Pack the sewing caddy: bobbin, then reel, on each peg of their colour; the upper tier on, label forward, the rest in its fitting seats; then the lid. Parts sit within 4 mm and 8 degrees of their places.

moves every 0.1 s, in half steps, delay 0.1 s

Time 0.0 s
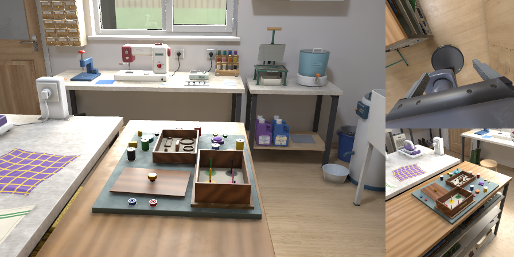C521 R602564271501600500599499490110e555496201

hold
B501499501
B503496504
B506492508
B510487512
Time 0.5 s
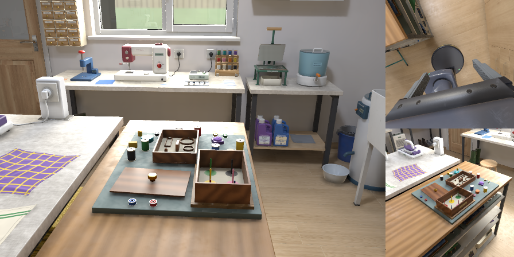C521 R602564272501600500600499490110e556496201

B514483516
B517479520
B519476524
B522472527
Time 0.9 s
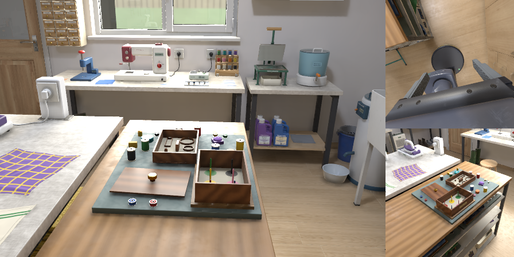C521 R606564280501600500600499496110e563496206

B525469530
B529466534
B531463537
B534459541
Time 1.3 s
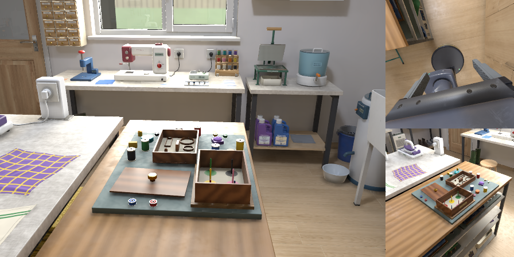C521 R613564294501600500600499505110e576496216

B536456544
B538455546
B541452548
B542450550
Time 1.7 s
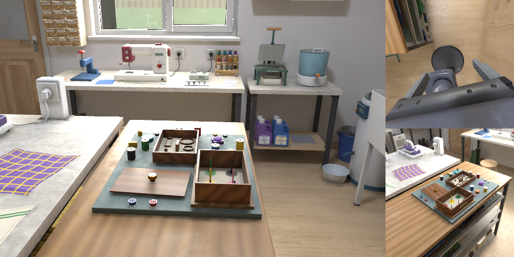C521 R620564318501600500598499521110e597496237

B544448552
B545447553
B546446555
B548444557
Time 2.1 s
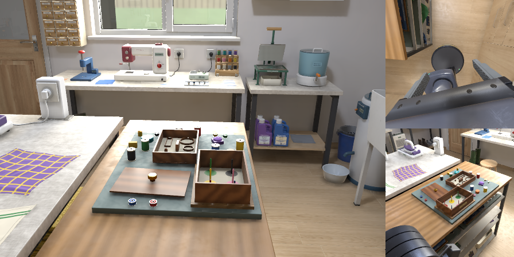C521 R623564341501600500594499534110e610496254

B548444556
B549442558
B548444556
B548444556
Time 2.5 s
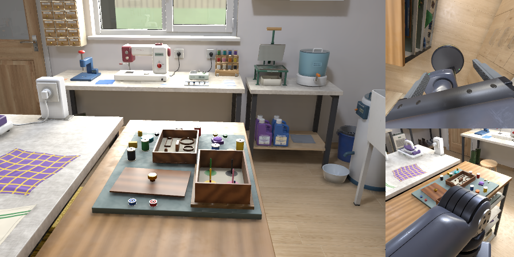C521 R623564370501600500587500550110e625496282

B547445556
B548444557
B547445555
B546446554
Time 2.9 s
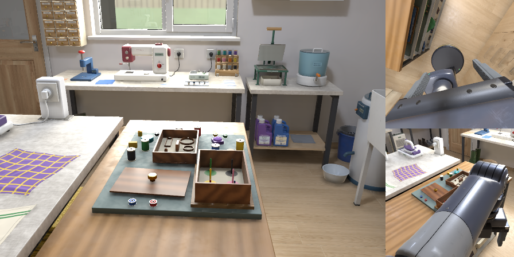C521 R618564397501600500577499564110e635496310

B544448552
B543449551
B541452548
B539454546
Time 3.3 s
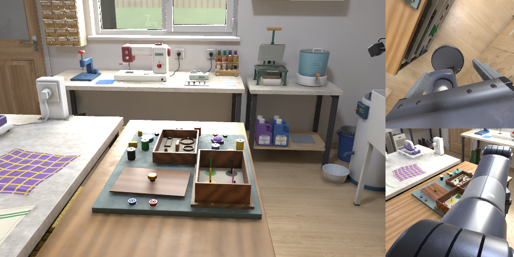C521 R609564421501600500566500575110e639496339

B536457543
B533460541
B531463537
B529465535
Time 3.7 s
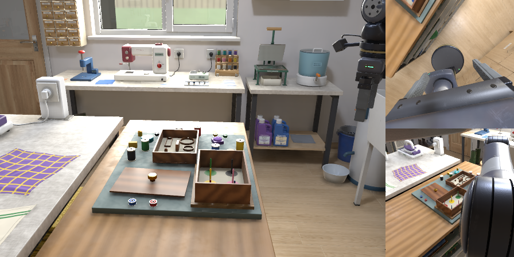C521 R599564439501600500556500583110e640496363

B526468531
B522472527
B519476524
B517480521
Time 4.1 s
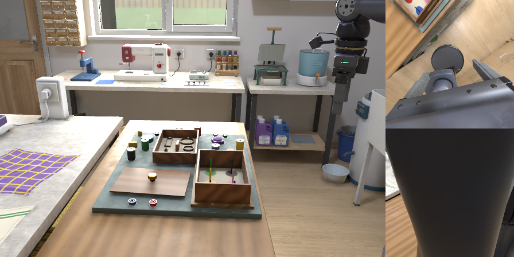C521 R590564453500600500547500588110e637496383

B514483516
B510487511
B506491508
B503496505
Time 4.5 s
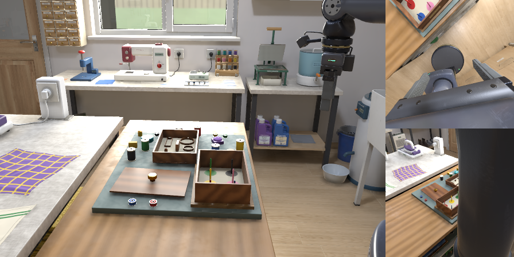C521 R586564458500600500544500590110e636496390

hold
hold
hold
hold
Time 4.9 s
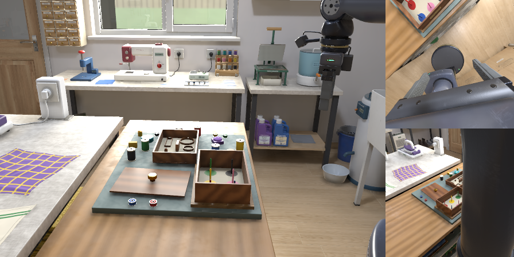C521 R585564458500600500544499590110e636496390

hold
B501496502
B504489505
B507480509
B510472512
B511466515
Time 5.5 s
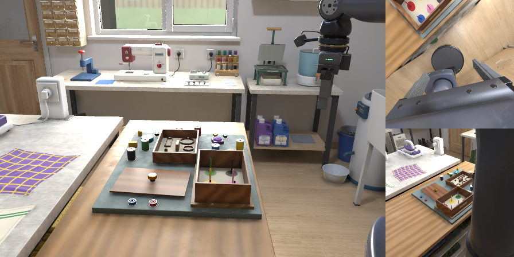C521 R585564463500600501542499591110e637496398

B514461518
B516454522
B518449523
B520443526
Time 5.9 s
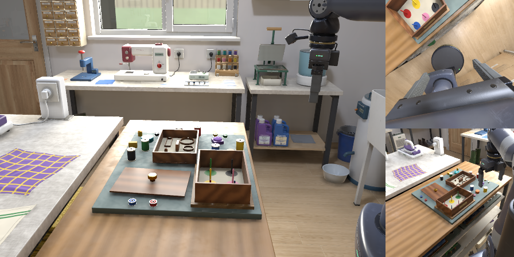C521 R583564476500600500538499593110e638496412

B522440527
B523438528
B524435530
B524434531
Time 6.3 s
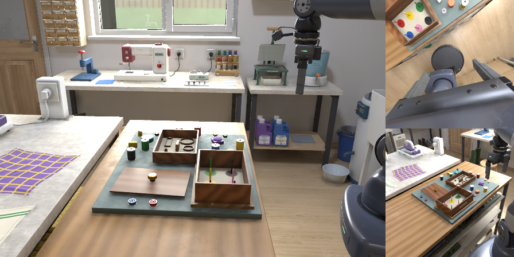C521 R579564498500600501530499595110e639496439

B524433531
B524434530
B524435530
B522438528
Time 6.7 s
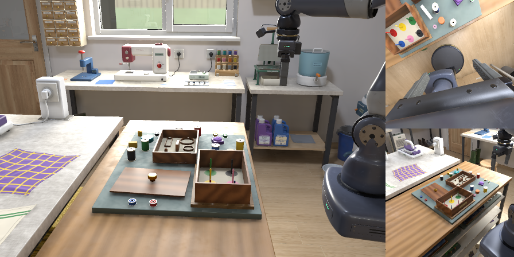C521 R572564523500600500521499598110e637496469

B521439528
B520443526
R500500500 B519449524
B517453522
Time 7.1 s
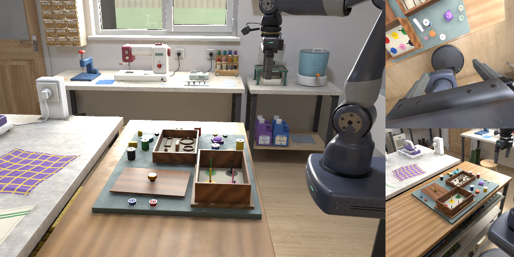C521 R563564546500600500512500599110e632496501

B514459518
B511467515
B510473513
B507480509
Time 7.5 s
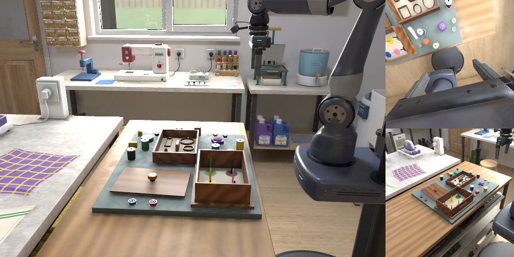C521 R557564558500600500507500600110e629496514

B504488505
B502495502
hold
hold
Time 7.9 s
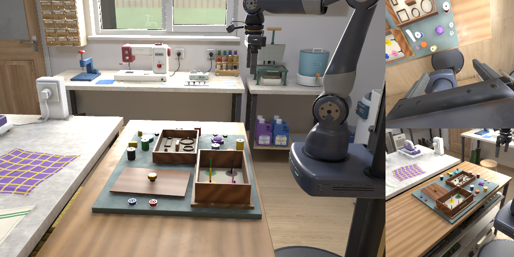C521 R554564563500600500505500600110e627496520

hold
hold
E500502
E500519
E500547
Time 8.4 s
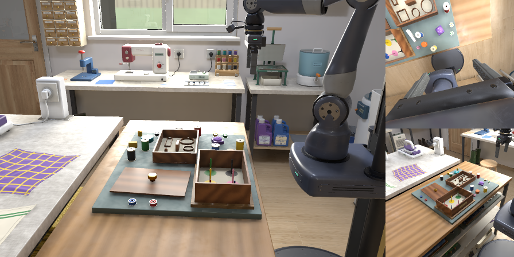C521 R554564563500600501505499600110e627496520

E500575
E500589
E500581
E500554
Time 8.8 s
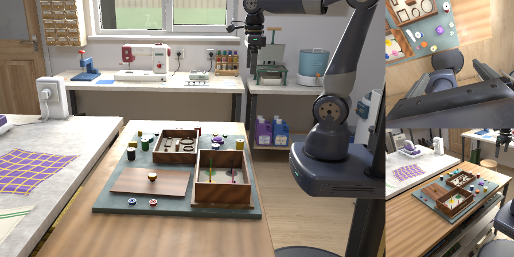C521 R554564563500600501505499600110e627496520

hold
hold
hold
hold
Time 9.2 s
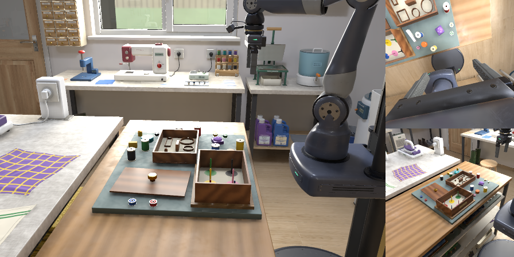C521 R554564563500600501505499600110e627496520

hold
hold
R484510482
R467520461500500502500
R451528443
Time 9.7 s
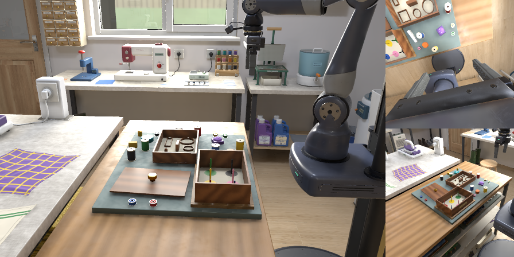C521 R551566558500600501505499600110e627496521

R441532431500500502500
R437536427500500504500
R437536427498500504460
R437536427498500504460
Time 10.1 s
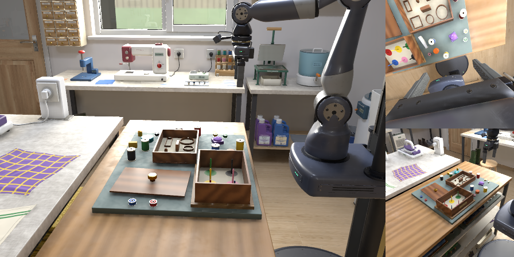C521 R538574543498600501505499600108e619496525

R437536427498502504460
R435536425498502504460
R435536425500500504460
R435536425500500504460
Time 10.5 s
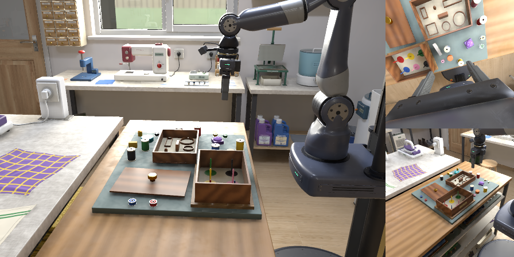C521 R524582527496600501506499600072e607497525

R435536425498500504463
R437536429
R437536429498500504500
R437536427500500504500
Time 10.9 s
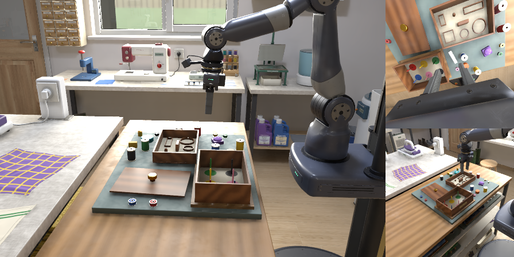C521 R511589513495600501505500600041e595499522

R435536425500500504500
R435536427
R439534429498500504500
R437534427
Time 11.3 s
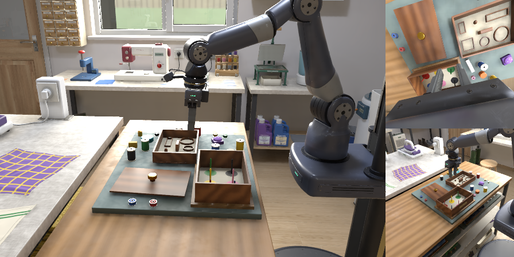C521 R495599494492600501506499600035e576507513

R437534429500500504500
R437536427500500504500
R439536427498500504500
R437534427498500504500
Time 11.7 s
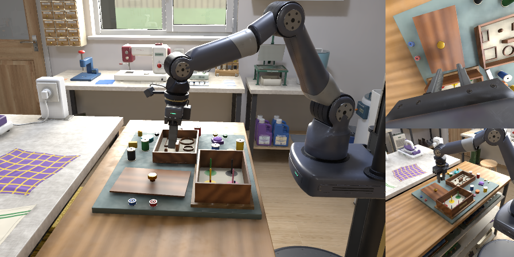C521 R483606480490600501506499600035e566515507

R439534429500500504500
R439536427500500504500
R439534431498500504500
R443534435498500504500
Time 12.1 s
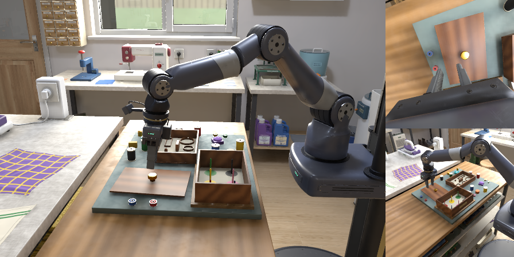C521 R469614464489599501506499600035e553530497

R451536441
R465532457500500504500
R476526474
R490512488
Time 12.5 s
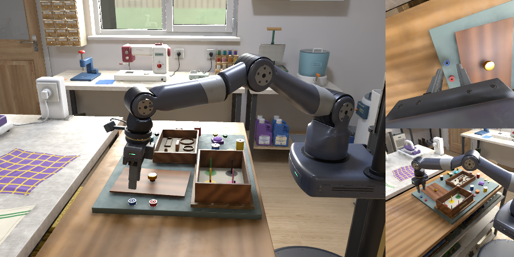C521 R460622452487599501506499600035e544550488

hold
hold
hold
hold
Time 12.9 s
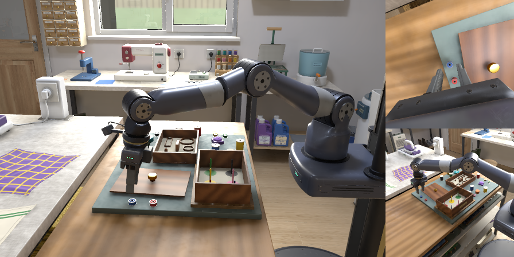C521 R459623451486599501506500600035e543553487

hold
R502496504
R502494504
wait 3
R500516500
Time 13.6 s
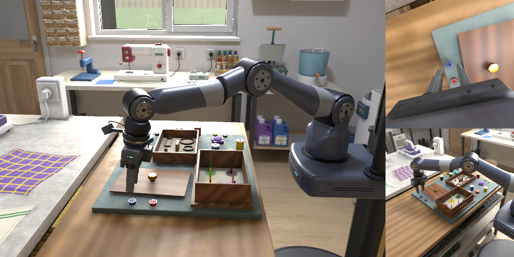C521 R459622452486599501506500600035e543553488

R498534498
R500546498
R502544500
R502534502
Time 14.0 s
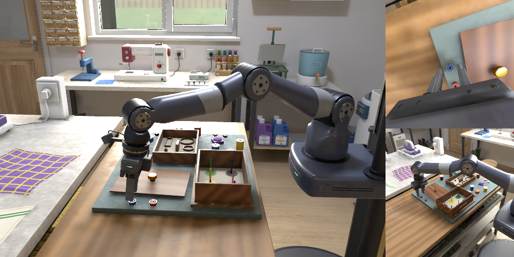C521 R458630451486599501506500600035e542556487

R500520502
R502508502
R502502502
hold
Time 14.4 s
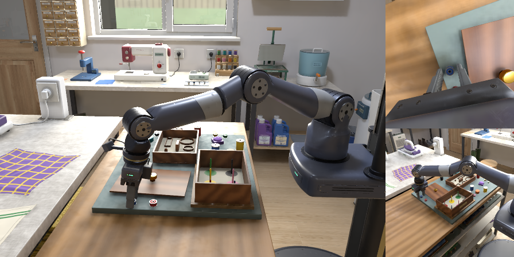C521 R458635451486599501506500600035e541558487

R502498502498500500481
hold
hold
hold
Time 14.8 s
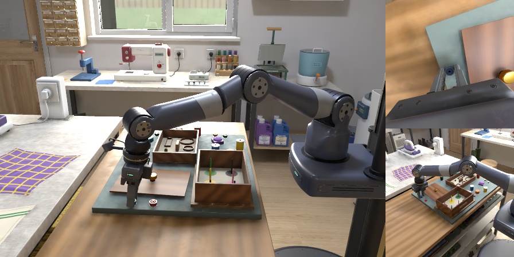C521 R458635451486599500506500600021e541558487

hold
hold
R502498502500500500494
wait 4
R504472502
R512448502
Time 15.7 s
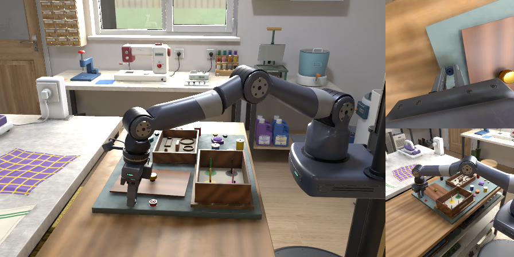C521 R458634451486599500506500600020e541558487

R540436505
R570442509
R588452512500498500500
R594466514
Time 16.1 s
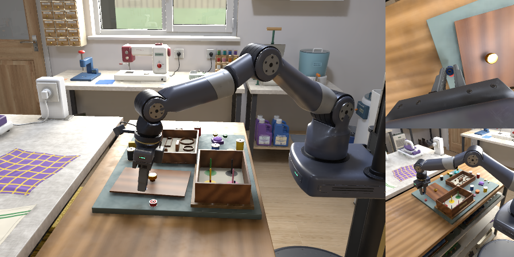C521 R468622452486599500506501600020e548543488

R600474514
R600478514500498498500
R600480514
R602478514
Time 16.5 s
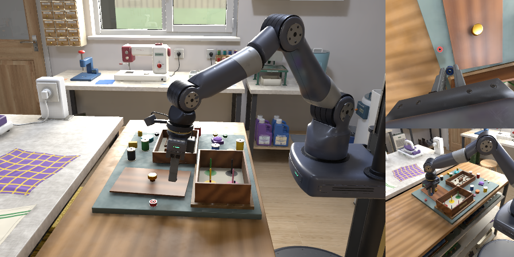C521 R492616455486599500504501600020e566520493

R600478514500498500500
R598478514
R600480514
R600482514500498498500
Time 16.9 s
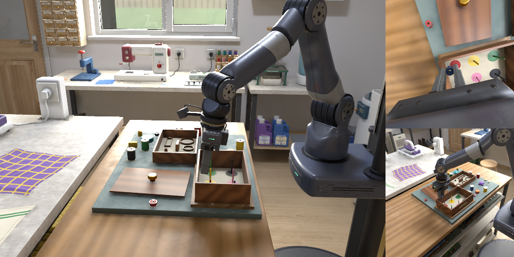C521 R511612457485599499503501600020e578510497

R592490512
R580502513
R550518507
R518530504
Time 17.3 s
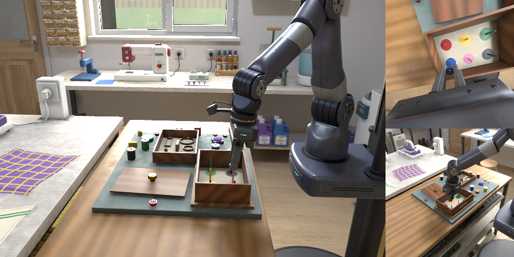C521 R529611459486599499502501600020e591503502

R500522502
R500508502500498500500
hold
R500498502500500500500
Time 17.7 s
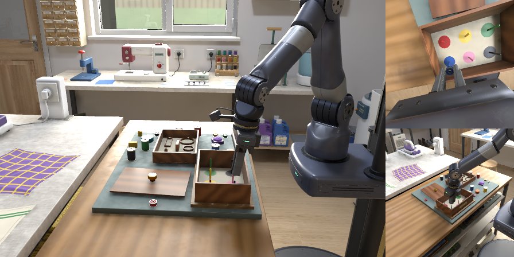C521 R530615459486599499501501600020e590504501

hold
R498506498
R496512494
R496512496
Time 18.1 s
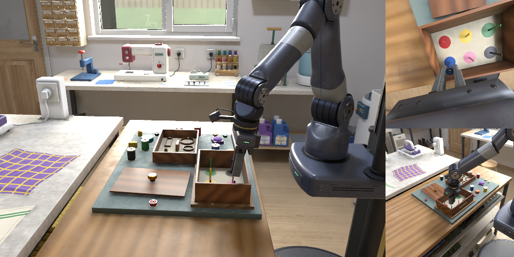C521 R529616458486599499502501600020e589504500

R498510500
R500512502
R500518502
R500530502
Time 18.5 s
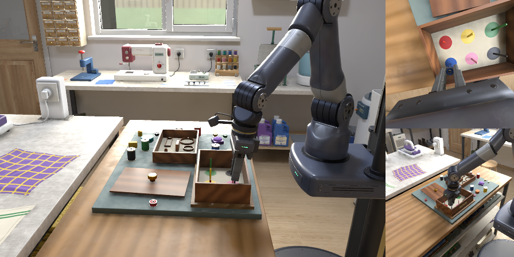C521 R529619458486599499502501600020e588505499

R502542504
R500544502
R500540502
R500532502
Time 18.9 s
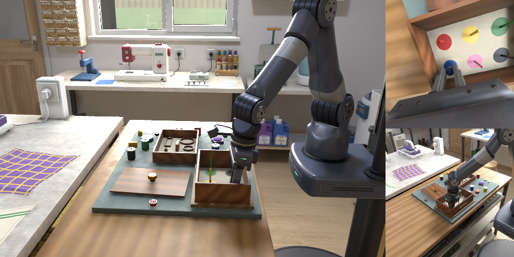C521 R529628458487599500502501600020e584508496

R502522502
R502512502
R502506502
hold
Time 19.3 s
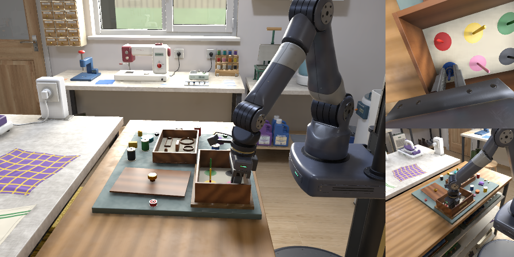C521 R529633458486599499502501600020e581510494

hold
hold
R500498502500500500510
R500498502500500500507
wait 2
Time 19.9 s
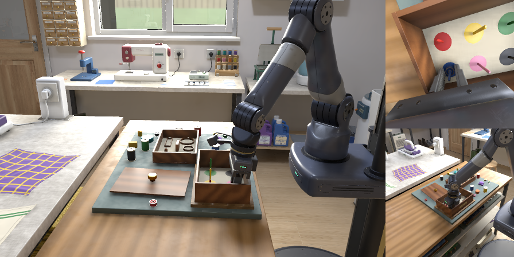C521 R529633458487599500502501600027e581510494

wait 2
R502474502
R502446502
R498422502
R486412500
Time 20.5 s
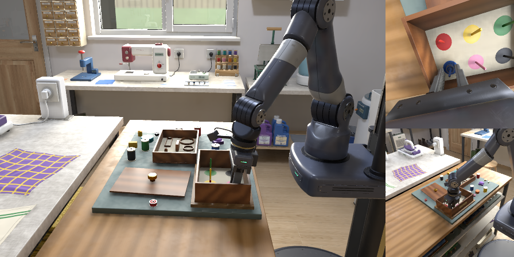C521 R529627458486599499502501600027e584508496

R456426495500500498500
R428450489500502494508
R410474488500502492500
R402486488500502492500
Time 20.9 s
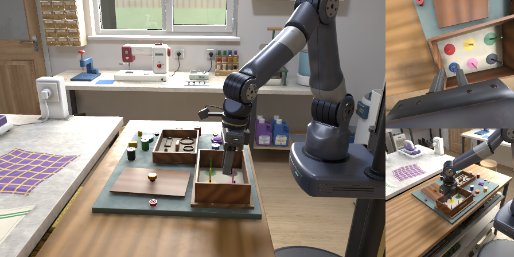C521 R518611456489599500503501600035e581509498

R404494488500502494500
R404496488500502494500
R406496486500502494500
R402498486500502494500
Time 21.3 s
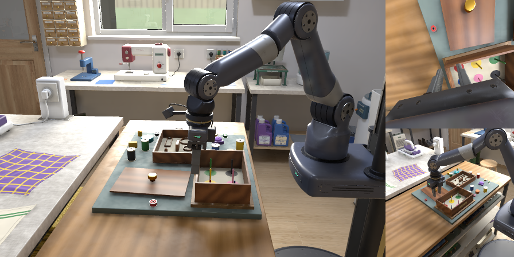C521 R496610453495600500504500600035e565521493

R402500486500502496500
R406506488500502496500
R434530491500502496500
R464554497
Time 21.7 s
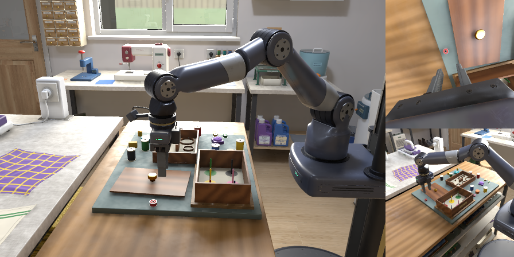C521 R476612451500600501506499600035e549540488

R488552498
R498538500498500502500
R500520500
hold
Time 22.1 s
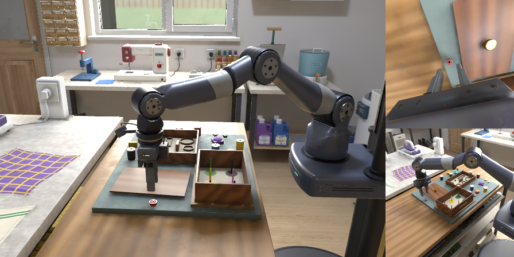C521 R473623450500600500506500600035e547545488

hold
R502498502
R502502502
R502516502
R504532500
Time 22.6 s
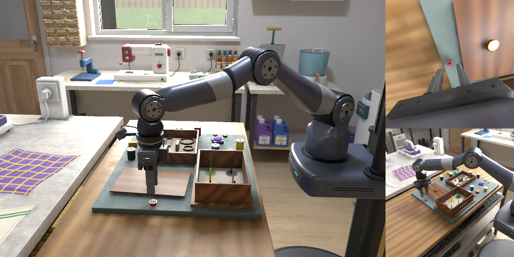C521 R473623450500600500506500600035e547545488

R504542500
R502544500
R502534502
R502520502
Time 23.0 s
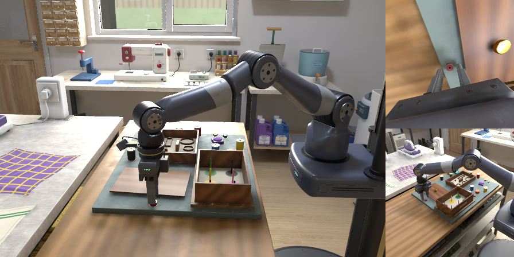C521 R473632450500600500506500600035e546548487

R502508502
hold
hold
R502498502500500500481
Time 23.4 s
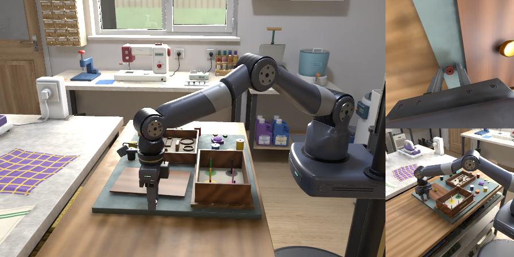C521 R473635450500600500506500600035e545549486

hold
hold
hold
hold
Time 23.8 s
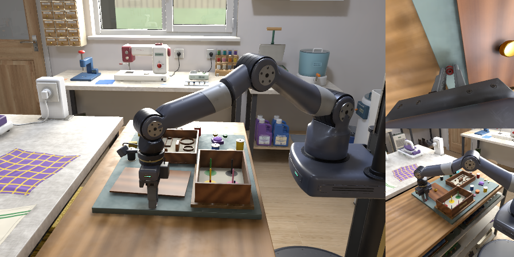C521 R473635450500600500506500600020e545549486

hold
R502498502500500500495
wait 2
R506472502
R514444504
R542430511500498502500
R570434519500498500500
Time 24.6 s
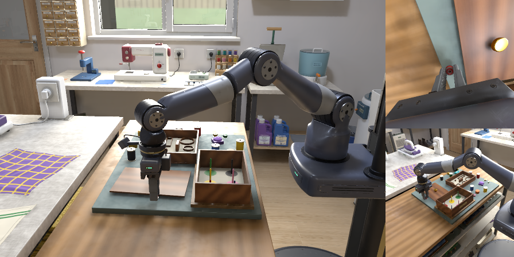C521 R475628450500600500506500600020e547546487

R586438522500498500500
R592450524500496498500
R594458524
R598460526500498500500
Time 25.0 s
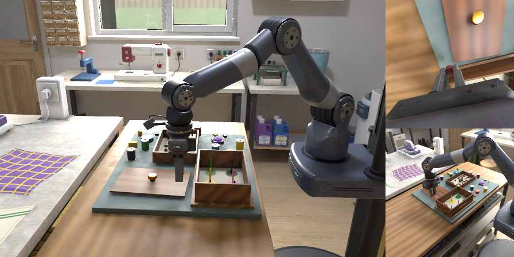C521 R496615455500600500503500600020e564521493

R596470524500498500500
R584484522500498498500
R550510513
R516528506
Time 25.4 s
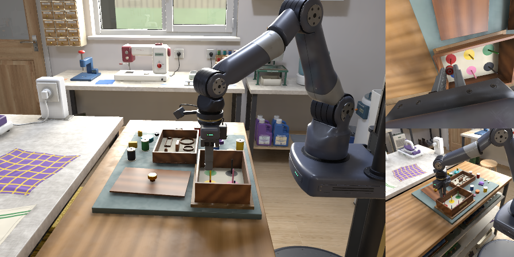C521 R513612459500600500502500600020e576511498

R502524502
hold
R500498502
hold
hold
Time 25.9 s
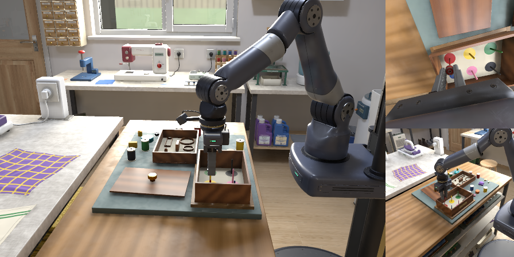C521 R513615459500600500502500600020e575512497

hold
R500510504
R500522504
R500526504
R500526502
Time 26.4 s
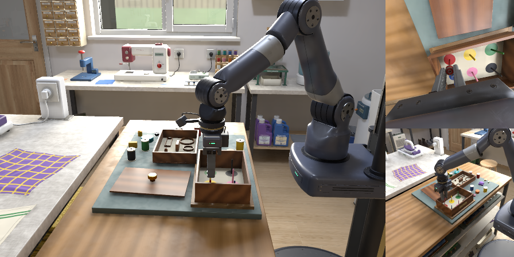C521 R513618459500600500502500600020e574513497

R500532502
R502540502
R502542502
R502542502
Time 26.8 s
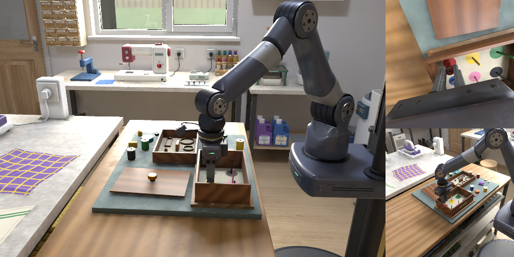C521 R513626460501600500502500600020e570516495

R500532502
R500522502
R502512502
R502506502
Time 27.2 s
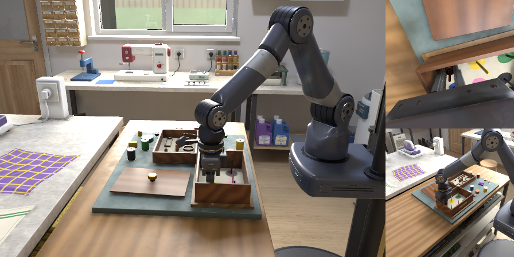C521 R512632460500600500502500600020e568518493

hold
hold
hold
R502498502500500500510
R502498502500500500507
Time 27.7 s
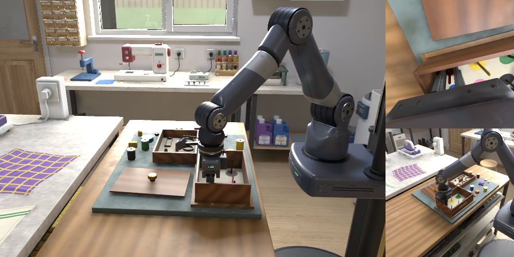C521 R513633460500600500502500600019e568519493

hold
hold
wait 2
R502472502
R502444502
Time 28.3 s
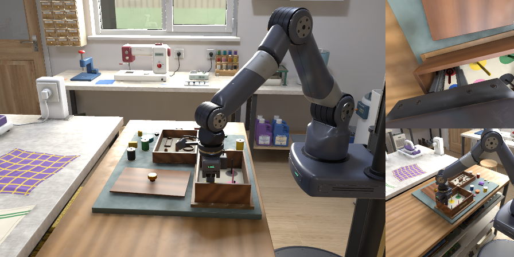C521 R513633460500600500502500600026e568519493

R504420508
R508412520
R521428548
R533456575500500500505
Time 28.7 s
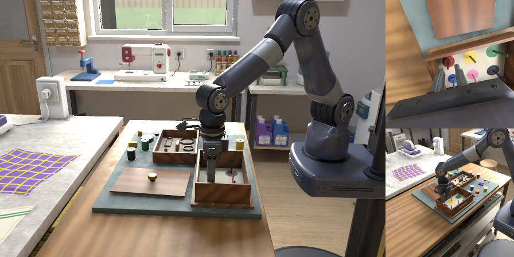C521 R514616462500600500502500600026e577510500

R538478593500502500500
R540492597
R540498597502502500500
R540500595502502500500
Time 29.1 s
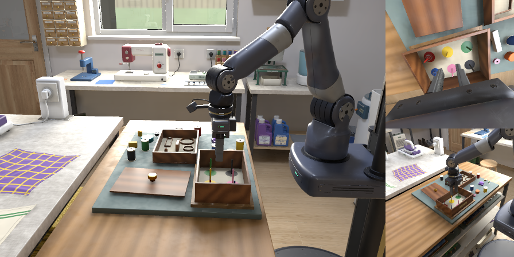C521 R521612479500600500503500600031e584504508

R540500595500502500500
R540500597500502500500
R538502595500502500500
R538508593502502500500
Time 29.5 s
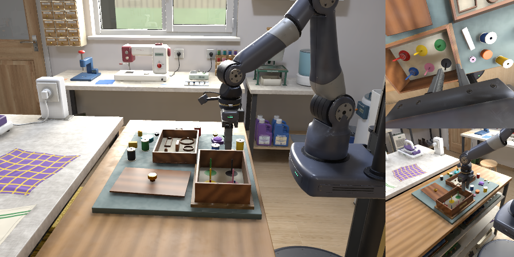C521 R529612500500600500504500600031e593500517

R531524577502502500500
R521540554
R511546530
R502540510
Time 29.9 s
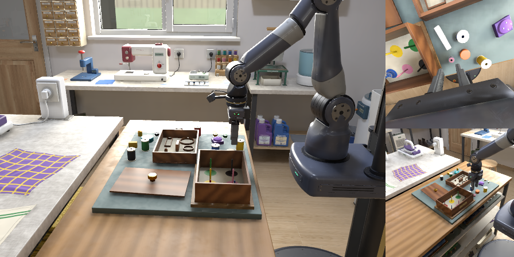C521 R536617516500600500505500600031e596499522

R500522502
R500508500
hold
hold
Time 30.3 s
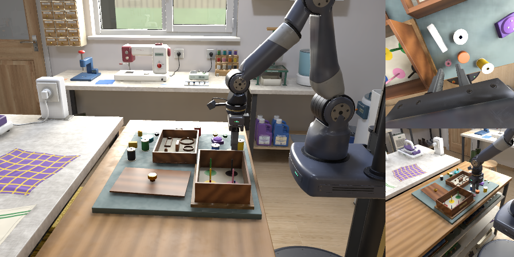C521 R536623517500600500505500600031e592500522

hold
hold
hold
R500500500
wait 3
R502516498
R500532496500502500500
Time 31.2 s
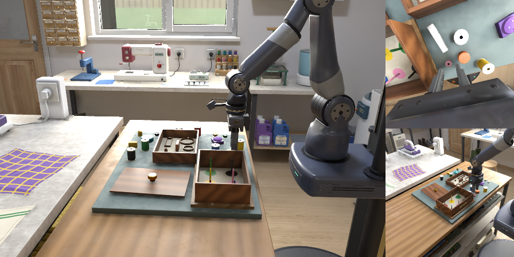C521 R536623517500600500505500600031e592500522

R500542496
R500544500
R500534500
R500518500
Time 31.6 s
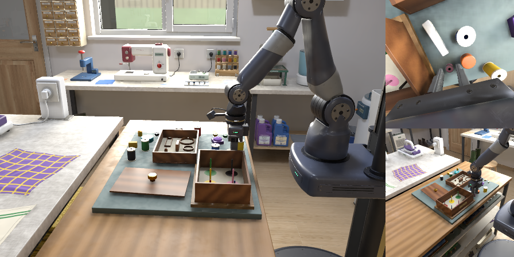C521 R536633517500600500506500600031e584503521

R502508500
hold
hold
R500500502500500500484
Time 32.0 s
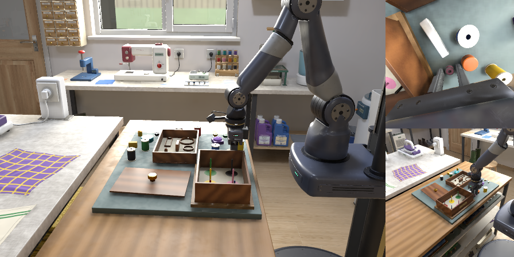C521 R536634516500600500506500600031e582504521

hold
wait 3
R502498500500500500495
hold
hold
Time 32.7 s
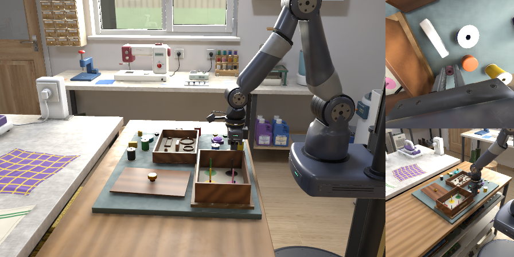C521 R536634516500600500506500600019e582504521

hold
R500472502
R500442500
R502418488
R499410470500498500500
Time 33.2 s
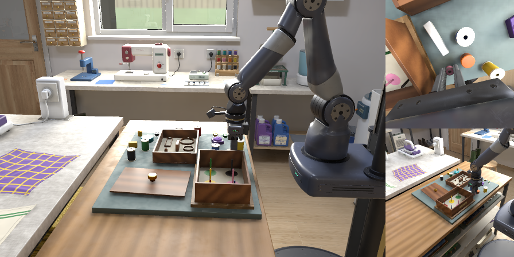C521 R536628516500600500506500600019e587502521

R495422442
R490440418
R488454402498496498500
R488464398
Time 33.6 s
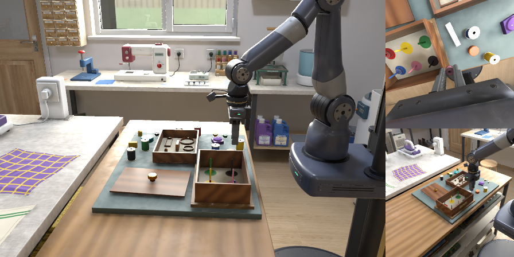C521 R535612504500600501505499600019e598498519

R486470394500498500500
R488478402500498500500
R491508422
R493538450498498500500
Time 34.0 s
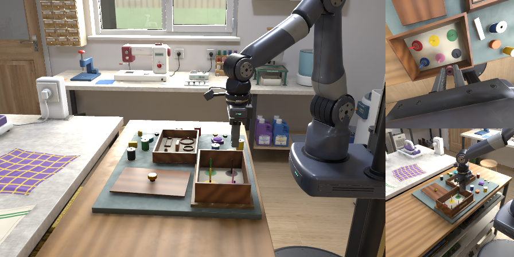C521 R532605482500600501503499600019e596500513

R496550478
R500544494
R502524502
hold
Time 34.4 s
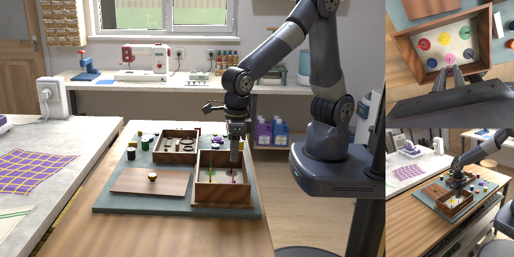C521 R531614475500600501502499600019e589503508

hold
hold
R500510502
R500522502
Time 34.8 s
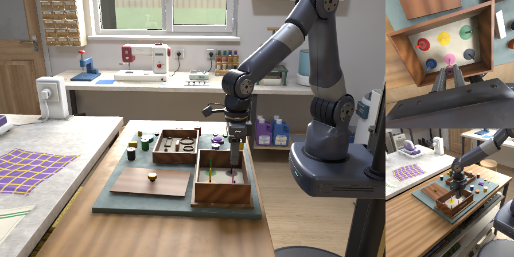C521 R531615475500600500502500600019e589503507

R500526502
R500526502
R500532502
R500542502
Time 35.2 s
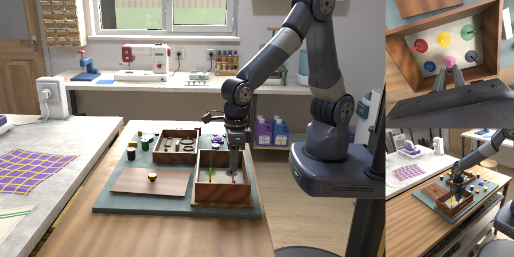C521 R530622475500600500502500600019e584505505

R500544502
R502542502
R502532500
R502522500
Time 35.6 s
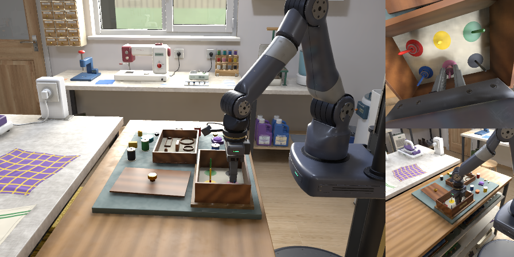C521 R530631475500600500502500600019e579508502

R500512502
R500506502
R500502502
R502500502
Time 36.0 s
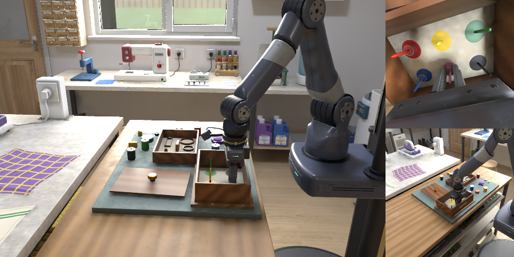C521 R530633475500600500502500600019e578509502

hold
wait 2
R500498502500500500510
R500498502500500500508
hold
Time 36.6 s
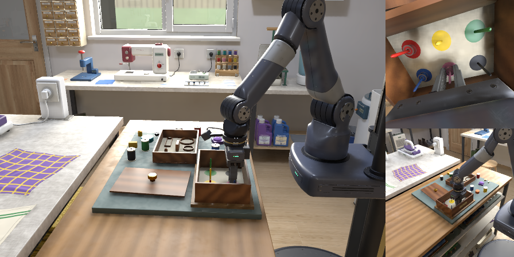C521 R530633475500600500502500600023e578509502

R502500502
hold
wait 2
R502472502
R502442502
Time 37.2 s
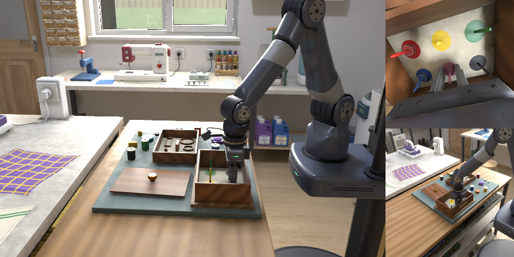C521 R530633475500600500502500600027e578509502

R502418508
R502410522
R503430554
R504458586500502500508
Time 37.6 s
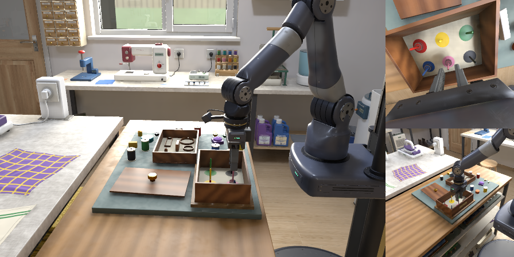C521 R531616479500600500502500600027e590502510

R504480604
R504492608
R504498608
R504498606
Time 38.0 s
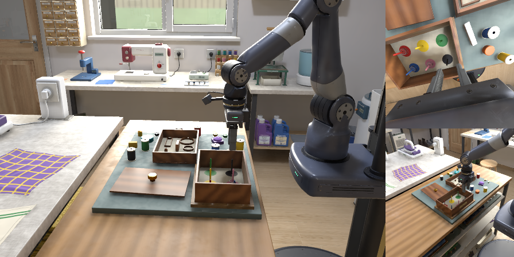C521 R531611500500600500503500600035e596499519

R506500608500502500500
R506500608
R504500608502502500500
R504498608
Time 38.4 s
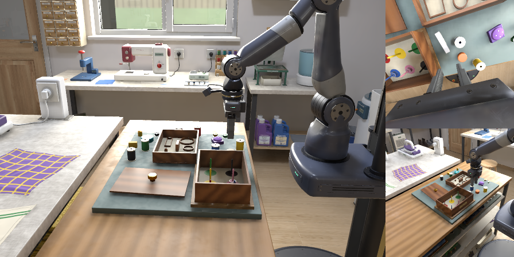C521 R532611520500600499504501600035e598498524

R504498608
R504500606
R504500606502502500500
R502500608
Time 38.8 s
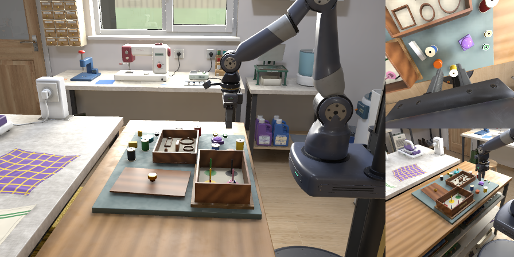C521 R534611543500600499504501600035e598498529

R502504606
R502510604
R503528580
R503548554502502500500
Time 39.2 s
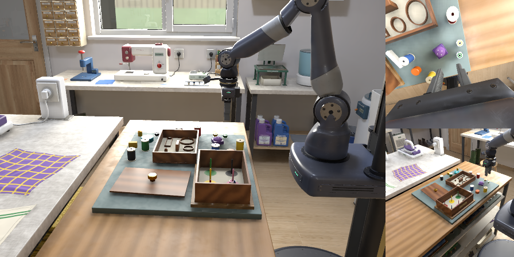C521 R534612566500600499505501600035e594500537

R500552526
R500544510
R500524502
hold
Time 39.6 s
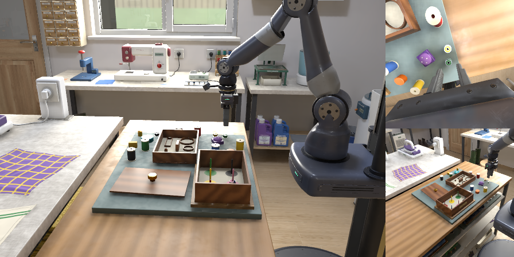C521 R535622574500600500506500600035e587504543

R500500498
hold
hold
hold
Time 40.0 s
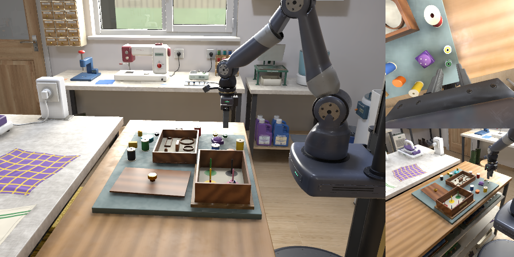C521 R534623574500600500506500600035e586504543

R502516498
R502532496
R502544496
R502544498
R500534498
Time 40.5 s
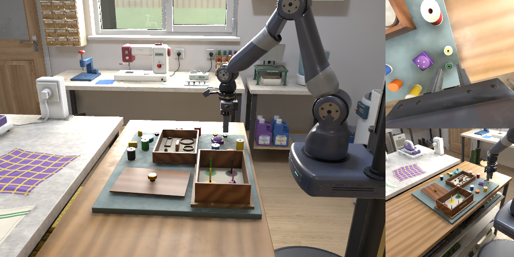C521 R535629573500600500506500600035e583506545

R500520500
R502510500
hold
hold
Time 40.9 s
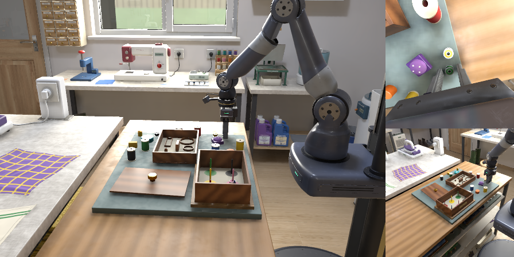C521 R535635573500600500506500600035e579508547

R500500500498500500481
hold
hold
hold
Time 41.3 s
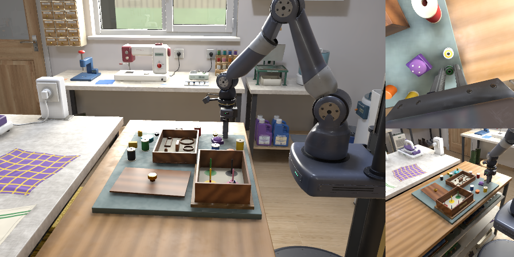C521 R535635573500600499506501600019e579508547

hold
R502498500502500502496
hold
R500498500500500500500
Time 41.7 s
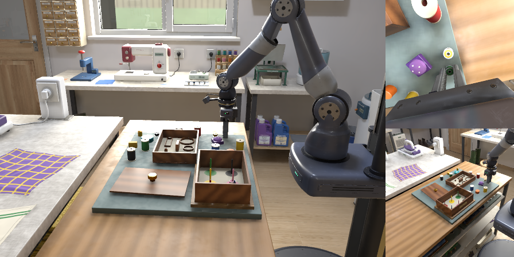C521 R535635573499600500506500600019e580508547

hold
hold
R500476490
R496454474
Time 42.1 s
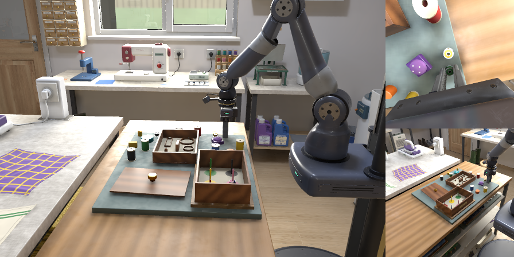C521 R535634573500600500506500600019e580507546

R489448446500498500500
R483456420
R478464404
R476474400498498500500
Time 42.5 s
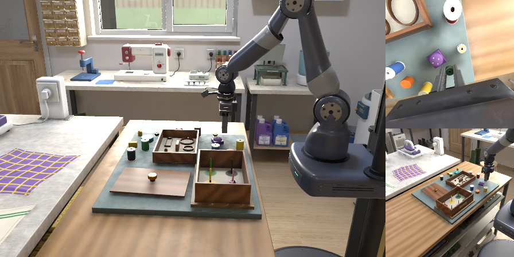C521 R531624559500600501505500600019e586503536

R476480400
R476480400
R476478398
R476480400498498500500
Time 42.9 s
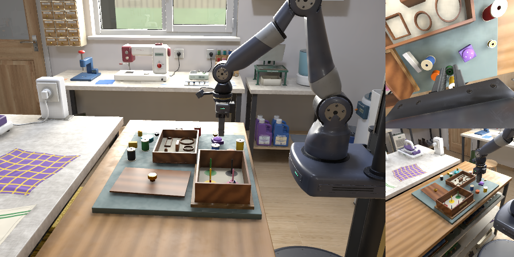C521 R527620540500600500504500600019e587502530

R476480400
R474480400500498500500
R476480402
R476482402498498500500
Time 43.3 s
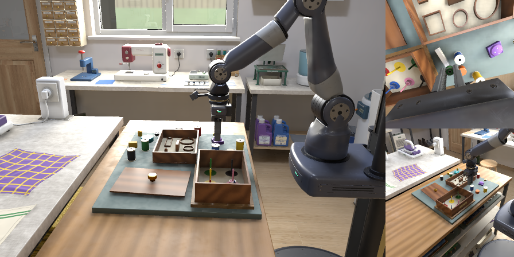C521 R521615519500600501503499600019e586502522

R478486408
R480492416
R487504438
R491514466
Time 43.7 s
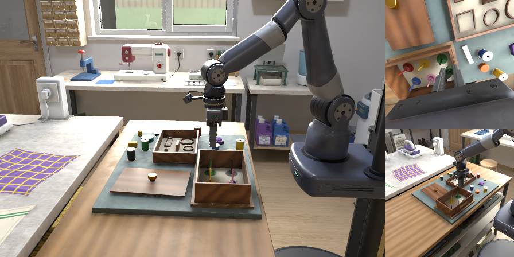C521 R516613498500600500502500600019e583504515

R496512486498498502500
hold
R502498502500500500500
hold
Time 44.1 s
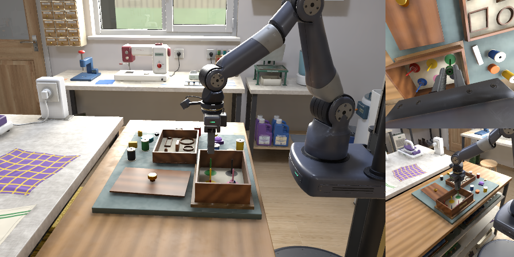C521 R515615493499600500501500600019e581505513

hold
R502512502
R504524502
R502530502
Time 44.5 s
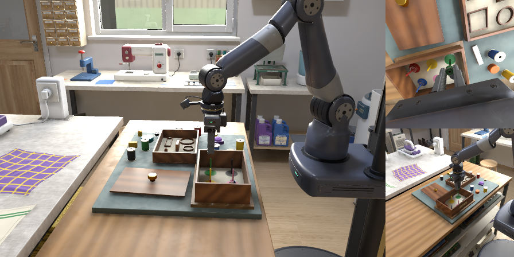C521 R515616493500600500502500600019e580505513

R502526502
R500532502
R502540502
R502544500
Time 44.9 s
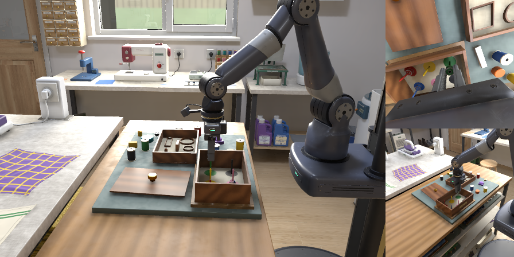C521 R515624493500600500502500600019e575508511

R500542500
R500532502
R502522502
R502512502
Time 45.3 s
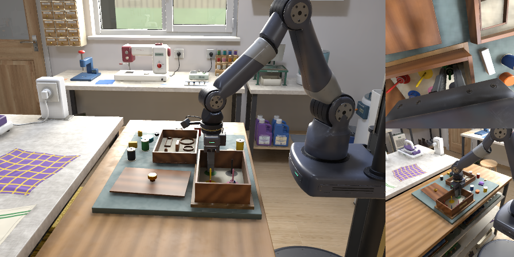C521 R515631493500600500502500600019e571511510

R502506502
hold
hold
hold
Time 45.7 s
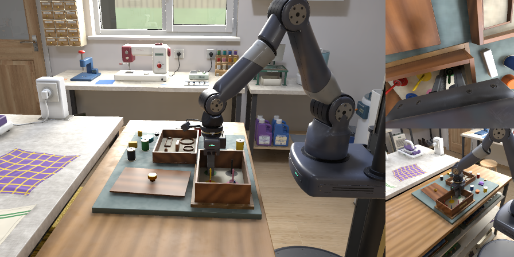C521 R515633494500600500502500600019e570511510

R500500500500500500510
R500500500500500500508
hold
R502498502
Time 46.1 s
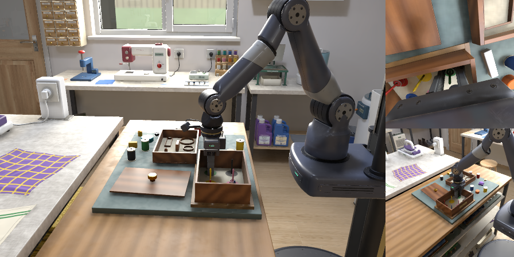C521 R515633493500600500502500600027e570512510

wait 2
R502470502
R502440502
R502412502
R504404510
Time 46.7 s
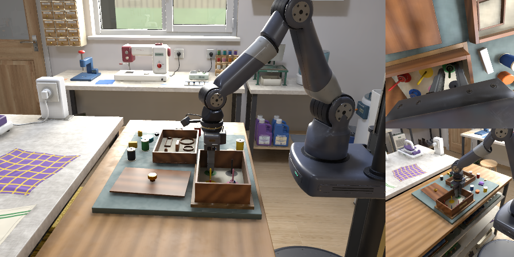C521 R515625494500600500502500600027e577507512

R509420546
R512452582500502500508
R512482602
R512500610
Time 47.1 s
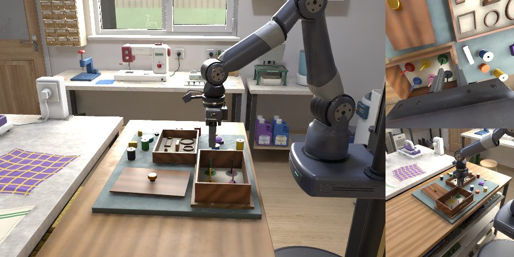C521 R516611503499600500502500600028e584503517

R512510612
R514512610500502500500
R514512610
R514512610502502500500
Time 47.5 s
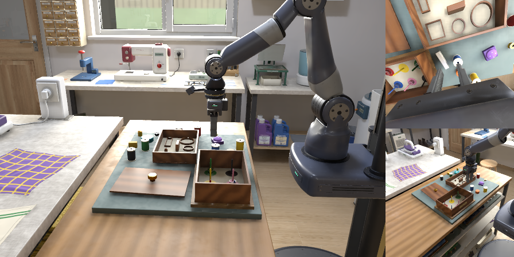C521 R519612526500600499503501600035e587502525

R514514612
R512514610502502500500
R512512610
R512512610502502500500
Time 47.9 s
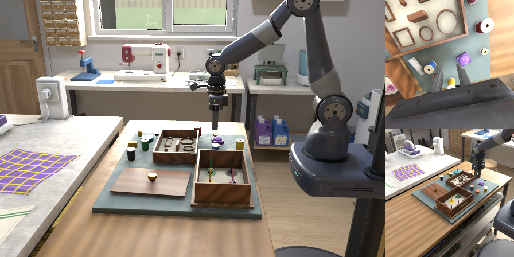C521 R522615550500600499504501600035e586503533

R512516600
R510522588
R507526562
R505528532
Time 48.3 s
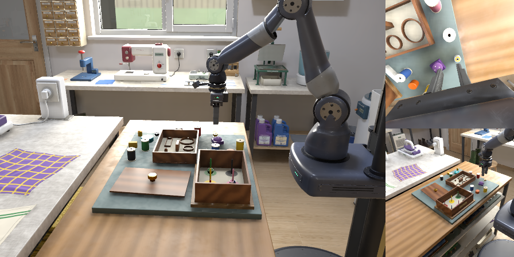C521 R524619572500600499505501600035e583505543

R502518514
hold
R500498500500502500500
R500498498
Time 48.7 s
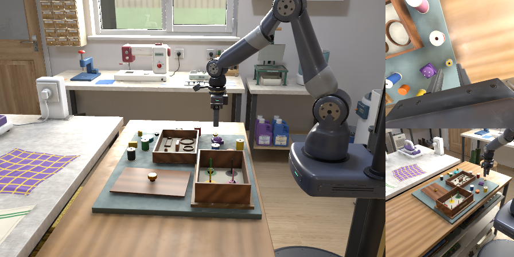C521 R525623576500600500505500600035e580507546

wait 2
R502500500
hold
R502500498
R502500498
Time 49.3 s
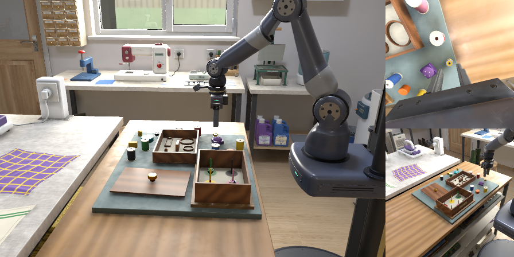C521 R525623576500600500506500600035e580507546

hold
hold
R502516500
R502532502
R500544502
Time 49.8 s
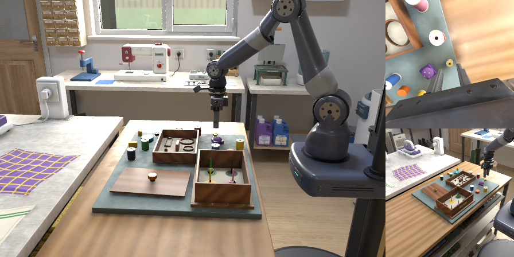C521 R525625576500600500506500600035e580508546

R500546500
R502534500
R502520500
R500508500
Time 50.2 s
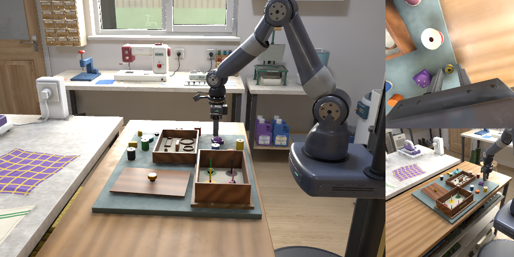C521 R525634576500600500506500600035e575511549

R500504500
hold
hold
R502498500500500502481
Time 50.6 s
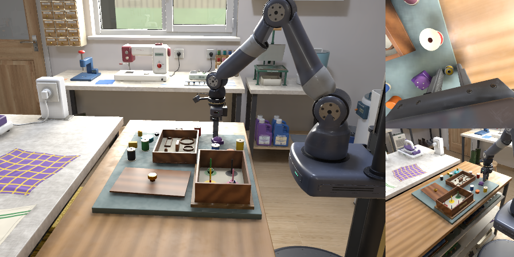C521 R525635576500600500506500600035e574512549

hold
hold
hold
hold
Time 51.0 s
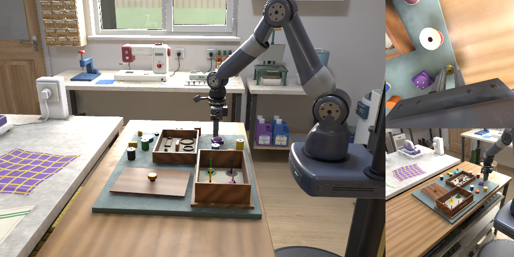C521 R525635576499600500506500600020e574512549

hold
R500498500500500500495
hold
hold
R502500500
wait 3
R502474494
R500450484
R497444454
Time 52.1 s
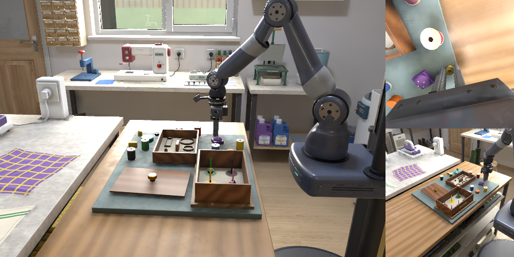C521 R525633576499600500506500600020e575511548

R495450424500498500500
R492462406
R492476400
R490482398
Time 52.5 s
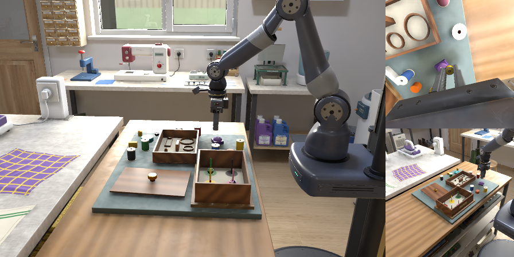C521 R523622559499600501505500600020e582504536

R490484398498498500500
R490484396
R492484398
R492484400500498500500
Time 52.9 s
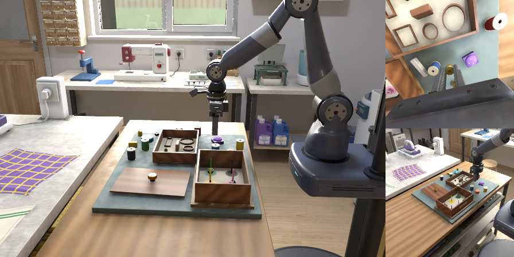C521 R521618539499600500504500600020e584503530

R490484398
R490484396498498500500
R490484400
R490484400
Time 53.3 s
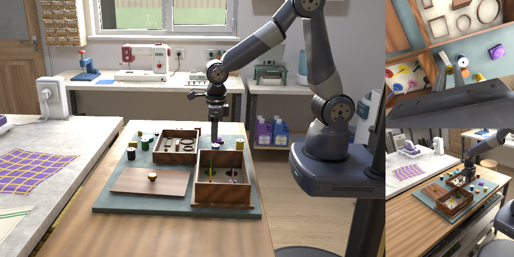C521 R519615517499600501503499600020e585503522

R490484398498498500500
R490484398
R490486400
R490492406
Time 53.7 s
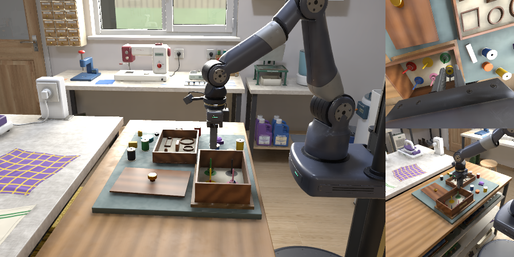C521 R516612494499600500502500600020e583504514

R492500416
R495516448
R498526478
R500520496500498500500
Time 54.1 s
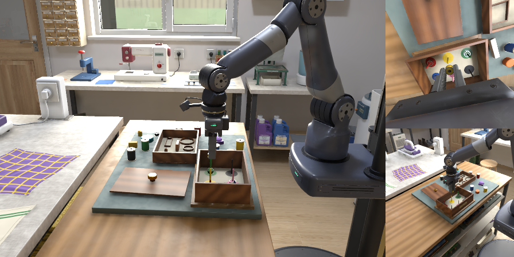C521 R514613476499600500502500600020e579507506

hold
hold
hold
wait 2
R500498506
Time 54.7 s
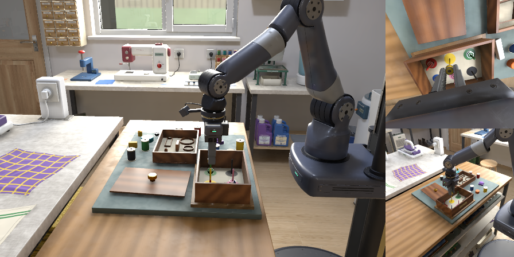C521 R514615476499600500501500600020e578508505

hold
hold
hold
R502508500
R502520500
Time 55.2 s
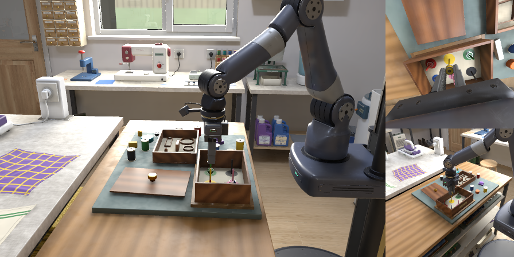C521 R514615477499600500501500600020e578508505

R502526500
R500526502
R500532502
R502540502
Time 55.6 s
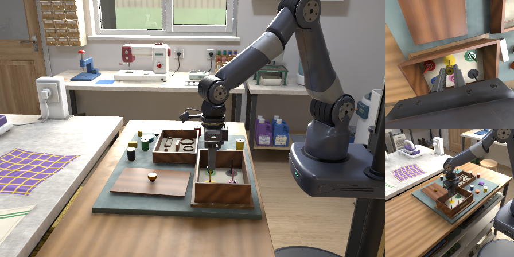C521 R514621477499600500501500600020e575510504

R502544500
R500540502
R500532502
R502522502
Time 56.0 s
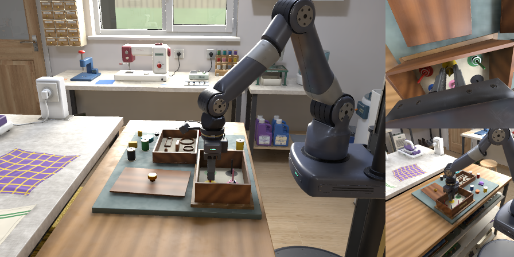C521 R514630477499600500501500600020e570513502

R502512502
R500504502
hold
hold
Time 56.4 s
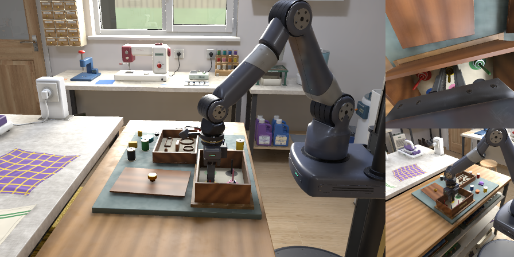C521 R514633477499600500501500600020e569514502

hold
R502498500500500500510
R502498500500500500507
R502500502
hold
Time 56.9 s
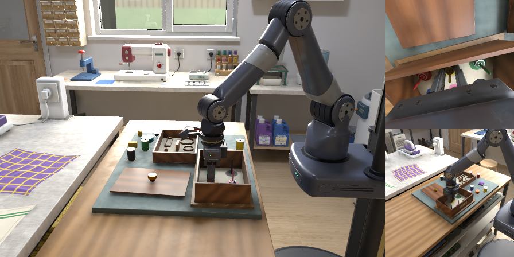C521 R514633476499600500501500600027e569514501

hold
hold
R502472502
R502442504
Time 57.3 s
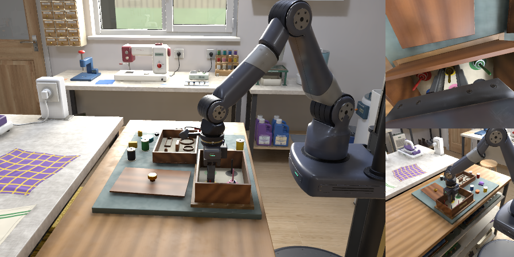C521 R514631477500600500501500600027e570513502

R498420510
R490414522
R477436550
R463462577498502500508
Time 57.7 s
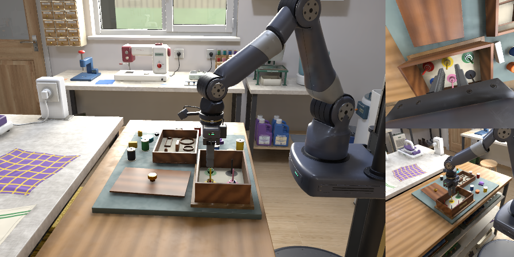C521 R512616480499600500501500600027e576509506

R458486591
R456494595
R456502593
R454502597502502500500
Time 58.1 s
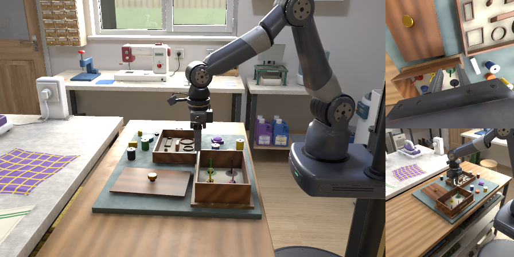C521 R503613499500600499502501600035e574508514

R456502597
R456502593
R456502593
R456502593500502502500
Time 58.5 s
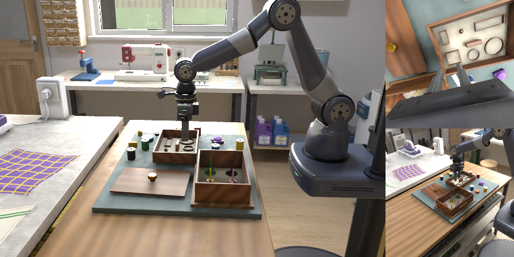C521 R493614520500600500503500600035e568512521

R454502595
R456502593
R456502593
R458502593502502500500
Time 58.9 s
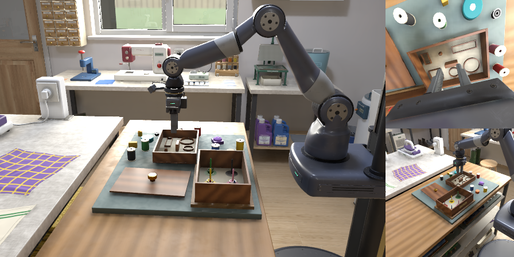C521 R483615540500600499504501600035e560518530

R456502593
R456502593
R456502593
R456504591500502500500
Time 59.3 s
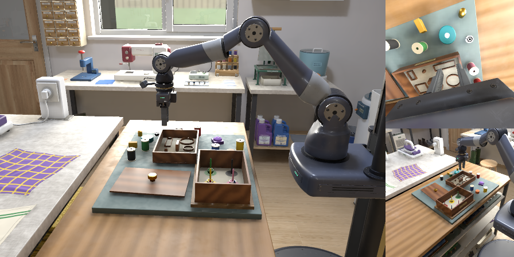C521 R473616560500600500505500600035e552527540

R460512585
R465520575
R479528546
R494532516
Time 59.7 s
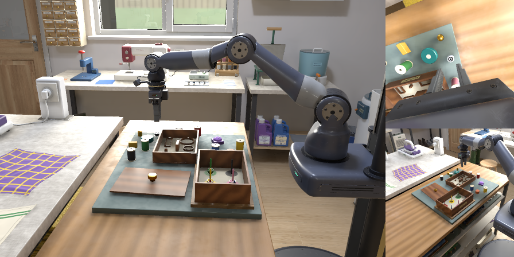C521 R465620578500600499506501600035e543544551

R500520500
hold
hold
hold
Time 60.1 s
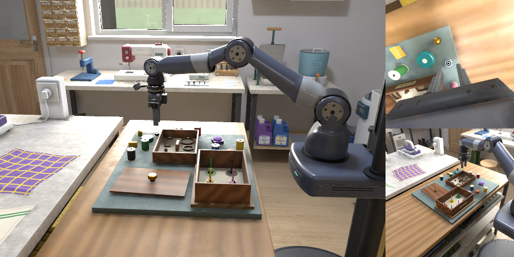C521 R464623578500600500506500600035e542545551

hold
hold
R502498498
R502498496
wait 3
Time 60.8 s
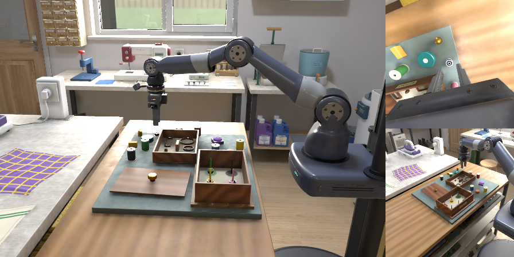C521 R464623578500600500506500600035e543545551

R504516500
R504534498
R502546498
R500546498
R500536500
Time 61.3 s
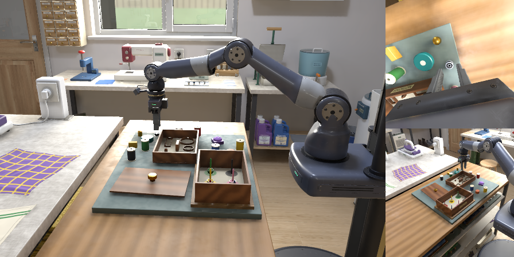C521 R464631577500600500506500600035e541548551

R502520500
R502510500
R502502500
hold
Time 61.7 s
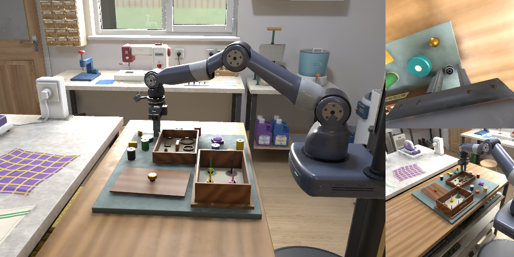C521 R464635577500600500506500600035e541549551

R502498500500500500481
hold
hold
hold
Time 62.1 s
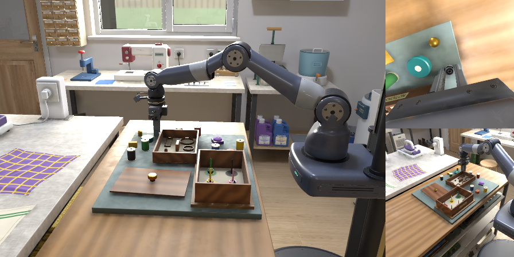C521 R464635577500600500506500600021e541549551

hold
hold
R502472500500500502496
R506444498
R516424484
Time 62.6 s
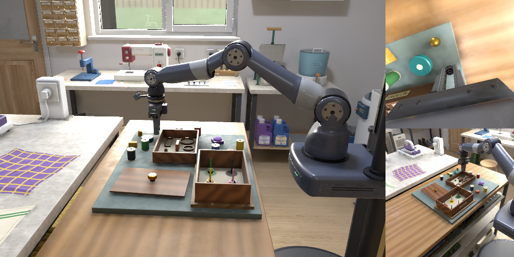C521 R464631577499600500506500600019e541548551

R529424467
R547442445
R561464429
R565482419500498498500
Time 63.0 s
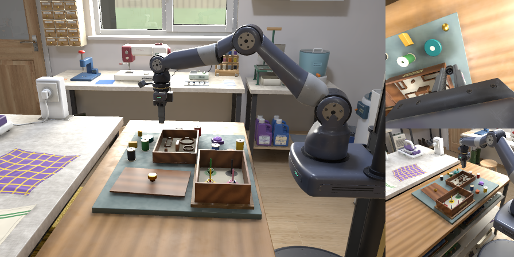C521 R472618568499600500506500600019e548534546

R567490419
R567494419
R569492419
R569492419498498500500
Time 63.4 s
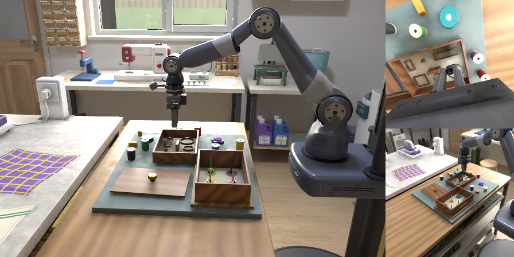C521 R486616551500600500505500600019e559519537

R569492419
R567492419
R567492419500498498500
R567492419
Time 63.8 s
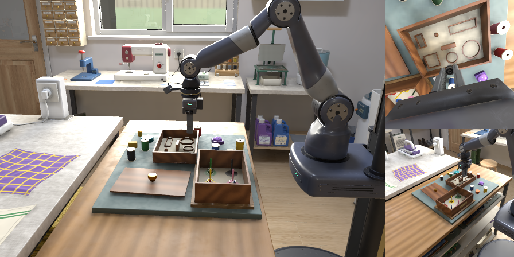C521 R500614533499600500504500600019e570510529

R567492419
R567494421
R567494421
R567494421498498500500
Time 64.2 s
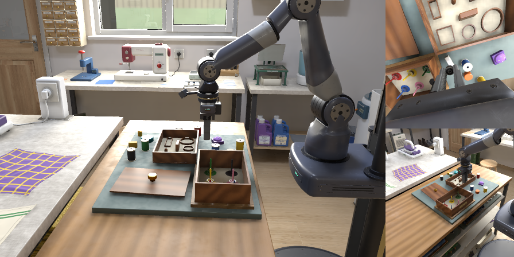C521 R516613512500600500503500600019e584503520

R565494423
R561498427
R557502433500498498500
R539512451
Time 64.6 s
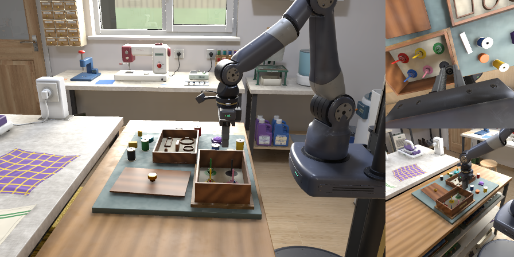C521 R528612498499600500502500600019e591501517

R523518472
R510514490
hold
hold
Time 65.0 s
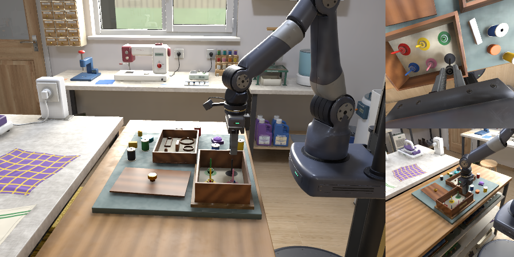C521 R532615492500600500502500600019e592500515

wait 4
R500500502
hold
hold
hold
R500510502
R500520502
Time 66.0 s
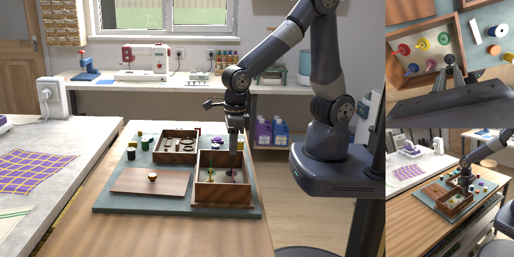C521 R532615492500600500502500600019e592500515

R502524502
R502526502
R500534502
R500540502
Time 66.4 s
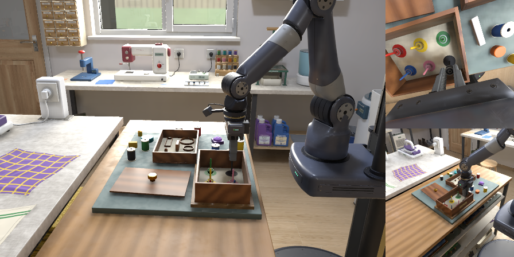C521 R532621492500600500502500600019e589502513

R500544502
R500540502
R502532502
R502522500
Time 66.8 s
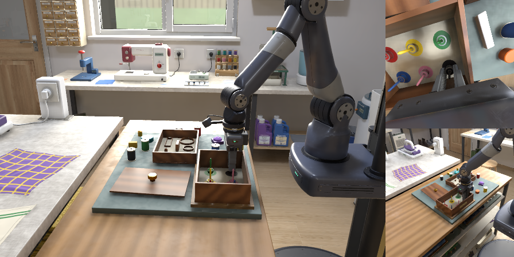C521 R532630493500600500501500600019e582505511

R500512500
R500506502
R500502502
hold
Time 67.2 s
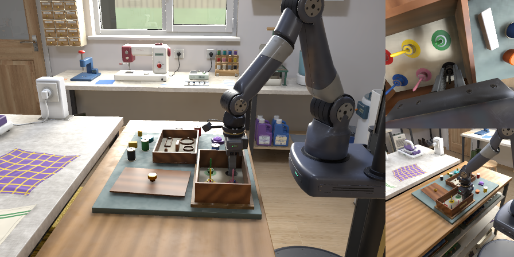C521 R532633493500600500501500600019e580506510

hold
R502500502500500500510
R502500502500500500508
hold
hold
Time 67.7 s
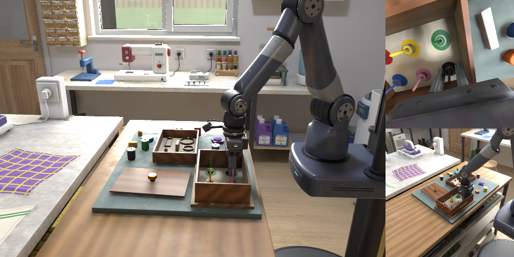C521 R532633493500600500502500600027e580506510

R500498500
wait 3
R502472502
R502442502
R504418504
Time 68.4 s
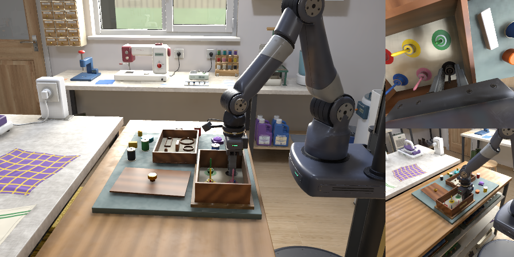C521 R532629492500600500501500600027e584504512

R504408510500500500517
R513420540
R521444574500502500500
R526470594
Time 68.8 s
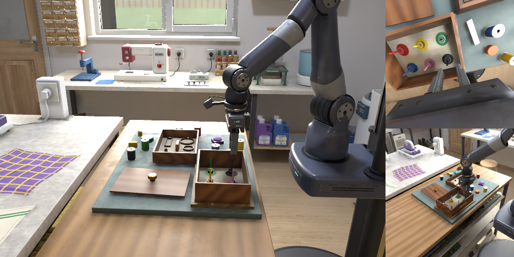C521 R533612498500600500502500600041e598498519

R528488602500504500500
R528496606
R528500606
R528504604502502500500
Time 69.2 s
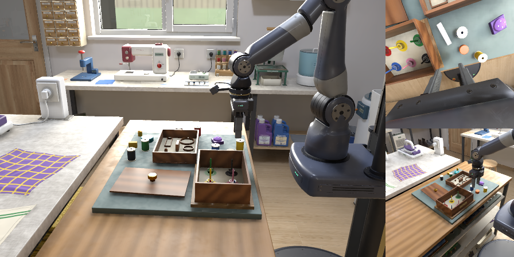C521 R539609520500600499504501600044e607497524

R528510602502504500500
R521530580
R513550552
R506554526
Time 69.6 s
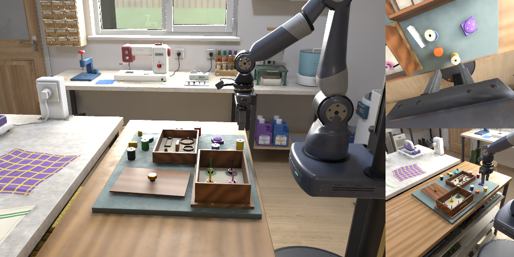C521 R544611537499600499506501600044e607497527

R502544510
R500524502
R500508500
hold
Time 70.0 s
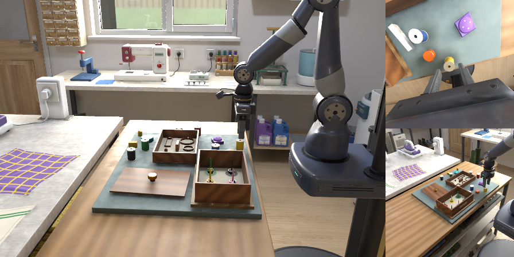C521 R545621540500600500506500600044e600498529

hold
R500514500
R500530500
R500534500
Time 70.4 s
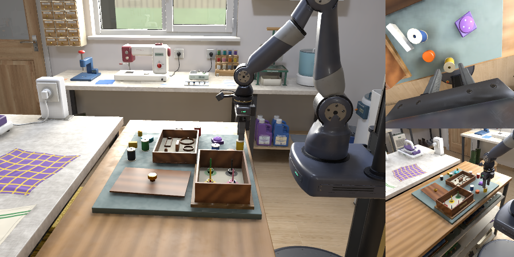C521 R545624540500600500506500600044e597499529

R500530500
R500520500
hold
R500502500
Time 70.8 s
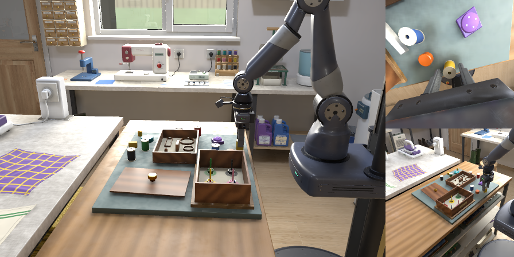C521 R545629540500600500506500600044e593500530

R502500502500500500480
R502500502
hold
hold
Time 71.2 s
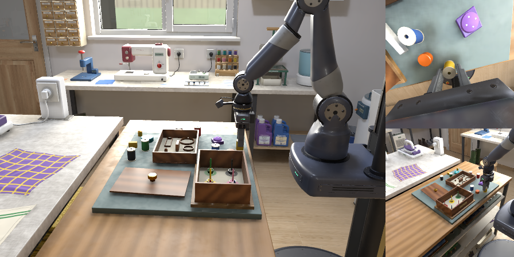C521 R545629540500600500506500600030e592500530

hold
hold
R500500500500500500492
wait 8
R500474498
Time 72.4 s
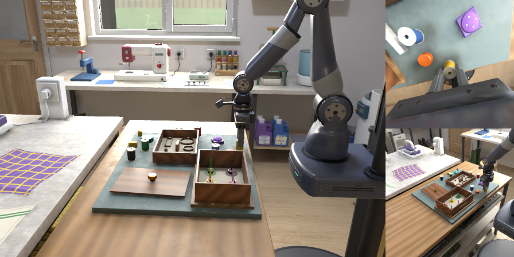C521 R545629540500600500506500600029e592500530

R498448494
R487434472
R475436446
R467450427500498500500
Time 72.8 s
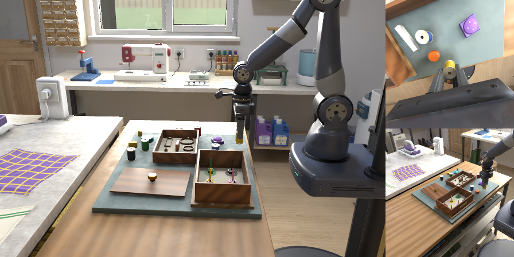C521 R543618536500600500506500600029e600498528

R460464417
R456472411498498500500
R456478411
R456478411498498500500
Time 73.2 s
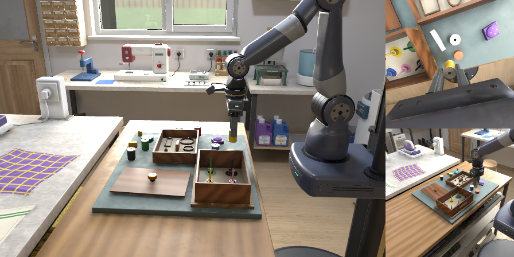C521 R533610515500600501504499600029e599498522

R456478409
R454478409498498500500
R456480411
R456480413498498500500
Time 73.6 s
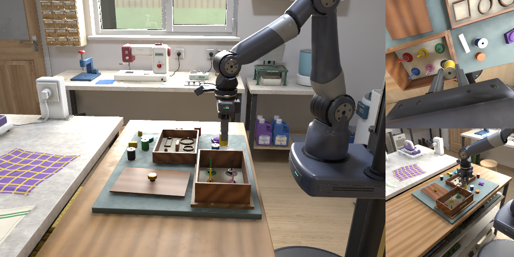C521 R524606498500600500503500600029e594500518

R458482413500496500500
R463496421
R469514437
R481528464
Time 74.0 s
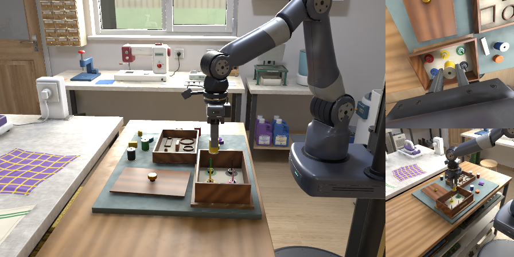C521 R515604479500600501501499600029e585504510

R494534490
R502522504
R502506504
hold
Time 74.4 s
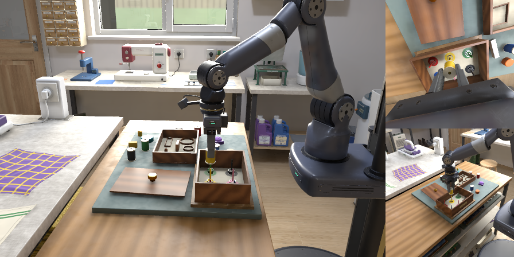C521 R513609476500600500501500600029e580507507

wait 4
R502498504
hold
hold
hold
R502510500
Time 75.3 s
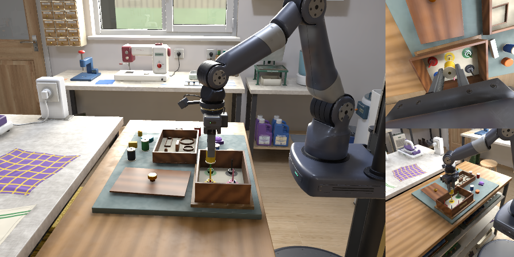C521 R514609477500600500501500600029e580506507

R502522500
R502526500
R502526502
R502532502
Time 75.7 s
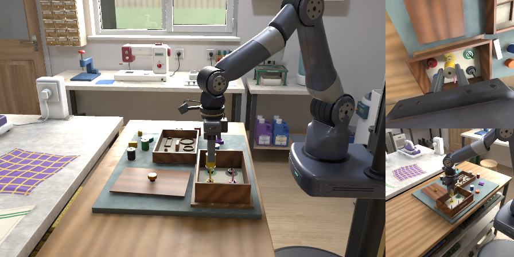C521 R514614476500600500501500600029e578508506

R500538502
R500538502
R502532502
R502522502
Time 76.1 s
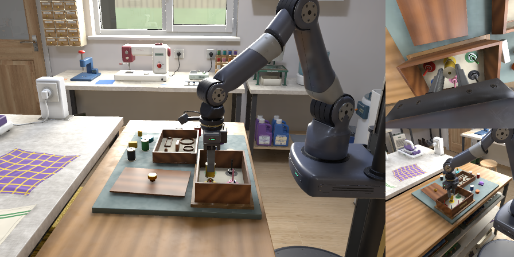C521 R514622477500600500501500600029e575510504

R502512500
hold
R502500502
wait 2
R500498502500500500510
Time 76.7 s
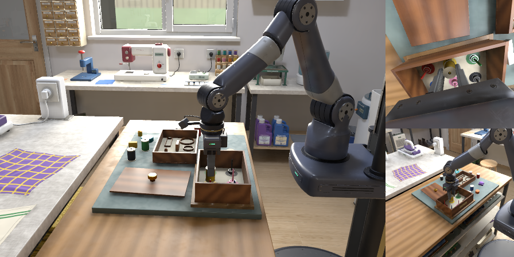C521 R514625476500600500501500600029e573511503

R500498502500500500507
hold
hold
hold
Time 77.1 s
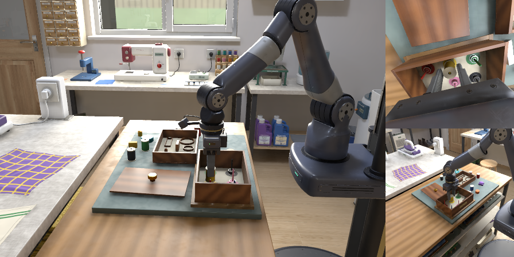C521 R514624476500600500501500600036e573511503

hold
R502472502
R504446508
R509440538
R511450572498502500508
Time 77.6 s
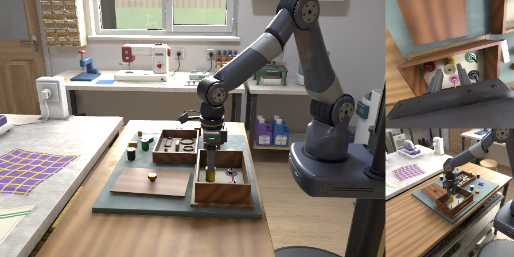C521 R514619477500600500501500600036e576509505

R516472596
R516492604500502500500
R516502608502504500500
R516506608
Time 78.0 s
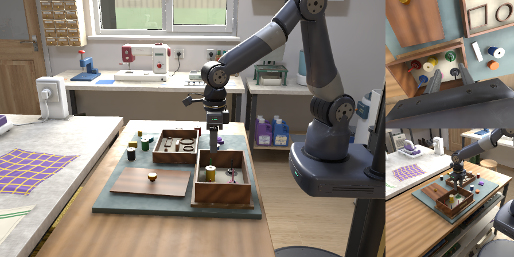C521 R517612495500600499503501600044e583504514

R518508608500502500500
R516510606500502502500
R516516598
R514522584502502500500
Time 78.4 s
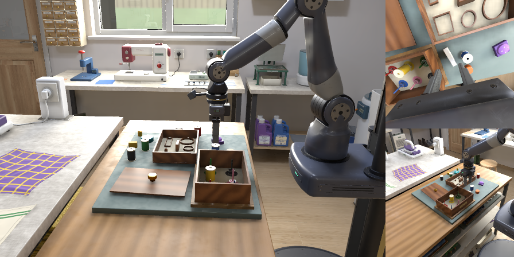C521 R520614518500600499505501600044e587502523

R509530550
R502536518
R500524502
hold
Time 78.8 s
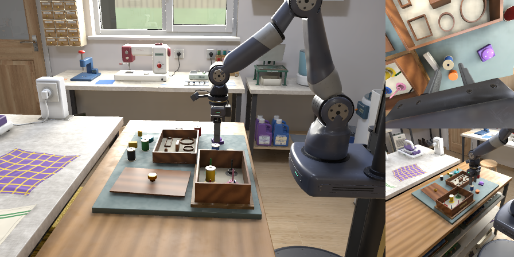C521 R522620530500600500505500600044e584503527

R502500500
hold
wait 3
R500500498
hold
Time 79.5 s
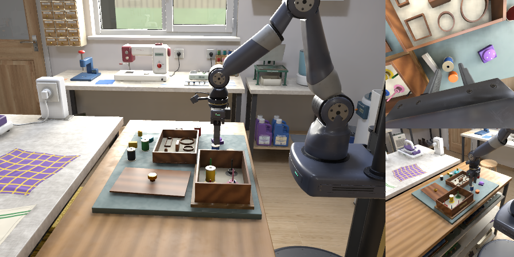C521 R522622530500600500506500600044e583503527

hold
hold
R500512500
R498526498500502500500
R498532498
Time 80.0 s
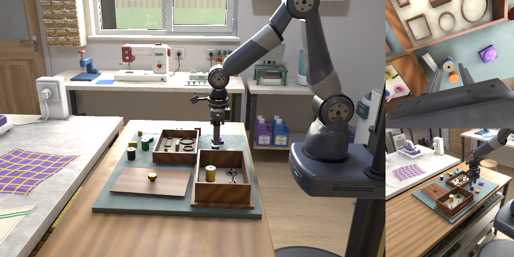C521 R522624529500600500506500600044e581504526

R500528498
R502516500
R502508500
R500502502
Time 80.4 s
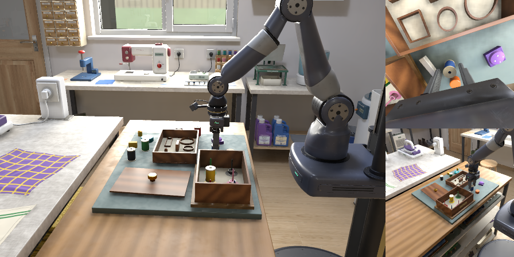C521 R521629529500600500506500600044e577506526

hold
hold
R502498500500500500480
hold
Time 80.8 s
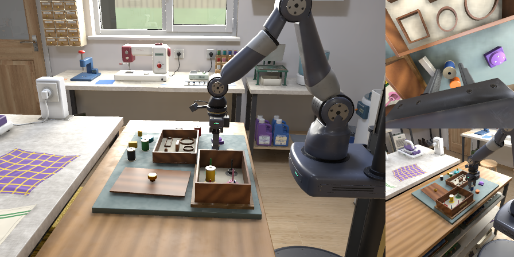C521 R521629529500600500506500600044e577506526

hold
hold
hold
hold
R502472502500500500492
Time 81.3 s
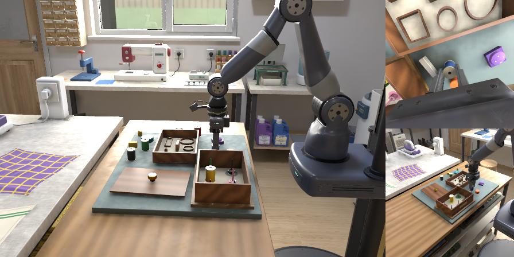C521 R521629529500600500506500600029e577506526

R502442496
R506424476
R509422450500498500500
R511436422
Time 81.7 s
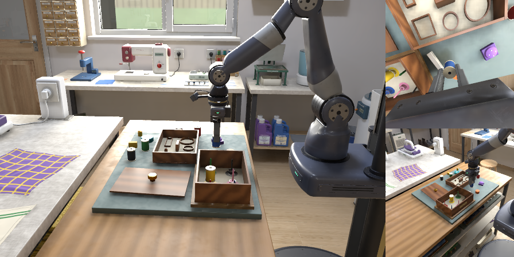C521 R522617526500600500506500600029e585503525

R512456404
R514468394498498500500
R514474394
R514476394498498498500
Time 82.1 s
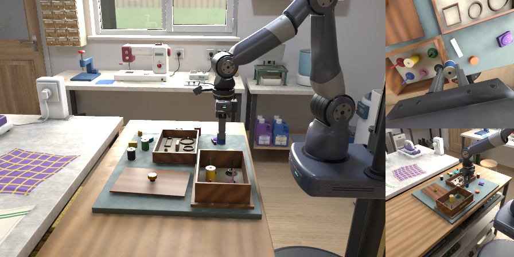C521 R524607504499600500505500600029e593500520

R512478396
R512476394498498500500
R514478396
R514478392500498500500
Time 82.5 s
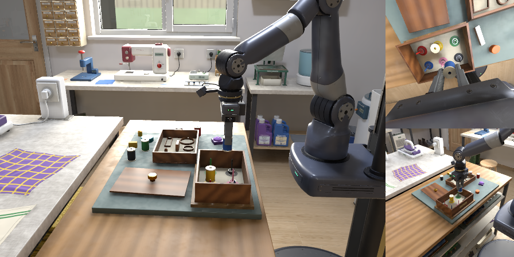C521 R527602481499600500504500600029e594500513

R512486398500498500500
R510508414498498500500
R507532442
R503544472
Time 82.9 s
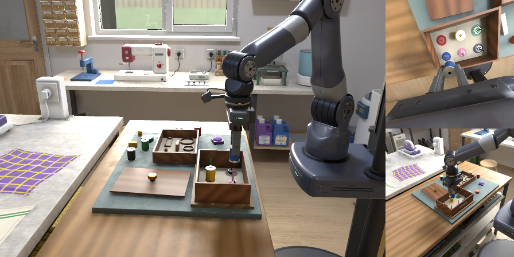C521 R529602461499600500502500600029e591502505

R502542492
R502524502
hold
hold
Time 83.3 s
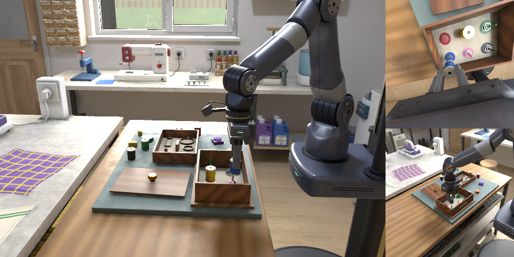C521 R529609458499600500502500600029e588505501

hold
R500500502
hold
R500506502
R502516502
R502524502
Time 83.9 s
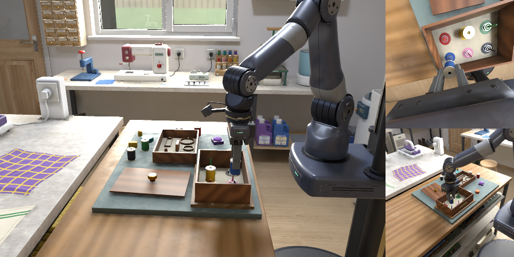C521 R529610458499600500502500600029e587505501

R500526502
R500528502
R500536502
R502540502
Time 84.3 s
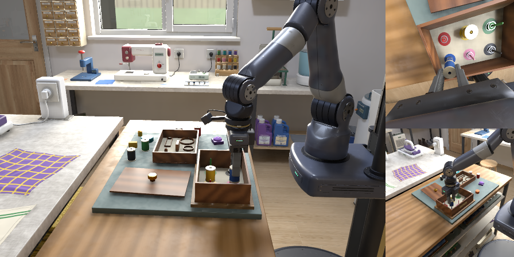C521 R529617458500600500502500600029e584507499

R502536502
R500526502
R500516502
R502508502
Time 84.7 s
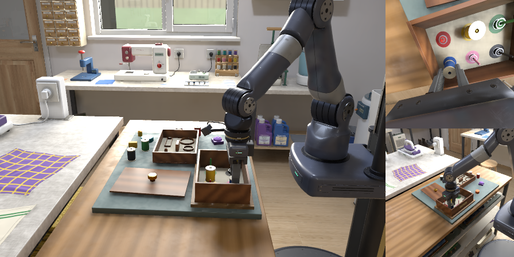C521 R529623458499600500502500600029e582509497

hold
hold
hold
R500498502500500500510
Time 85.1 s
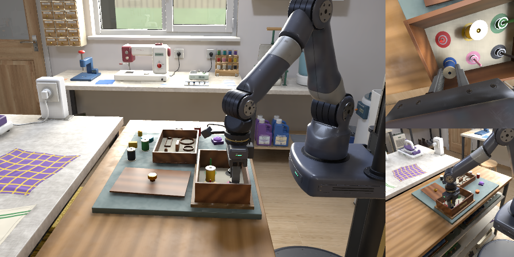C521 R529624458499600500502500600029e581509496

R500498502500500500507
hold
hold
hold
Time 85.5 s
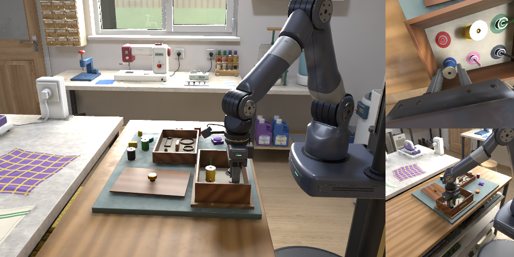C521 R529624458499600500502500600036e581509496

hold
hold
hold
R502498504
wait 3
R502472502
R500448508
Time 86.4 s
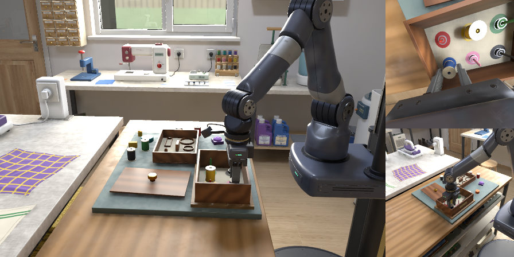C521 R529624459499600500502500600036e581509496

R495440536
R487448566
R484466590
R482488598500500500508
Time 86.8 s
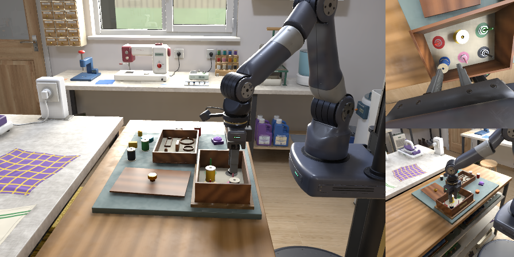C521 R528613466499600500502500600036e587504504

R480498602
R480502602502502500500
R480504602
R480504604
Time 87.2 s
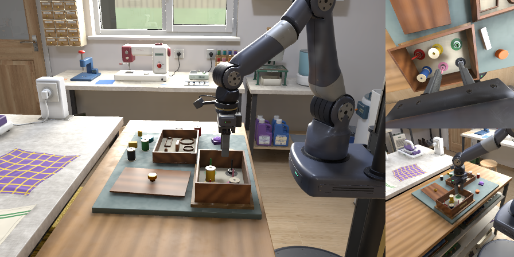C521 R523612490500600500503500600044e588502514

R482504602
R480504602500502500500
R480504602
R480504602
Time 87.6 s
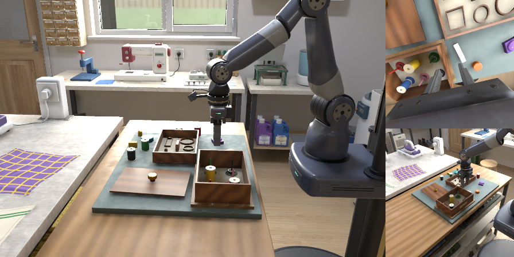C521 R519613512500600499504501600044e586502521

R480504602
R480502602
R480502602
R480504600502502500500
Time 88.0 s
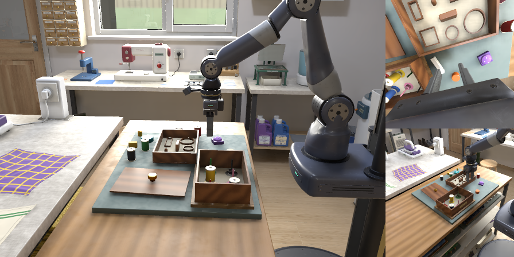C521 R515614532500600499504501600044e583503527

R480504600
R480504602
R480504602
R480504600
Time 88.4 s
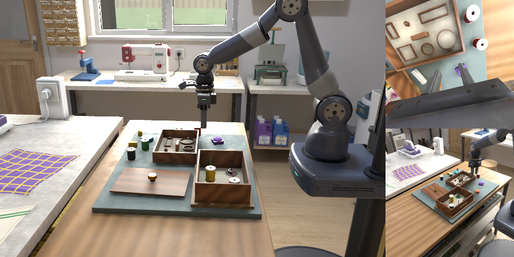C521 R511615554500600500505500600044e577507536

R482510594
R486516582500502502500
R491526554
R496530524
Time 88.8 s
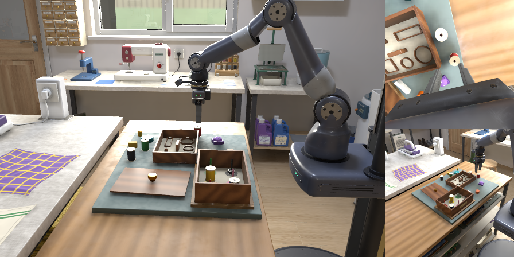C521 R507617574500600499505501600044e572512545

R500520504502500500500
hold
hold
hold
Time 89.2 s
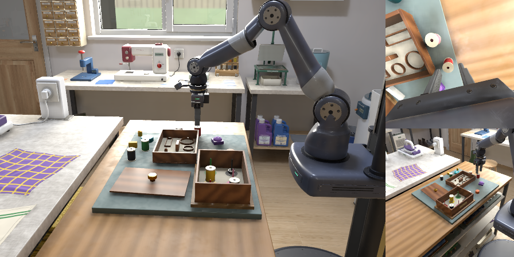C521 R506622577500600500506500600044e569514547

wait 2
R500498498
hold
R502500498
hold
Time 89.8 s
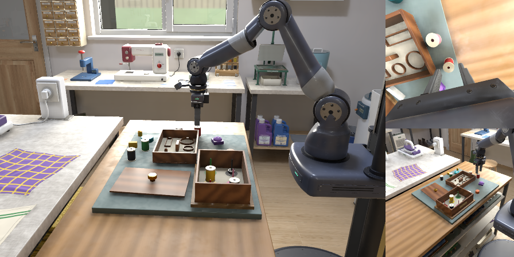C521 R506621577500600500506500600044e569514547

hold
R502512498
R502526496
R502532496
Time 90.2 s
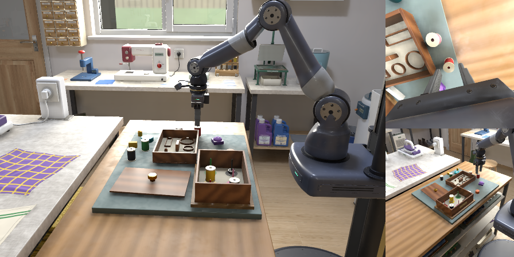C521 R506623576500600500506500600044e569514547

R502528498
R502518500
R502508500
hold
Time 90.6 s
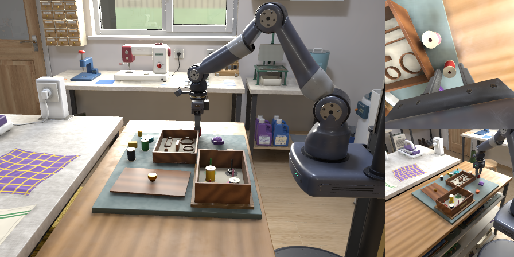C521 R506629576500600500506500600044e567516548

hold
R502498500500500500480
hold
hold
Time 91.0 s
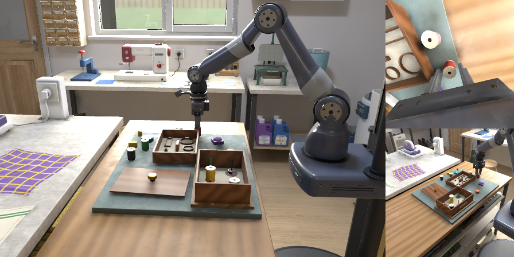C521 R506629576500600500506500600038e566516548

hold
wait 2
R500500500500500500494
hold
hold
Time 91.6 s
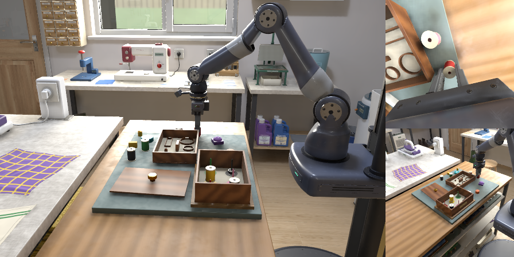C521 R506629576500600500506500600028e566517548

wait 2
R502472500
R502446496
R504428478
R505426454
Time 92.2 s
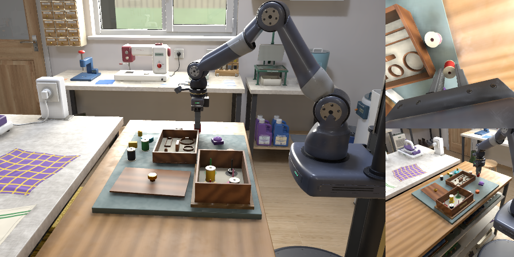C521 R506622575500600500506500600028e571513546

R507442428
R508466408500498500500
R508480398
R508488396
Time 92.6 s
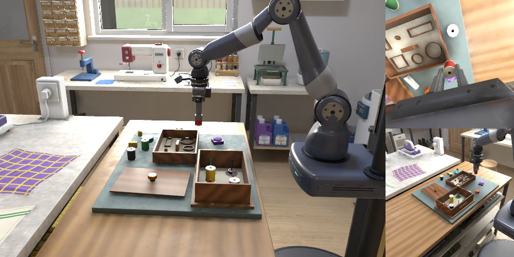C521 R507611558500600501505499600028e577507536

R506492398
R506490396498498500500
R508490398
R508488398
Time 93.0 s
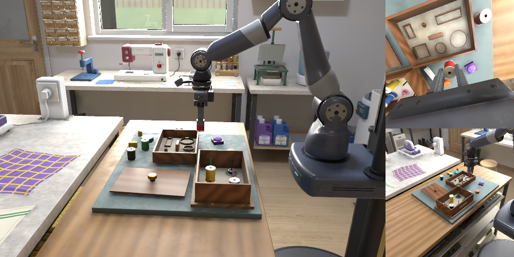C521 R508609536500600500504500600028e581504527

R508490398
R508490398500498498500
R508490398
R506490398498498500500
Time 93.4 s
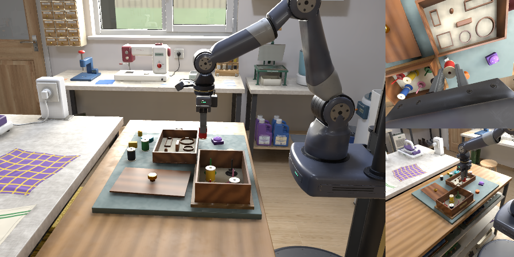C521 R510607513500600501503499600028e582504519

R508490400
R508490398
R506490398
R506490400500498500500
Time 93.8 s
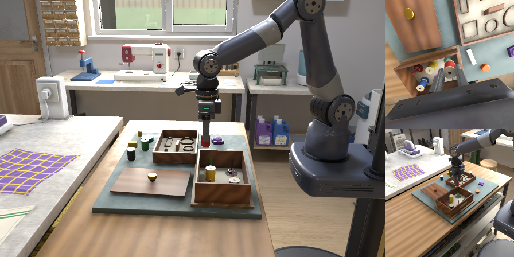C521 R511605493500600500503500600028e582504514

R508490398
R508492402498498500500
R506500408
R504510418
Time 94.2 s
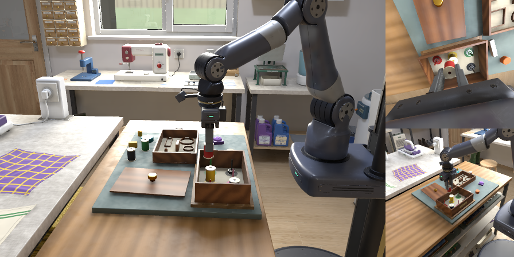C521 R512603471500600501501499600028e580507505

R503524452
R502532486
R502522502
hold
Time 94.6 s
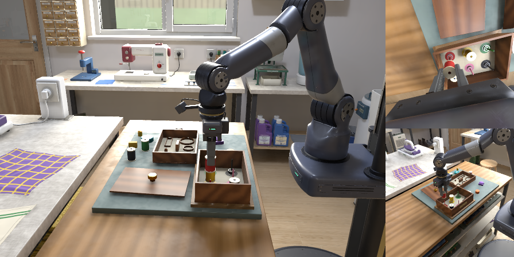C521 R512608459500600500501500600028e577510499

hold
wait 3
R502498504
hold
R500498504
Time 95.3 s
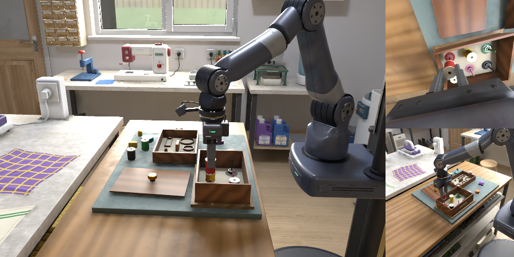C521 R512609460500600500501500600028e577510499

hold
hold
R504510502
R504522500
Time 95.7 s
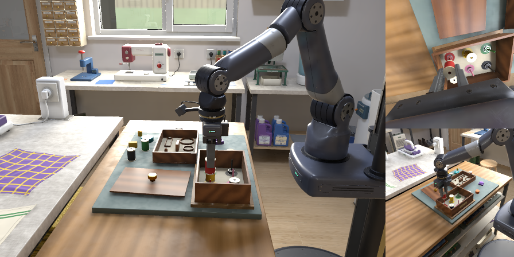C521 R512609460500600500501500600028e577510499

R502528500
R502526502
R502532504
R502538502
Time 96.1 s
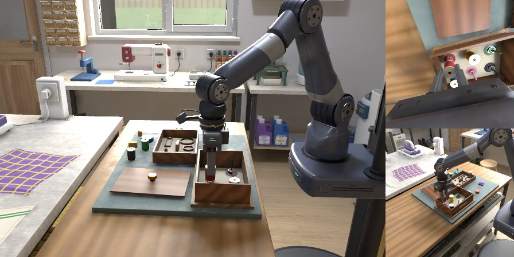C521 R513615460500600500501500600028e575512498

R502538502
R502534502
R502520502
R500510502
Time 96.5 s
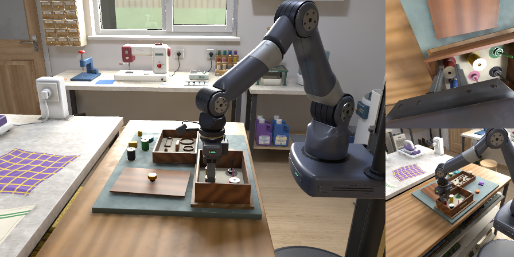C521 R513623460500600500501500600028e572514496

R502504502
hold
hold
hold
R500498502500500500510
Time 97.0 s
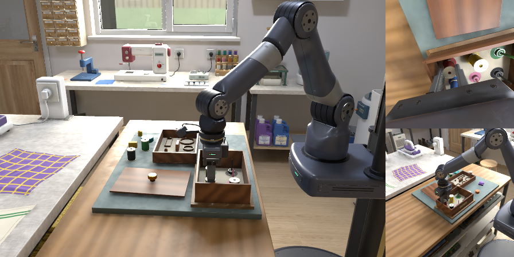C521 R513625460500600500501500600028e571515495

R500498502500500500508
hold
hold
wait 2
R502472502
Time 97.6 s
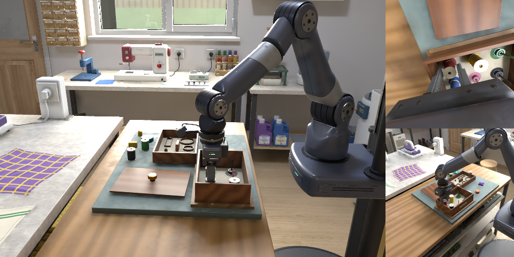C521 R513624460500600500501500600036e571515495

R498448506
R474440526
R449452551500498502508
R431472565500496502500
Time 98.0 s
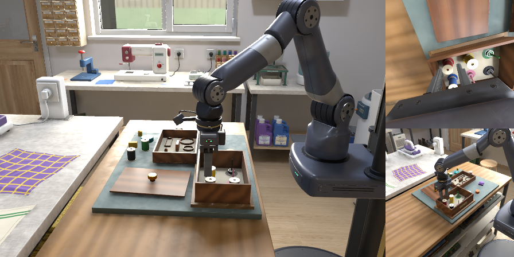C521 R507614465499600500501500600040e573513500

R427492569500496502500
R425504571500498502500
R425506571500498504500
R427506571500498504500
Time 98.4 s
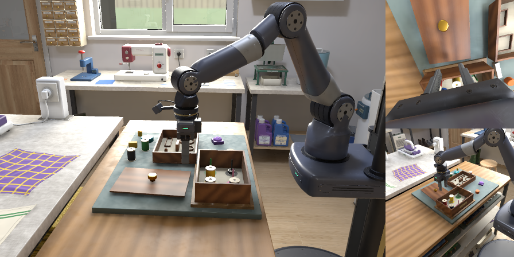C521 R493613478498600500499500600044e566516504

R427506569500498502500
R425506571500496504500
R427506571
R425506571500498504500
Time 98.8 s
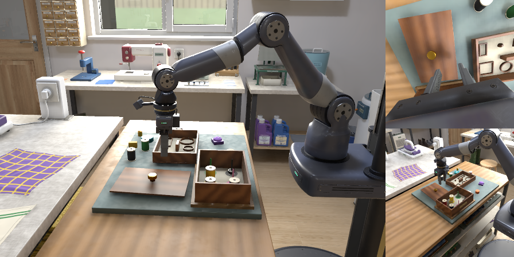C521 R476615493497600500496500600044e556522509

R427506569500498504500
R425506571500496504500
R427508569
R431510565500498502500
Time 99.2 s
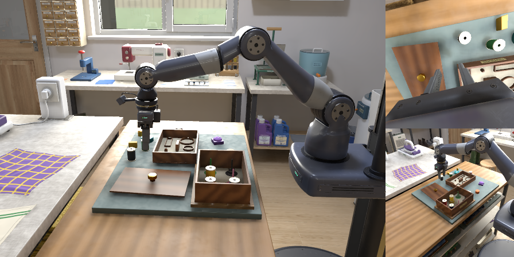C521 R458617511495600499494500600044e543537518

R439512559500498504500
R453516545
R471516529
R488510514
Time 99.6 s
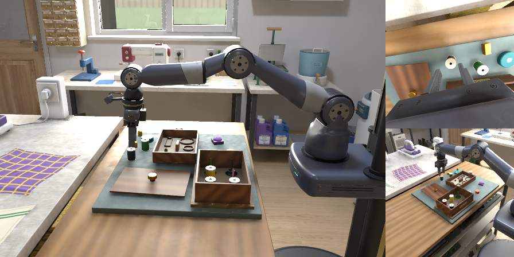C521 R448621520494600499493500600044e536548522

R498502506
hold
hold
hold
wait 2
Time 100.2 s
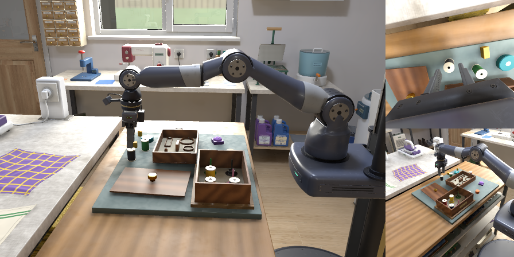C521 R447621521493600500493500600044e535552523

R504498498
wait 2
R502498502
hold
R502506502
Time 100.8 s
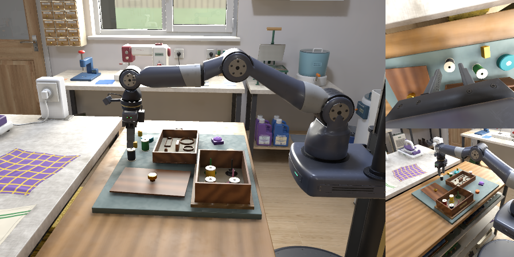C521 R447621520493600500493500600044e535551522

R500522500500498500500
R500532498
R500532498
R502524500
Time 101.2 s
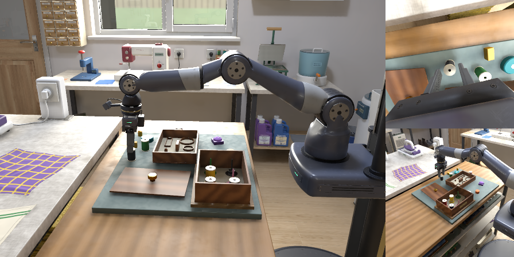C521 R447626520493600500492500600044e534553522

R502512502
R502502502
hold
hold
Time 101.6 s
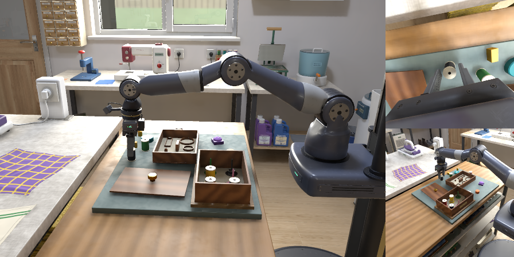C521 R447629520493600500492500600044e534554522

R502498500500500500480
hold
hold
R502498502
hold
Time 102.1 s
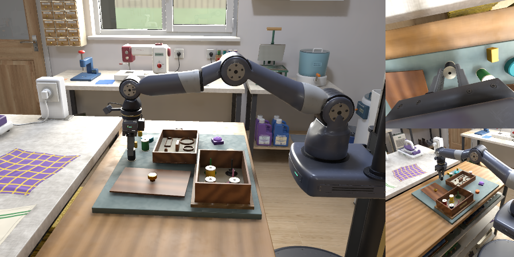C521 R447629520494600500492500600029e534554522

hold
R502498502500500502492
hold
hold
hold
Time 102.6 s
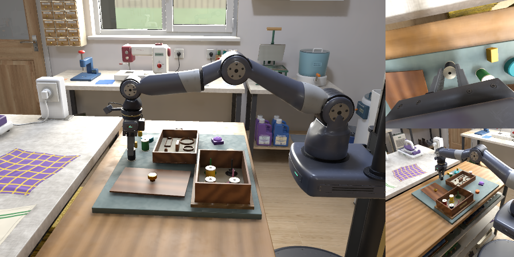C521 R447629520493600500492500600029e534553522

hold
R502498500
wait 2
R504472500
R510444498500502500500
R538434489500512500500
R570440481500520500500
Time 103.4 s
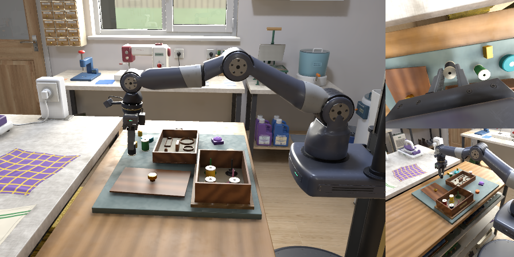C521 R450620519493600500496500600029e538545522

R592454474500526500500
R599468470500528498500
R601478470500528498500
R605482468500530498500
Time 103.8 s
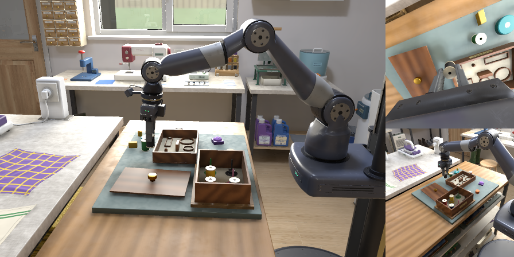C521 R470612513492600502516500599029e554524519

R605482470500530498500
R603482470500530498500
R603482470500530500500
R603482468500528500500
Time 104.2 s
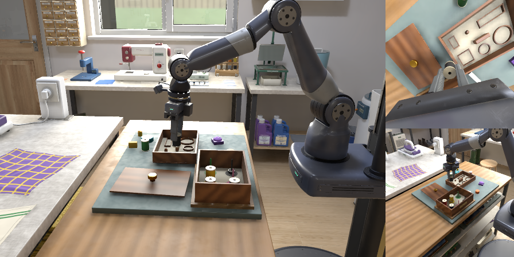C521 R489609507493600503536500593029e566513517

R605482468500530498500
R605482470500530498500
R601484470498530498500
R601486470498530498500
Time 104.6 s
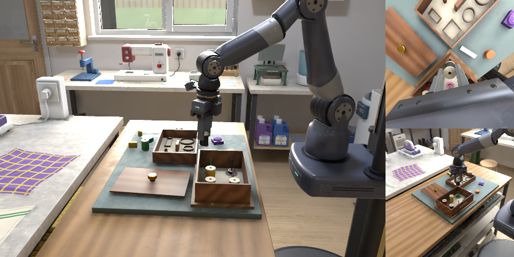C521 R512605499494600505555500583029e584503515

R598492472500528498500
R584502476500524500500
R550520485500514500500
R518530496
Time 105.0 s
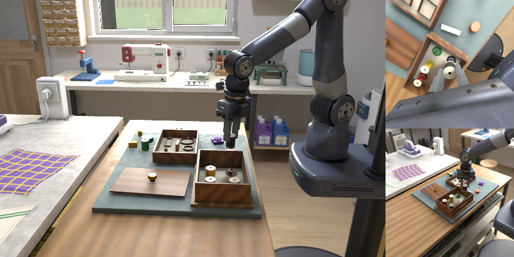C521 R531605493494600505570500571029e599498516

R502524500500502498500
hold
hold
hold
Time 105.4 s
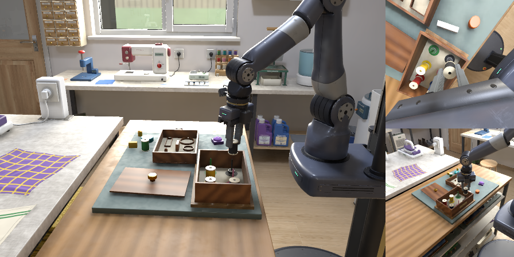C521 R532609493495600506571499570029e597499515

hold
hold
R500500502
hold
R500500502
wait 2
R500510500
R500522498
R500526500
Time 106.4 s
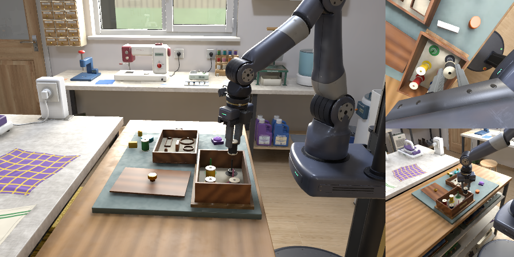C521 R531610493495600506571499570029e596499515

R500526502
R500532502
R502538502
R502538502
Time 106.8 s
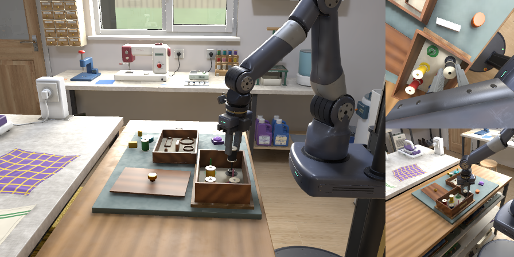C521 R531616493495600506571499570029e592501513

R500532500
R500522500
R502514502
hold
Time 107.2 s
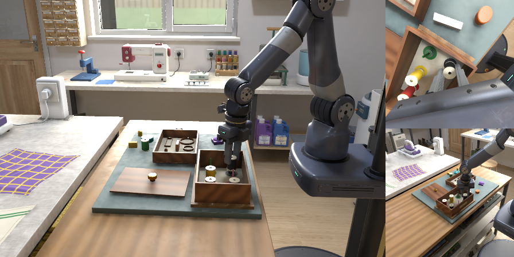C521 R531624493495600506571499570029e588502511

R500500502
hold
hold
hold
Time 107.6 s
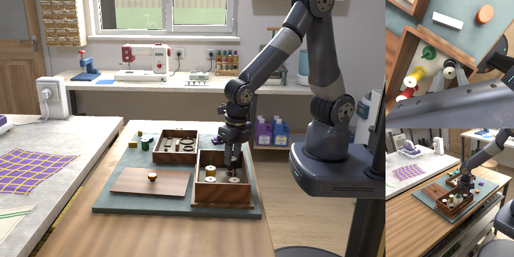C521 R531624493495600506571499570029e587503511

R502500502500500500510
R502500502500500500507
hold
hold
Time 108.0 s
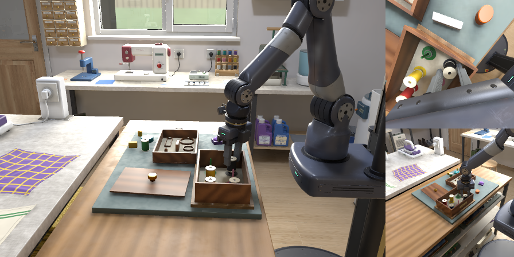C521 R531624493495600506571499570036e587503511

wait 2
R500470500
R496442502
R478430516
R455436533498500500508
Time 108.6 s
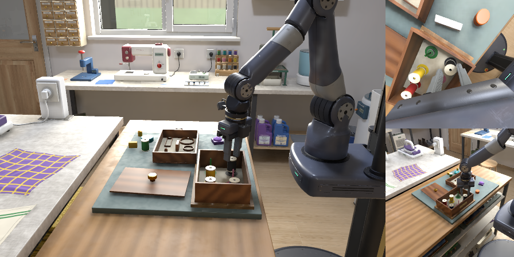C521 R531618493495600506571500570036e591501513

R431460545
R417486554498502498500
R409502560
R409508560498502498500
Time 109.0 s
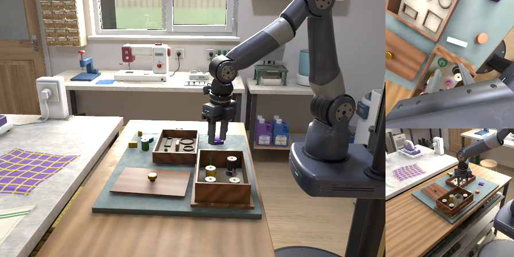C521 R517609502496600504572500570044e587502516

R411508560
R409508560498502500500
R411508558498502500500
R411510558
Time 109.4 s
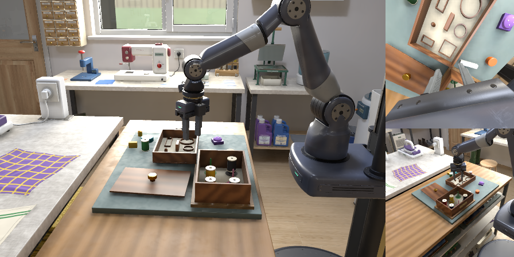C521 R497611515498600503573500569044e572509520

R409508560500502500500
R411508558498502500500
R411508558498502500500
R411510558498502500500
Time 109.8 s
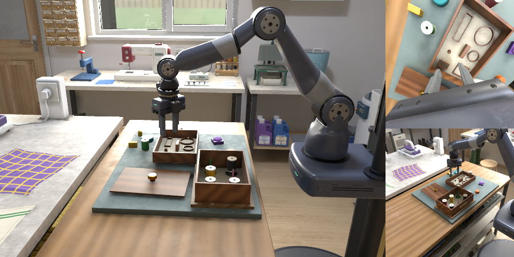C521 R477613527499600501574500568044e556521525

R417514554
R427518547500502500500
R453524531
R478528514500500500500
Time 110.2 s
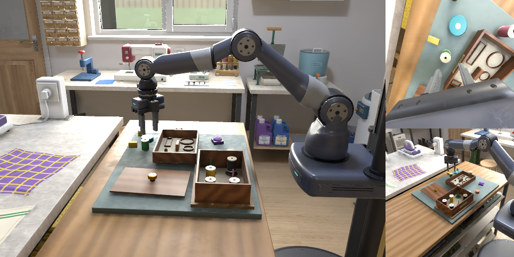C521 R458618540500600500575500566044e540542532

R494518506
hold
R500498500500500502500
hold
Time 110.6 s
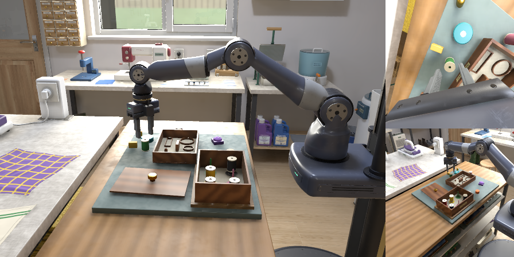C521 R456621541501600500575499567044e539544532

R502500500
R502514500
R502528498
R502534498
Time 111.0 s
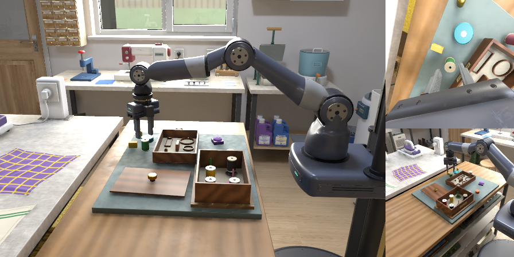C521 R456623541500600500575500567044e539544532

R502530500
R504518502
R502506502
R502500500
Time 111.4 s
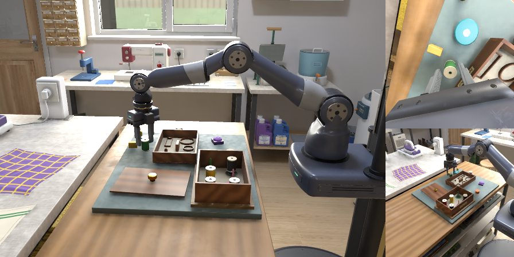C521 R456629541500600500574500567044e538546532

hold
hold
R502498500500500500480
hold
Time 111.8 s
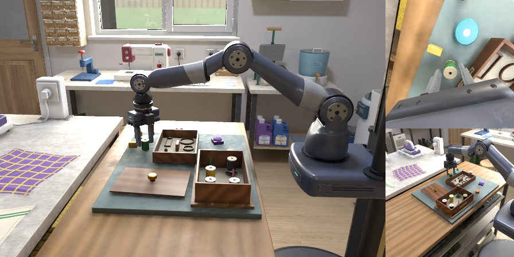C521 R456629541500600500574500567044e538546532

hold
hold
hold
hold
R502498502500500502493
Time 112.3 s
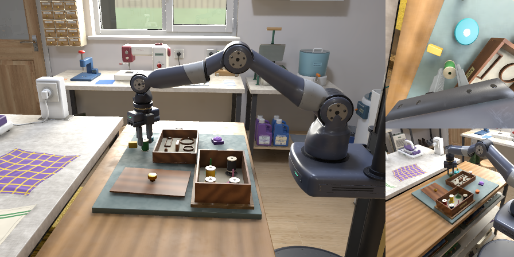C521 R456629540500600500574500567028e538546532

R502494502500500502504
R502472502
R506446498
R524430484
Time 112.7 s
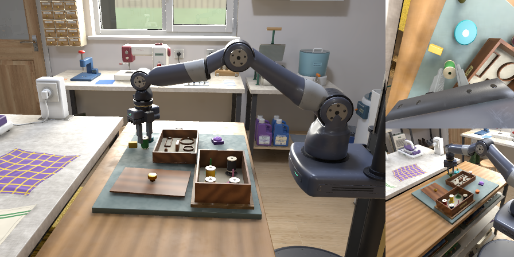C521 R457624541499600500575500567028e539544532

R543428467
R563446451500498498500
R577466441
R583478436500498500500
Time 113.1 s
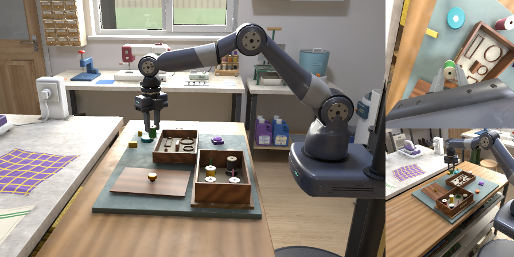C521 R467613532500600500574500567028e547532529

R583482436
R585484434498498500500
R583486436498498498500
R583486436500498498500
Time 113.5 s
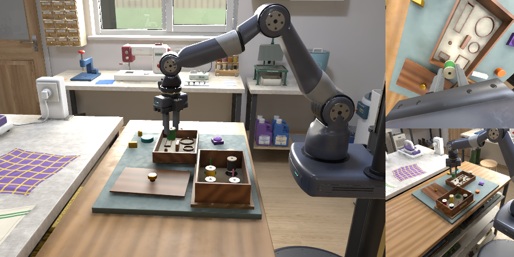C521 R484609518499600500573501568028e561517522

R585486436
R585486434500498500500
R583488436
R577492441498498498500
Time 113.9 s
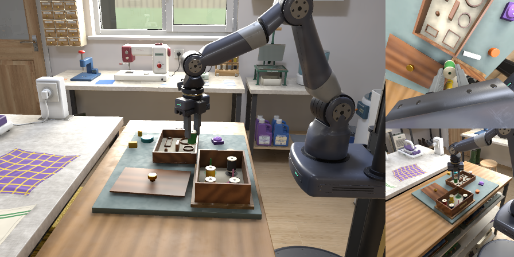C521 R504606502499600501572500569028e578506516

R571498447
R547512465
R526524482500500500500
R508518496
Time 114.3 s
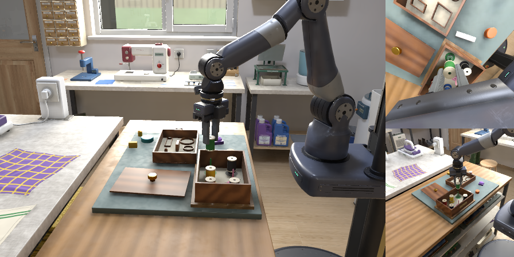C521 R515609494500600500572500570028e584504514

hold
R500498502
hold
R500500502
R500510502
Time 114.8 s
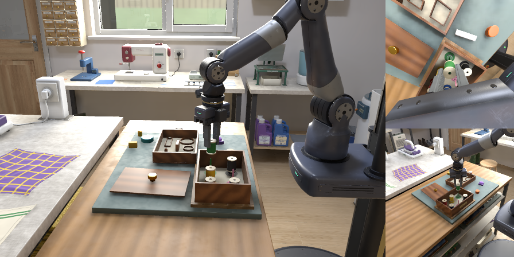C521 R515610493500600500572500570028e583504514

R498520502
R500524502
R500526500
R500532500
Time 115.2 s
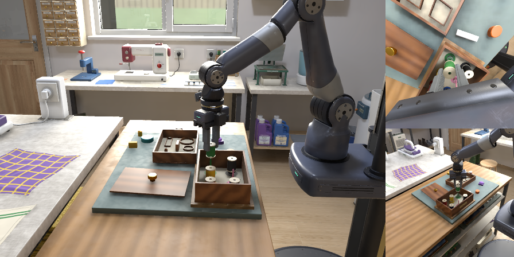C521 R515614494500600500572500570028e580505513

R502538502
R502538502
R500532502
R502522502
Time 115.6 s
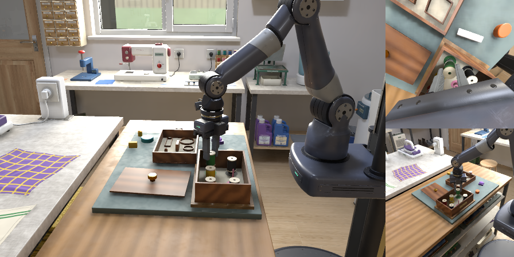C521 R515621493500600500571500570028e577507512

R502512502
hold
hold
hold
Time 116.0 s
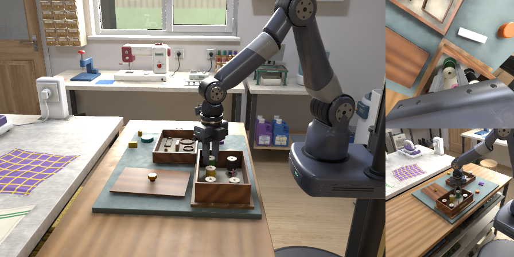C521 R515625494500600500571500570028e575508511

R502500500500500500510
R502500500500500500508
hold
R500498502
hold
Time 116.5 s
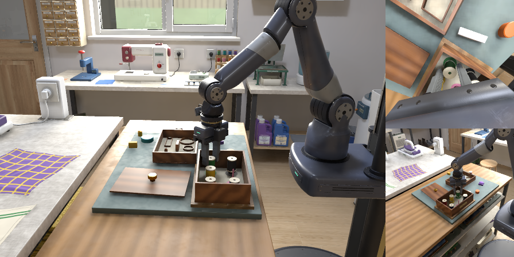C521 R515625493500600500571500570036e575508511

hold
hold
R502472502
R502444504
R498426518
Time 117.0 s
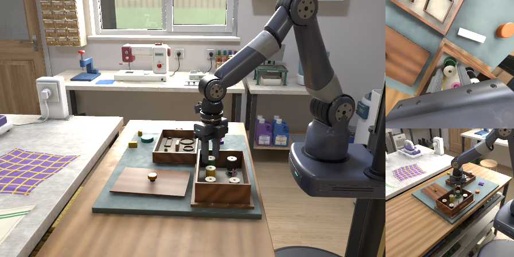C521 R515621494500600500571500570036e576508512

R489428538500502500500
R479452566500504500500
R472484587500506500508
R468502597500506500500
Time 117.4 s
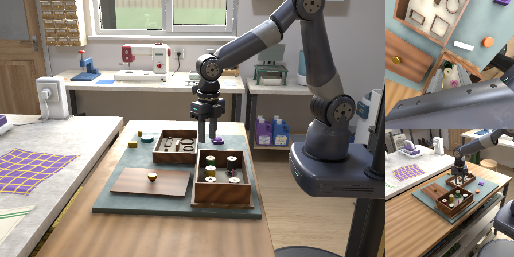C521 R511609504499600500573500568036e582504517

R466510599500506500500
R466514599500506500500
R468514597500506500500
R468514599502506500500
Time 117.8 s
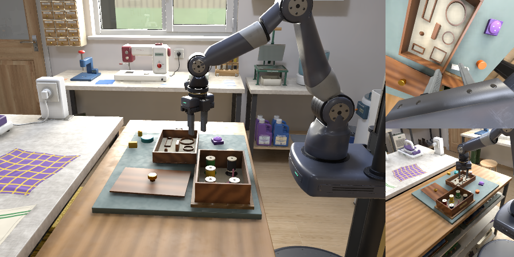C521 R503611528500600499576501564044e575507526

R468514597502506500500
R466512595502506502500
R466512599500506502500
R468514599500506500500
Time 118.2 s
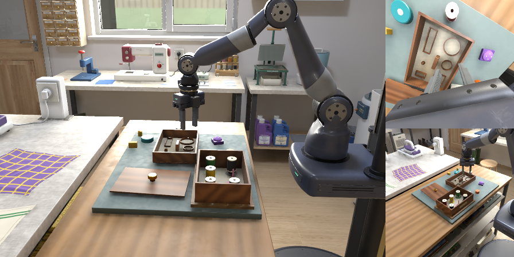C521 R495614549500600500579500561044e568512535

R468516597500506500500
R470516591502506502500
R473518581502506500500
R481520558
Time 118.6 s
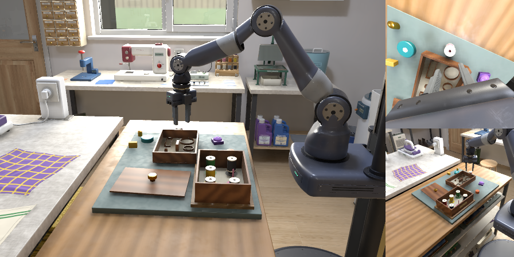C521 R489618566500600500582500558044e562518542

R489520538500502500500
R496510516
R500502504
hold
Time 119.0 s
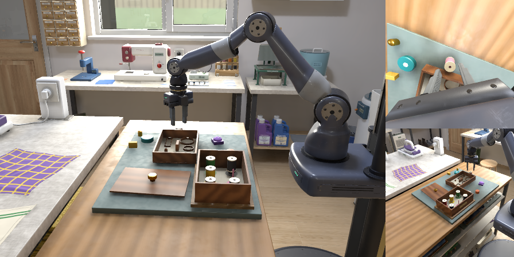C521 R487621573500600499582500557044e558523547

R502498500
hold
hold
hold
R504498498
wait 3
R502514500
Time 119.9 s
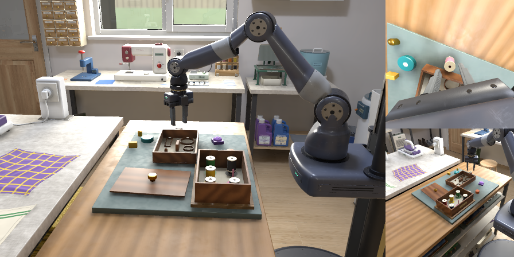C521 R487621573500600500582500557044e558523547

R502528500
R502534500
R502530502
R502520500
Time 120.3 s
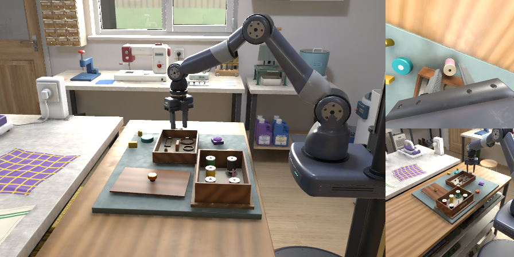C521 R487628573500600500582500557044e556526548

R502508500
hold
hold
R502498500500502502479
hold
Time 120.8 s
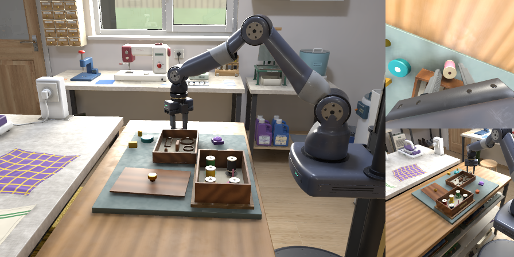C521 R487629573500600500583500556044e556526548

R502498500500500500500
hold
hold
hold
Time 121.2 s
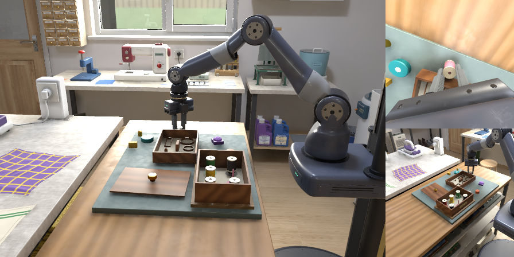C521 R487629573500600500583500556029e556526548

R502498500500500500493
R502498500500500500504
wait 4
R502472500
R504442498
R508420486
R515416470500498500500
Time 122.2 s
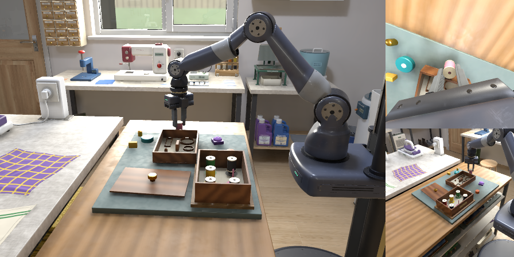C521 R488621573500600500583500556029e558523547

R529436441500496500500
R540460417500496500500
R544478405500496500500
R546488403500494500500
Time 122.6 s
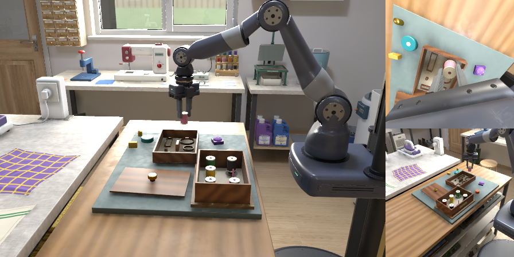C521 R494609559499600500581500558029e567514540

R546492403500494500500
R544492403498496500500
R546492403498496498500
R546492403498494498500
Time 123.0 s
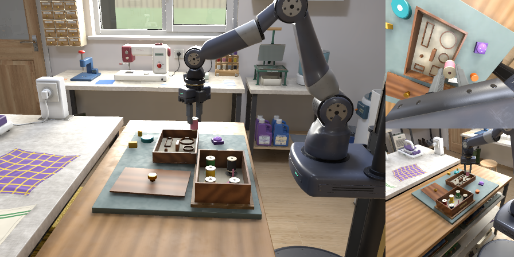C521 R503607537499600500579500561029e576507530

R546490401500494500500
R546490403500494500500
R546492403
R544492405498496500500
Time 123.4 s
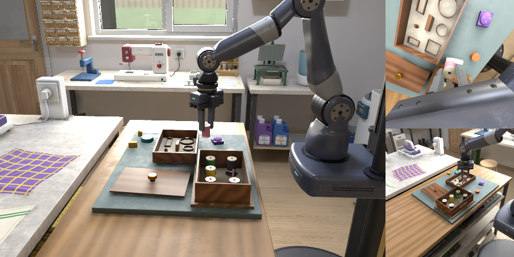C521 R513606516500600501576500565029e585503522

R544492405498494500500
R544492405498494500500
R544494403498496498500
R544494403498496498500
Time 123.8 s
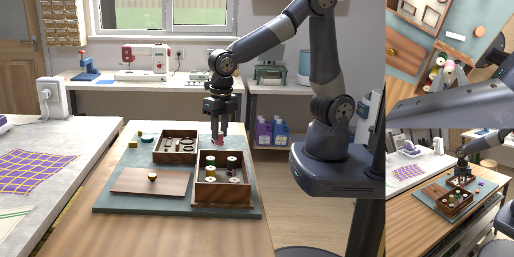C521 R522604494499600500574500567029e591501517

R540500413498494500500
R535508423
R523522454500498500500
R510532482
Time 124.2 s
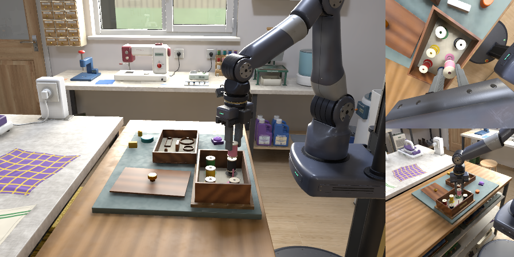C521 R530605476499600500572501570029e594500511

R502522498
R500508502
hold
hold
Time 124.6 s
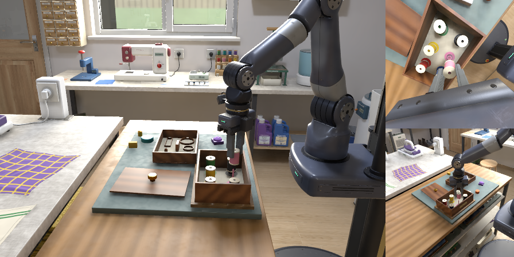C521 R531609475499600500572500570029e592501509

hold
hold
R500498504
R498498504
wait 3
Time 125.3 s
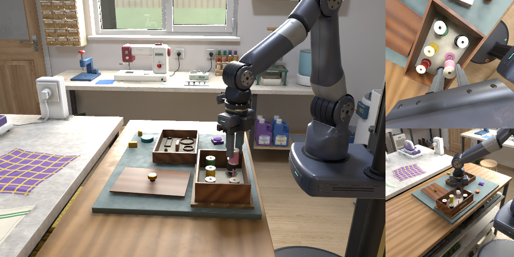C521 R531609475499600500572500570029e592501509

R502510502
R502522500
R502528500
R502526502
R502532502
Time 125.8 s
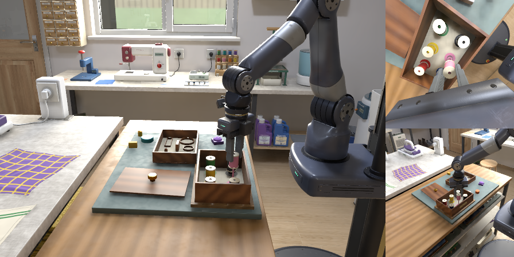C521 R531613475499600500572500570029e590502508

R500538502
R500538502
R500532502
R502522502
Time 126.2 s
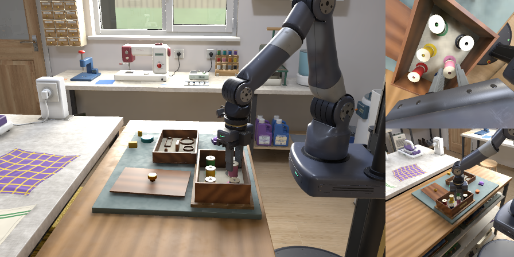C521 R531621475499600500572500570029e585504506

R502512502
hold
hold
R500500500500500500510
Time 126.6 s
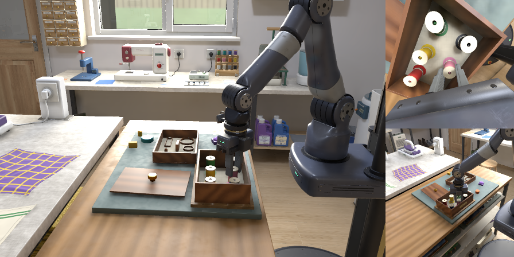C521 R531624475499600500572500570029e584505505

R500500500500500500507
hold
hold
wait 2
R502472504
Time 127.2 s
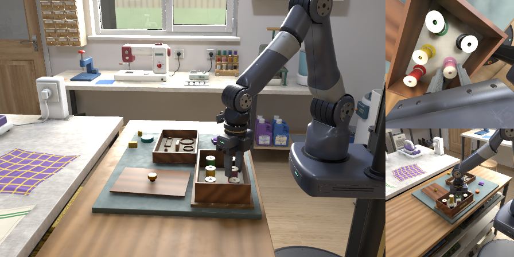C521 R531625475499600500572500570036e583506504

R498448508500502500500
R481440532498512500500
R461452559500522500490
R447472577500528500500
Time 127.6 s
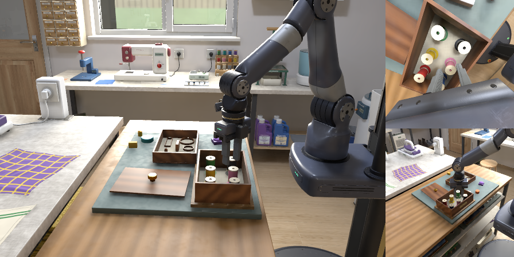C521 R528615480499600500576501565036e588503508

R442490585500532500500
R442500585500532500500
R442504585500532500500
R442504585500532500500
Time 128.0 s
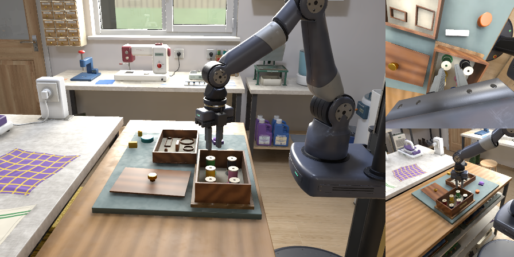C521 R514613500500600499590500543026e581505516

R442504587502532500500
R442504585502532500500
R444504583500532500500
R444504585500532500500
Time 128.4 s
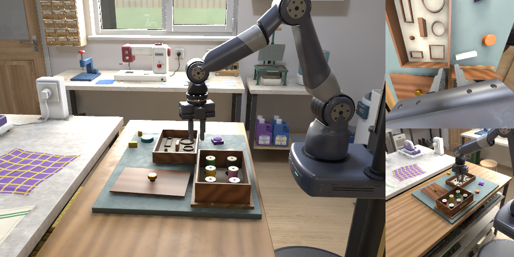C521 R501614518500600499598500520026e572509522

R444506585502532500500
R445510579502530502500
R453514567500526502500
R471524545500518500500
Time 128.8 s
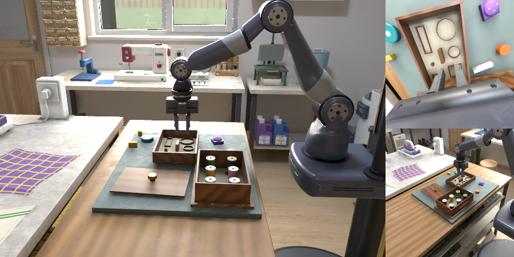C521 R489617535500600499600500498026e563515529

R486528520
R496518506502502502500
hold
hold
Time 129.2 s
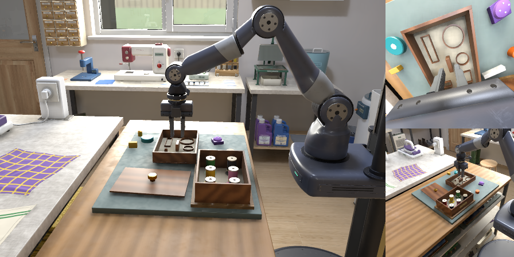C521 R487621538500600500600500494026e560518530

hold
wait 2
R504500500
hold
hold
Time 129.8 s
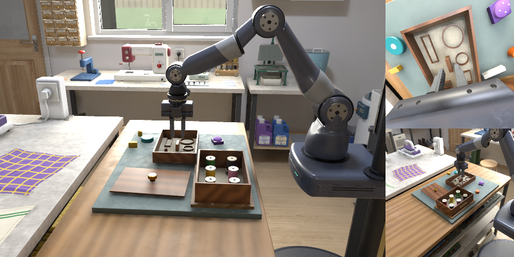C521 R487621538500600500600500494026e560518530

R502498500
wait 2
R500516500
R500536500
R500544500
R502538500498500500500
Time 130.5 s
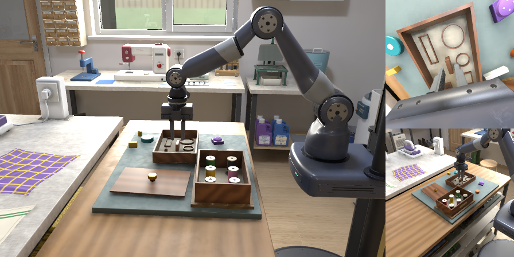C521 R487625538500600500600500494026e558519530

R502522502
R500508502500500500500
hold
R502500500
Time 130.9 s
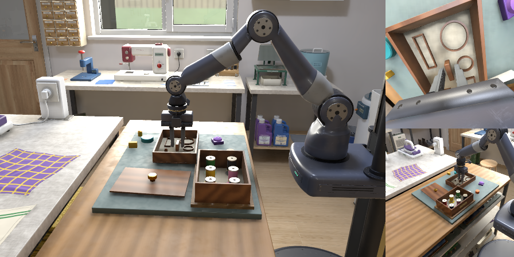C521 R487630538500600500600500494026e556522531

R502498500500500500474
hold
R502498502
hold
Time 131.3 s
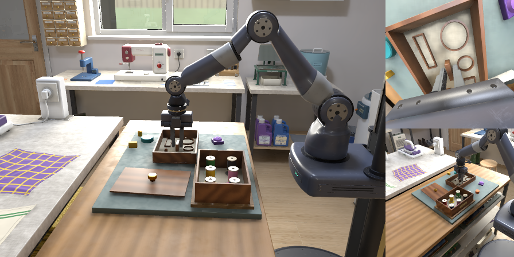C521 R487630537500600500600500494012e556522531

hold
hold
R502472502
R504444500500498500500
R508420492500488502500
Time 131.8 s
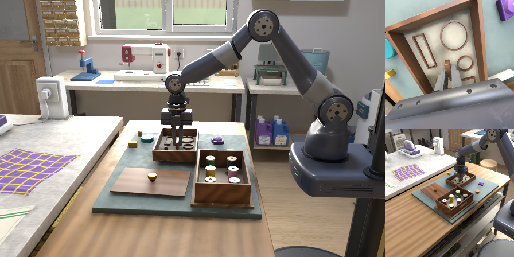C521 R487625538500600500600500495011e558520530

R514416482500474500500
R519432470500456500500
R523458462500444500500
R527472457500436500500
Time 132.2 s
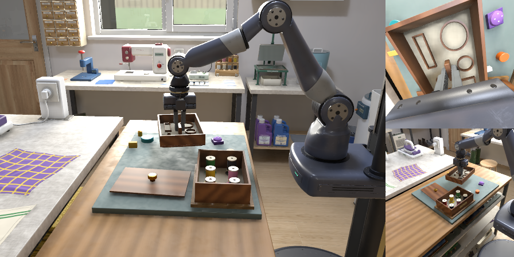C521 R490611532500600500597500525011e566513527

R527478457500436500500
R527482457498438500500
R527486457498436500500
R529486457500436500500
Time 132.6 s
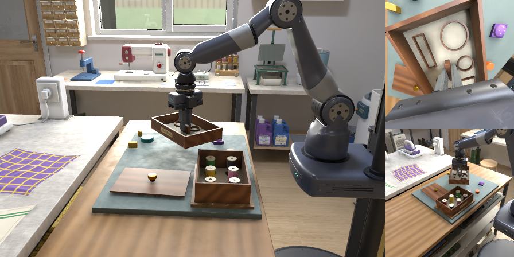C521 R495608523500600500578500562011e570510524

R527486457500436500500
R527486457500436500500
R527488457500436500500
R527488457500438500500
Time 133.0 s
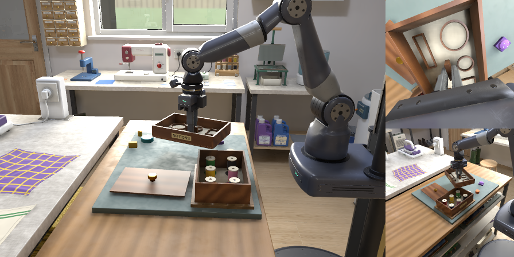C521 R501605514500600500539500592011e575507521

R525490462498442500500
R516492478498464500500
R506494492500486500500
hold
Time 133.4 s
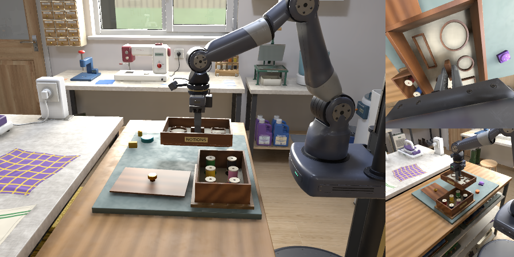C521 R505604507500600500506500600011e579505518

hold
hold
R502498502
R502498504
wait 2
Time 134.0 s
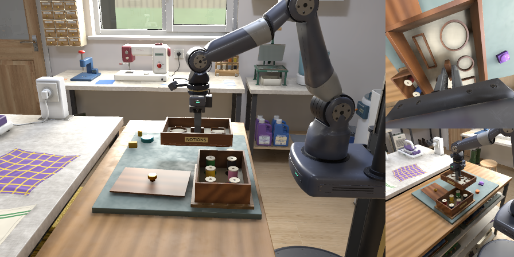C521 R505604507501600500506500600011e579505518

R502498502
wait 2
R512494482500474500500
R523490464500446502500
R529486455500434502500
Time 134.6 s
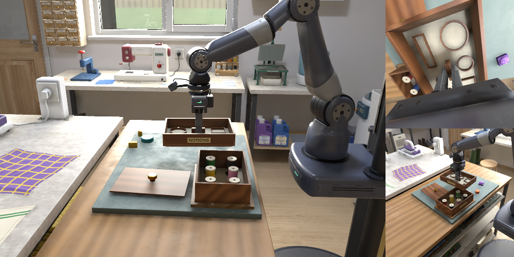C521 R506604505501600500493500600011e579505518

R527486457500436500500
R527488457500436500500
R527486457498436500500
R527486457498436500500
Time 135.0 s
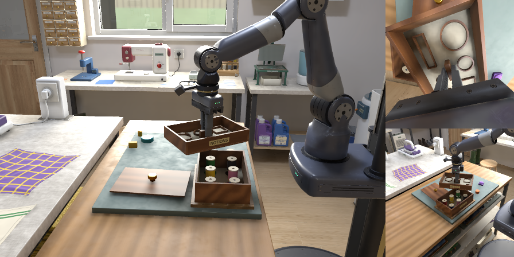C521 R512601495500600500446499584011e584503515

R525488460500438500500
R527490457500436500500
R527490457500436500500
R527492457500436500500
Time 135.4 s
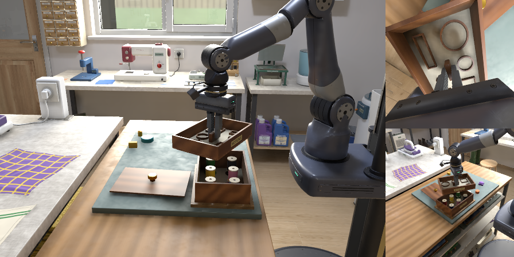C521 R518599484500600500410500544011e589502512

R525498462500440500500
R519516470498452500500
R514536478498466500500
R508544490500482500500
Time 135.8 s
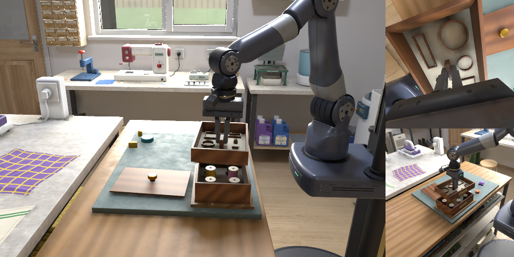C521 R522601477500600500401500511011e589502510

R504538498
R500520502
hold
R502498502
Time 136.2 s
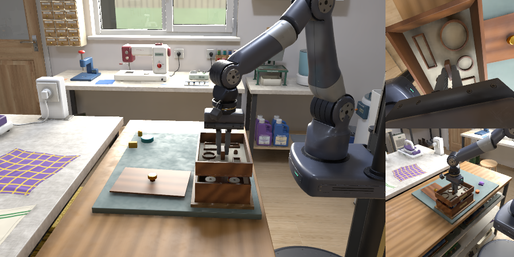C521 R522609476500600500400500506011e586504508

hold
R502498502
R500508502
R502516502500498500500
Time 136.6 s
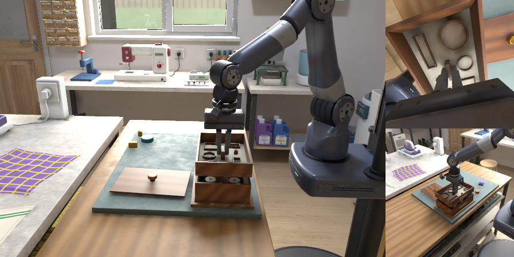C521 R522610476500600500400500506011e586504508

R502518502
R502512502
R500510502
R500506502
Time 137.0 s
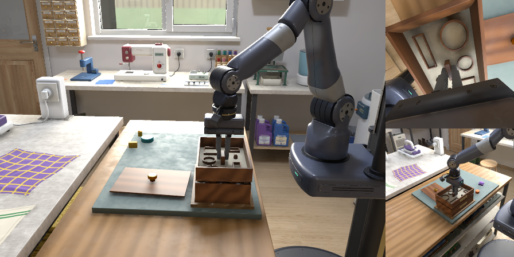C521 R522613476500600500400500505011e585504507

R502504502
hold
hold
R502498502
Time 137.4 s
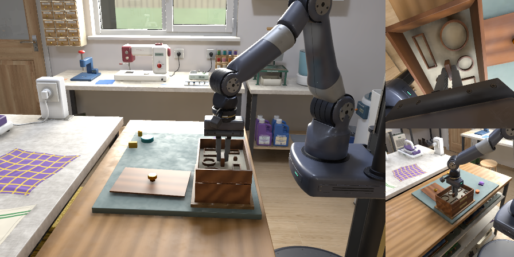C521 R522614476500600501400500505011e584505507

hold
hold
R502500502498500500512
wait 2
R500498502500500500500
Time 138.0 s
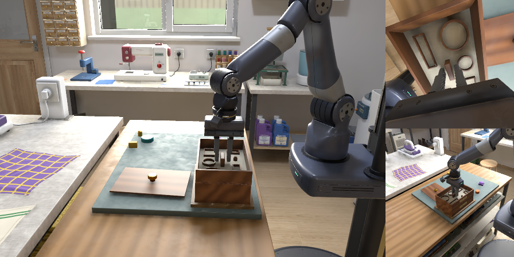C521 R522614476500600500400500505023e584505507

hold
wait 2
R502472502
R496446508500502500500
R477442534498512500500
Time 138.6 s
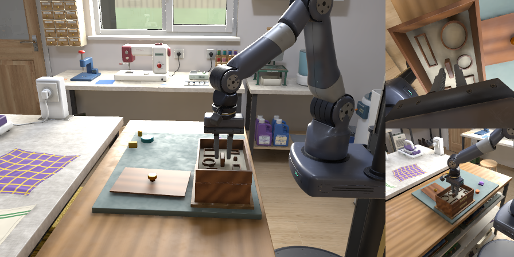C521 R522608477500600500400500506023e586503508

R455456563496520500500
R441478579494526502500
R436496585494530502508
R434506587494530502500
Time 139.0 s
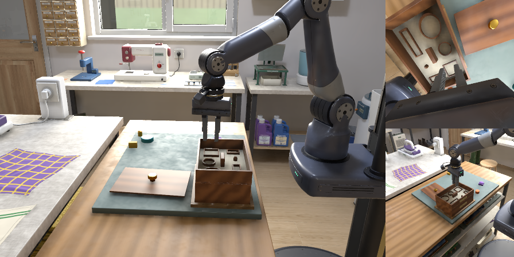C521 R512603490499600497402499521024e585503513

R434510587494530502500
R434512587494530502500
R434510587494530502500
R436510587496528504500
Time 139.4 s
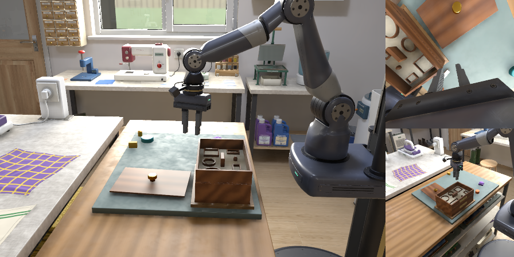C521 R496606511497600492411501545031e573508521

R436510587496528504500
R436510585496530504500
R434510587494530504500
R434510585496528506500
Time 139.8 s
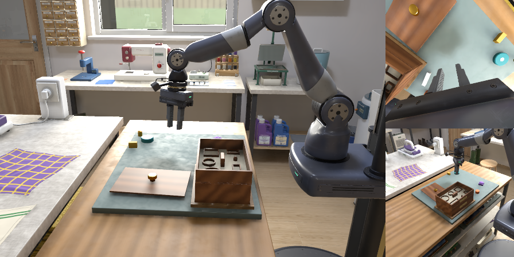C521 R481608530492599489423501564031e563515529

R436510585496530506500
R436510585496530506500
R436508585496528506500
R436508585496528506500
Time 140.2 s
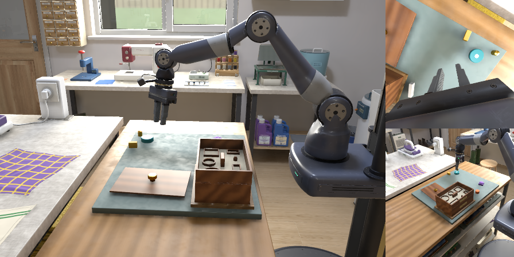C521 R468610546487598489437500578031e556522536

R434510587498530506500
R434512587498530506500
R436514583498528506500
R443524575498526506500
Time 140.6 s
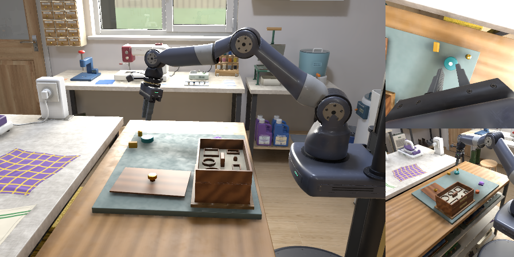C521 R452614568480598490458500591031e544542548

R455534561498520504500
R475538534500512504500
R492538512
R500520498500500502500
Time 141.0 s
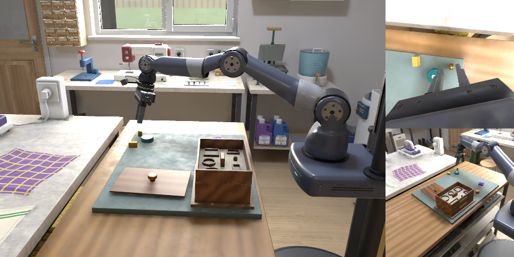C521 R446621576477597492467500595031e539554553

hold
hold
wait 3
R502496498
hold
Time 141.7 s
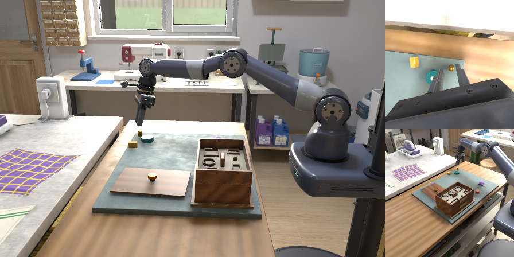C521 R446623576477597492467500594031e539555553

R502498498
hold
hold
R504514500
R504530502
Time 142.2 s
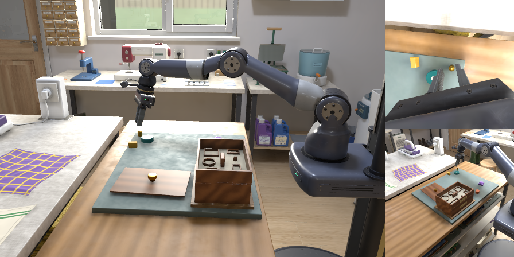C521 R446624576477597492467500594031e539554552

R504540502
R502542502502500500500
R502532500
R502518500
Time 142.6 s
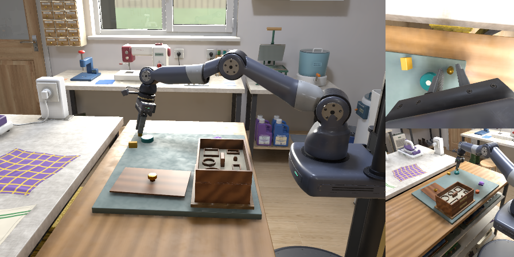C521 R446632576477597492467500594031e538556553

R502506500
R502502500
hold
R502498500500500500481
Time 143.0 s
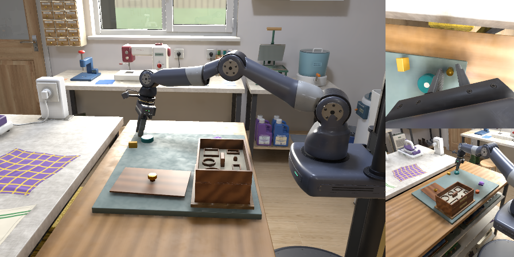C521 R446634576477597492467500594031e538557553

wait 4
R502498500500500500494
hold
hold
R510474492
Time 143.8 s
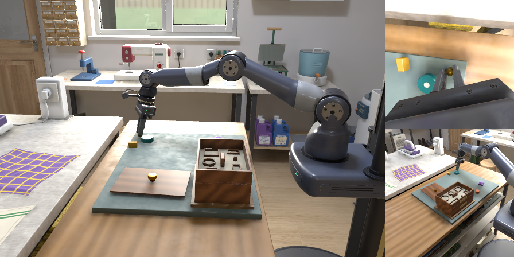C521 R446634576477597492467500594017e537558553

R520450480
R541442455
R561450435
R573456425500498500500
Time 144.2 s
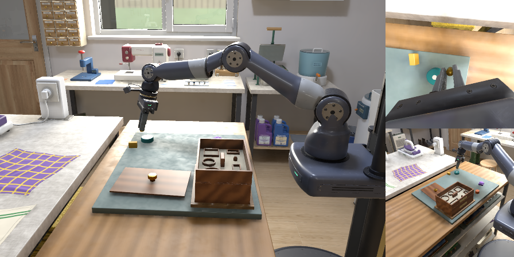C521 R450626571477597492467500594017e541546550

R575468423
R575474421
R577474419
R577472419
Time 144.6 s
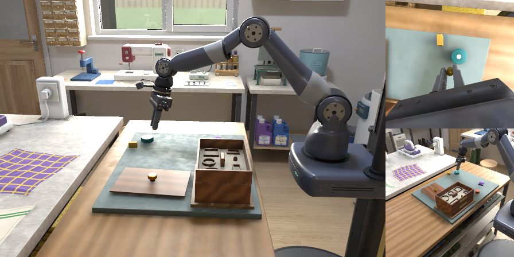C521 R465618554477597492466499594017e554525540

R577472421498498498500
R575474423
R575474423
R577474421500498500500
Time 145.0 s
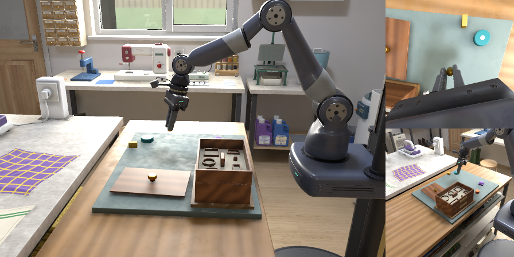C521 R481612537477597492465500594017e567512532

R575474423
R573472423
R573472423500498498500
R575474423
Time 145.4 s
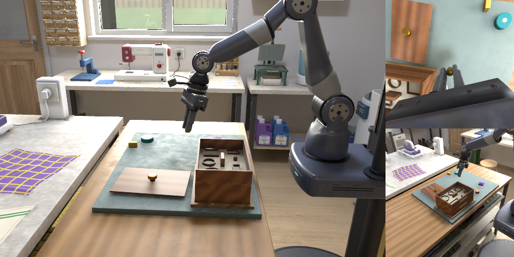C521 R497607519477597492465499594017e582503524

R573474423
R573474423
R573474423
R575474421498498498500
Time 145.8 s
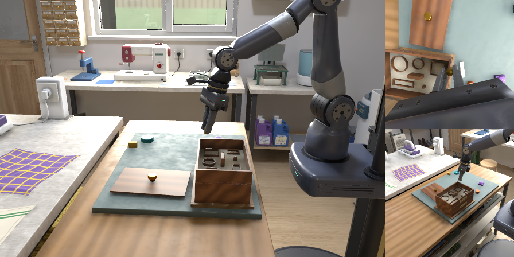C521 R513601502477597492464499593017e597499520

R573480425
R565494433
R553510443500498500500
R529528467
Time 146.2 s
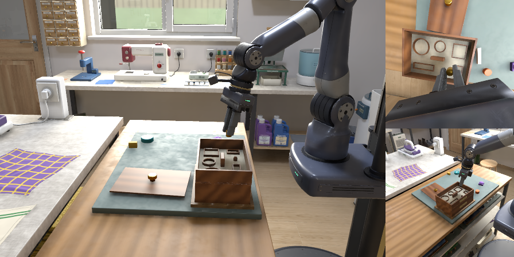C521 R528597486478597492463500593017e608497520

R510536492
R500526502
hold
hold
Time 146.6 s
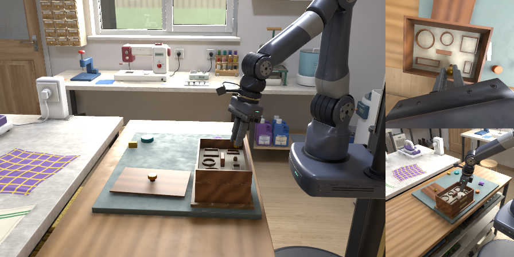C521 R532603481478597491463500593017e607497518

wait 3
R500500502
hold
R500500502
hold
hold
R500510502
R500522502
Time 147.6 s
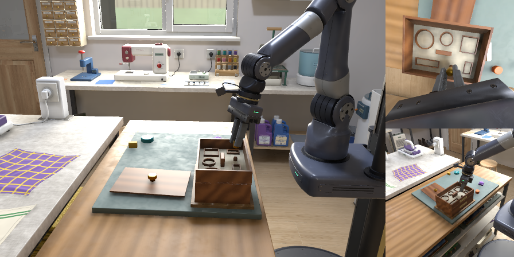C521 R532604481478597491463500593017e606497518

R500530502
R500530502
R500528502
R500520502
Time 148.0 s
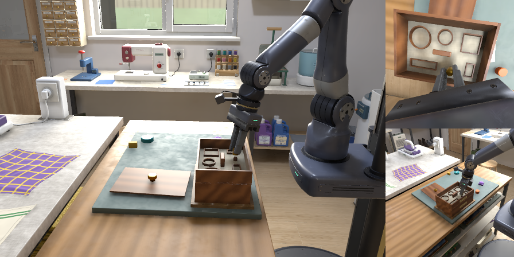C521 R532610481478597491463500593017e603498516

R502518502
R502514500
R500510500
R500506502
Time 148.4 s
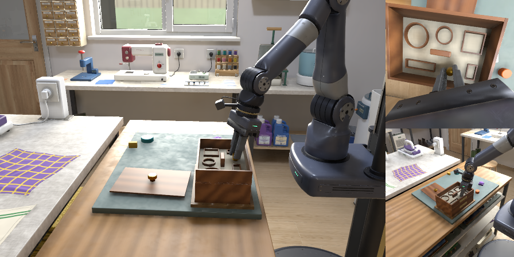C521 R532614481478597491463500593017e600498515

hold
hold
hold
R500500502500500500510
R500500502500500500507
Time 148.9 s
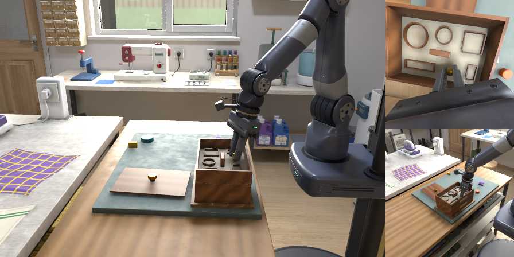C521 R532614482478597491462500593017e599498515

hold
R502498500
hold
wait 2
R500474502
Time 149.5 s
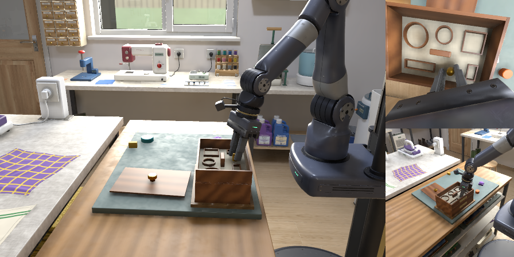C521 R532614481478597491463500593024e600498514

R500448504
R502430516500500498500
R505430534502502494522
R503454564504502492500
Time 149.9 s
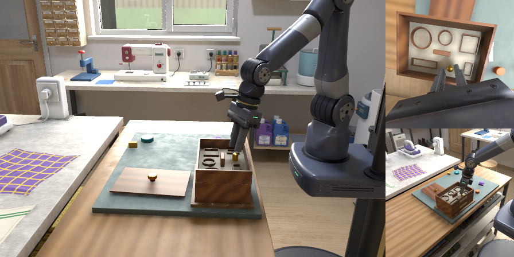C521 R532605483478597491463500593024e606497518

R506490588504502488500
R506514596504502486500
R506522598506502486500
R506526596506504488500
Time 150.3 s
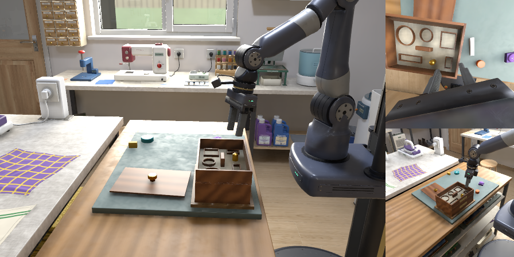C521 R533601499486599494464501593046e610496522

R506528598506504488500
R506532598506502486500
R506540590506502488500
R503556558506502492500
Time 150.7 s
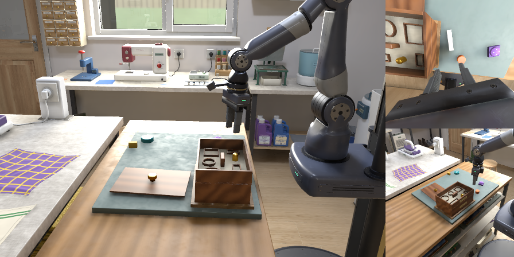C521 R534608523497600498466501594046e602497525

R503568530
R500562510
R502544504
R502522500
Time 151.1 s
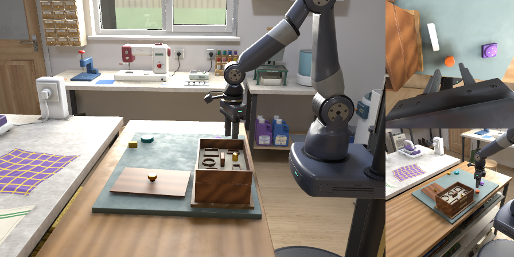C521 R535620528500600500467500594046e593499526

hold
R500500500
hold
R500502502
R500518500
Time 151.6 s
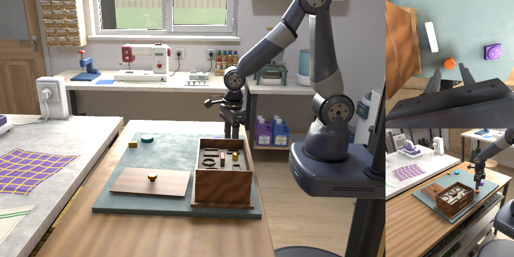C521 R535623528500600500467500594046e591500526

R502536500
R500544500
R500538502
R502524500
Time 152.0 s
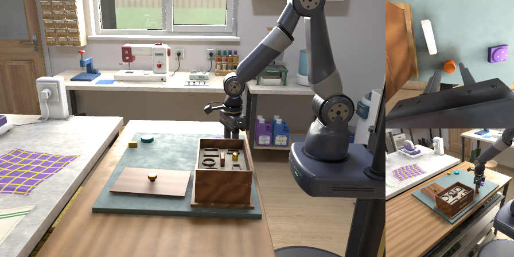C521 R535629528500600500467500594046e586502526

R502510500500500500500
hold
hold
R500498502500500500479
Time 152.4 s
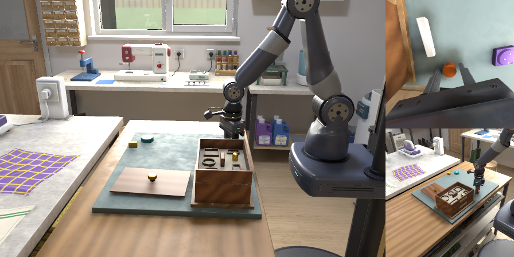C521 R535633528500600500467500594046e582503526

hold
hold
R502500500
hold
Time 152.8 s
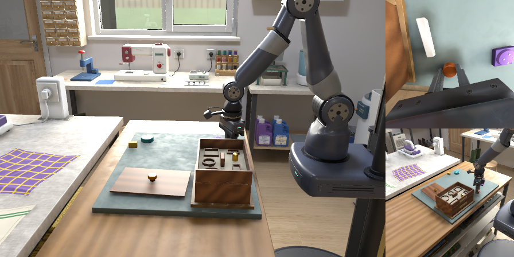C521 R535633528500600500467500594031e582503526

hold
R502500500500500500493
R502500500500500500504
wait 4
R500472500
R500442500
R498418494
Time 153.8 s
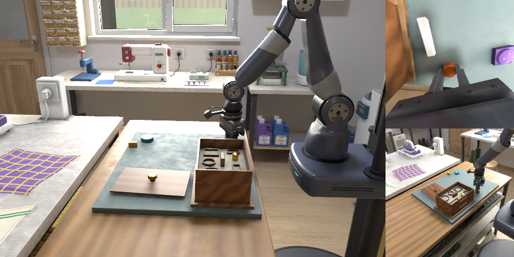C521 R535629528500600500467500594031e588501526

R494406482
R483414456500502500500
R471426431500504500500
R465442419
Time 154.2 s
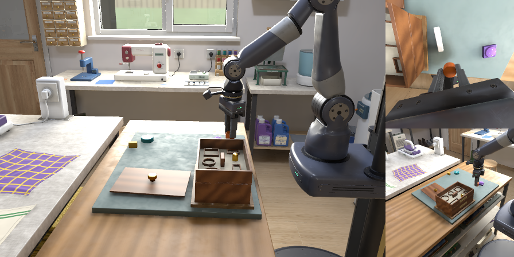C521 R532610521500600501468499595031e599498523

R462450413498504498500
R462454409498504500500
R462456411498504500500
R462456411498504500500
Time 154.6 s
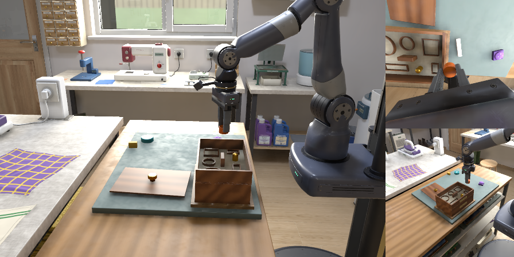C521 R524599502500600501471499596031e595499518

R460456409500504500500
R460462409500504500500
R462474413
R475516442498502500500
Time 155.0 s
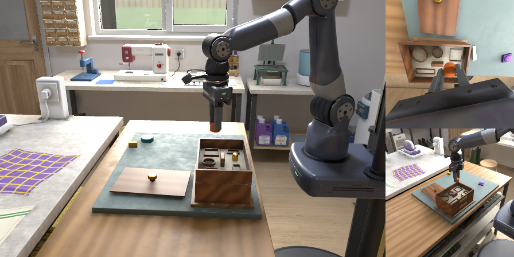C521 R516591485500600501473499596031e590502513

R490556476
R498564496
R500548500
R502524502
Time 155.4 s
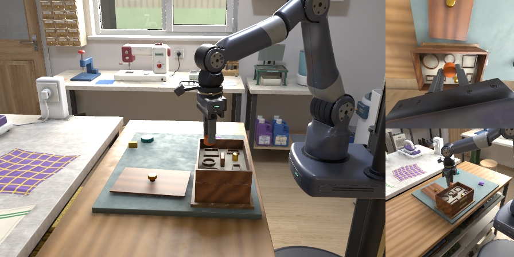C521 R512600476501600500474500597031e582505508

hold
R502500504
hold
hold
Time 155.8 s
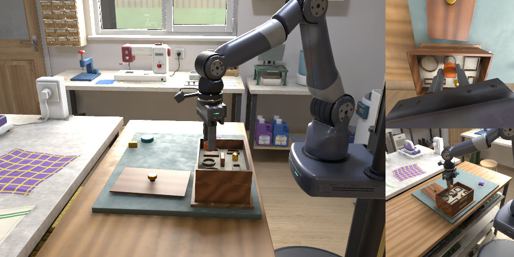C521 R512603476500600500474500597031e581506508

hold
R500514500
R500532500
R502538502
R502532502
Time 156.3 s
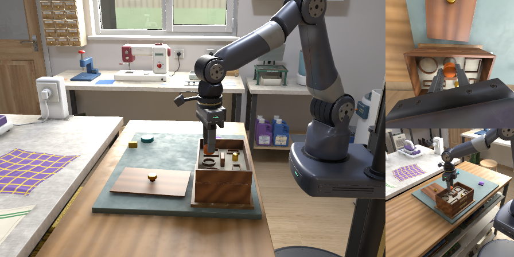C521 R512607476501600500474500597031e580507507

R502526502
R502518502
R500512502
R500508502
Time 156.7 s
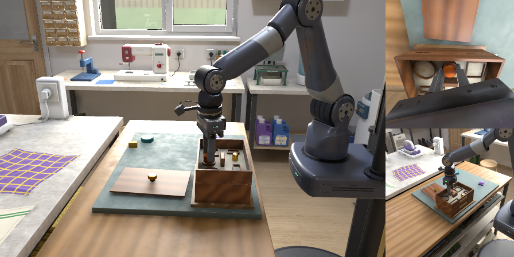C521 R512613476500600500474500597031e578508506

R502504502
R502502502
hold
hold
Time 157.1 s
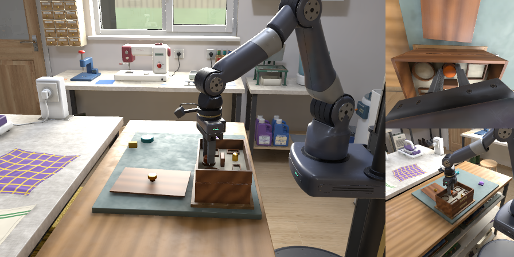C521 R512614477500600500474500597031e577508505

hold
R502498502500500500510
R502498502500500500507
hold
hold
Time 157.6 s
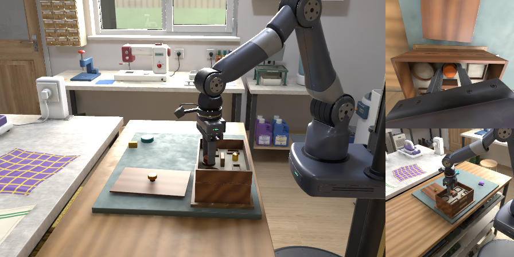C521 R512614477500600500474500597038e577508505

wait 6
R502472502
R500446504
R484432520500502502500
R467440539500504502500
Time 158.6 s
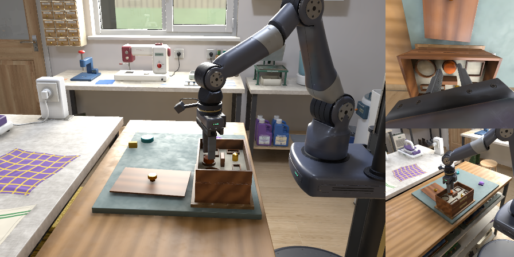C521 R512608477500600500474500597038e579507507

R447466557498506504500
R433496571498506504492
R427516575500506504500
R427522575500508504500
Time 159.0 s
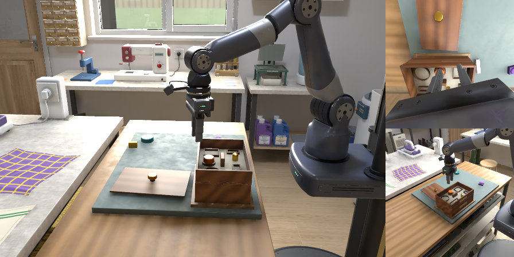C521 R499602490498600499478500598030e574509512

R429522575498508506500
R429522575498506506500
R429522573500506506500
R429522573500506506500
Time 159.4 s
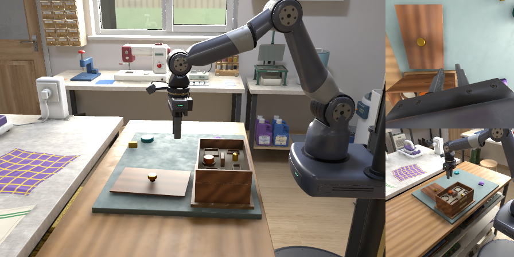C521 R484607506495600499483501599030e563515518

R427524577500506506500
R429522577500508504500
R431522573500508504500
R429522573500506506500
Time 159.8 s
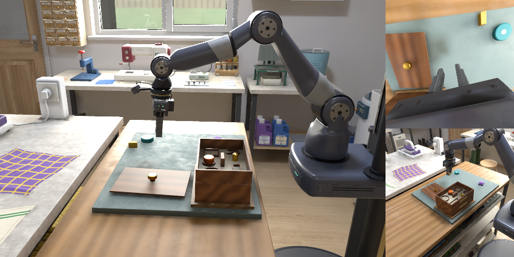C521 R470612521492600499488500599030e554523523

R429522573500506506500
R429522573500506506500
R435524569500506506500
R443526563500506504500
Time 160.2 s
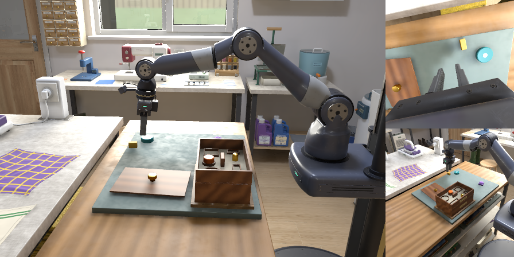C521 R454617536489599499493500600030e543537530

R459524545500504504500
R473522529
R488512512
R498504504500502502500
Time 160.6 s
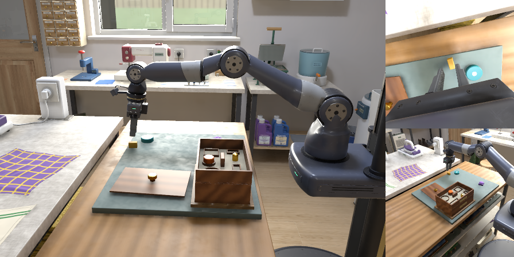C521 R444623547487599499496500600030e535553536

hold
hold
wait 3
R502498498
hold
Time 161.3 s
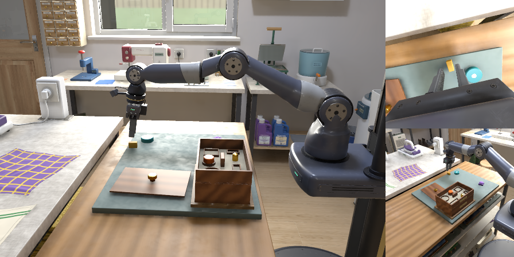C521 R444623547486599499497500600030e535552536

hold
hold
R502516502500498500500
R500534502
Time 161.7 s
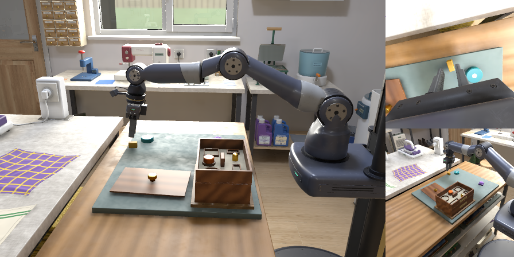C521 R444624547486599499496500600030e535553536

R502542502
R502536502500498500500
R502522500
hold
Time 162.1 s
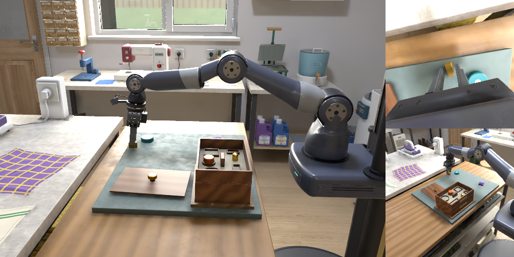C521 R444632547486599499495500600030e534555536

R502500500
R502500502500500500481
hold
R502498500
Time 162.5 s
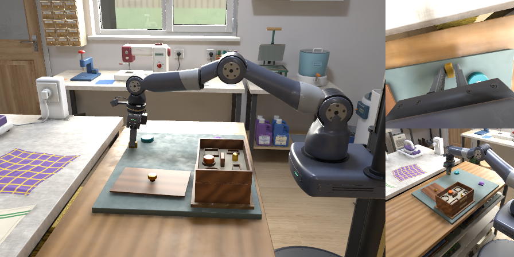C521 R444633547486599499495500600021e534556536

hold
hold
hold
R514474494500502500495
R528452485500502500504
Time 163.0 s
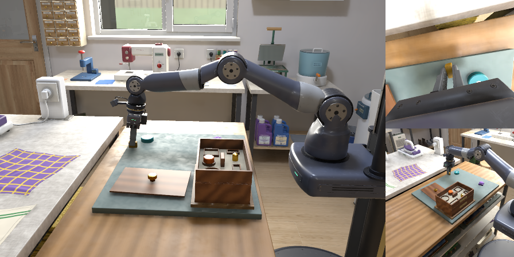C521 R444633547486599499495500600015e534556536

R553442471
R575450459500502500500
R587454450
R591464448500502498500
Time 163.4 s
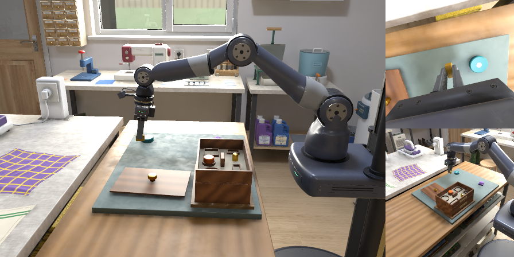C521 R454622541486599500496500600015e543537533

R593468448500504498500
R593468448
R593468448500502498500
R591468448500504498500
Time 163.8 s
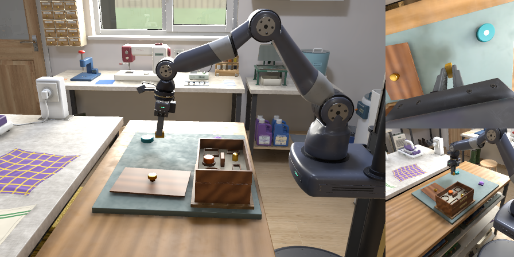C521 R476614528486599500498500600015e562516525

R593468446
R591468448498502500500
R593468448498502500500
R591468450500504498500
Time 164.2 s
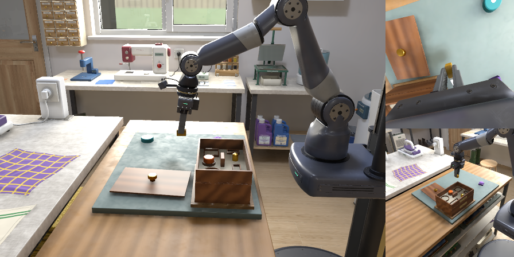C521 R495607516485599500501500600015e580505521

R591468448
R593468448500502498500
R591470448
R589474450498504498500
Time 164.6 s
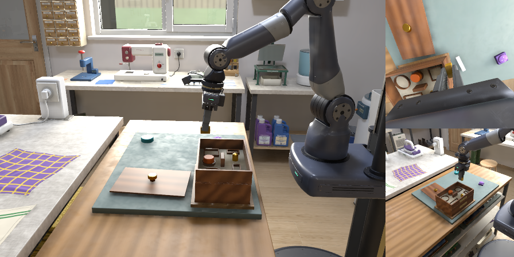C521 R515600505486599501503500600015e598499520

R583484454
R571498461500502500500
R542518475
R514532492
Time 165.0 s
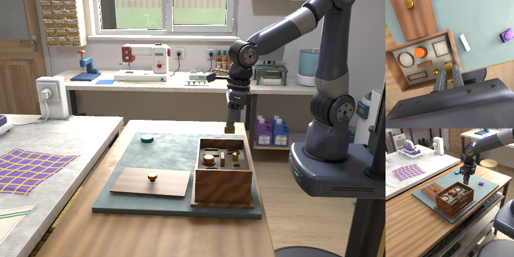C521 R530598496486599501505500600015e608497520

R500526500
R500508502
hold
hold
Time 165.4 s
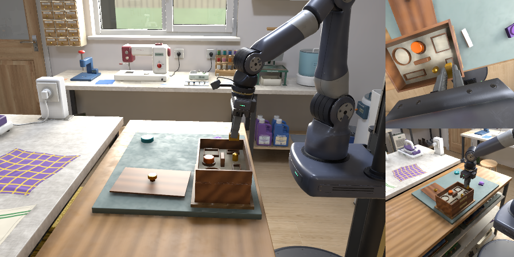C521 R532602495486599501505500600015e606497520

hold
hold
R500500502
R498500504
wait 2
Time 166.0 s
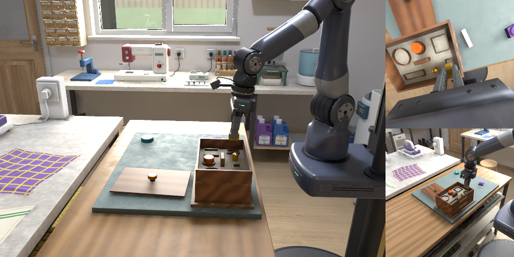C521 R532602495486599501505500600015e606497520

hold
R502516498500502500500
R502532498
R502538500
R502534502
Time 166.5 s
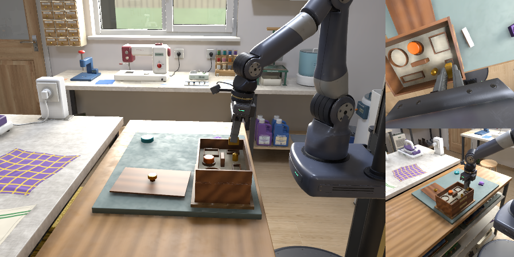C521 R532607495486599501506500600015e604497519

R502528502
R500518500
R500512502
R500508502
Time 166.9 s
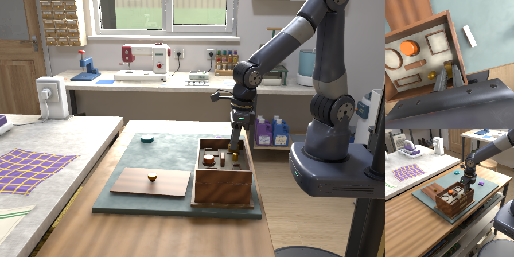C521 R532612495486599501506500600015e600498517

R500506502
hold
hold
R502500502
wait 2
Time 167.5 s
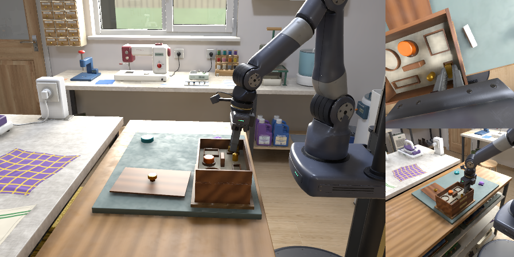C521 R532614495486599501506500600015e599498517

R500500500500500500510
R500500500500500500507
hold
hold
hold
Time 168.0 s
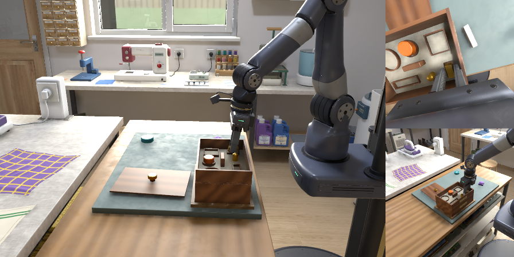C521 R532614495486599501506500600022e599498517

hold
R502472502
R498444504
R486428516
R469430531500500498500
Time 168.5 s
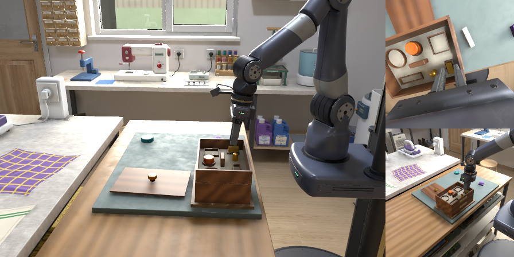C521 R531606495486599501505500600022e603497518

R447456547500500496500
R429488561500500496540
R423510569500500496540
R423516569500500496539
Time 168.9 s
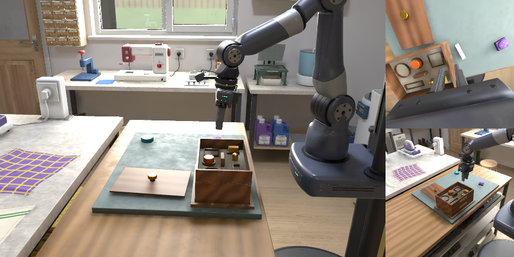C521 R517599508489599501506500600034e596499521

R423518569500500496500
R425518567
R425518567500500498500
R423518569500500496500
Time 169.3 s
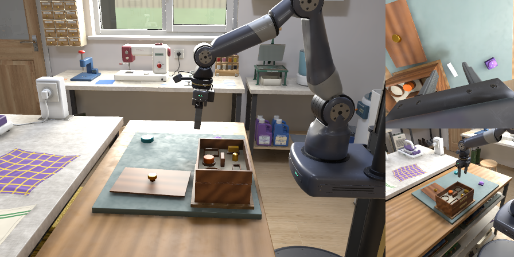C521 R500603523492600500506500600064e580505524

R425518567
R423518569500500498500
R423516569500500496500
R423516569
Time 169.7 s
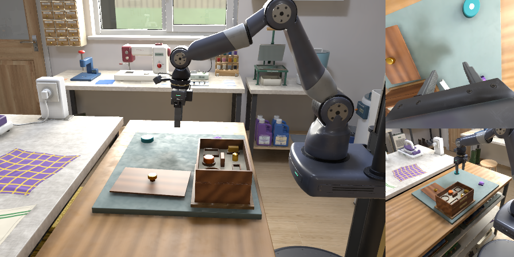C521 R486607536495600500506501600064e568512528

R425518567502500498500
R425518567502500498500
R425518567500500498500
R427522567500500498500
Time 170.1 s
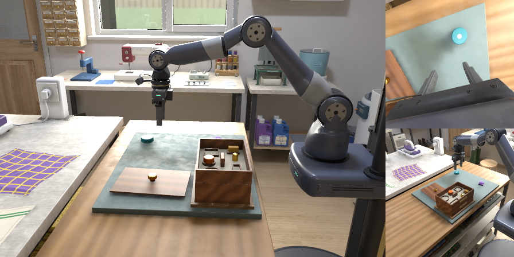C521 R469611551498600500505500600064e552526535

R437530557500500498500
R449540545500500498500
R472540525
R492538510
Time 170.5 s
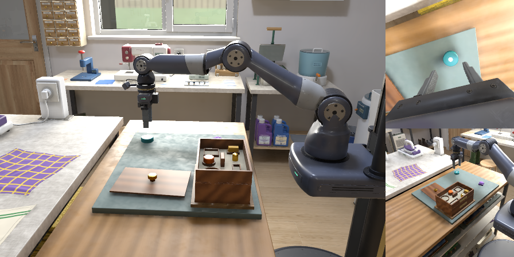C521 R456619562501600499505501600064e539547543

R500520500
hold
hold
hold
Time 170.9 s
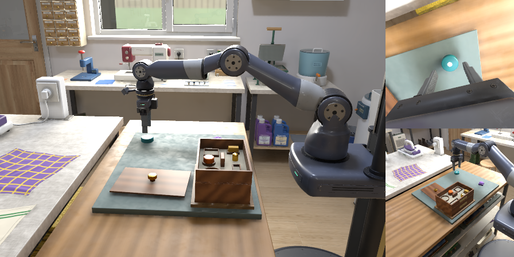C521 R456623562500600500505500600064e537551543

hold
hold
R504498500
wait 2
R502498500
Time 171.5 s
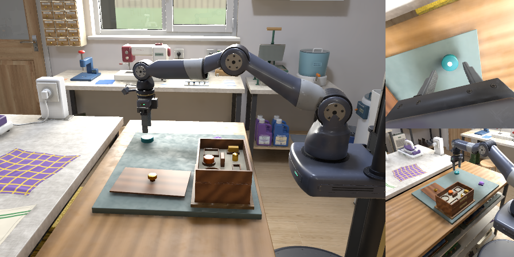C521 R456623562500600500505500600064e538550543

hold
R502500500
R502512500
R502526500
R502538500
R502540500
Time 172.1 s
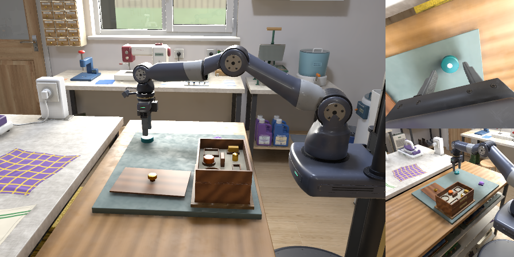C521 R456629562500600500505500600064e537552543

R502528500
R502516500
R502508500
hold
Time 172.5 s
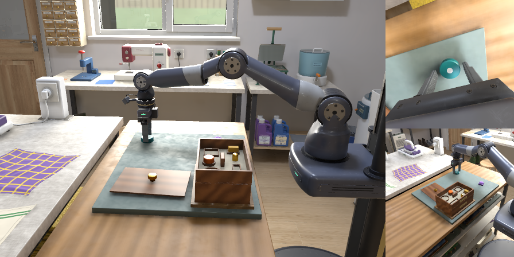C521 R456633562500600500505500600064e536553544

hold
R502498502502500500479
hold
hold
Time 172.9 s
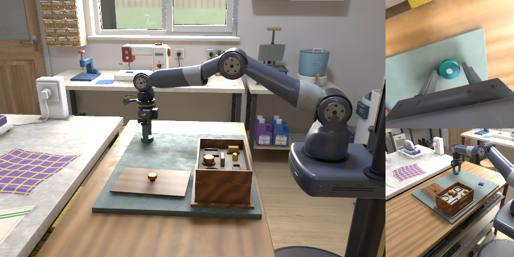C521 R456633563500600501505499600057e536554543

hold
hold
hold
R502498500498500500495
hold
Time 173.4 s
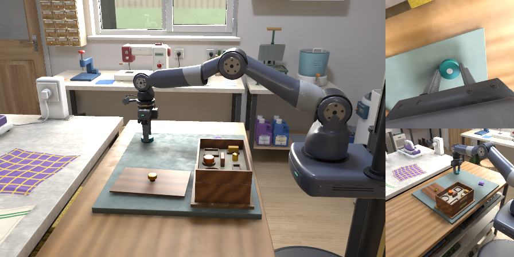C521 R456633562500600500505500600047e536554543

hold
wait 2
R506474494500502500500
R512450484500504500500
R525440458500508502500
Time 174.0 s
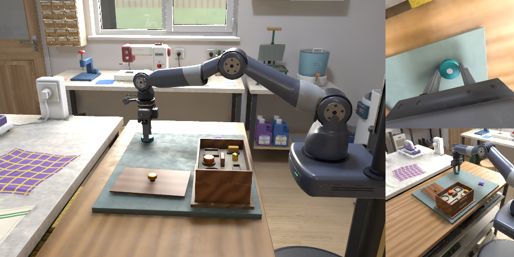C521 R456632562501600500506500600046e537553543

R539446433500512500500
R549456419500516500500
R550466415500518498500
R550472415500518498500
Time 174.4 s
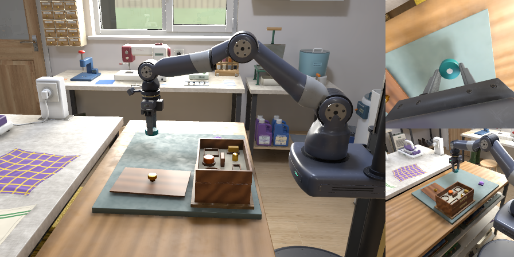C521 R463620549500600500515500599046e544536536

R550474415500518500500
R552474413500518500500
R552472413498518498500
R550474415498518498500
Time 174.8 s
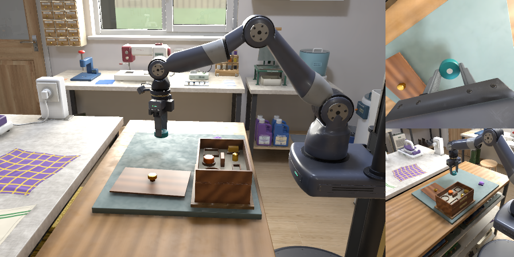C521 R475614528500600501530499595046e555522525

R552474415500518500500
R552472413500518500500
R552472413498518500500
R552474415498518500500
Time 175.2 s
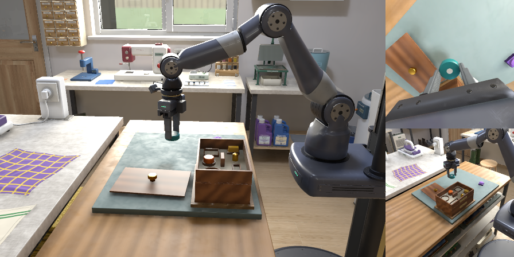C521 R485609511500600500541500591046e562516519

R552474413500518498500
R552472413500518498500
R550474415498518500500
R550474415498518500500
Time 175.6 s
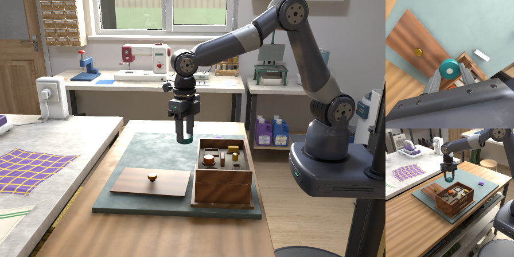C521 R496604492501600500553499585046e571511512

R550474415500516500500
R552474413500518500500
R552478415498518498500
R547492425498516498500
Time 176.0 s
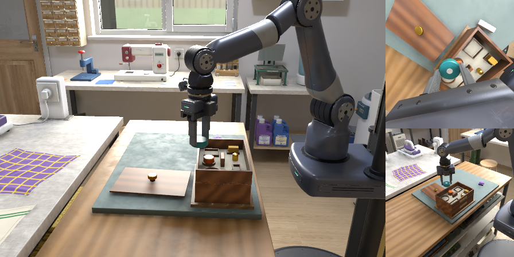C521 R508598471500600500565500576046e580507504

R537508439500512500500
R521526466500508500500
R508534490
R500522502
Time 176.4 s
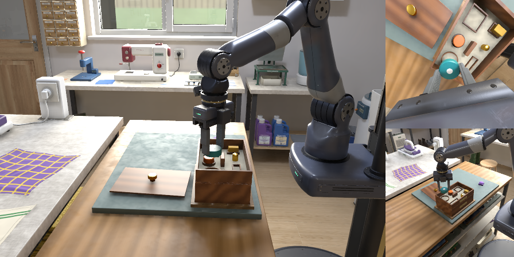C521 R514600460500600500571500570046e581508501

hold
hold
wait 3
R502498504
hold
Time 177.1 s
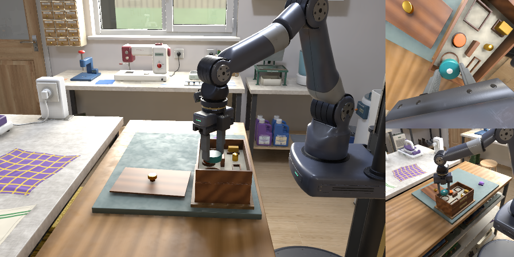C521 R514603460501600500571500570046e580509500

R500498504
hold
hold
R502516502
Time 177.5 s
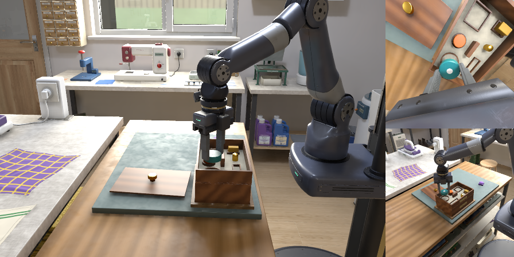C521 R514603460501600500571500570046e580508500

R502534502
R502538502
R502534500
R502526502
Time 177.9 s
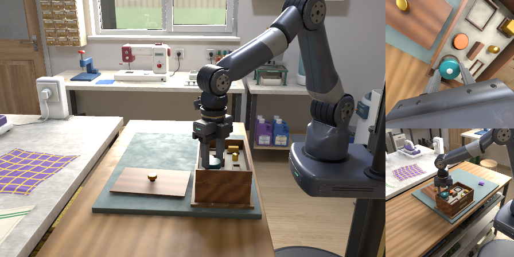C521 R514610460501600500571500570046e578510499

R502518502
R502510502
R502508502
hold
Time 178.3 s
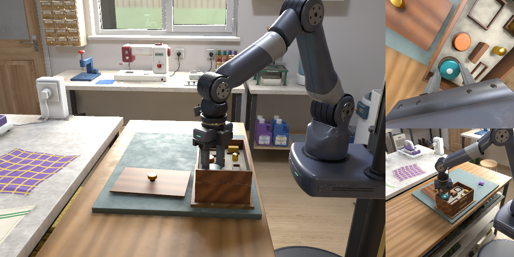C521 R514614460500600500571500570046e576511498

R500502502
hold
hold
hold
R502498502500500500510
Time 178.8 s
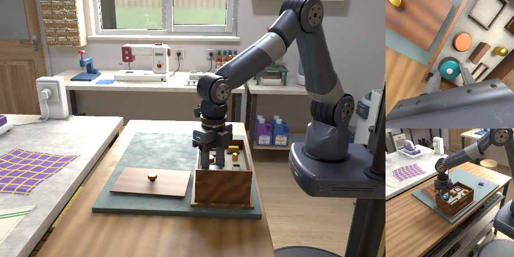C521 R514615460501600500571500570046e576511498

hold
hold
hold
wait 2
R502474502
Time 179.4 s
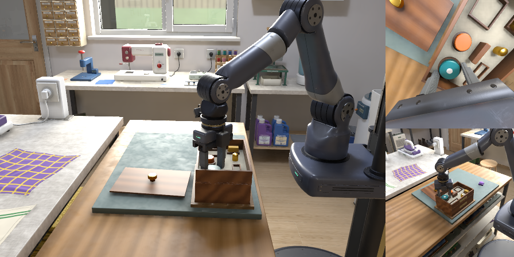C521 R514615460501600500571500570056e576511498

R502446508500498500500
R505432528498492502500
R507436552498486500500
R511462578500478500500
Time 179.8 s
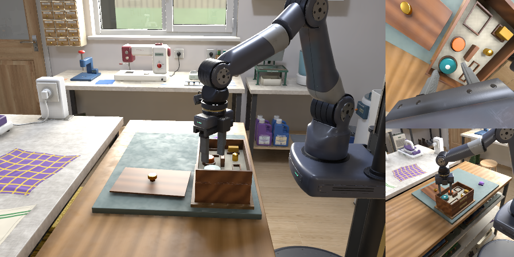C521 R514604463500600499568501573056e580508501

R512488594502472500497
R514504600500470500500
R512510604500470500500
R514512606502470500500
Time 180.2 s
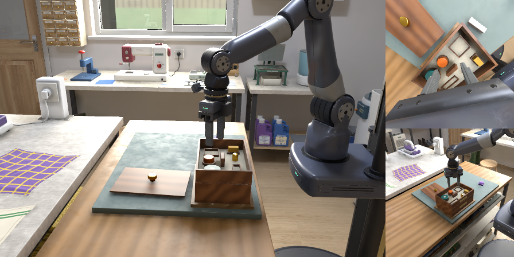C521 R517602486500600499549501587053e587502513

R512512602502470502500
R514512602500470500500
R512512602500470500500
R512512600502470500500
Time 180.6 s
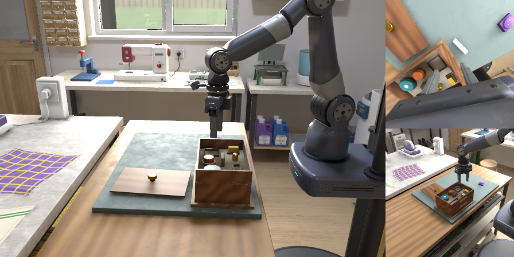C521 R520604506501600499531501595053e590501518

R512512602502470502500
R514512602502468502500
R512512600500468500500
R512512602500470500500
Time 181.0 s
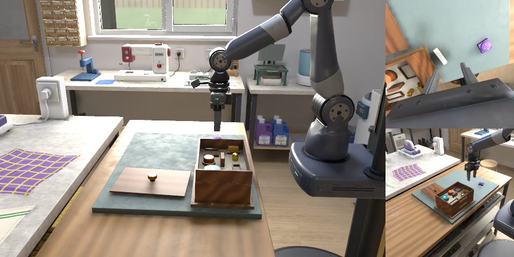C521 R522607530500600499506501600053e592500526

R512514602502470500500
R512516600502470500500
R512522596502472500500
R509538576502478500500
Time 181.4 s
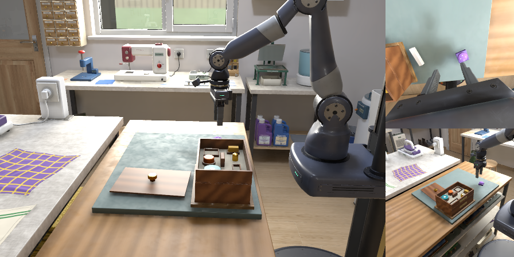C521 R525610549500600499486501599053e591501531

R505554550502484500500
R502554524
R502540506
R502522500
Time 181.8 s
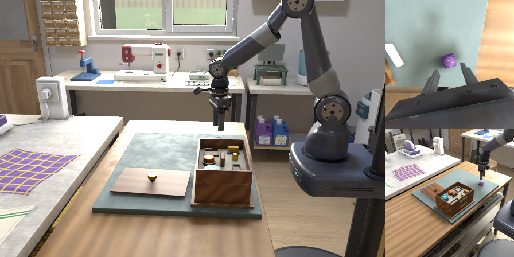C521 R526622558500600500477500597053e583504537

hold
hold
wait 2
R500500498
hold
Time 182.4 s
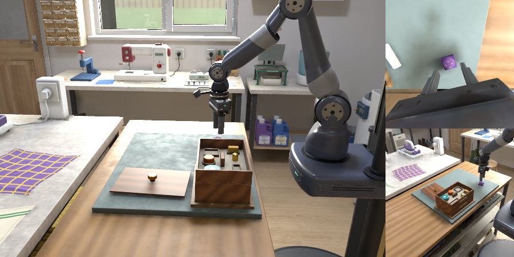C521 R526623558500600500477500597053e583504538

R500500498
hold
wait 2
R502514500500498502500
R502528500
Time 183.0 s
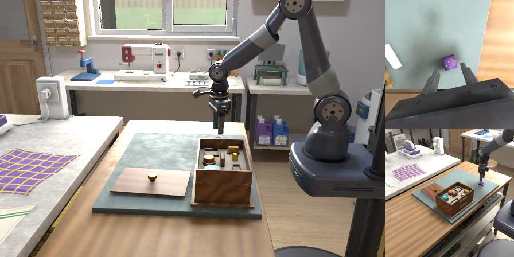C521 R526623558500600500477500597053e583504537

R500536500
R500538500
R500532500
R502518500
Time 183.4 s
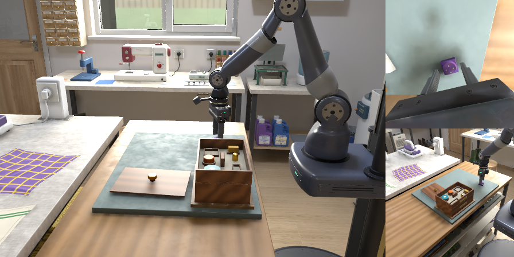C521 R526630558500600500476500597053e578507539

R502506500
R502502500
R500500502500498500480
hold
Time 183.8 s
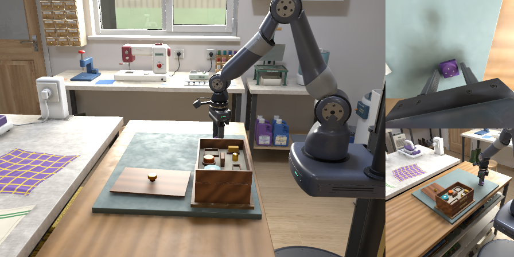C521 R526633558500600500476500597053e576508540

hold
hold
hold
hold
R502500500500500500492
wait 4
R500476488500502500500
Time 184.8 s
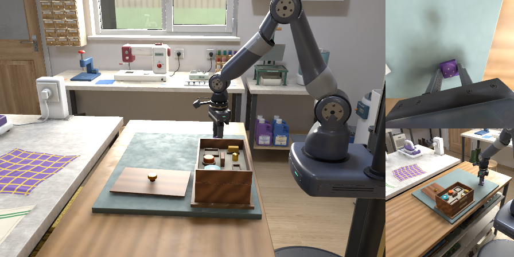C521 R526633558500600500475500597039e576508540

R497450472498504500500
R493436446500508500500
R491438424500510500500
R488444408500512500500
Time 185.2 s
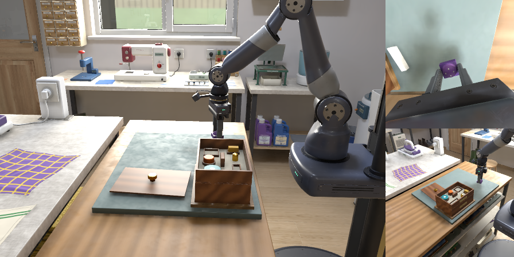C521 R524621547500600500481499598039e584503533

R486450404498512500500
R484452402498512500500
R486454404498512500500
R486452402498514500500
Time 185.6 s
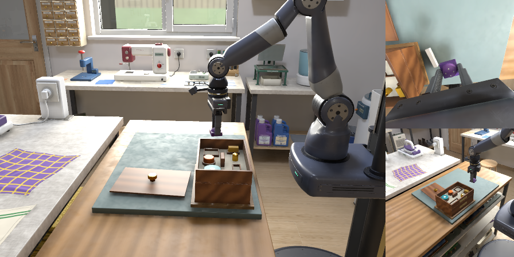C521 R521612529500600500489500599039e588501527

R486454404498512500500
R484456402498512500500
R484458402500514500500
R486468410500512500500
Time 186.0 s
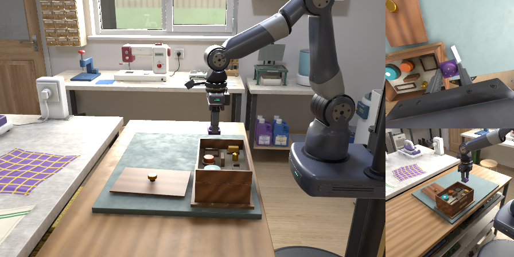C521 R518602507500600500499500600039e591500520

R489482420498510500500
R493510452498506500500
R498530484
R502524502
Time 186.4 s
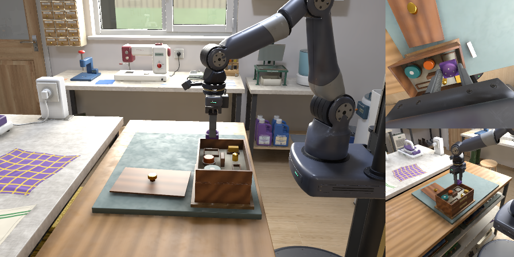C521 R515601493500600500505500600039e588502515

R502508504
hold
hold
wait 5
R500516504
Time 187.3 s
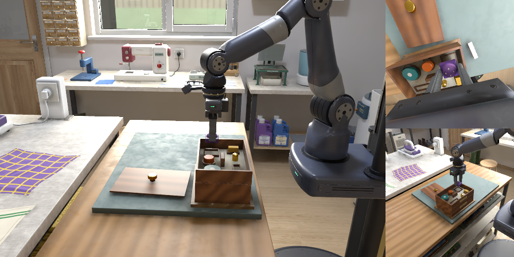C521 R515603493500600500505500600039e587502515

R500532504
R500538502500502500500
R502534500
R502526502
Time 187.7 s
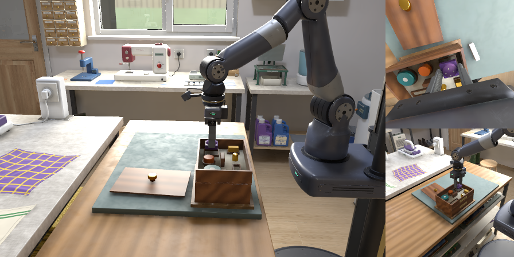C521 R515610494500600500506500600039e584504514

R502518502
R502512502
R502512500
hold
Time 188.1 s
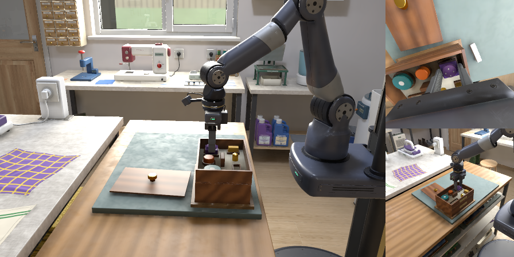C521 R515613494499600501506500600039e582504513

R500508502
hold
hold
hold
R502498502500500500510
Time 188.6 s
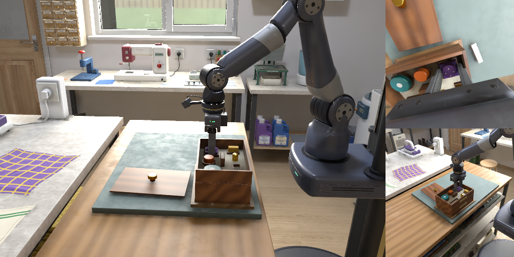C521 R515615494500600500506500600039e581505513

R502498502500500500507
hold
hold
hold
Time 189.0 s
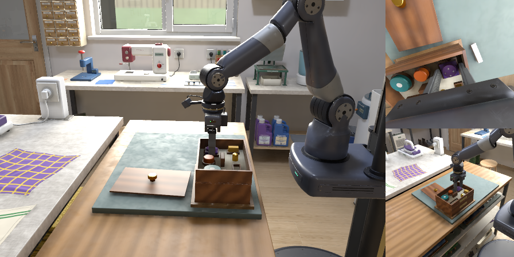C521 R515614494500600500506500600046e581505513

R500500500
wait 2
R502498502
R502484502
R502460502
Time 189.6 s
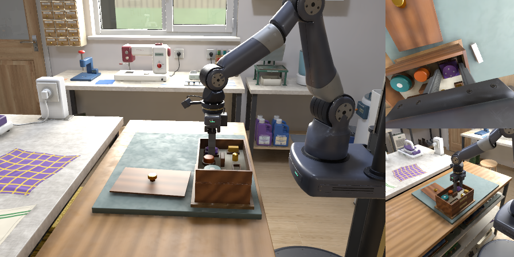C521 R515614494500600500506500600046e581505513

R502440506500508500500
R504432516500522500500
R504446526500540500538
R505474534500554500500
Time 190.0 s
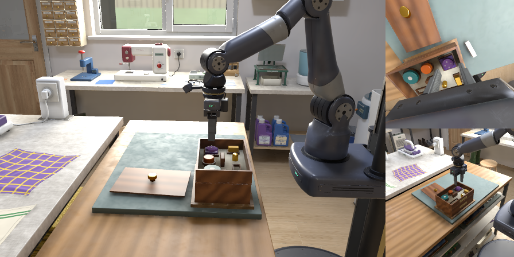C521 R516602496499600500517500599046e587502515

R505494540500562500500
R507504540500564500500
R507510540500564498500
R505512540500562498500
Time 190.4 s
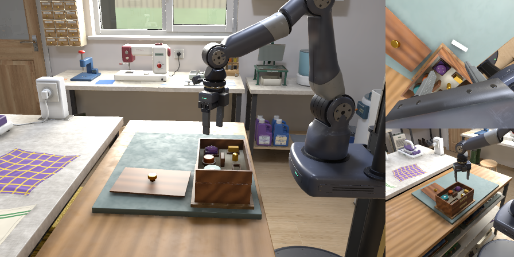C521 R517601504500600500559500581078e590501518

R505514540500564500500
R507516540500566500500
R507520540500564500500
R505530538500562500500
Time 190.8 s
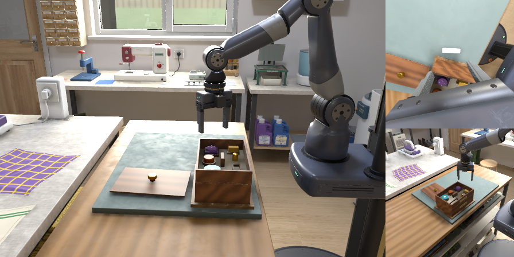C521 R518604512500600500590500544084e590501521

R503548530500546500500
R502570514500522500500
R502572504
R502558500
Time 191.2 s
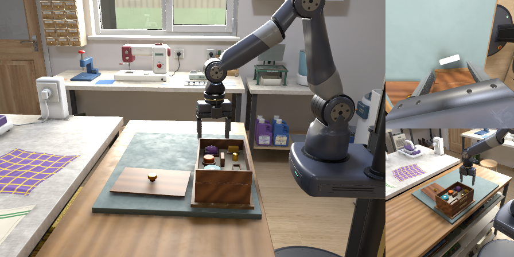C521 R518618517500600500598500518084e582504522

R500534500
R502514500
hold
hold
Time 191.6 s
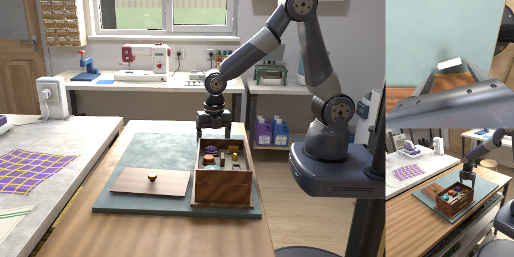C521 R518623517500600500598500518084e579505521

hold
R498512500
R498528498
R498538498
R500538500
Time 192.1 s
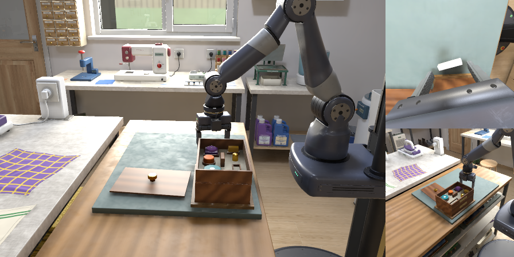C521 R518626516500600500598500518084e577506521

R502530502
R502518502
R502508500
R500502500
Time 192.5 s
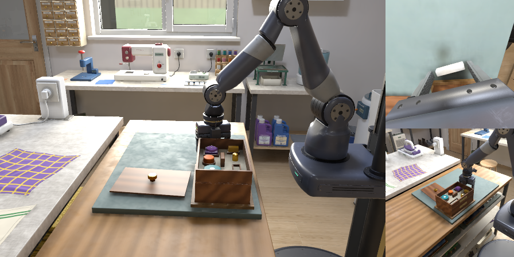C521 R518632516500600500598500518084e573509521

hold
R502498502500500500481
hold
hold
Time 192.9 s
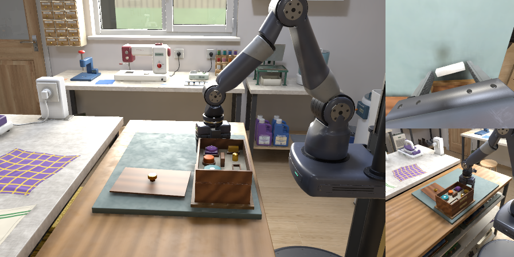C521 R518633516500600500598500518074e572509521

hold
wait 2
R500500500500500502493
R500500500500500502504
hold
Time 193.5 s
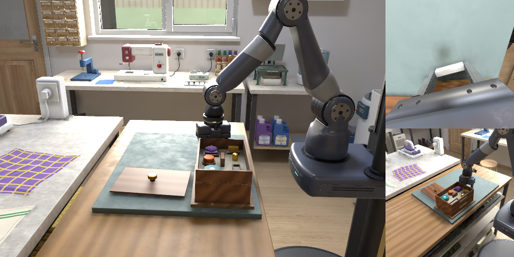C521 R518633516500600500598500518069e572509521

R500500502500500500500
hold
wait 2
R502474500
R502446500
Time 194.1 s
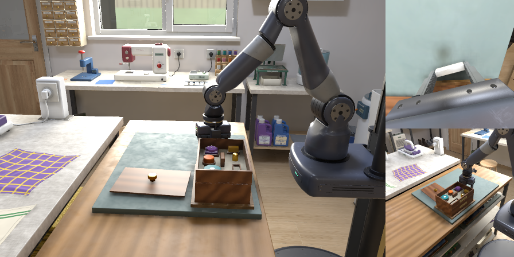C521 R518633516500600500598500518069e572509521

R502420500
R502406500
R506402494500494500500
R508406482500484500500
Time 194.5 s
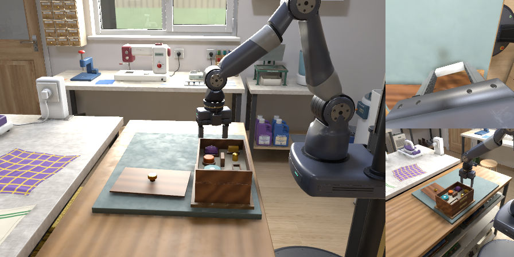C521 R518617516499600500598501518069e583503521

R513418456500468500500
R519436432500452498500
R522450418500442498500
R522460416500438500500
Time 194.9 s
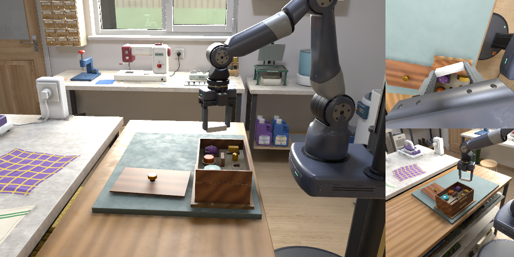C521 R520600507500600500592500540069e594500520

R524464416498438500500
R524464414498438500500
R524466416498440500500
R522466416500438500500
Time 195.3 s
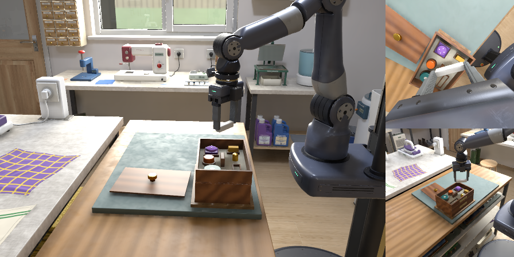C521 R525591488500600500563500577069e598499516

R522468416500438498500
R522476418498442498500
R519504432498452500500
R513534450500464500500
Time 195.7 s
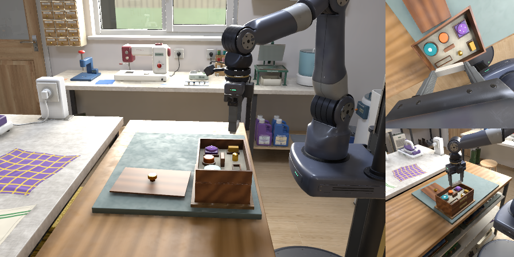C521 R530585469500600500523500597069e598499512

R506562476500480500500
R502574494
R502566502
R500544502
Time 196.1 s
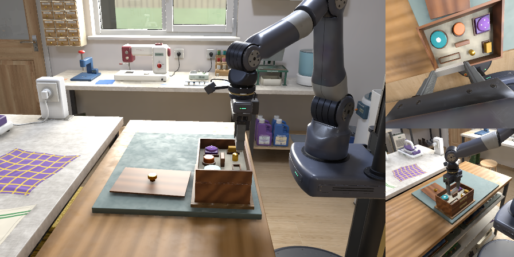C521 R531599462500600501505499600069e593502506

R500522504
hold
hold
hold
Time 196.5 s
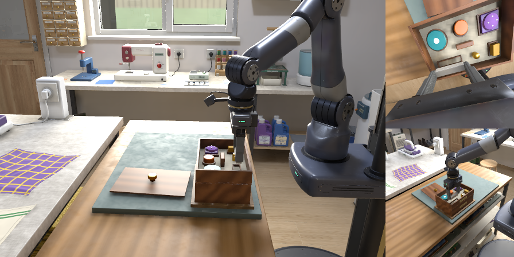C521 R531603462500600500505500600069e592502505

R502514500
R502532500
R500538502
R500534502
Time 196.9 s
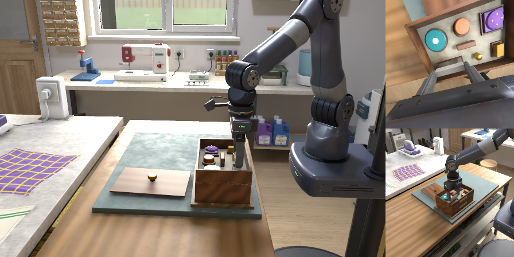C521 R531608462500600500505500600069e591503504

R502526502
R502518502
R502512502
R500508502
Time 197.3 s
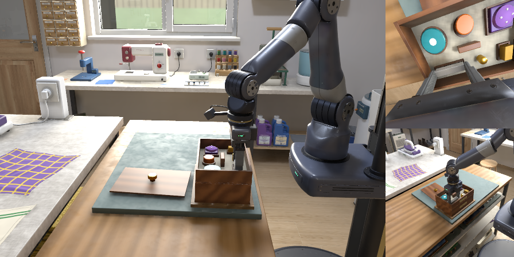C521 R531613462500600500506500600069e588504502

R500504502
R500502502
hold
hold
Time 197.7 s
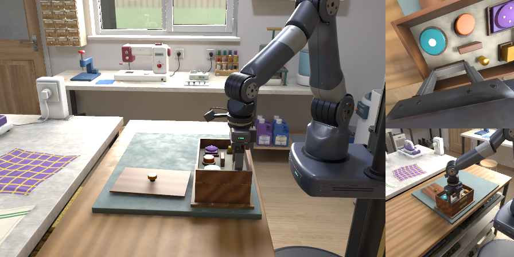C521 R531614462500600500506500600069e587505502

hold
R502498502500500500510
R502500502500500500507
hold
hold
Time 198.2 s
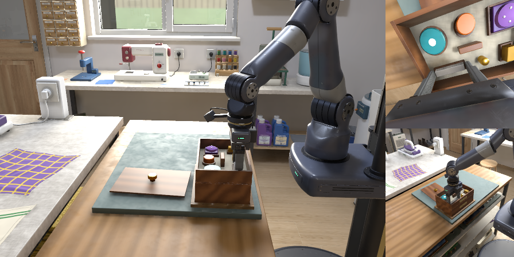C521 R531614462500600500505500600076e587505502

R500498502
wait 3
R502472502
R498446504
R478434508
R454440515498498500466
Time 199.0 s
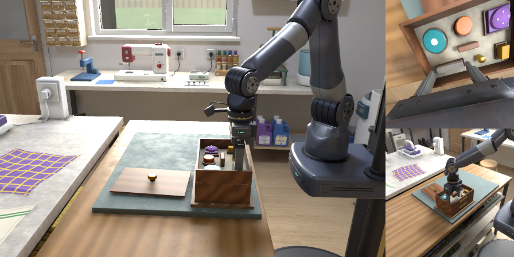C521 R531607462500600500506500600076e590503504

R428464521
R412494526500498500500
R404512528
R404518528500496500500
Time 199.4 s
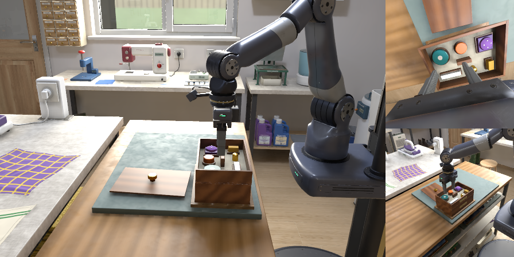C521 R514601467500600500504500600053e580507504

R402520528
R402520528500498502500
R404520528500498502500
R406520528500496502500
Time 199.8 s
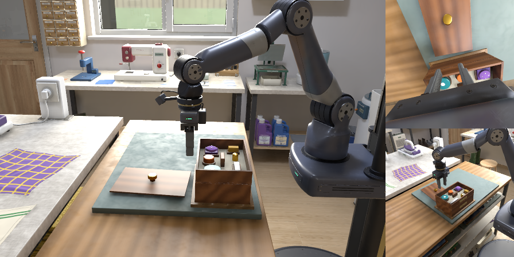C521 R495605472500600500502500600042e568515503

R406522526
R410528526500498502500
R432544519
R460556513
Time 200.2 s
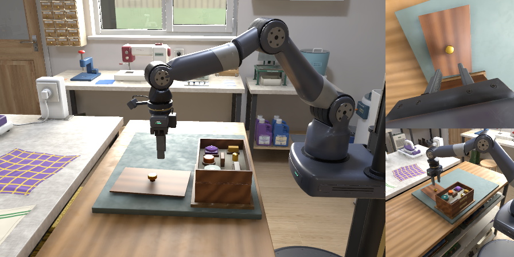C521 R473612478500600500500500600042e550531503

R482554506
R496540502
R502520502500498500500
R504506502
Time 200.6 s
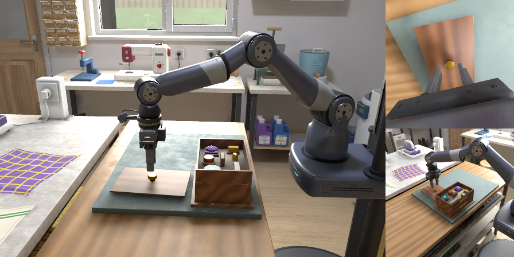C521 R469622479500600500500500600042e547536502

hold
hold
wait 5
R504514502
R504530502
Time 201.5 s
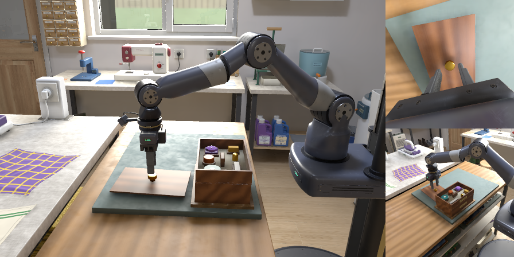C521 R469623479500600500499500600042e547536502

R504536502
R504532502
R502522502
R502508500
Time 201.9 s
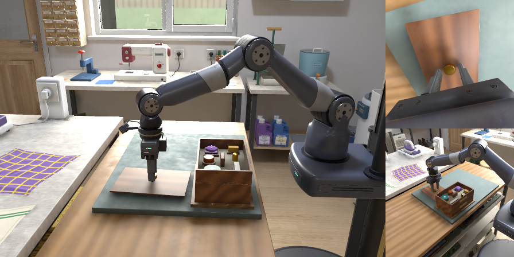C521 R470630479500600500499500600042e545539502

hold
R502498502
R502498502500502502475
hold
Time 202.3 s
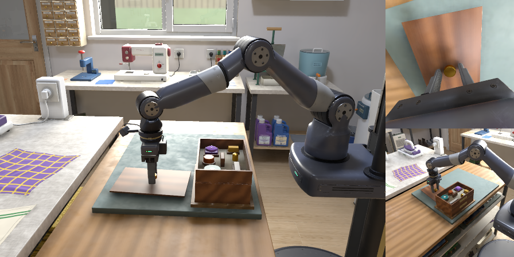C521 R470632479500600500499500600042e545539502

R502498502500500500500
hold
hold
hold
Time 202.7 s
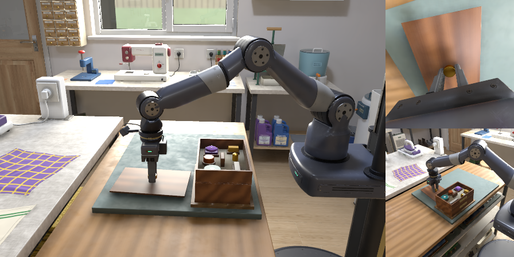C521 R470632479500600500500500600027e545539502

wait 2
R502472502
R502440502
R502408502
R504394502
R508388502500504500500
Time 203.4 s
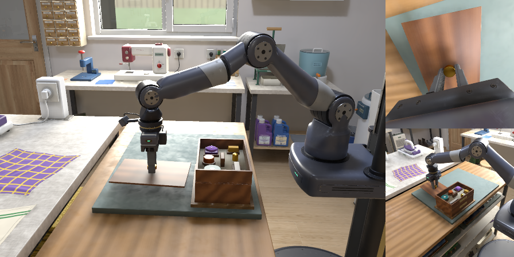C521 R470621479500600500500500600027e547535502

R518392502500512500500
R544414499500534500500
R568432497500556500500
R582450496500564500500
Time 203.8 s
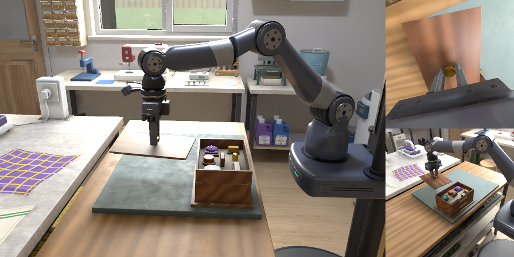C521 R474599479500600500513500599027e555526504

R584460496500566500500
R584466498498566498500
R582470498498566498500
R582470496500566498500
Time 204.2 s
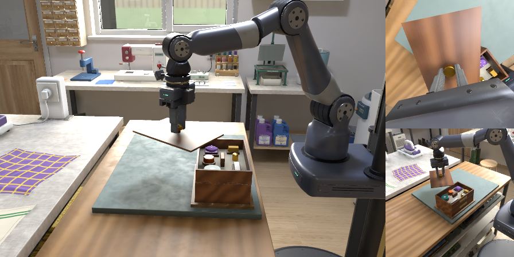C521 R492590478500600500558500581027e570512506

R584470496500568500500
R582472498500566500500
R582476498500566498500
R576492497500562498500
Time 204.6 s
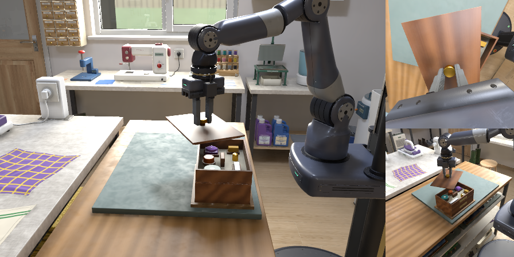C521 R509585477499600500590501544027e585504510

R564514497500552498500
R538546499500532500500
R512572502500512500500
R500570502
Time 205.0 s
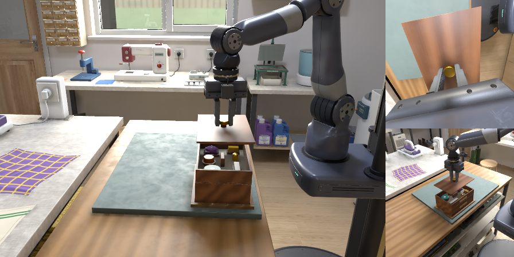C521 R522590476500600500600500507027e592501511

R500546502
R502522502
hold
hold
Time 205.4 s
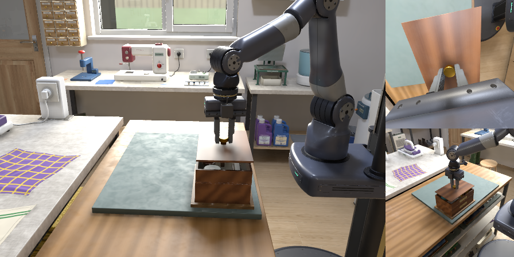C521 R522600476500600500600500507027e590502510

hold
R500508502
R498518502
R498518502
R500512502
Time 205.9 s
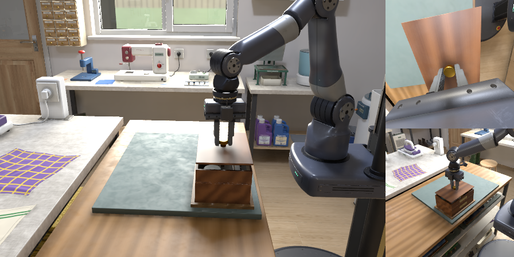C521 R522602476500600500600500507027e588503509

R502508502
R502506502
R502504502
hold
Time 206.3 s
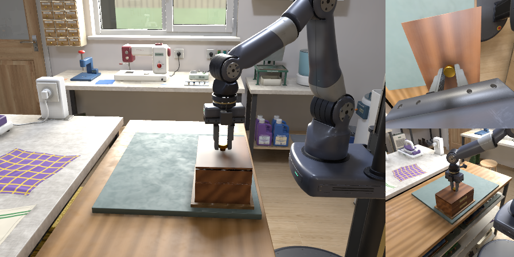C521 R522605476500600500600500507027e588503509

R500500502
hold
hold
hold
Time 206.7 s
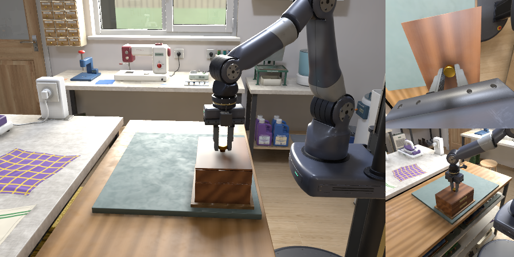C521 R522605476500600500600500507027e588503509

R502498502500500500513
hold
hold
hold
hold
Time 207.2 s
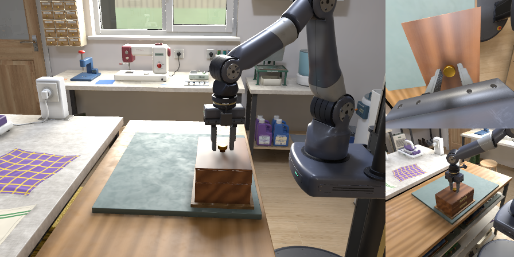C521 R522605476500600500600500507040e588503509

hold
hold
hold
R500500502
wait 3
R502474502
R504448502500500500530
R506426502
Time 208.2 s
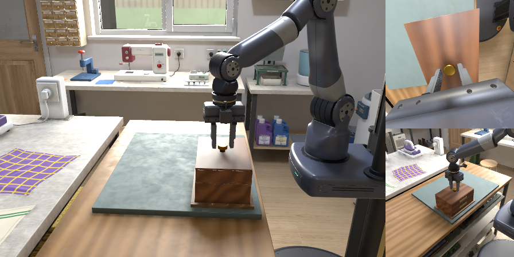C521 R522602476500600500600500507041e588503509

R510414502500500500540
R520412502500500500536
R530416501500500500540
R532430499500500500538
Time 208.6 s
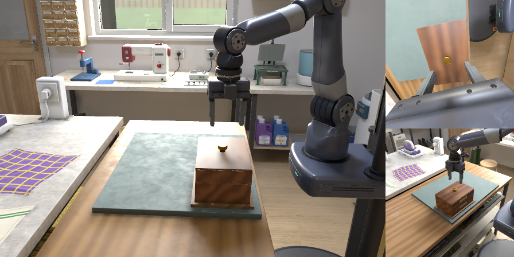C521 R525584476500600500600500507076e596500513

R528454499
R518478502
hold
hold
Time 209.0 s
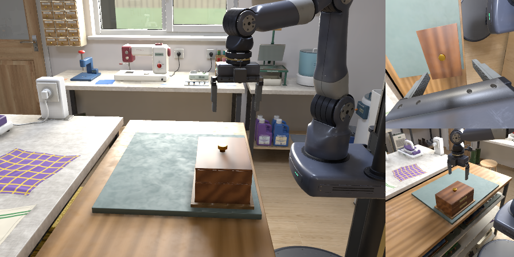C521 R530575475500600500600500507110e603498515

hold
R500498502
hold
hold
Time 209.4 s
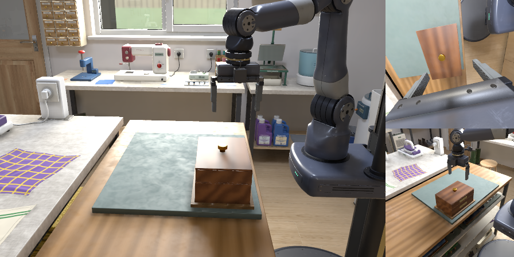C521 R530575475500600500600500507110e603498515

hold
hold
hold
hold
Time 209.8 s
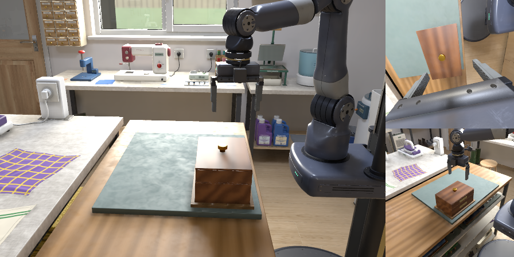C521 R530575475500600500600500507110e602498515

done
